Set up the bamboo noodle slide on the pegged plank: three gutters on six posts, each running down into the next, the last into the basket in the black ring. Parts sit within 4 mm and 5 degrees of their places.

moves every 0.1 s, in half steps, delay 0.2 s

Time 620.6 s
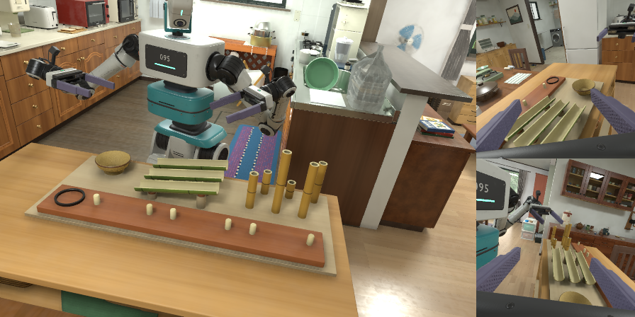C529 R390601537596511473474493404128e336631620 L494602513415529456456505589128e550640591

hold
B497500505
B491500519
B483499537
R504498501 L503500503 B476499552
L503500503 B471499559
B471499560
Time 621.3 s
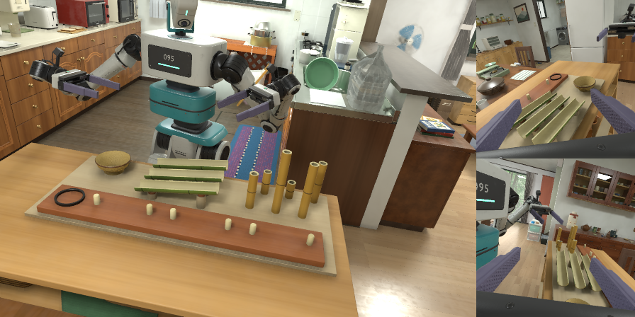C529 R401601537598510483484493402128e339631614 L507602523420529448447505585128e555640607

B474498555
B480499544
B487500527
hold
L498500496
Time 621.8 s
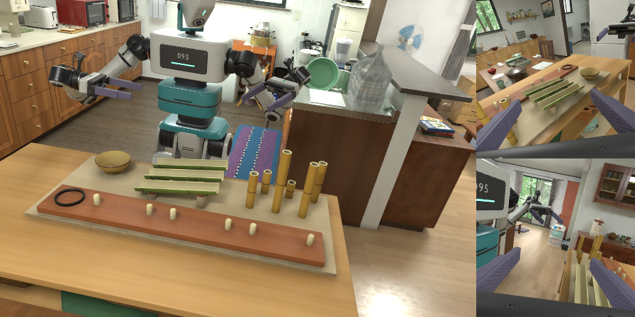C529 R422600541599511501502493400128e346631604 L528602547431529434432505573128e559640637

R497502498
hold
hold
hold
hold
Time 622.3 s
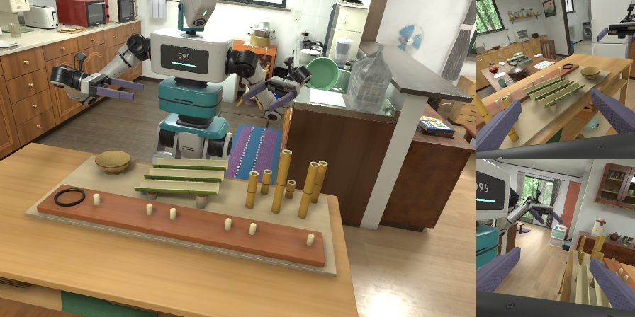C529 R421601540599510501501493400128e346631604 L527602546431529434432505574128e559640636

E496499
E476494
E445486
E415478
E398474
E401474
E424480
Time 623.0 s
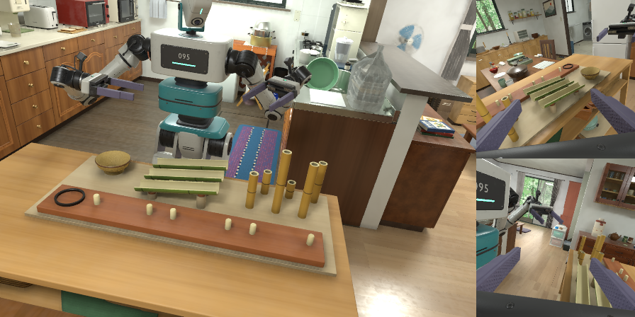C529 R421601540599510501501493400128e346631605 L528602546431529434432505573128e559640637

hold
hold
hold
hold
hold
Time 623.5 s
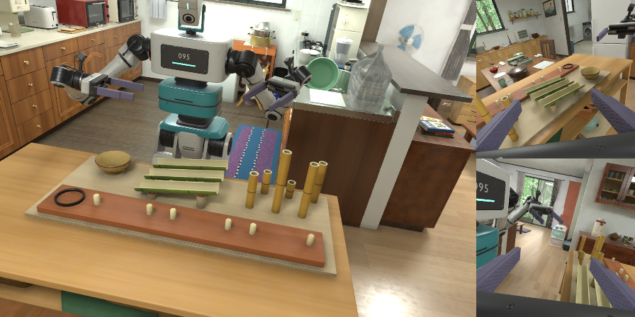C529 R421601540599510501501493400128e346631605 L528602546431529434432505573128e559640637

hold
hold
L504506484500496500460
L509512462502490500460
L517518438502482500460
L522524417502476500500
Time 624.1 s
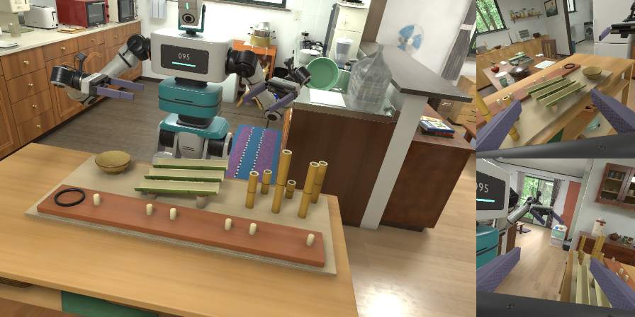C529 R421601540599510501501493400128e346631605 L528604542433530432430505571128e560640636

L526528403502472502460
L530528397504470502464
L530530397504470500500
L530530397504468500500
L528528401504466500500
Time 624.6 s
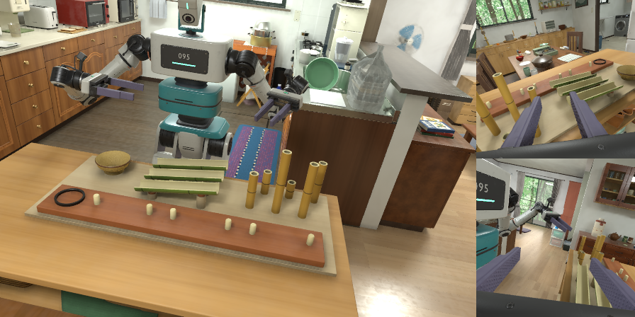C529 R421601540599511501501493400128e346631605 L535611516450532419415502553052e565639627

L524524409506464500500
L520522422510462500500
L516516432510462502500
L513512442510464502500
L511510448510464500500
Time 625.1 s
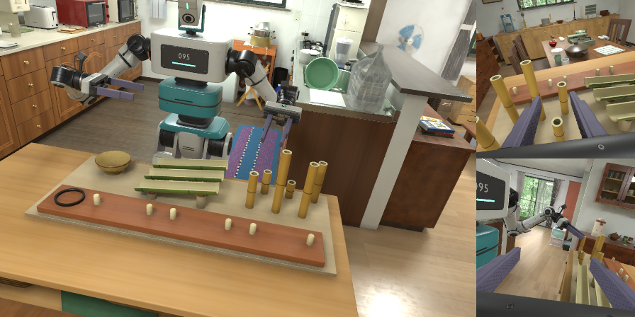C529 R421601540599511501501493400128e346631605 L541618493478538410403499523052e570638611

L509508456512464500500
L507506462512464502500
L505506466512464502500
L503506468512466502500
L499502472514468502500e496462414
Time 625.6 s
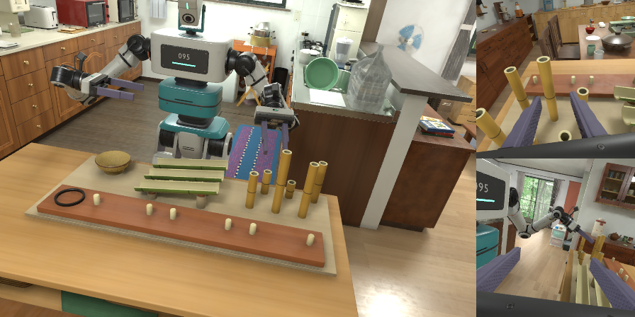C529 R421601540599511501501493400128e346631605 L543620480511549413401497486052e568636588

L497502476514468502500e520430418
L502502480512468502500e520422426
L502504482512470502500e503438434
L500502488510478502500e489460448
L498500492506486502500e489476466
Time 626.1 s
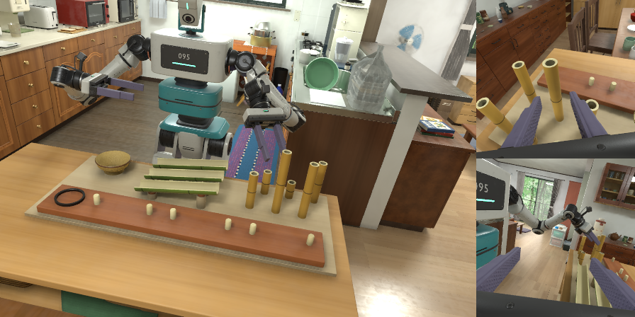C529 R421600540599511501501493400128e346631605 L543621474533558425409499459052e569621567

L498502496504494502500e494488484
hold
L498500500
hold
hold
hold
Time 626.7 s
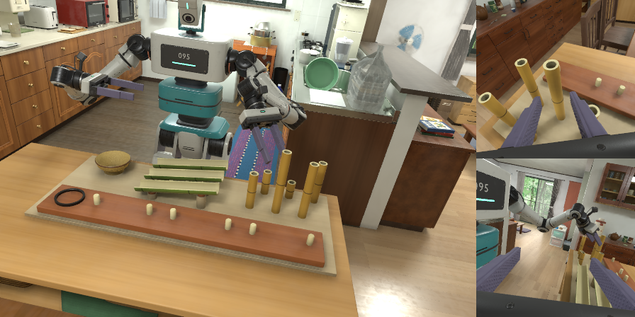C529 R421601540599510501501493400128e346631605 L543621473538561430412500452052e568618562

L504508492e508490502
L510516482e514482502
L515524472e516478502
L517530466e514480502
L519530466e512480502
L517528468498500500500e510482500
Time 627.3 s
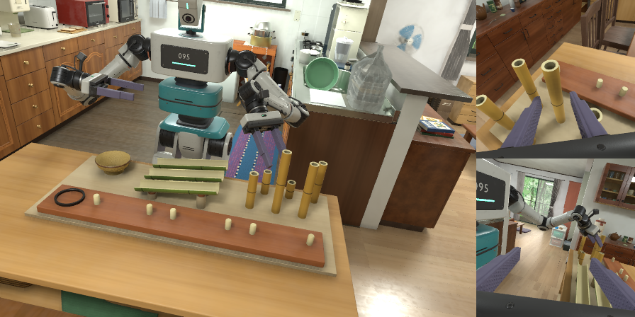C529 R421601540599510501501493400128e346631605 L546626468538561430412500452052e571614562

L515524472e506490500
L512518478
L508510488
hold
hold
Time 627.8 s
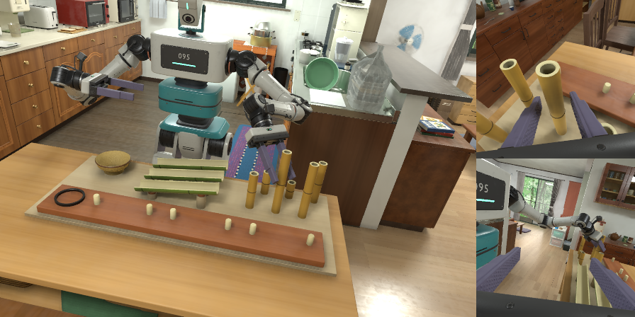C529 R421601540599510501501493400128e346631604 L549631461538560430412500452052e572612562

hold
L500500500500500500460
L500500500500500500460
L500500500500500500460
hold
L498500500500500500460
L500500500500500500473
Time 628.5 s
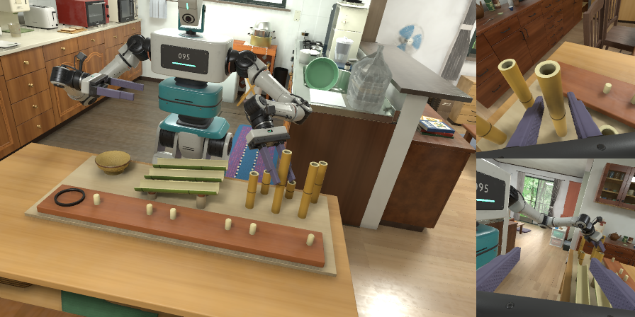C529 R421601540599510501501493400128e346631604 L549632461538560430412500452027e572612562

hold
hold
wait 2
L500484500
L500468500
L500450498
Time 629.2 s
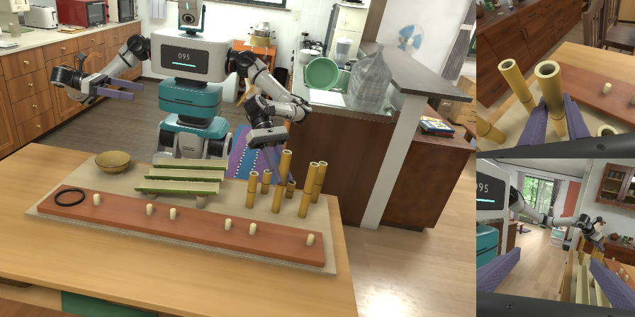C529 R421601540599511501501493400128e346631604 L549629461538560430412500452027e572611562

L502438490500502500500
L509438464500510500500
L515446436500518500500
L520462416500522500500
L522474407498524500500
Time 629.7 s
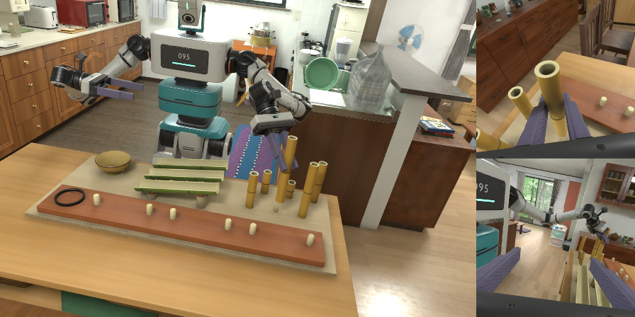C529 R421601540599510501501493400128e346631604 L552615451532561427408500460027e570606557

L522478405498526500500
L522480405498526500500
L520488410498524498500
L518498418496522498500
L513506438496518500500
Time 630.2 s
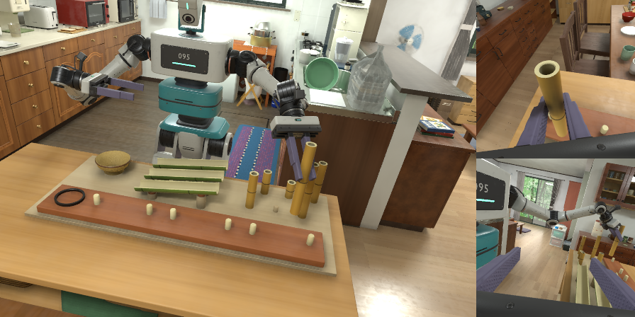C529 R421601540599511501501493400128e346631605 L558610426514561422402500482027e561599547

L507508460498512500500
L504506482
hold
hold
L500500500
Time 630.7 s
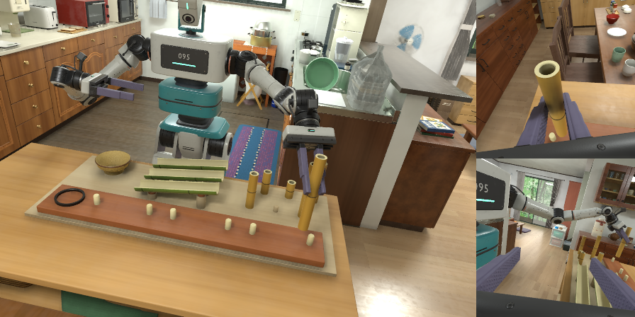C529 R421601540599511501501493400128e346631605 L559612418508560421401500490027e556596543

L502502500
L516508500
L530514501
L534520503
L530522503
L516520502
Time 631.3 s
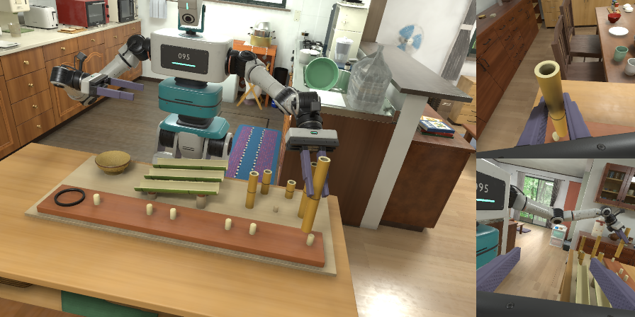C529 R421601540599510501501493400128e346631604 L563614418508560421401500490027e557596544

L504514500
L500510500
L500512502
L500516502
L500520500
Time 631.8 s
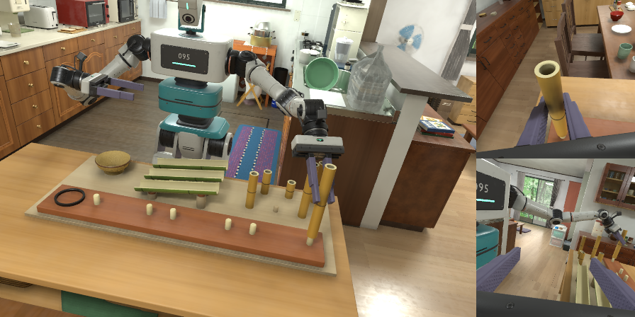C529 R421601540599510501501493400128e346631604 L566618419508560421401500490027e558598545

L500522500
L500524500
L500522500
L500518500
hold
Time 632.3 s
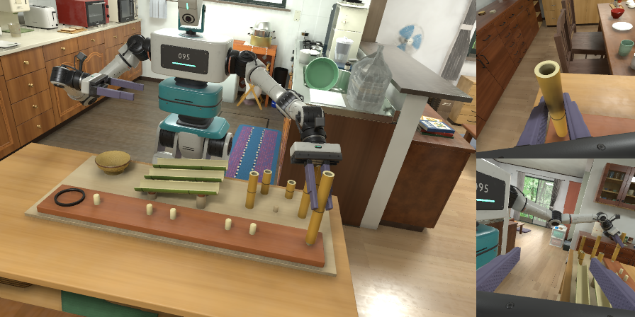C529 R421601540599510501501493400128e346631604 L567624419508560421401500490027e558601546

L500502500
hold
hold
L500502500500500500525
hold
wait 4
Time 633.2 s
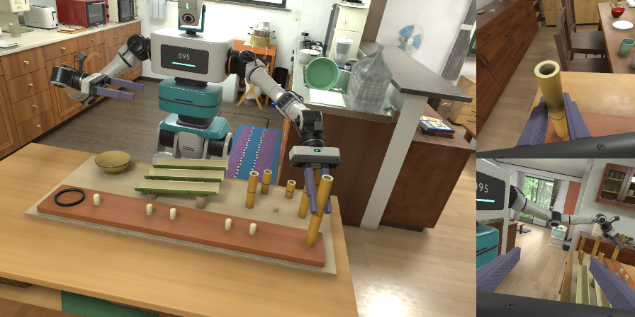C529 R421601540599510501501493400128e346631605 L567626419508560421401500490052e559601546

L498494506
L496486518
L499474536
L495460550
L493444554500496500500
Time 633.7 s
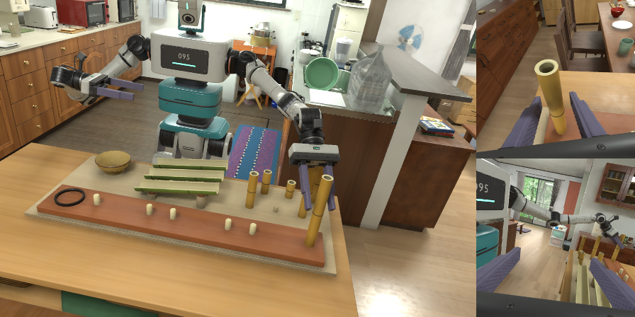C529 R421601540599510501501493400128e346631604 L566623423509560420401500489052e563602549

L493428550500488500500
L489434556500480500500
L482454574500474500500
L478474591498472500500
L476482597498474500500
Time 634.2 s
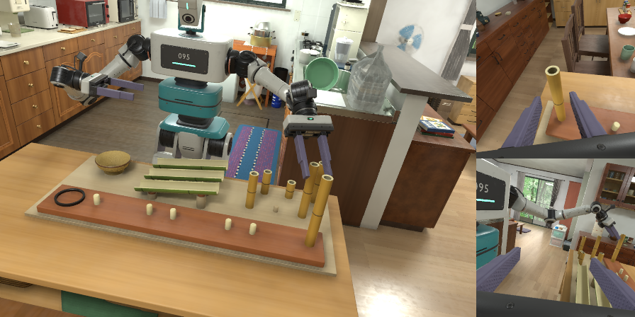C529 R421601540599510501502493400128e346631604 L563608440520559422403500476052e572600557

L478488599500474500500
L478494599500472498500
L486512584500468498500
L497540562500466500500e500500500
L507564534500468500500e500496498
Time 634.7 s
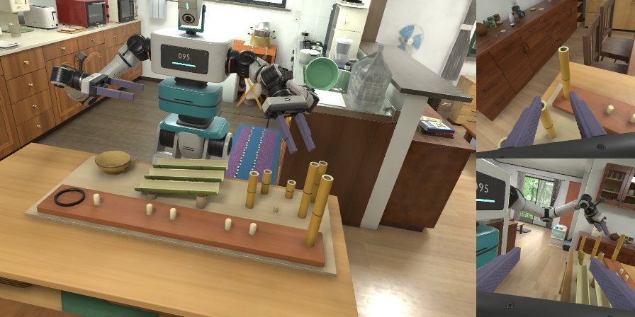C529 R421600540599510501502493400128e346631604 L557606465540557428412501452052e577601563

L516574510498472500500e496498494
L518568498500478500500e492500490
L514550494500484500500e494496490
L508530496500490500500e496496492
L504514498
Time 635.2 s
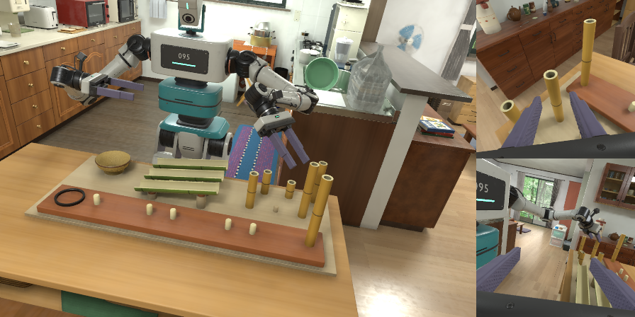C529 R421601540599511501501493400128e346631605 L561622469556556439426500432052e576600561

hold
hold
L508506492
L516514484
L522522478
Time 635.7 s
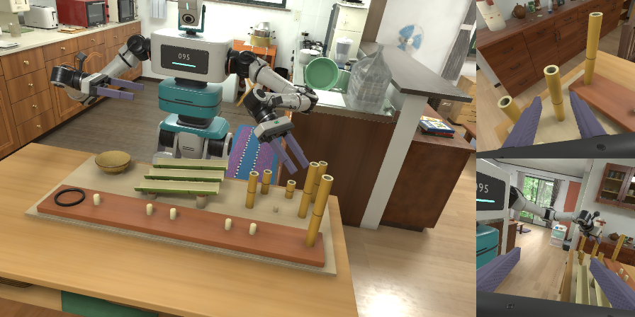C529 R421601540599510501501493400128e346631604 L563625467557556440428500431052e575600561

L525526473
L527528471
L527526471
L523522475
L518518482
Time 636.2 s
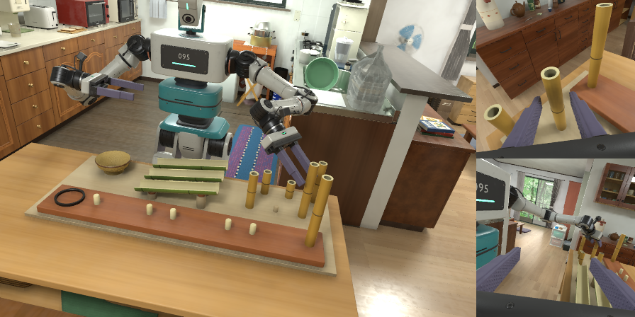C529 R421601540599511501501493400128e346631604 L569631461557556440428500431052e575602561

L508510490
hold
L500500500
hold
L500500500500500500460
L500500500500500500460
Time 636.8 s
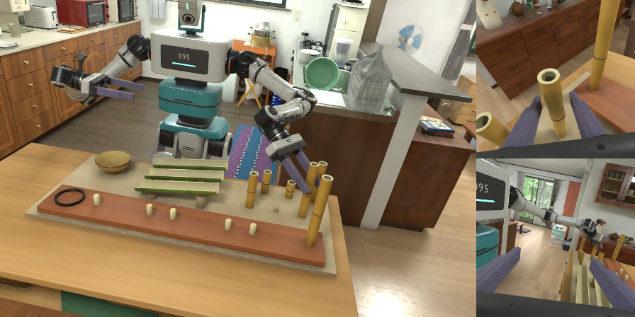C529 R421601540599511501501493400128e346631604 L571634458557556440427500431052e575602561

L500500500500500500460
L500500500500500500460
L500500500500500500473
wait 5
L500482500
L500462500500502500500
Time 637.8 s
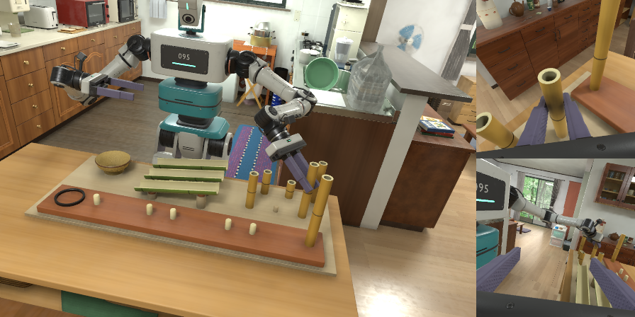C529 R421601540599510501501493400128e346631604 L571634458557556440427500431027e575602561

L494442496500504500500
L486432490500508500500
L463440475500520500500
L441456461500530500500
L433470455498536500500
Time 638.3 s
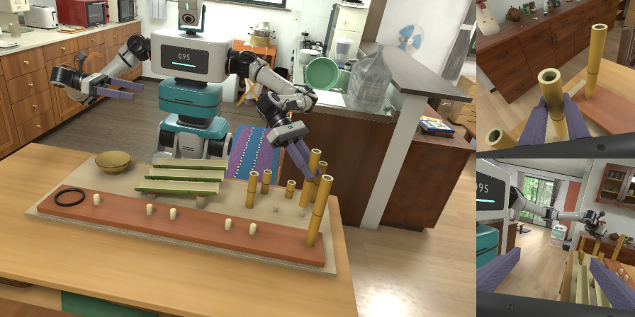C529 R421601540599510501502493400128e346631604 L567620455552556436422500438027e574598559

L431480454498538500500
L431484456500538502500
L431484456500538502500
L431486456498538500500
L433490455498538500500
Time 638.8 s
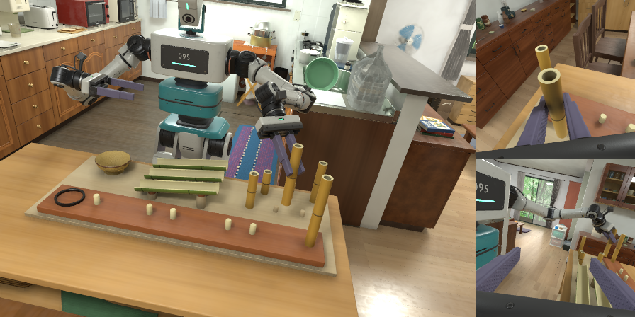C529 R421601540599510501501493400128e346631604 L548614443527556422405500468027e571597555

L437496455500538500500
L445500459500534500500
L459506467500526500500
L477510476498518500500
L490506488
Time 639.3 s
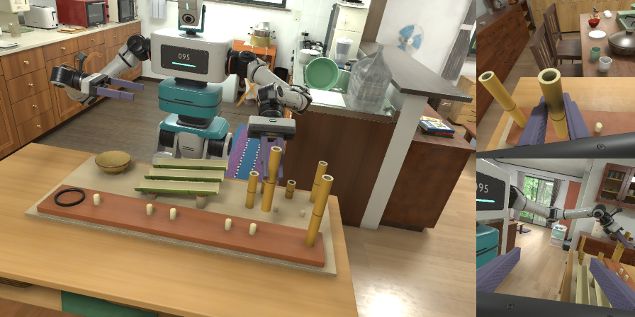C529 R421601540599511501501493400128e346631604 L533613432501556417400500499027e566597551

hold
hold
hold
L490508490
L478516478502500500500
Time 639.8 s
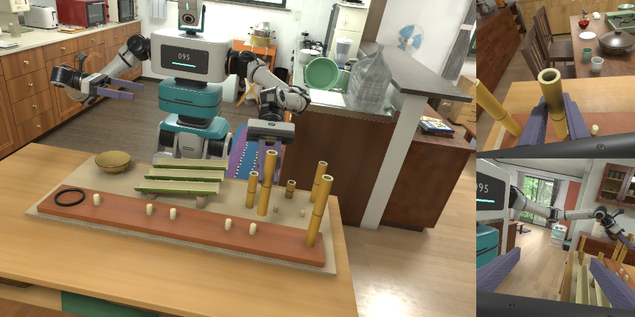C529 R421601540599511501501493400128e346631604 L531614430498556417400500503027e566598550

L473522477
L480522480
L490518490
L496512498
L500510500
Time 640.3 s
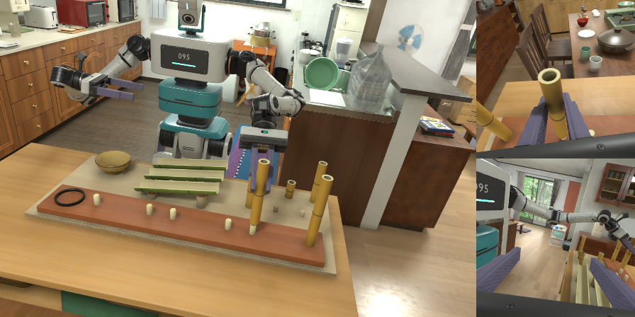C529 R421601540599511501501493400128e346631604 L526619425498556417400500503027e560600546

L500512500
L500516500
L500520500
L500524500
L500526500
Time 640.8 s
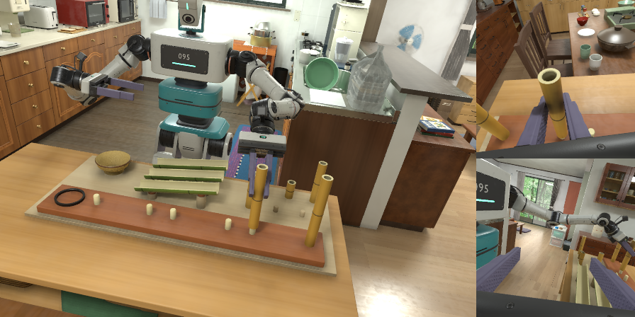C529 R421601540599510501501493400128e346631604 L526624425498556417400500503027e560601547

L500522500e504500504
L500518502
L500508500
hold
hold
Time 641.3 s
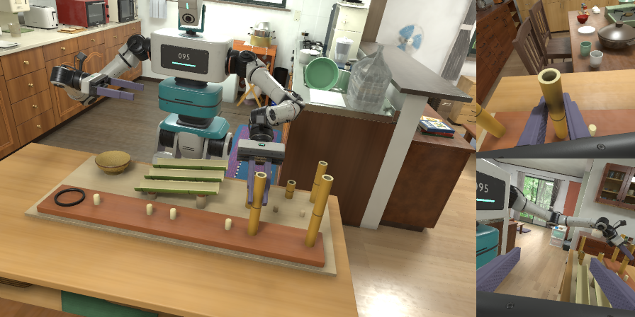C529 R421601540599511501501493400128e346631605 L526628425498556417400500503027e560602548

L500502500500500500525
hold
hold
L500502500
hold
hold
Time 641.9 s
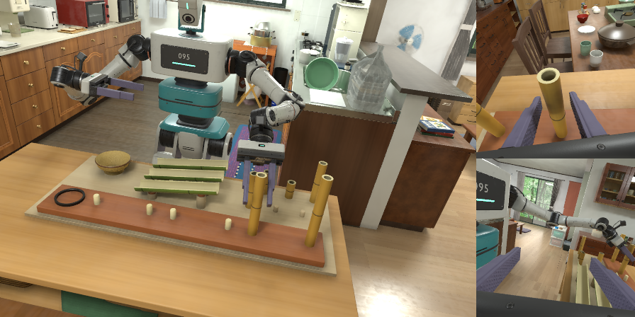C529 R421601540599510501501493400128e346631605 L526628425498556417400500503052e560602548

L500498502
L500490514
L503478530
L505466552
L510462568500496502500
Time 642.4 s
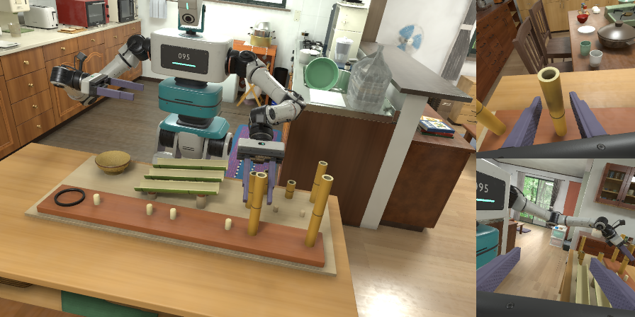C529 R421601540599510501501493400128e346631605 L526626429498556417400500503052e563602549

L528476577502482502500
L546494579502470500500
L556504577502466500500
L560510575504464502500
L560512573504462502500
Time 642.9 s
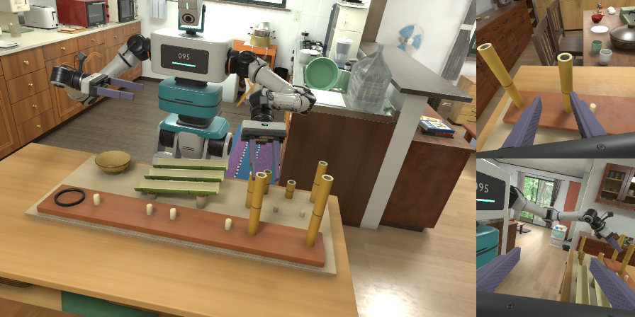C529 R421601540599510501502493400128e346631605 L537621451515557419402499481052e575600560

L560512573502460500500
L560512575502460500500
L558512575504460500500
L560512575504460500500
L558514577504460502500
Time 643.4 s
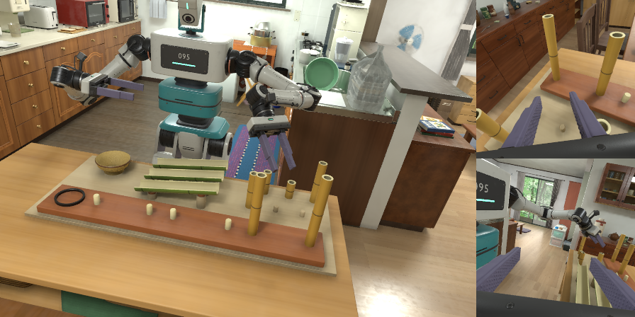C529 R421601540599510501502493400128e346631604 L551624469540558429413499451052e580599566

L560514573502460502500
L559516565502462500500
L557524549504462500500
L555528531504464500500e498502496
L542526511502474500500
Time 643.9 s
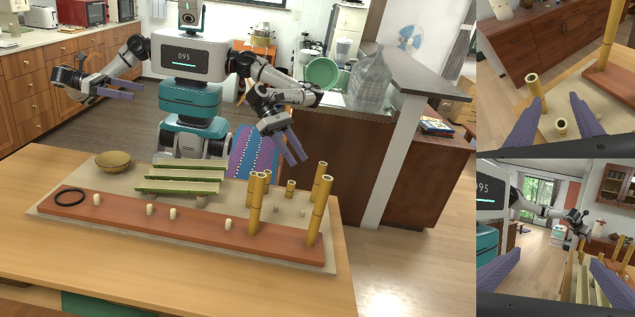C529 R421600540599510501502493400128e346631605 L567628487561560448435499424052e583598570

L530518499502482500500
L514512498
L504504498500498500500
L500500500
hold
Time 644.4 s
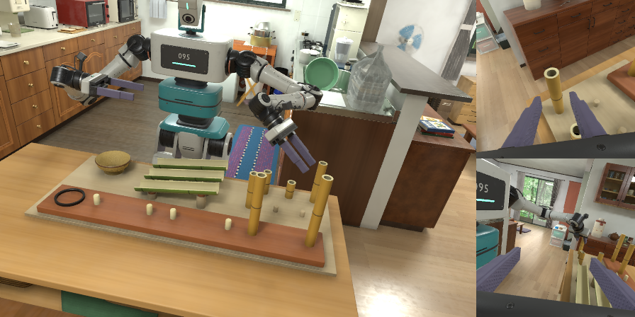C529 R421601540599511501501493400128e346631605 L574633488568560458447500415052e581599569

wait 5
L508506494
L518516488
L528524483
L532528481
L534530481
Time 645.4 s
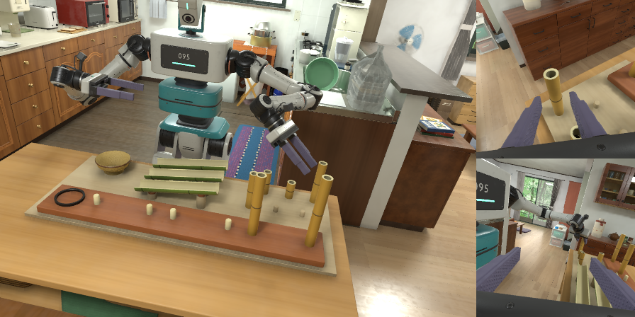C529 R421601540599510501501493400128e346631604 L576635486568560458447500415052e582599570

L532530481
L526524483
L520518488
L512510492
hold
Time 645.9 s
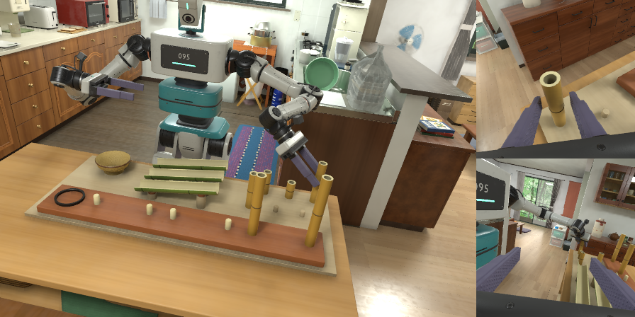C529 R421601540599511501501493400128e346631605 L585642481568561458447500415052e582600571

hold
hold
L500500500500498500460
L500500500500498500460
L498500500500500500460
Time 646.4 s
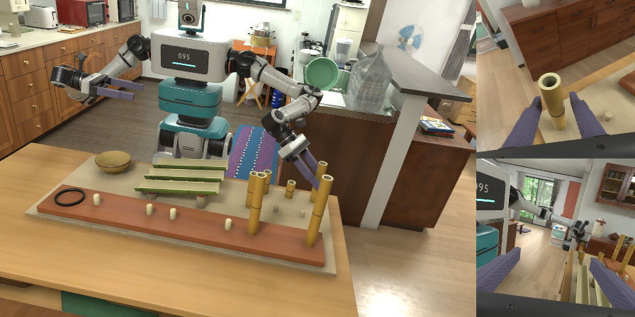C529 R421601540599510501501493400128e346631604 L586643481568560459448500415052e582600571

hold
L500500500500500500460
L500500500500500500473
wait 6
L500484500
L500464500
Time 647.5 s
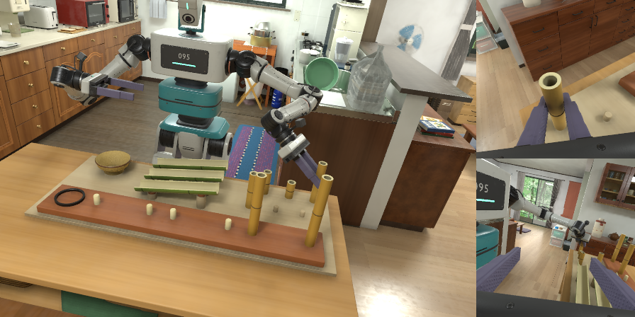C529 R421601540599510501501493400128e346631604 L585643481568560458448500415026e582600571

L496444498
L488430492500504500500
L463430475500512500500
L437438457500520500500
L419448446498526498500
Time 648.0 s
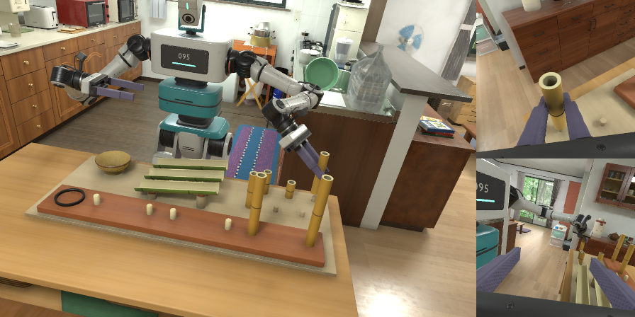C529 R421600540599511501502493400128e346631604 L582628478566561456444500417026e581597568

L413454442498528498500
L413458442500528500500e467486455
L413458442500528500500e467480457
L411458442498530500500e463488459
L409458442498530502500e461490461
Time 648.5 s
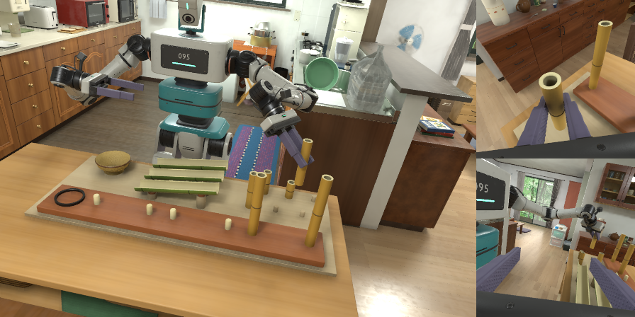C529 R421600540599511501501493400128e346631604 L561616465555560442427501432026e572596555

L411458444500530502500
L411458444500530500500
L411458444498530500500
L409462444498530500500
L411480444498532500500
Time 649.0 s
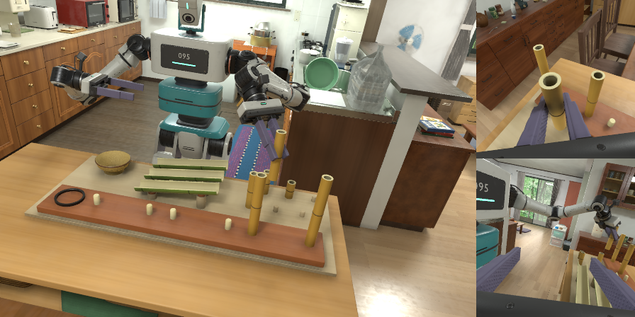C529 R421601540599511501501493400128e346631605 L536605449536561429411500455026e559592544

L415502446498534500500
L431534454498534500500
L449560461500534500500
L465578473500530502500
L480580482498526502500
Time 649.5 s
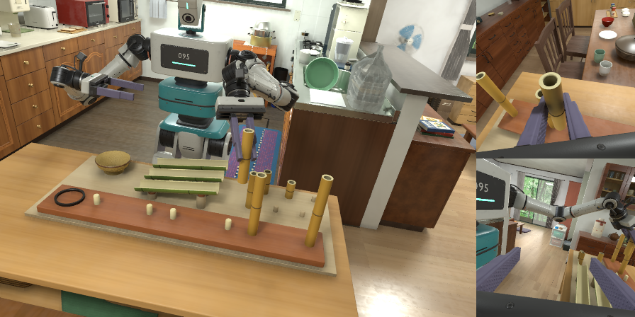C529 R421601540599511501501493400128e346631605 L513608434511561421401501487026e551594540

L488568488498520500500
L494548492500512500500
L498526498
L500508500
hold
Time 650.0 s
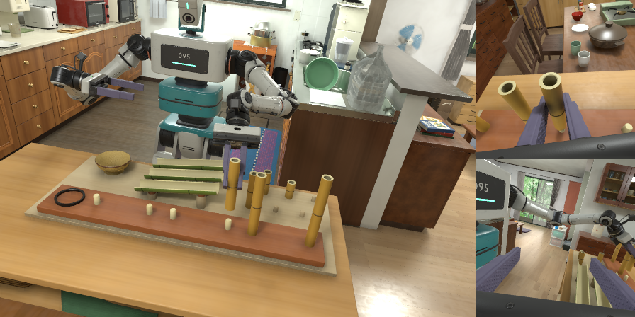C529 R421601540599511501501493400128e346631605 L509622430499560420400500502026e554600543

L500500500500502500500
hold
hold
L500510496
L500520490
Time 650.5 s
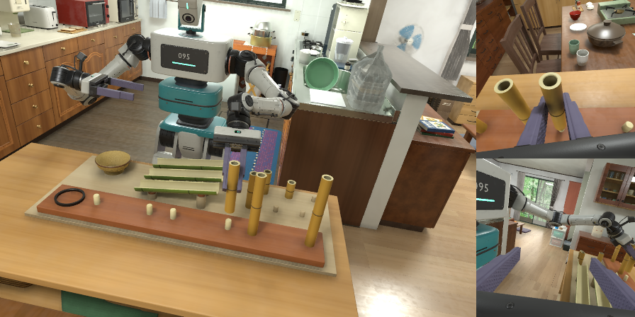C529 R421601540599511501501493400128e346631605 L509623430498560420400500503026e554600543

L500524490
L500520492
L500516496
L500512498
L500510500
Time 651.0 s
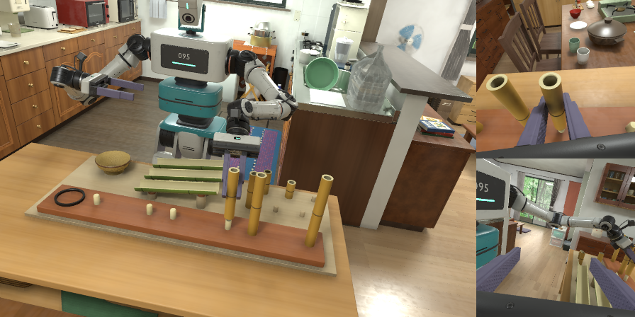C529 R421601540599511501501493400128e346631605 L509628428498560420400500503026e553602543

L500512500
L500516500
L500520500
L500524500
L500524500
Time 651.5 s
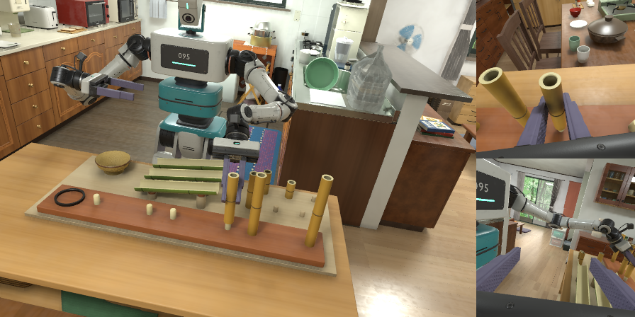C529 R421601540599510501501493400128e346631605 L509632428498560420400500503026e553604543

L500522500
L500518500
hold
L500502502502500502500
hold
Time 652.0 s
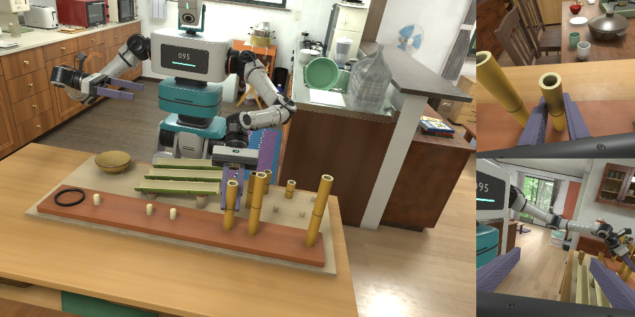C529 R421601540599510501501493400128e346631605 L509637428498560420400500503026e552606544

hold
L500504500500500500525
hold
hold
hold
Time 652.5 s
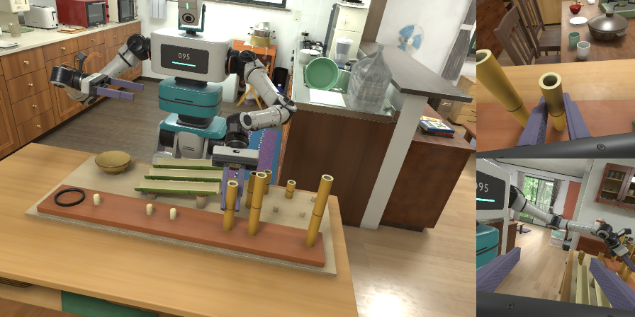C529 R421600540599510501501493400128e346631605 L509637428497560420400499503026e553606544

hold
hold
L500496502
L500488512
L501480526
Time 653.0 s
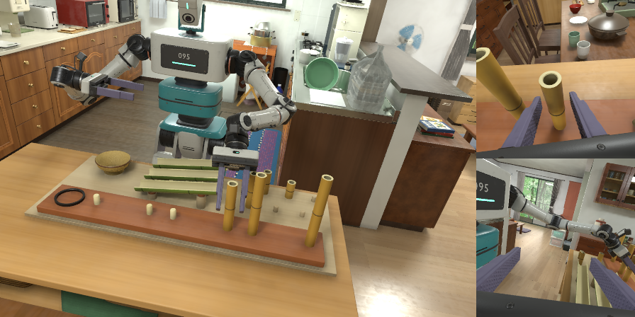C529 R421601540599510501501493400128e346631605 L509638428497560420400499503051e553606544

L501468542
L503456554500498500500
L507444558500492500500
L511442562502486498500
L516460574502484500500
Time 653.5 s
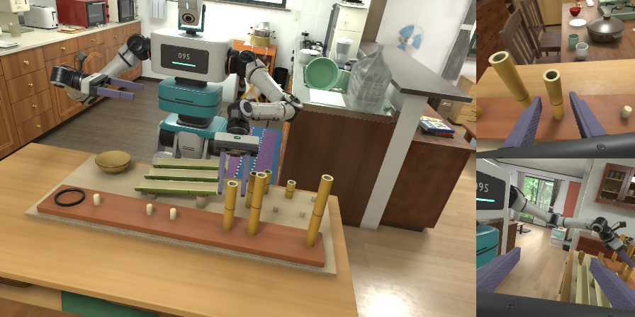C529 R421601540599510501502493400128e346631605 L510626442501560420400499499051e560604548

L520488590502482500500e537490525
L524502597500482500500
L524504597500482500500
L524510597502480500500
L526522589502478498500
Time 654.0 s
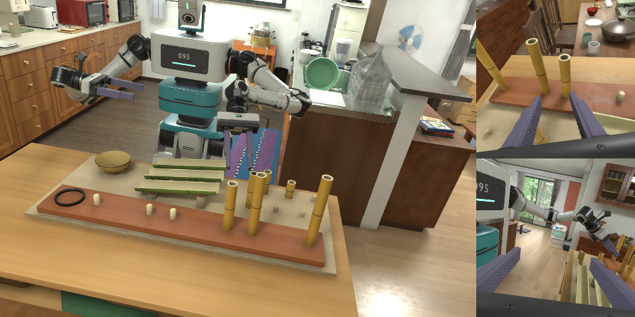C529 R421601540599510501502493400128e346631605 L515622464512560421401499485051e569601555

L529544561502476498500
L529560531502476500500
L520556506502482500500
L512540494502490500500
L506520494500496500500
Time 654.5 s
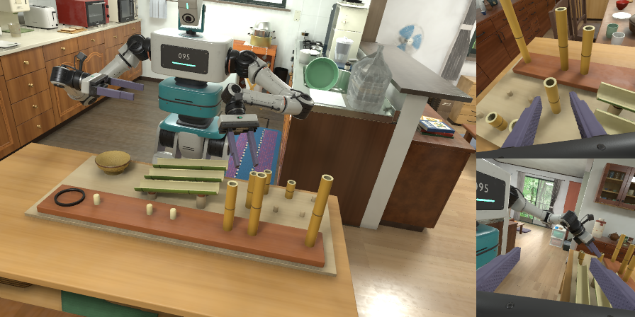C529 R421601540599510501501493400128e346631605 L522634478527560425406500466051e571606559

hold
hold
hold
L504508490
L508516480
L511524472
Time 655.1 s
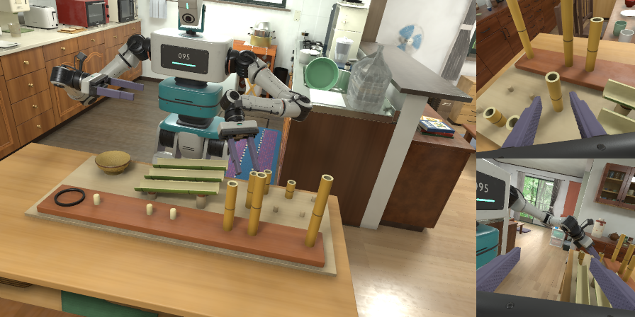C529 R421601540599510501501493400128e346631605 L523637476529560425407500464051e571607559

L513528466
L515530464
L513528466
L511524470500500500500
L508518478
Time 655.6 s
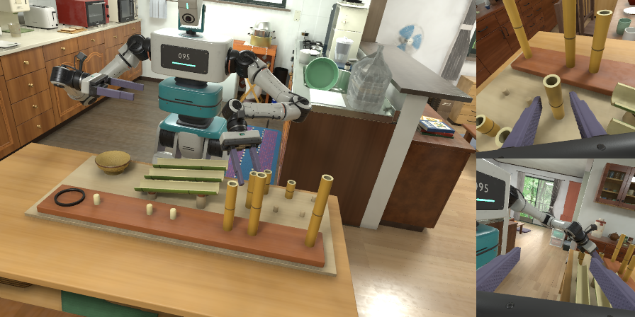C529 R421601540599511501501493400128e346631605 L526643468529560426407500464051e570609559

L504510488
hold
hold
L500500500500500500460
L500500500500500500460
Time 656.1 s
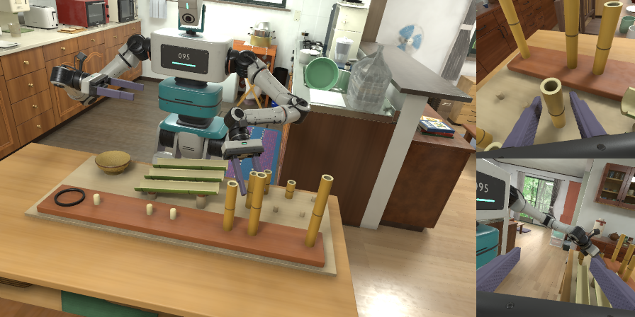C529 R421601540599511501501493400128e346631605 L528647464529560426407500464051e569609558

L500500500500500500460
hold
hold
L500500500500500500466
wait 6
L500482500
L500464500
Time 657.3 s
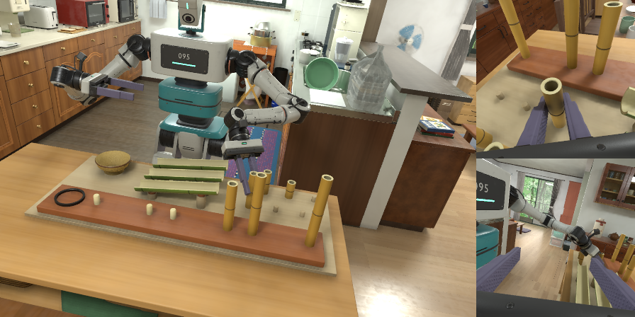C529 R421601540599510501501493400128e346631605 L528647464529560426407500464027e569609558

L500444500e504474490
L498428498
L490412494500504500500
L476408489500508500500
L447426477500514500500
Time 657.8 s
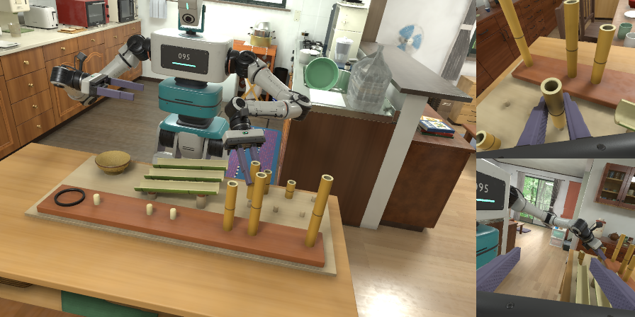C529 R421601540599510501502493400128e346631604 L527630463528560425406500465027e569603555

L421452464500522500500
L405474454500528500500
L397488452500532500500
L395494454498534500500
L395496454498532502500
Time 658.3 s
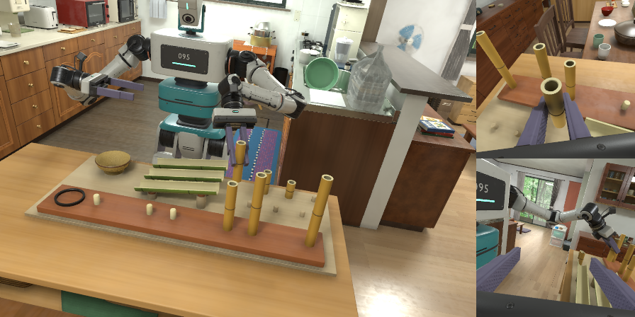C529 R421601540599511501501493400128e346631604 L506618454512561422401501486027e558601545

L399498454498532502500
L401506454498534500500
L413524456498532500500
L429542460500530502500
L453544469500524502500
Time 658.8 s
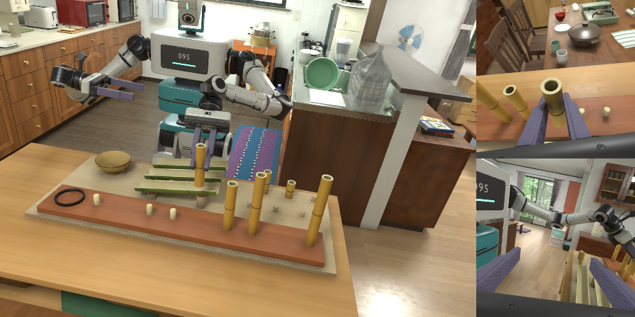C529 R421601540599511501501493400128e346631604 L481618442490561421401501513027e544601538

L476536481498516502500
L490520490498508500500
hold
L500502500
hold
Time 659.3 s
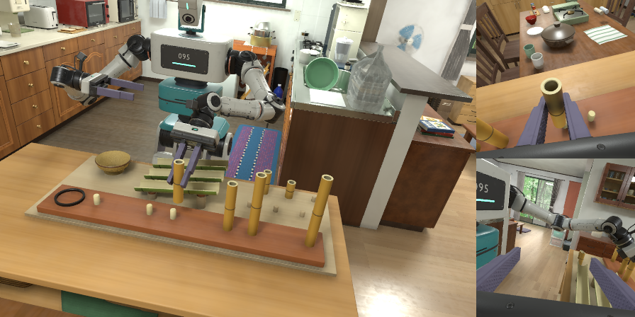C529 R421601540599511501501493400128e346631604 L471626436477560424404500529027e540603538

hold
hold
L494508496
L488518492
L486522492
L486522494
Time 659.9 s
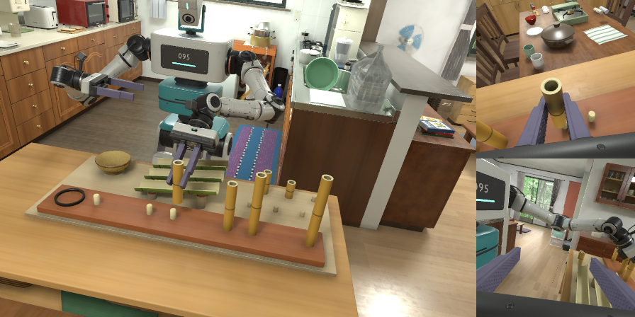C529 R421601540599511501501493400128e346631604 L471628436477560424404500529027e539604537

L492518496
L498512498
L500510500
L500512500
L500516500
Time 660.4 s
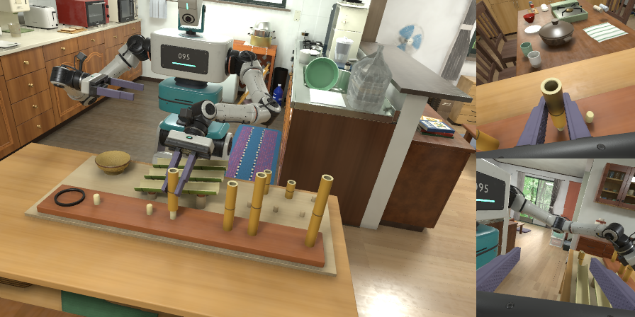C529 R421601540599510501501493400128e346631604 L468633435477560424404500529027e537606537

L500520502502500502500
L500528500
L500526500
L498520500
L498516500
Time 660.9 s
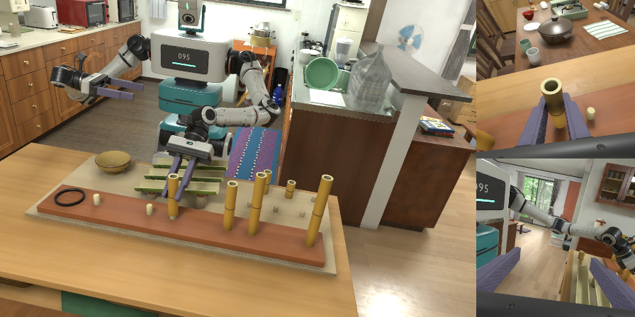C529 R421601540599511501501493400128e346631604 L469638435477561424404499529027e537608538

L500510502
hold
hold
hold
L500504500502500500525
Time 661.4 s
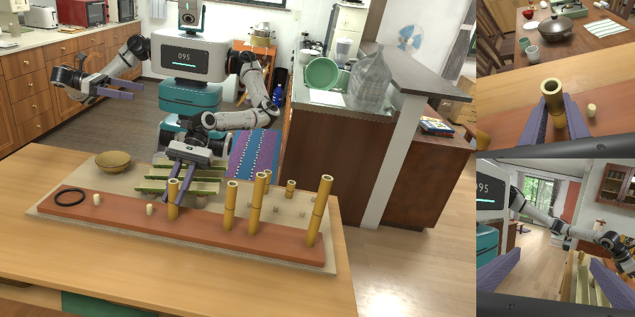C529 R421601540599510501501493400128e346631604 L468641435477560424404500529027e537609539

hold
hold
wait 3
L502492506
L504482518
L513472536
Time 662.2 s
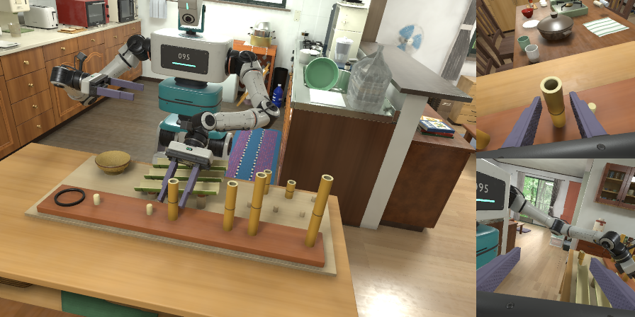C529 R421601540599510501501493400128e346631604 L468641435477561424404499529052e537609539

L519460554e548488513
L533462565500492500500e554486517
L554476571502482500500e553496523
L570492574504474500500e553504529
L580500574504470500500
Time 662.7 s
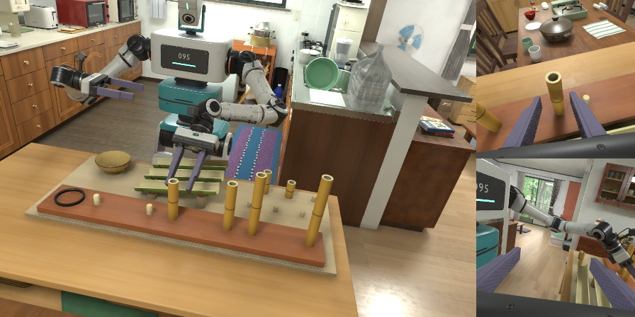C529 R421600540599510501502493400128e346631605 L476632450482561423403499522052e550608543

L582504576506468500500
L582504576506466500500
L584504576504464500500
L584506576506464500500
L584506578506466500500
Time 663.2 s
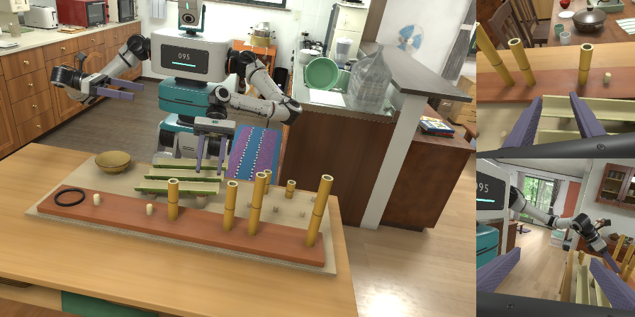C529 R421601540599510501502493400128e346631605 L498632471504563423400498493052e562608551

L584506578506466500500e535486527
L584504578506464500500e537470523
L584506578506464498500e541462523
L581512566506464498500e532468521
L575522544506464500500e524484519
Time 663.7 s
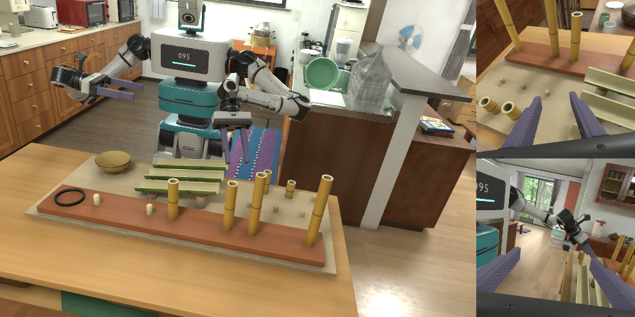C529 R421601540599510501502493400128e346631605 L518633490525566429406498465052e573603559

L560528521504470500500
L542530503504478500500
L524520493502486500500
hold
hold
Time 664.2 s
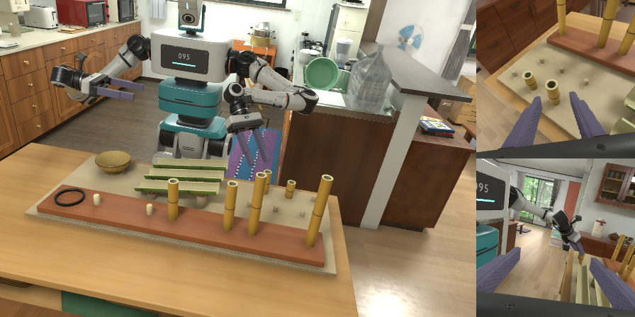C529 R421601540599510501501493400128e346631605 L535640497542568441419500442052e576601563

L500500500
hold
L502506496
L508514488
L514522480
L519530476
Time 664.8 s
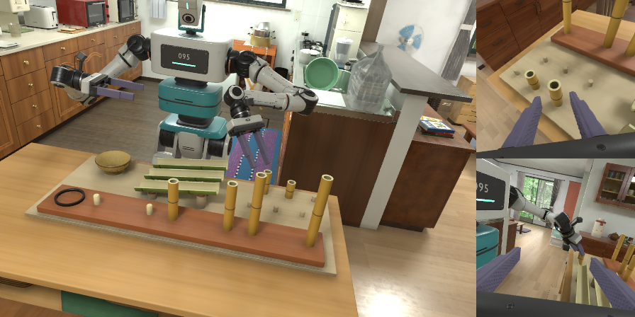C529 R421601540599510501501493400128e346631605 L535641496543568441419500441052e576602563

L521534472
L521532472
L519530476
L516524480500502500500
L510516486
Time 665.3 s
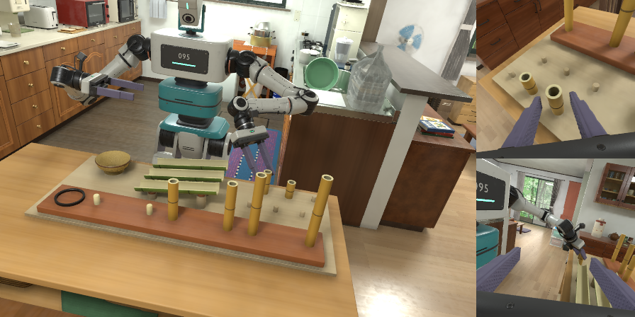C529 R421601540599511501501493400128e346631605 L540649489543568441419500441052e578603565

hold
hold
L500500500
hold
L500500500500500500460
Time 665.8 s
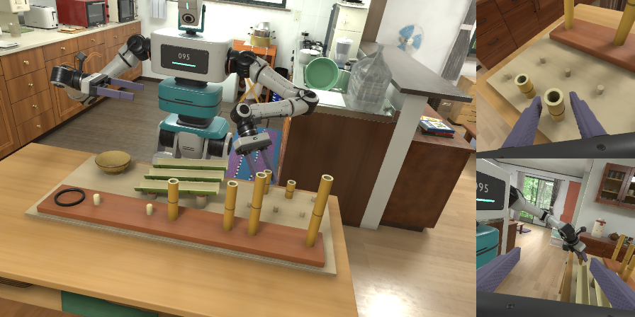C529 R421601540599510501501493400128e346631605 L542652487543568441419500442052e578603565

L500500500500500500460
L500500500500500500460
hold
L500500500500500500468
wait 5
L500484500
L500466500
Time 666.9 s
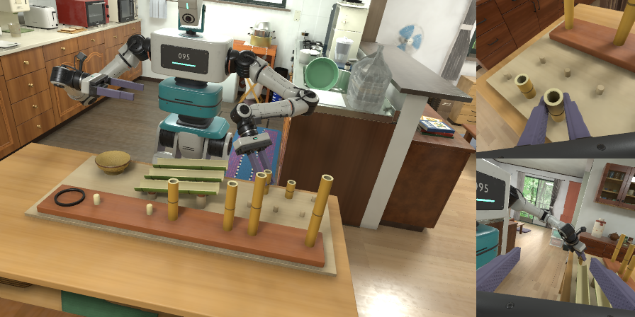C529 R421601540599510501501493400128e346631605 L542652487543568441419500442026e578603565

L500448500
L496434498
L482422490500502500500
L462420481500508500500
L437440467500514500500
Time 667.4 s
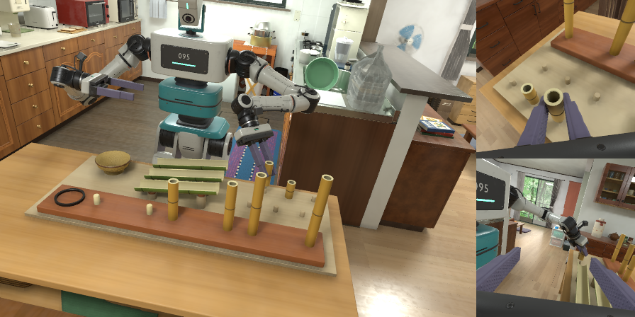C529 R421601540599510501502493400128e346631605 L541639486542568441419500442026e577599563

L417462456500518500500e451490443
L407476452500520498500e447480441
L405478452498520500500e447474447
L405480452498522500500e449480455
L405480452500522502500e447484459
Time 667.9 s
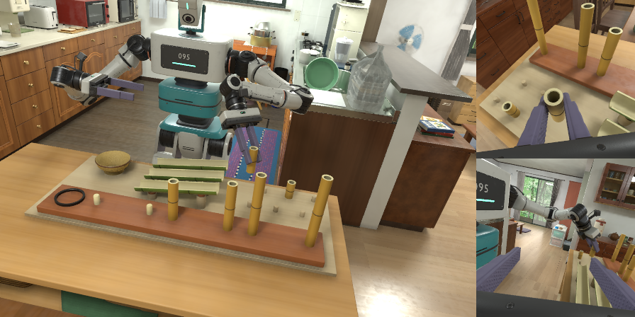C529 R421601540599511501501493400128e346631604 L521626476534569435411501455026e564596548

L405480454500522502500e441490461
L405480454498522500500
L405480454498522500500
L407480454500522502500
L405480454500522502500
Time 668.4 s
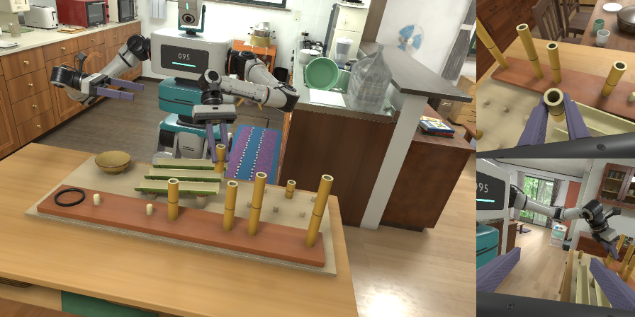C529 R421601540599511501501493400128e346631604 L495621463520568430404501473026e547592538

L405482454498522500500
L407484454498520500500
L409492454498522502500
L415512454498524502500
L425534458498524500500
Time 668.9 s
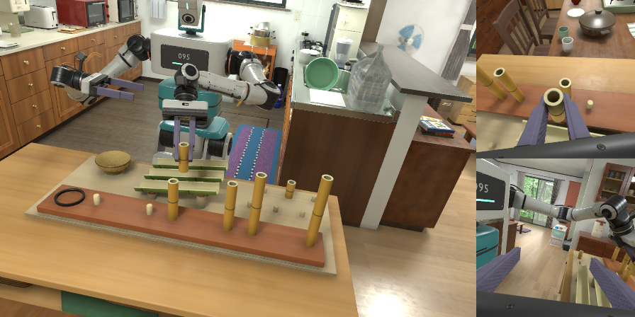C529 R421601540599511501501493400128e346631604 L469616450506569428400501492026e528589532

L443556465498522500500
L463566473498520502500
L480560480500516502500
L490544488500510502500
L496524496
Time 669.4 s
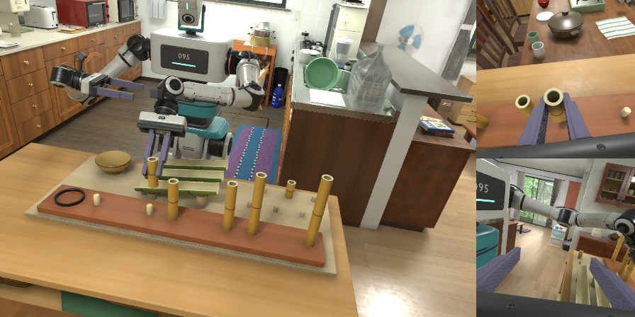C529 R421601540599511501501493400128e346631604 L453628441491568428401501512026e520594532

L500508500500502500500
hold
L502500500
hold
hold
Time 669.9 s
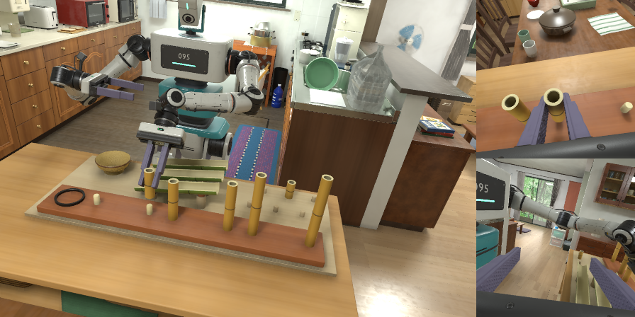C529 R421601540599511501501493400128e346631604 L452632440488568428401500516026e520595532

L500510494
L498518490
L498522490
L500522492
L500518494
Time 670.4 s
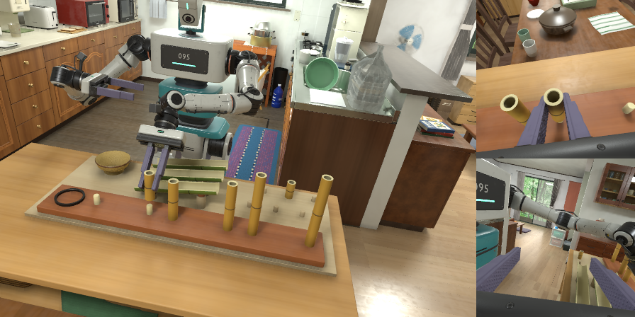C529 R421601540599510501501493400128e346631604 L452635438488569428401500516026e519596532

L498512498
L500510500
L500512500
L500516500
L500520500
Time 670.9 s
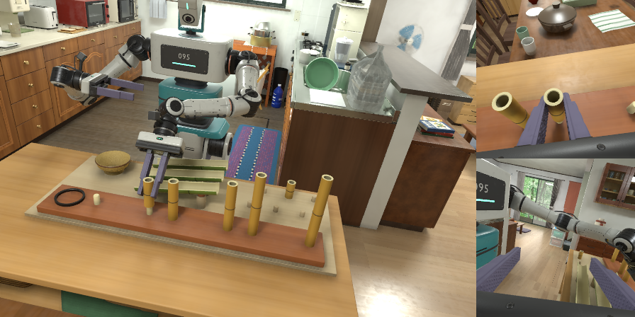C529 R421601540599510501501493400128e346631604 L452639437488568428401500516026e518598533

L500524500
L500524500
L500522500
L500518500
hold
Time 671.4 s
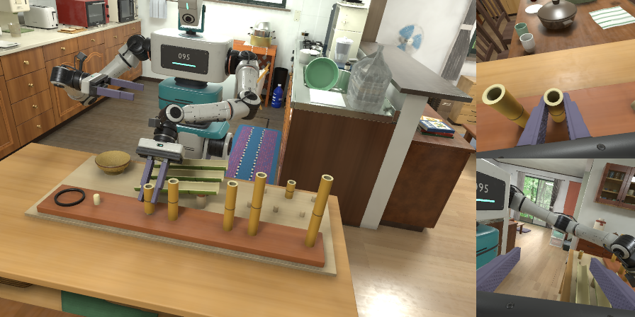C529 R421601540599510501501493400128e346631604 L452645437488569428401500516026e518601533

hold
L500504500500500500526
hold
hold
hold
hold
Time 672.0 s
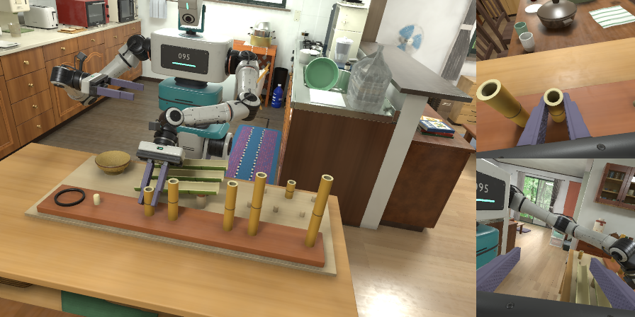C529 R421601540599511501501493400128e346631604 L452646438488568428401500516035e518602533

hold
L500498502
L502488512
L505476524
L507458540
L513446552500498500500
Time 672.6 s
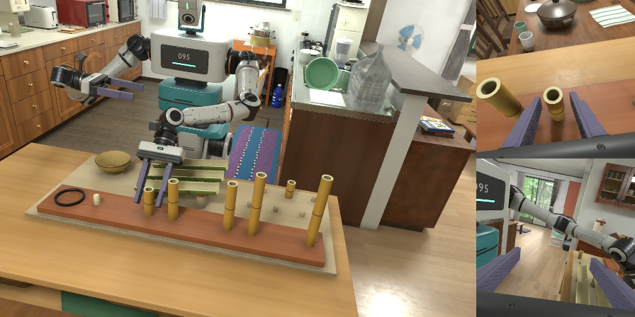C529 R421601540599510501501493400128e346631604 L452645439488568428401500516052e521601533

L529440549500490500500
L547442543498482498500
L571464542498478498500
L589490546498476498500
L599504550498476498500
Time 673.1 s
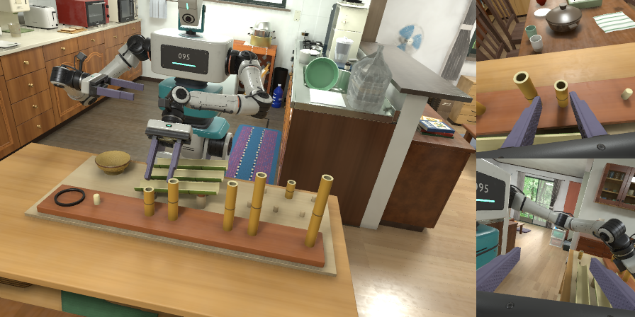C529 R421601540599510501502493400128e346631604 L460630452495567426400501507052e532598534

L599506550496476498500
L599506550496476498500e563500525
L599506552498474498500
L601506552498476498500
L599506552498476498500
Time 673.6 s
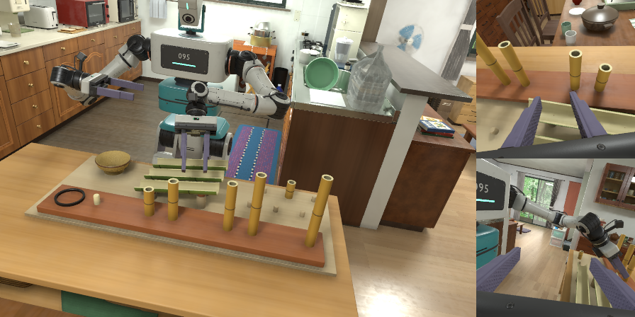C529 R421600540599510501502493400128e346631605 L487631465512564424401501485052e551599541

L599504552498474498500
L599506552498476498500
L601506552496476498500
L601506552496474498500
L599504552498476498500
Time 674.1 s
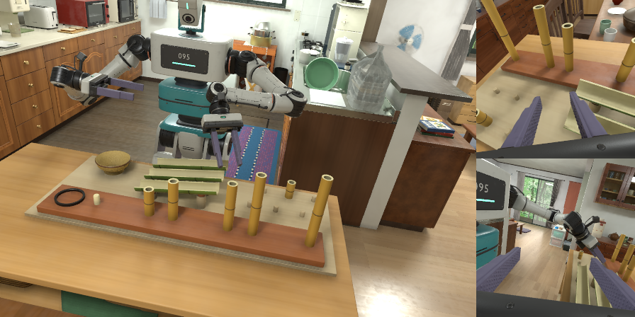C529 R421601540599510501501493400128e346631605 L513632480529561426406501465052e567599552

L597506552498476498500
L597514548496474498500
L595524540496474498500
L583540522498476498500
L566552505498476498500e510502516
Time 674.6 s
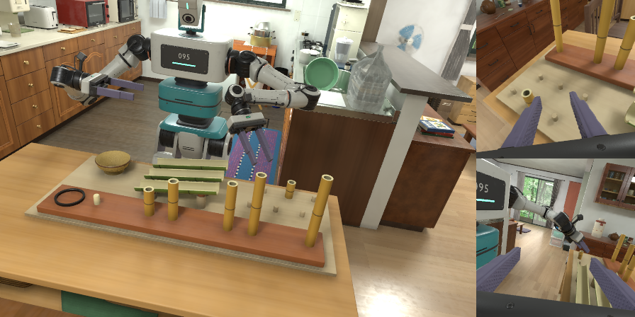C529 R421601540599510501501493400128e346631605 L540635493546558432417500444052e581596567

L546548495498482498500e498504500
L526534491498488498500
L510518494
L502506498
hold
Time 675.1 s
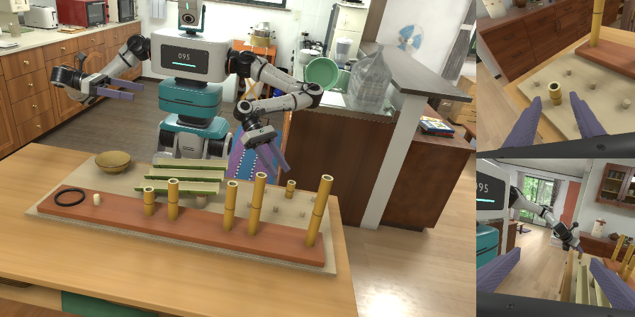C529 R421601540599511501501493400128e346631605 L554646494557556440427500431052e582597568

hold
L508508492
L516516484
L524522477
L527526473
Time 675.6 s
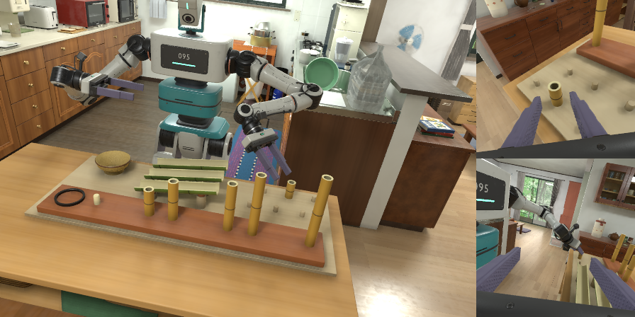C529 R421601540599510501501493400128e346631605 L556648492557556440427500431052e582597569

L527528471
L525526471
L521522476
L518516482
L510510490
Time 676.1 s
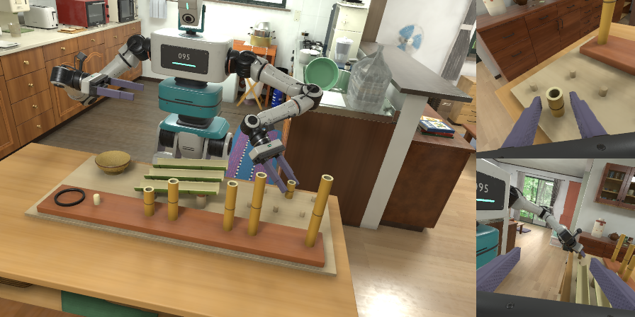C529 R421601540599511501501493400128e346631605 L563655485557556440428500431052e582598569

hold
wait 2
L500500500500500500460
L500500500500500500460
L500500500500500500460
L500498500500500500460
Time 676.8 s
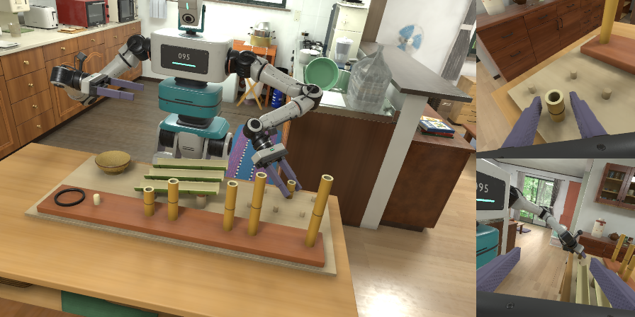C529 R421601540599510501501493400128e346631605 L564656483557556440427500431046e582598569

L500500500500500500473
hold
L500500500
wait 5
L500484500
L500464500
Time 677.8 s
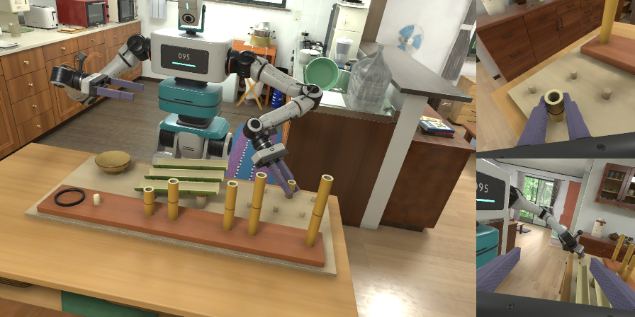C529 R421601540599510501501493400128e346631604 L564656483557556440427500431026e582598570

L500444500
L498426500
L488412496500502500500
L476408493500504500500
L444428483500512500500
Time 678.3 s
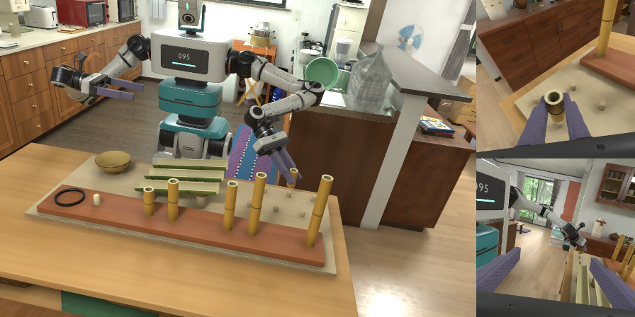C529 R421601540599510501502493400128e346631604 L563639483556556439427500432026e583594570

L413456474500518500500
L397480470500522498500e461512447
L391492468498524498500e457512447
L389496468498526500500e455512451
L389498468500526502500
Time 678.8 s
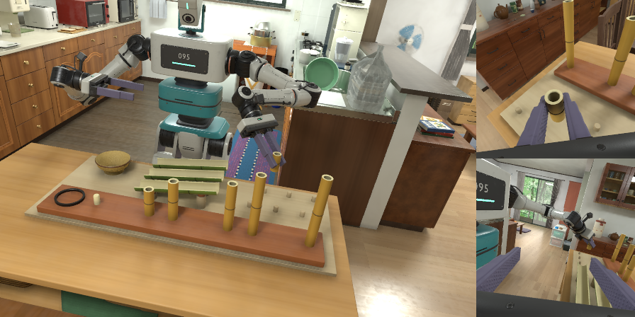C529 R421601540599511501502493400128e346631604 L540628477546556431416501445026e575595559

L391498468500526502500
L391498470500524500500
L389498470500524500500
L389498470500526500500
L389496470498528502500
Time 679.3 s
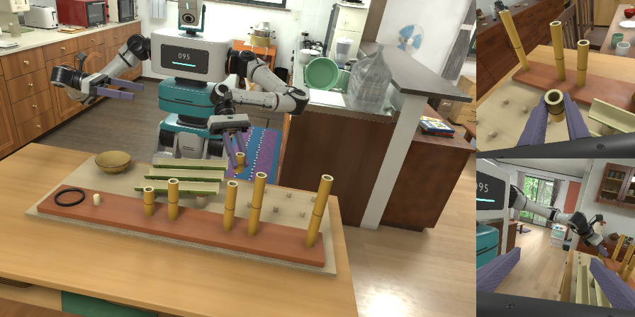C529 R421601540599511501501493400128e346631605 L510627468529556422406501466026e560599546

L389496472498526502500e447498469
L391498472500526500500
L389498472500526500500
L389498472500526502500
L389496472500526502500
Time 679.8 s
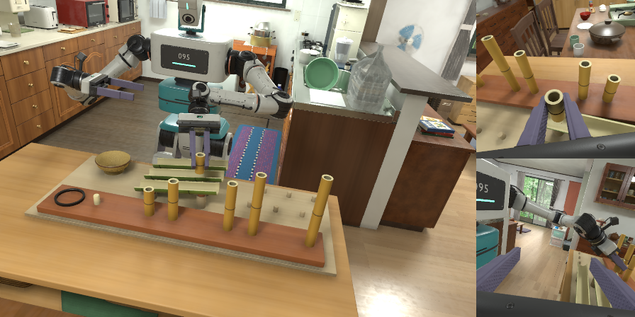C529 R421601540599511501501493400128e346631604 L479626460509556418401501489026e544599538

L389498472500526500500
L389498474498526500500
L391496474498526502500
L391498472500526502500
L391502472500524502500
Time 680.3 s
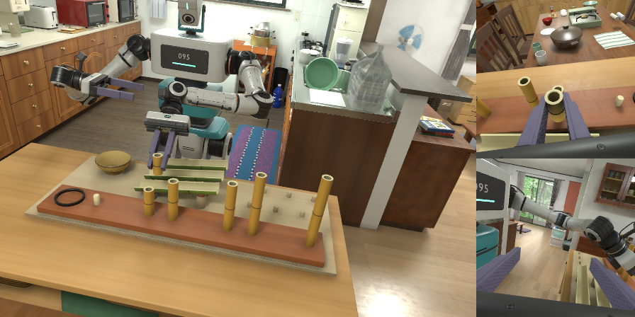C529 R421601540599511501501493400128e346631604 L449626453489556418401501513026e526598533

L395508472500524502500
L409524472498526502500
L425540472498524502500
L449544477500518500500
L472536485500512500500
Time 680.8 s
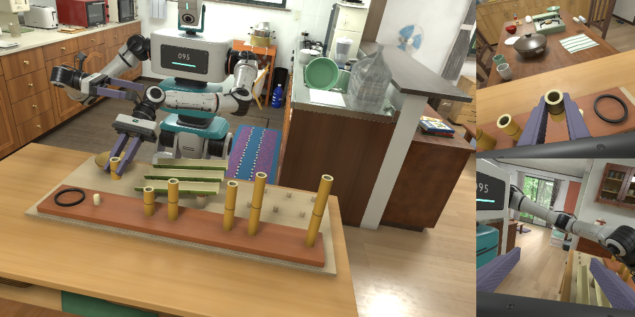C529 R421601540599511501501493400128e346631604 L421632445470556423407500537026e508598533

L490522492
L500510498500502502500
L502502500
hold
L498500500
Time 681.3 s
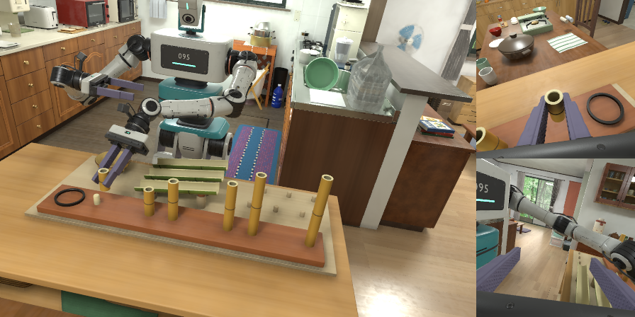C529 R421601540599511501501493400128e346631604 L418636443466556424409500541026e505600534

L486506500
L470514503500500498500
L464522503
L470524503
L484518502
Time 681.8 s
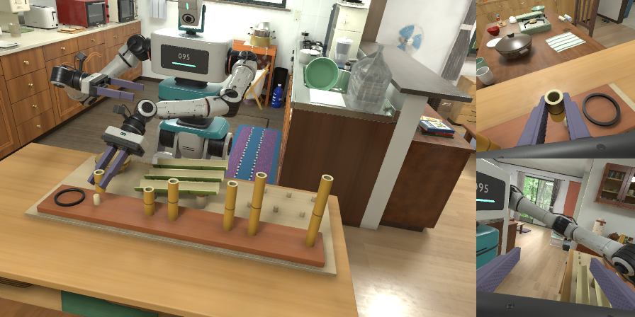C529 R421601540599510501501493400128e346631604 L413638443467556424409500541026e499600535

L496512500
L500512500
L500514500
L500516500
L500518500
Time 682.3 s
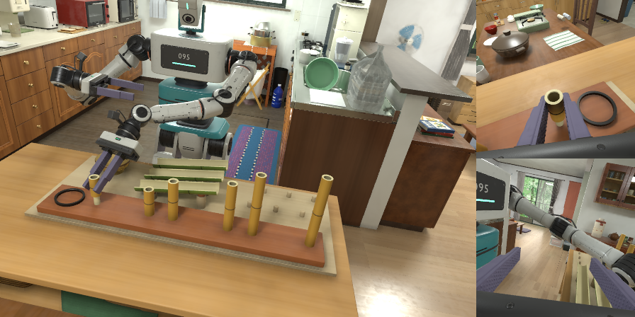C529 R421601540599510501501493400128e346631604 L411643444467556424409500540026e496602536

L500522500
L500526500
L500524500
L500518500
hold
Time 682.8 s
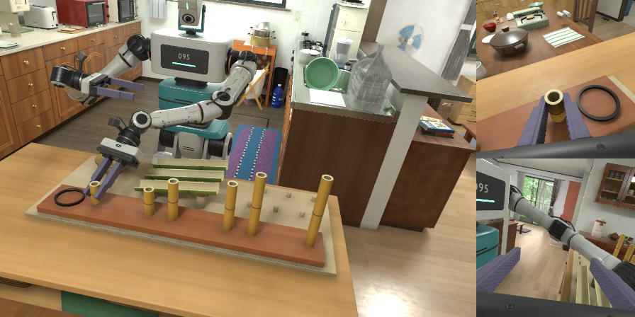C529 R421601540599510501501493400128e346631604 L411649444467556424409500540026e495605537

L500502500
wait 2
R498504494502504500460 L500500500500500500519
R494508488504508502460
R492510484506512502460
R492512480508516502500
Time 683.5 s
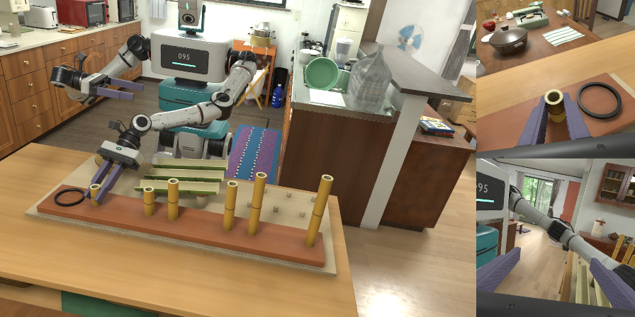C529 R421601539599511499500494400128e345631605 L411650444467556424409500540026e495605538

R489516476510518502460
R487518474512522504460
R485522472512524504462
R483522472512524504500 L500498504
R483522472512524504500 L506490514
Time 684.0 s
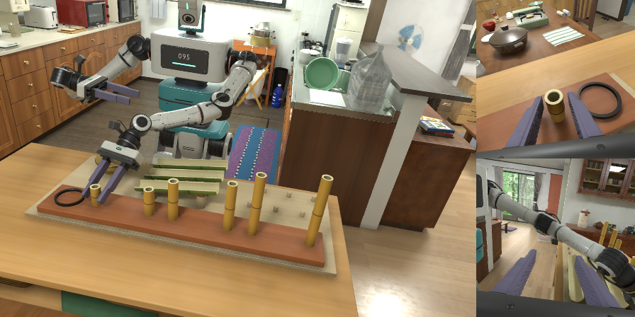C529 R418605533598514483483503402050e342631611 L411650444467556424409500541045e495605538

R485522474512524504500 L513480528e540494489
R485522476512524504500 L523468544500502498500
R483522476512524504500 L529460557500504496500
R481522476512524504500 L537466563500510486500
R482524478512524504500 L541478559497516476500
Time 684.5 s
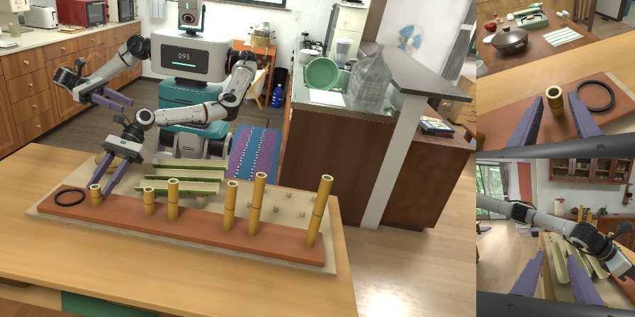C529 R413612525590521462458514410044e339629618 L416643453466556424409502542045e507604535

R482524480512524504500 L543488553497520470500
R484524482512524504500 L541490547495520468500
R482524484512524504500 L539492545495520468500
R480524484514524504500 L539494545497520468500
R480526486514524504500 L539494543497520468500
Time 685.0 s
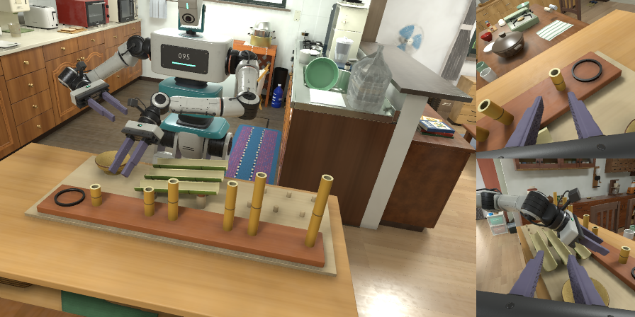C529 R409618520580529447441521422044e335626624 L426639466468561427420524555045e521599533

R480526488512524504500 L537492541497522468500
R478526490512524504500 L537494541497522468500e526462497
R478526492512524504500 L537494541495520468500e526466499
R478528496512524504500 L539494541495520468500e520468500
R478526498512524504500 L539492541497520468500e524472501
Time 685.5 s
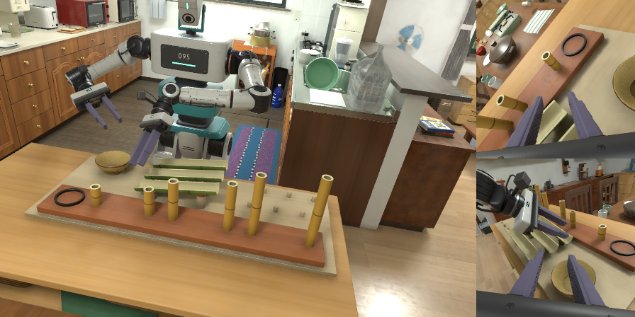C529 R402626517563539433423528443044e332621629 L437637479474567430445549568045e530591532

R478526502514524504500 L537492541497520468500e518470502
R476528505514524504500 L537490541497520468500e514468502
R476532507512524504500 L537494541497520468500
R478528504512524504500 L537492539495520470500
R484528500514524504500 L539490541495520470500
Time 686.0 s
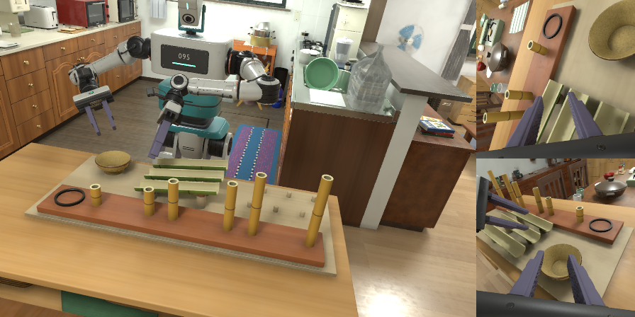C529 R396633518546550426411531466044e331620632 L448635491481571432476564573045e535583533

R488528494514524504500 L541492541497520468500
R490526488512524504500 L539492541497520468500
R492524484512522504500 L539492541495520470500
R496522486510520504500 L539490541495518470500
R498518486508518502500 L537490539497516472500
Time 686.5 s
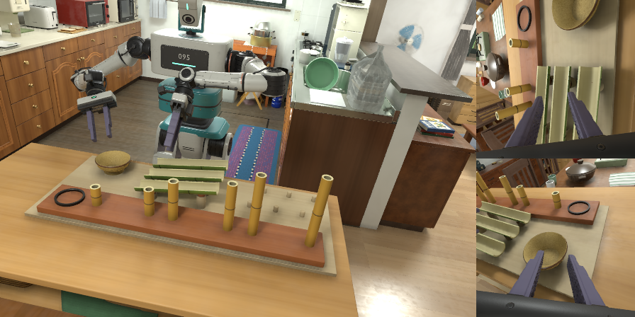C529 R393640516529559424406531488044e336627626 L457633501487572432507569572045e540576535

R500514488506514502500 L529494531500512480500
R500510492506510502500 L518496520500508486500
R500504496 L508498510500504492500
hold
L500500500
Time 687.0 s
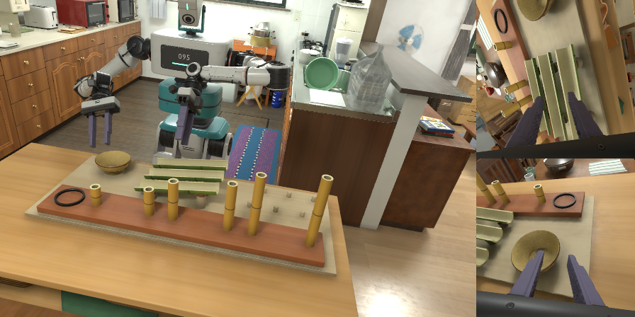C529 R392644513518564425404529503044e340631619 L465631509493572431529567568045e541572535

hold
R500502498
R502510490
R504518482
R505526472
R507530466
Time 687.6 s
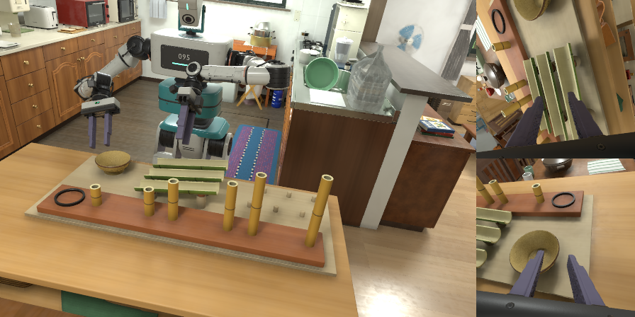C529 R392645512518564426404529503044e341633618 L465631510493572431529567568045e541572535

R507530464
R507530466
R507526472
R506520478
R502510488
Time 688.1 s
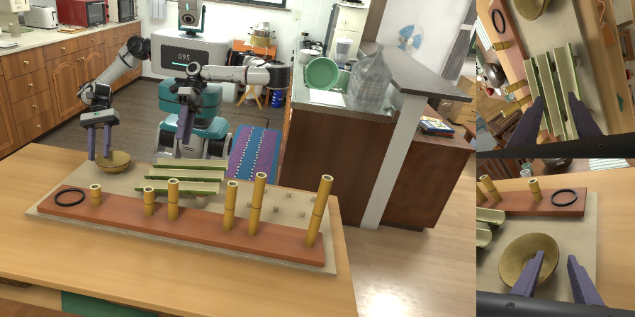C529 R394654502518565426404529503044e347636613 L465631509493572431529567568045e541572535

R500502496
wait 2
R500500500500500500460
R500500500500500500460
R500500500500500500460
hold
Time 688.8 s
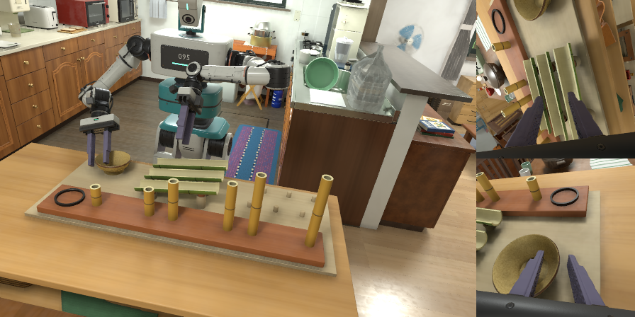C529 R395655500518564425404529503044e348637612 L465631509493572431529567568045e541572535

R500500500500500500469
R500502502
hold
hold
hold
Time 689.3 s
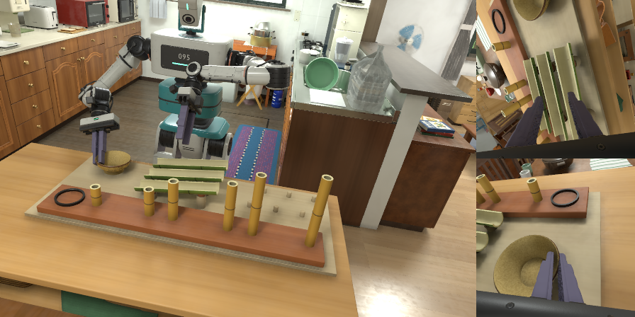C529 R395655500518564425405530503009e348637612 L465631510493572431529567568045e541572535

hold
R500492502
R498474500
R496448492
R494428484500504500500
R485428464500512500500
R477438443500518500500
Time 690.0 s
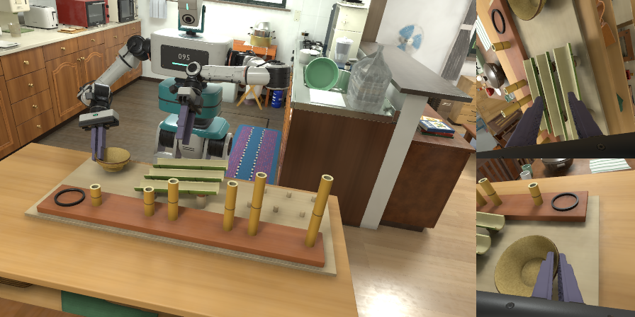C529 R394647499517564425404529503008e347634607 L465631510493572431529567568045e541572535

R472456427500522500500
R470474419498524500500
R470492417498526500500
R472504419498526500500
R476512425498522500500e535482455
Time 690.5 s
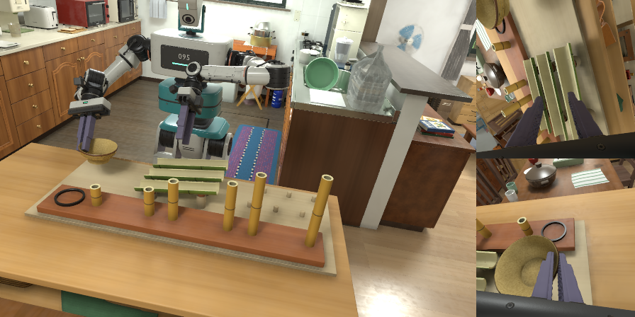C529 R387635479501565424407529523008e355629588 L465631509493572431529567568045e541572535

R480516430498520500500e519470462
R485516446496516500500e507468470
R489512464498510500500e500474482
R494506482498506500500e498486490
hold
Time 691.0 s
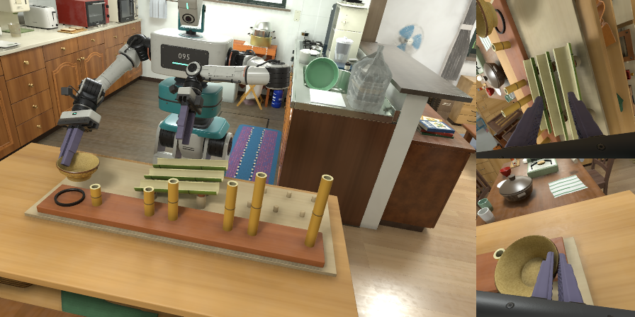C529 R382638463489564424412530537008e361621578 L465631509493572431529567568045e541572535

hold
hold
R498508488504500498500e500484490
R497514476510500496500e504468478
R495520464514500494500e519464466
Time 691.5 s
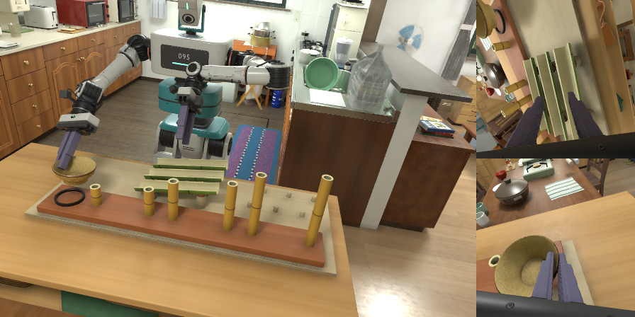C529 R382638462488564424413530539008e360619577 L465631510493572431529567568045e541572535

R495524460516500494500
R497524468512498496500
R500522480508500498500
R500520490
R500514496
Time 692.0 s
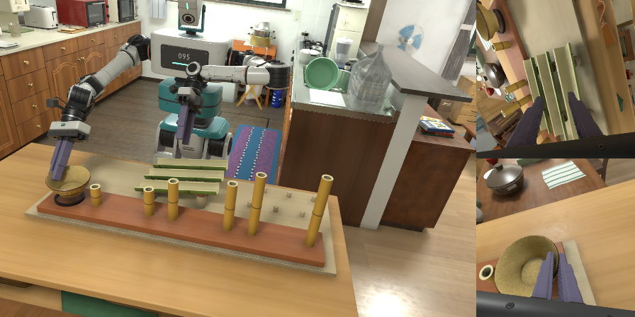C529 R380644453491573432414529542008e367612569 L465631509493572431529567568045e541572535

R498510494
R498506492
R498506494492500502500
R500506500486500502500e478518520
R500508502486500502500
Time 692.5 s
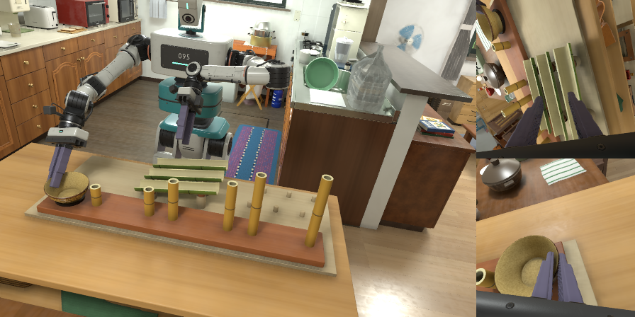C529 R380648451491573433414528543008e368613569 L465631510493572431529567568045e541572535

R502508502490500500500e480510516
R502506502494500500500e488504508
hold
hold
hold
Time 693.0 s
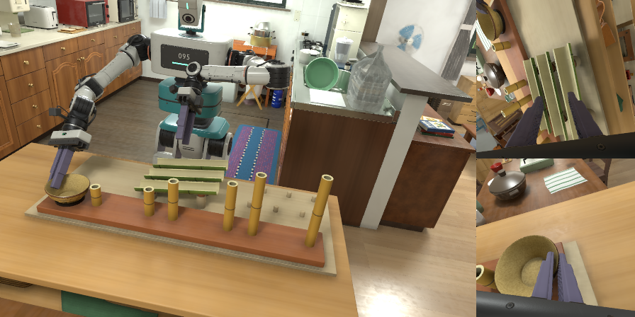C529 R380649452490566426414532540008e363615572 L465630510493572431529567568045e541572535

R502504500500500500526 L502502500500500500483
L504502502
L504502504
L506504504500498500500
L508506504
L508506504500498500500
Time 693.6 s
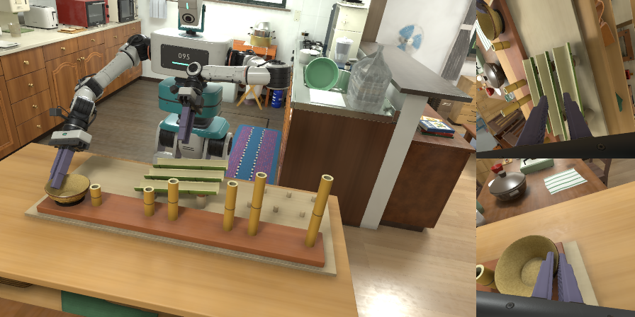C529 R380649452490566425414532540015e363615572 L466631510493572431529567568028e542572535

L510506506500498500500
R498496502 L512508506500496500500
R500488512 L512510506
R503478524 L512512508500496500500
R505464542 L512514510500496500500
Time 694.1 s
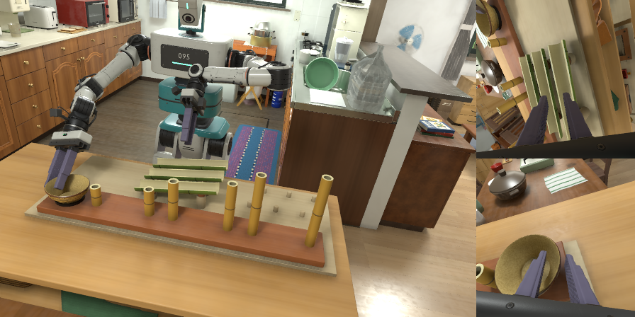C529 R380649452490566426414532539034e363615573 L469633511495572431527567569028e543574536

R501456558 L512516508500496500500
R486460572502504500500 L512516506500496500500
R470470581502508500500 L510516504500496500500
R458480587502508500500 L506516504500496500500
R450488591502510500500 L504514504500496500500
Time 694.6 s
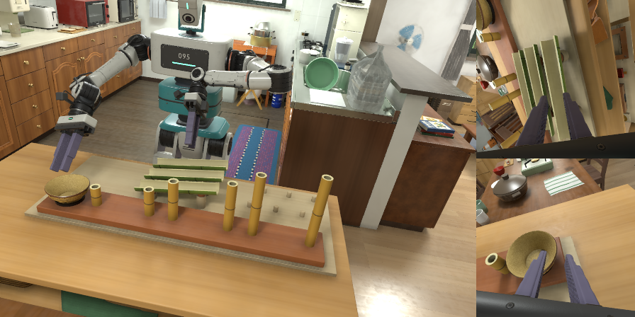C529 R379638467489566426414531541034e352616582 L472637513497572431525567570028e544576536

R446490591502510500500 L502512502
R448490589502510500500 L502512502500498500500
R450488585500510500500 L502512502
R454490577502510500500 L502508500500498500500
R465494561502508500500 L500506500
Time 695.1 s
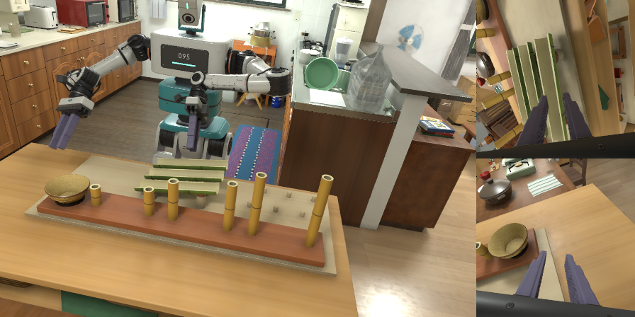C529 R366634491482566427418531549034e337616601 L473641514499572431522567570028e543579535

R477496541 L500506500
R486498520502502500500
hold
hold
hold
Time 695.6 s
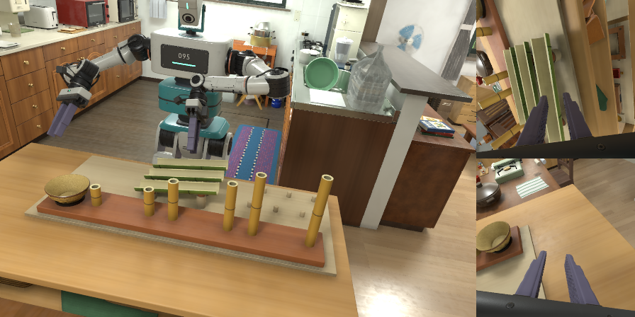C529 R359633503478566428421531553034e332614609 L473642514500572431522567571028e543579535

L500508492494500500500
L500518484488500500500
L502528478484502502500
L501532472482504502500
L499530468482502502500e496518498
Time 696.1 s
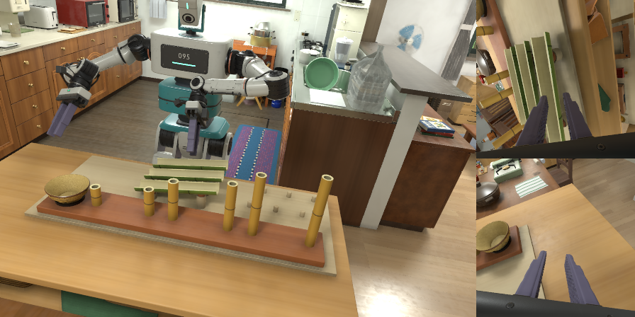C529 R359633503478567429421531553034e332614609 L473645512499568427522572566028e542582535

L497526468486502502500
L497520470490502502500
L499516474492502502500
L500508484
hold
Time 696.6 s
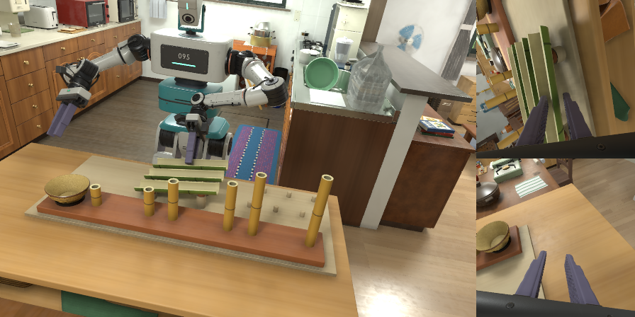C529 R359633503478567429421531553034e332614609 L473652503496557418521581555028e542587535

L500500500
hold
L500500500500500500472
hold
hold
hold
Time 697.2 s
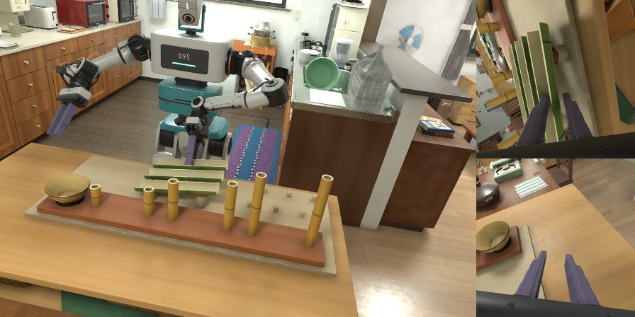C529 R359633503478567429421531553034e332614609 L473652502496557418521581555013e542587535

hold
hold
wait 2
L500486500
L500468500
L496448496
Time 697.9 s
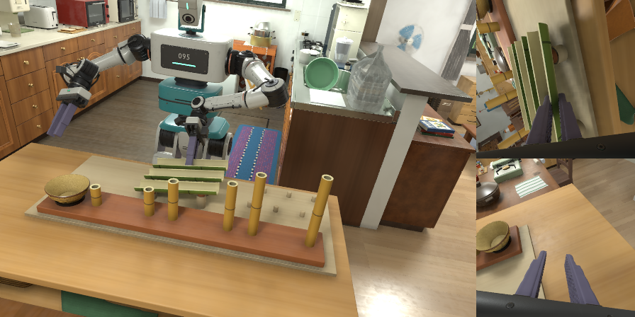C529 R359633503478567429421531553034e332614609 L473652502496557418521581555012e542586535

L488438486
L467440463
L449448439
L436456429
L434460427e450474489
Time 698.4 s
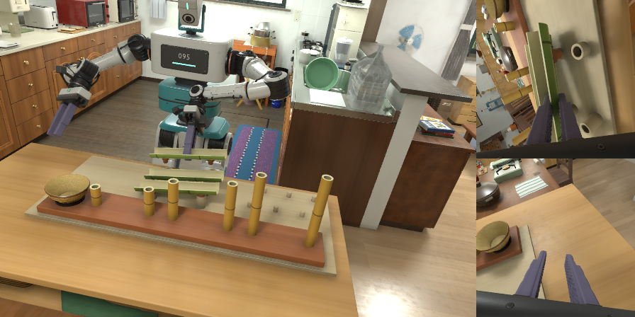C529 R359633503478566429421531553034e332614609 L468638496496557418521581555012e539578534

Re498494500 L434462425
L434462425
L432462423
L434464423
L436470423
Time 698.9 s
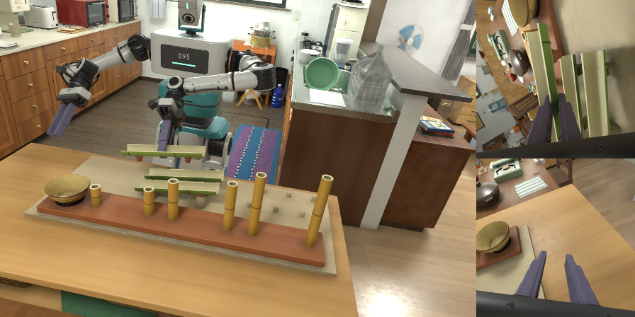C529 R359633503478566429421531553034e332613609 L450627476497557418521581555012e524573532

L442478421
L454492419
L466506421
L479514436
L489516458
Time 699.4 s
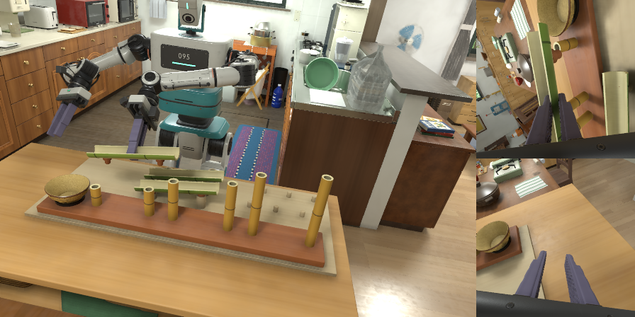C529 R359633503478567429421531553034e332613609 L435622454497557418521580556012e507574532

L498510480
hold
L502502498498500500500
hold
L500500500
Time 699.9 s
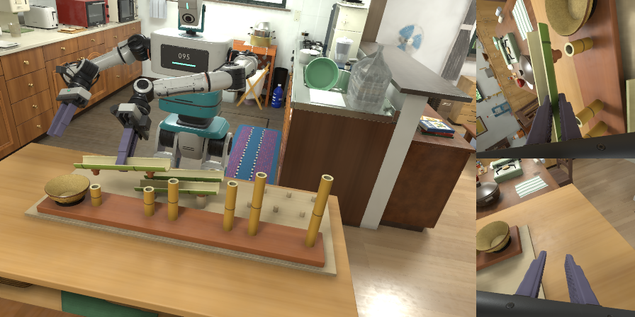C529 R359633503478566428421531553034e332613609 L433624446496556418521581554012e504577532

hold
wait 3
L500500502
hold
hold
hold
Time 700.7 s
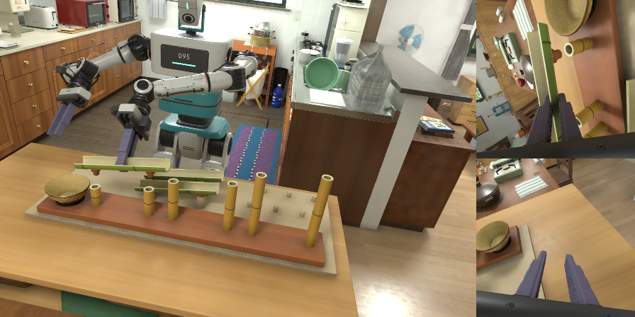C529 R359633503478567429421531553034e332613609 L433624447496556417521581554012e504577532

L498512492
L496524486
L496530486498500500500
L498526490
L500520496
L500514498
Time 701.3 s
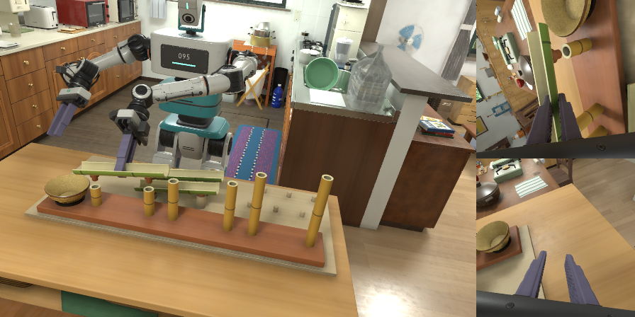C529 R359633503478567429421531553034e332613609 L432629444496556417521582554012e501580532

L500512500
L500512500
L500514500
L500514500
L500516500
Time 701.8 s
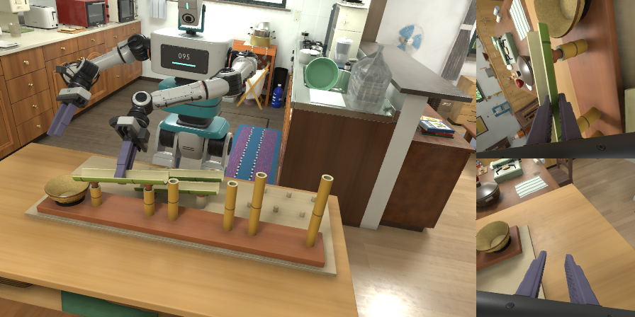C529 R359633503478567429421531553034e332613609 L432633444496556417521582554012e501582532

L500514500
L500508500
hold
hold
L500504500500500500516
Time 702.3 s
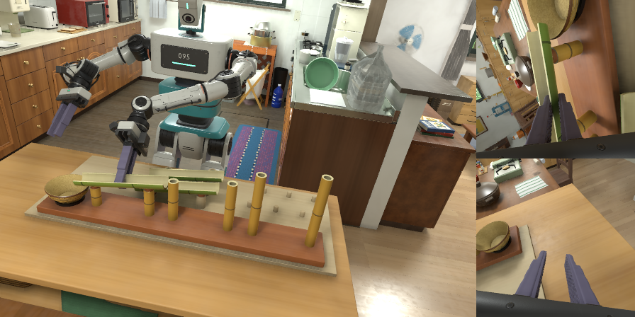C529 R359633503478566428421531553034e332613609 L432636444496555417521582553012e500584533

hold
hold
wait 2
L500500500
L500494508
L500484522
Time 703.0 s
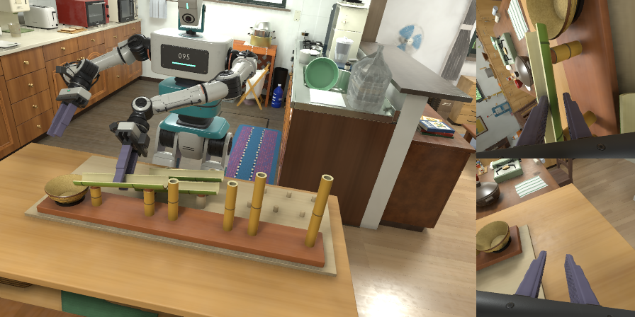C529 R359633503478567429421531553034e332613609 L432637444496555417521582553028e500584533

L503472540
L505462558
L520470570
L542486575
L562502575502500498500
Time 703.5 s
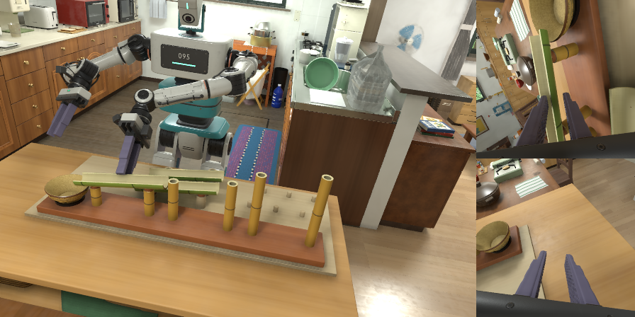C529 R359633503478566428421531553034e332613609 L433630454495555417521582553028e508578531

L572512574
L574518574
L574518574
L574518574502498500500e564496511
L574518574
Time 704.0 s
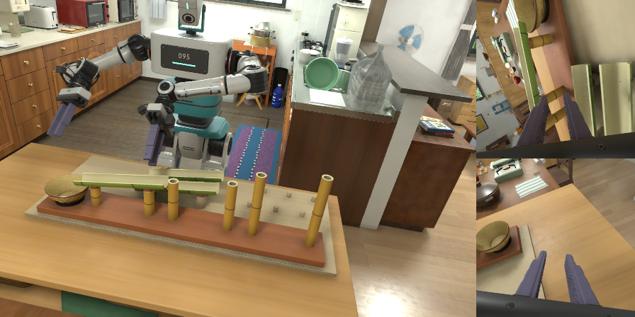C529 R359633503479566428421531553034e332613609 L452633477495555417522582553028e528577532

L570524570502498498500
L563536563
L547544547
L527542525
R500502500 L510532510
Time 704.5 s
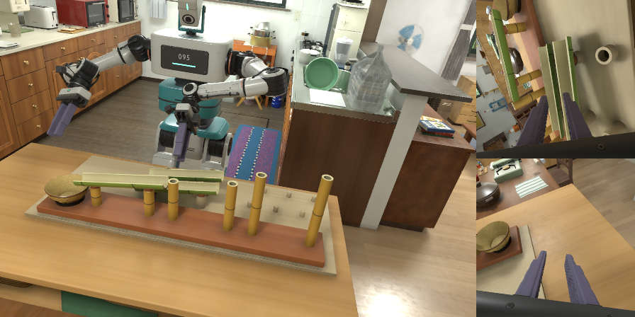C529 R359633503478566428421531553034e332614609 L468639494496556417522581554028e542580535

hold
L500504500502500500500
hold
hold
L500506490
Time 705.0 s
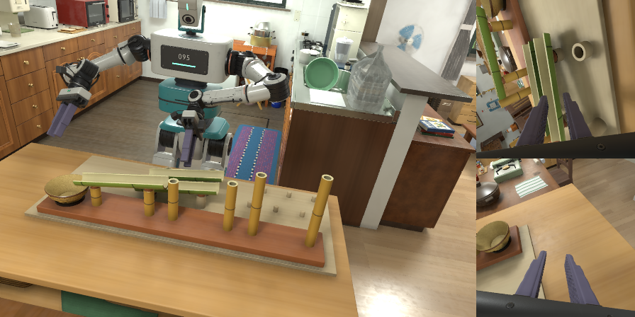C529 R359633503478567429421531553034e332614609 L470644496496557418522581555028e542582535

L500514480
L499520472
L499522468
L499524468
L499522472
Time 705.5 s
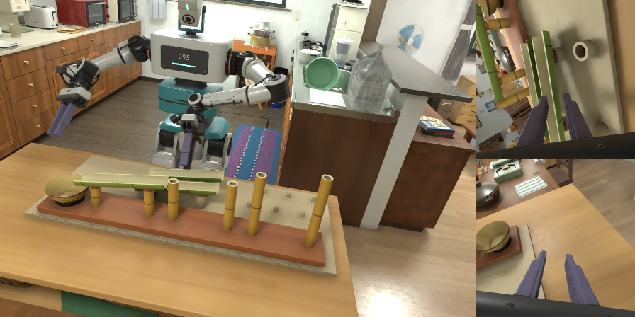C529 R359633503478567429421531553034e332614609 L470648491496557418522581555028e542584535

L497518476
L500514478
L500508488
hold
hold
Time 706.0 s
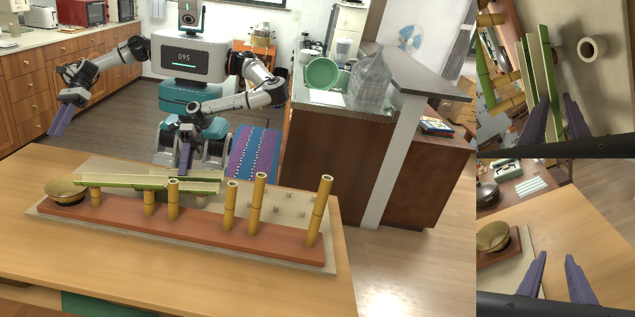C529 R359633503478567429421531553034e332614609 L470653484496557418522581555028e542586535

L500500500500500500472
hold
hold
hold
hold
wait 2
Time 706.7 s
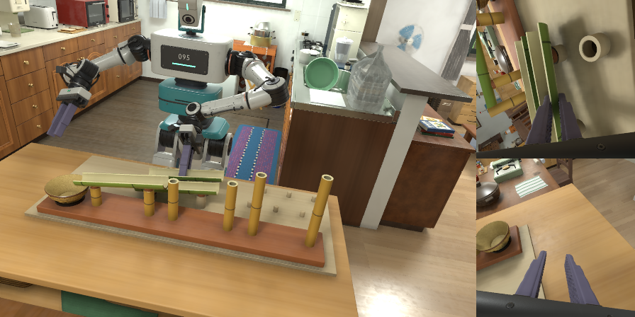C529 R359633503478566429421531553034e332614609 L470653484496557418522581555012e542586535

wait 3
L500502500
hold
hold
L500486500e502486500
L502468498e502472500
L504444492
L508430486
L521418466
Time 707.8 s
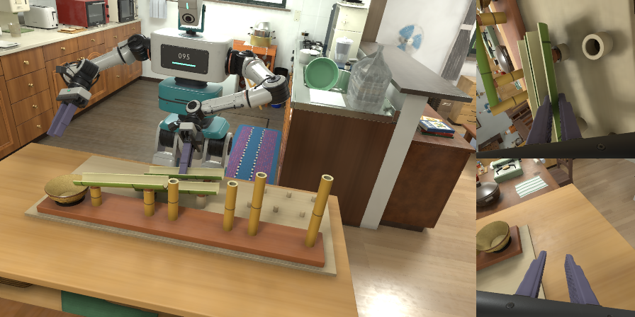C529 R359633503478567429421531553034e332613609 L470648484496557418522581555012e543581535

L533418447
L541420435
L542422431
L542424429
L544424429
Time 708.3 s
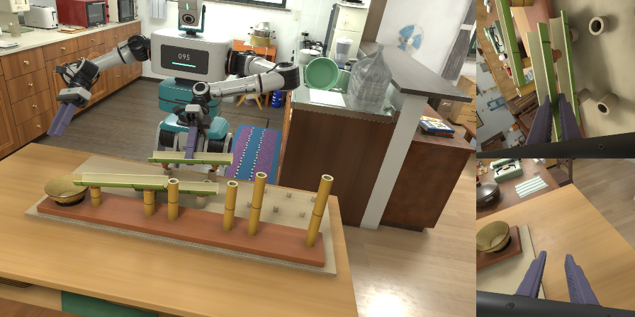C529 R359633503478566428421531553034e332613609 L478627471496557418522581555012e553571541

L542426429e512470514
L538436427
L526458419498500500500
L514484416
L502502430
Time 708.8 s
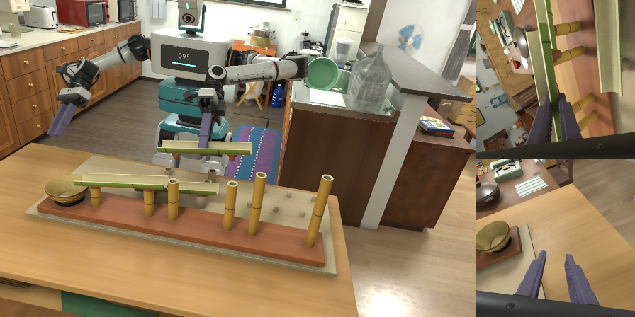C529 R359633503478566428421531553034e332613609 L489607448496557418522581555012e556565543

L497510452
L498508478
L498504496498500500500
hold
L500502500
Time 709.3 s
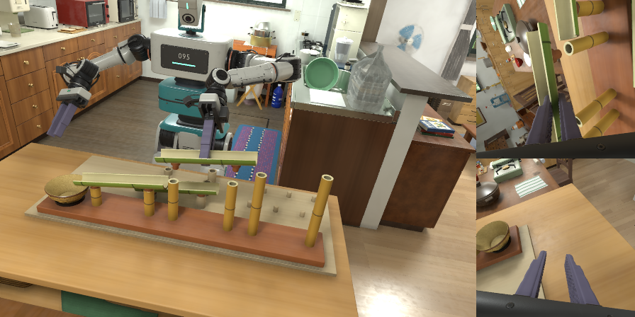C529 R359633503478567429421531553034e332613609 L490608437496556418522581554012e551566540

L500504498
L498512494
L496524490
L496530488
L496528490
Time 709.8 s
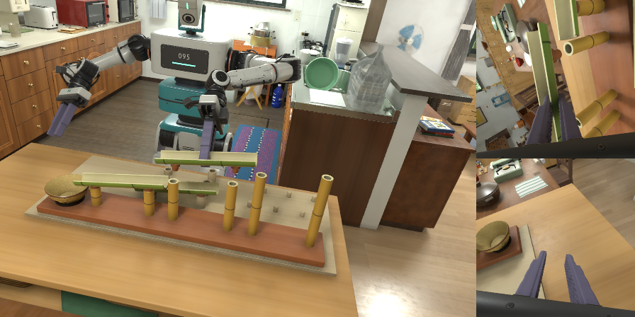C529 R359633503478566428421531553034e332613609 L489610436496556417522581554012e550568539

L498520496
L498514500
L500510500
L500510500
L500514500
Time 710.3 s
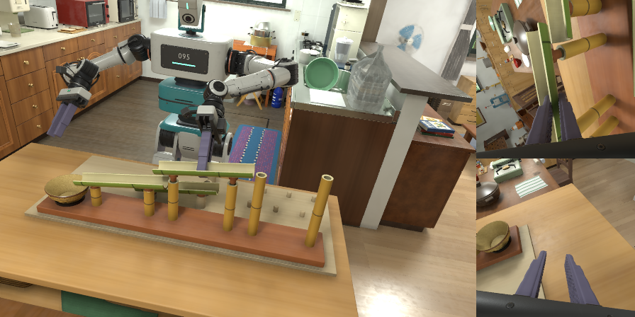C529 R359633503478567429421531553034e332613609 L489616435496556417522581554012e549570538

L500516502
L500516502e500500500
L502514500
hold
L500506500
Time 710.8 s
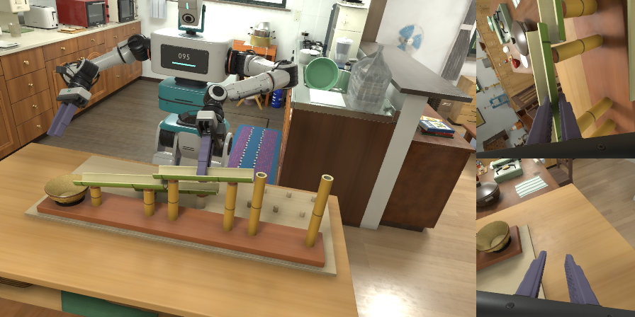C529 R359633503478567429421531553034e332613609 L489620435496556417521581554012e548571538

L500506500
hold
L500506500502500500516
hold
hold
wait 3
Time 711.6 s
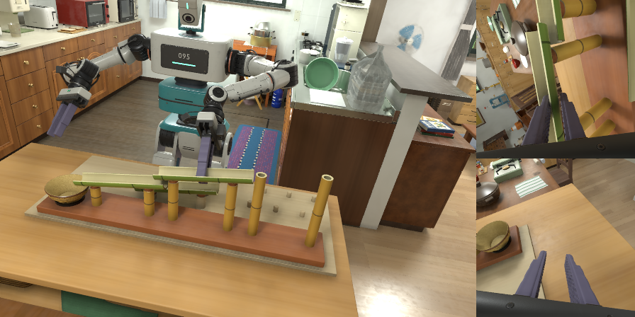C529 R359633503478567429421531553034e332613609 L489621435496557418521581555028e548571538

L500498502
L500490514
L503478530
L501468552
L496468568
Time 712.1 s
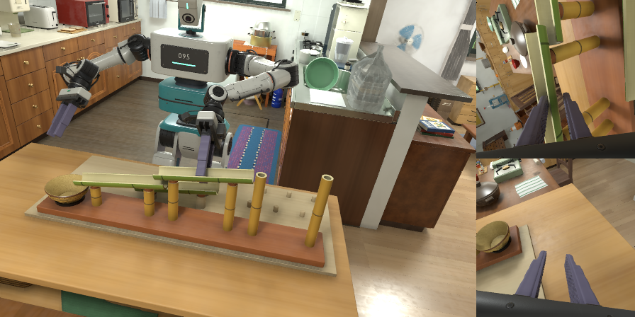C529 R359633503478567429421531553034e332613609 L489618438496556418522581554028e551570539

L478496575
L462532577
L452556575e482510488
L448562573
L446562571
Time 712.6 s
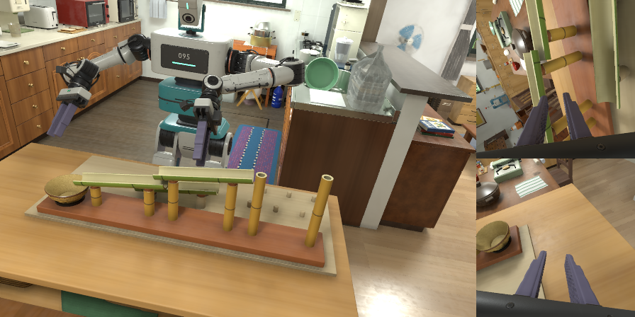C529 R359633503478567429421531553034e332613609 L482621458496556417521581554028e553570541

L447564567
L455568559
L465568549
L479558530
L490544514502500500500
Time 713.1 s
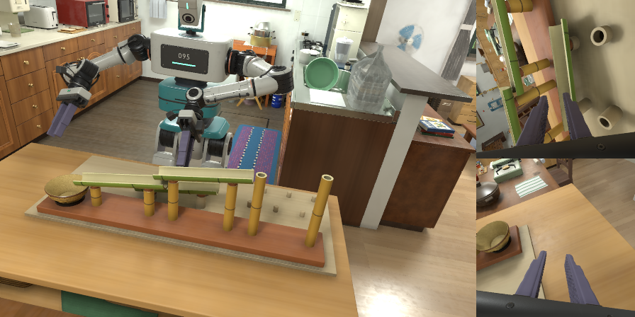C529 R359633503478567429421531553034e332613609 L469639475496556417521581554028e543578535

L496524504
hold
hold
hold
hold
hold
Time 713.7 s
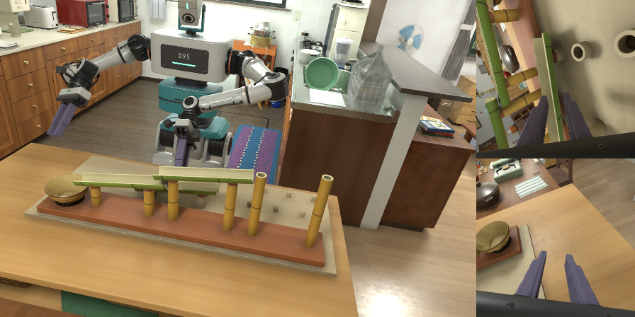C529 R359633503478567429421531553034e332613609 L467645477496557418521581555028e541581535

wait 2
L502506490
L500512478
L497520472
L497522468e488504496
L499522470
L499520472
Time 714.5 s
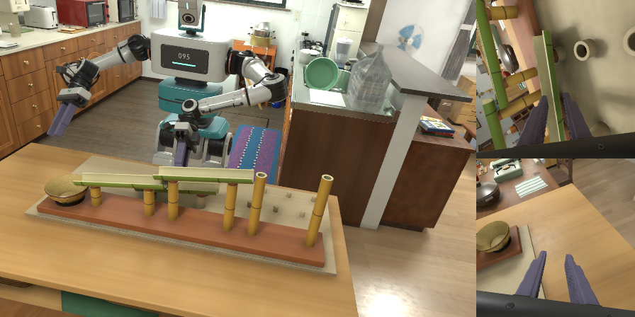C529 R359633503478567429421531553034e332613609 L467648472496557418521581555028e539583534

L499520476
L500514478
L498508488500500500500
hold
L500500500
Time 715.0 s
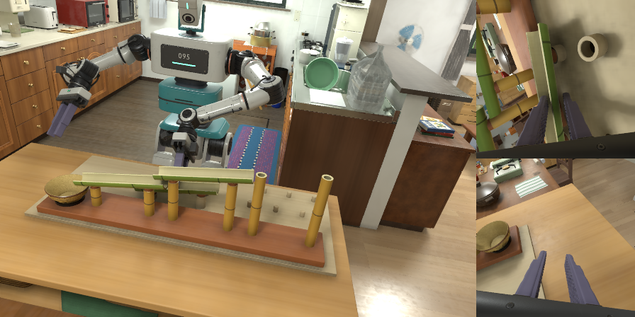C529 R359633503478567429421531553034e332613609 L467653465496557418521581555028e537585534

hold
L500500500500500500472
hold
hold
hold
hold
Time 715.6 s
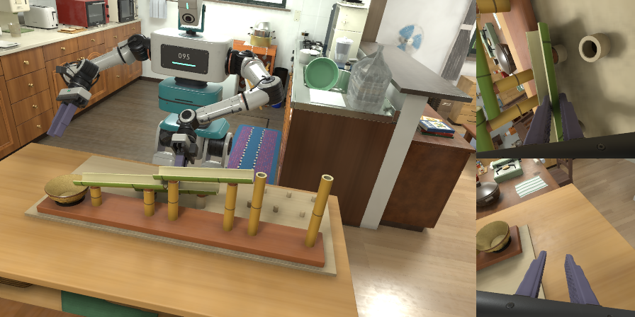C529 R359633503478566428421531553034e332613609 L467652465496557418521581555013e537585534

hold
L500486500
L502468500
L506446498
L514434496
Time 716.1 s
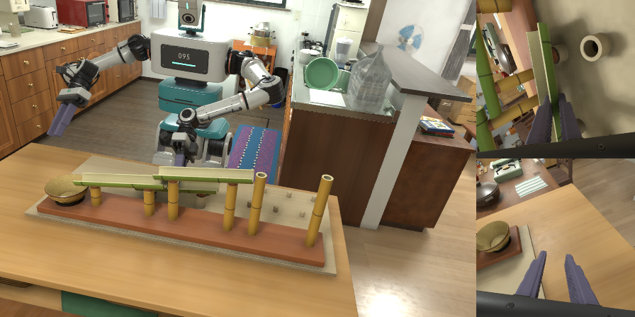C529 R359633503478567429421531553034e332613609 L467650465496557418521581555013e538583534

L540430487
L566432479
L579438474e571464534
L583440474e567466539
L585442474
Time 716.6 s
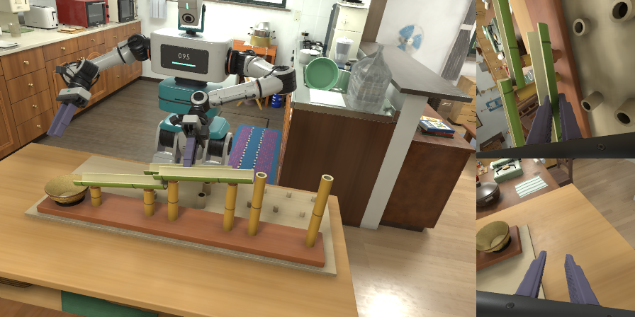C529 R359633503478566428421531553034e332613609 L480632461496557418521581555013e552574539

L587442474
L587442474
L585442474
L583442474
L585442474e537488539
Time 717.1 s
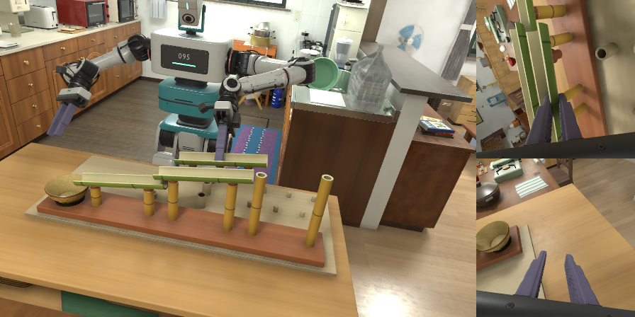C529 R359633503478566428421531553034e332613609 L504616454496557418521581555013e568569551

L585442474e531488535
L585442474498498500500e527490533
L585442474e523494530
L585442472
L585444470
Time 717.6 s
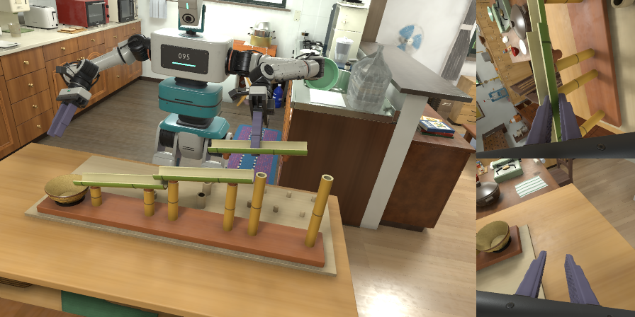C529 R359633503478567429421531553034e332613609 L527600447496557418521581555013e576567561

L579450464
L563470449
L541490433498500498500
L519506440
L503510458
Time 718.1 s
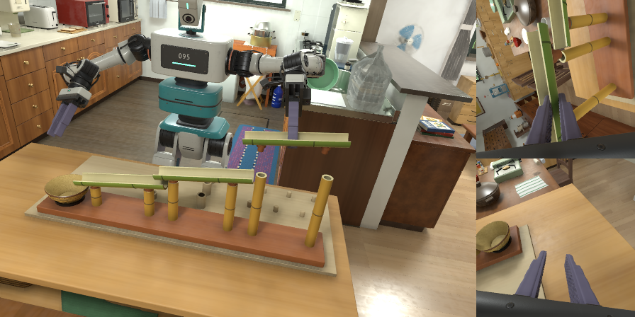C529 R359633503478566428421531553034e332613609 L546590434496557418521581555013e574565559

L498508480
hold
L500500500
hold
L498502498
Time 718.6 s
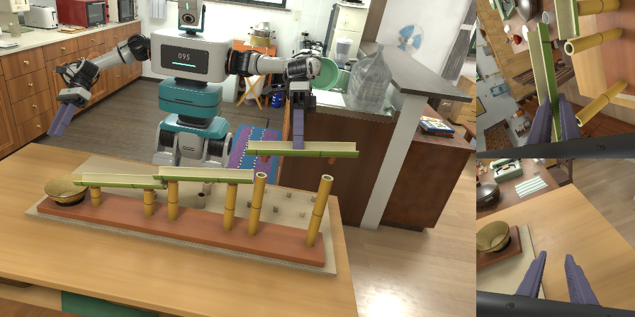C529 R359633503478567429421531553034e332613609 L546591428497556417521581554013e571565555

L496512492498502502500
L496524488
L498530488498502500500
L498528490498500500500
L498520496498500500500
L498514500
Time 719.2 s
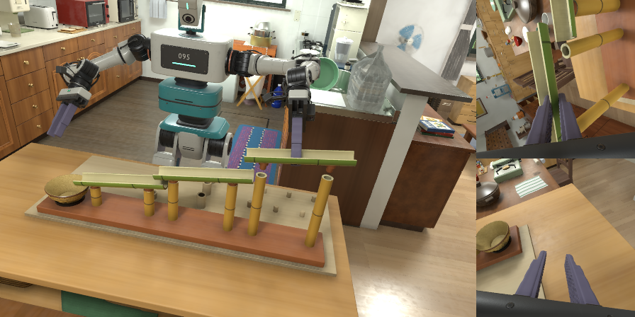C529 R359633503478567429421531553034e332613609 L546597426495555417521582553013e570568554

L500510500
L500512500
L500514500
L500514500
L500516500
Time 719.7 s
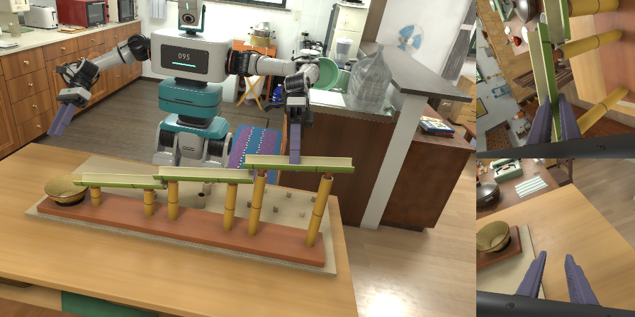C529 R359633503478567429421531553034e332613609 L545601426495555416522582553013e571569554

L500514502
L500508502
L500502500
hold
hold
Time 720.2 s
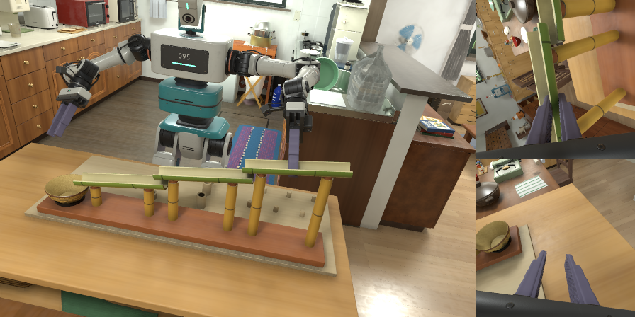C529 R359633503478566428421531553034e332613609 L545603426495555416522582552013e571570554

L500502500500500500515
hold
hold
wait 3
L500494506
L500486520
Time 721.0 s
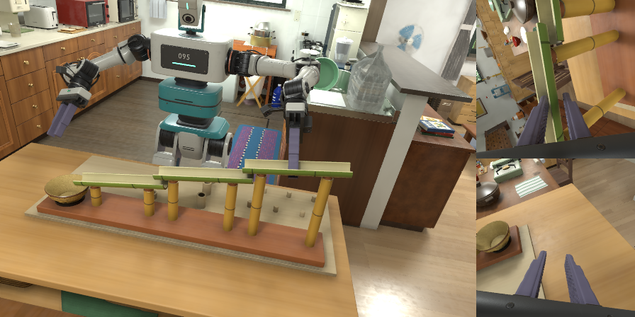C529 R359633503478567429421531553034e332613609 L545604426495555416522582553028e571570554

L503474538e525488529
L505464556
L504466572
L504478586
L506488592
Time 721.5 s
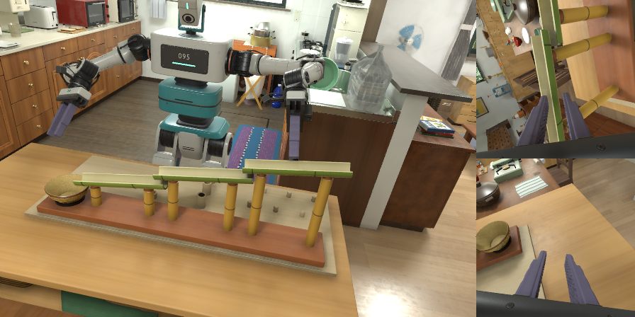C529 R359633503478567428421531553034e332613609 L546596440495554416522583552028e579569563

L506494590
L504500576
L501502556
L501502532
L500500512
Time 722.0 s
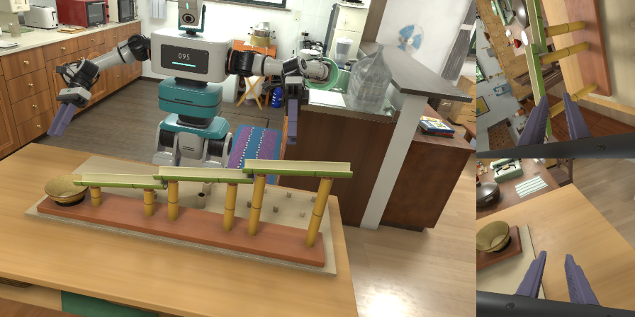C529 R359633503478567428421531553034e332613609 L547595460495554416521583552028e588575579

L500500502
hold
hold
hold
hold
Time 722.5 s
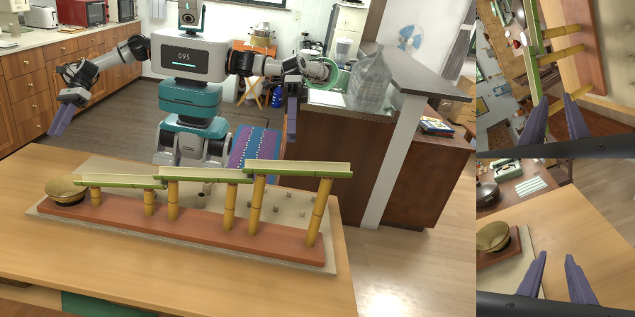C529 R359633503478567429421531553034e332613609 L547595461495554416522582552028e589576580

hold
hold
hold
hold
hold
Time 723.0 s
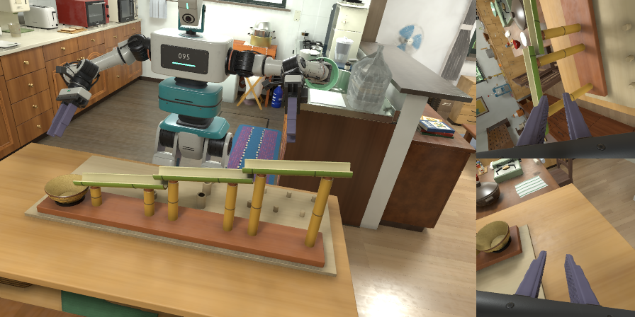C529 R359633503478567429421531553034e332613609 L547595461495555416522582552028e589576580

done
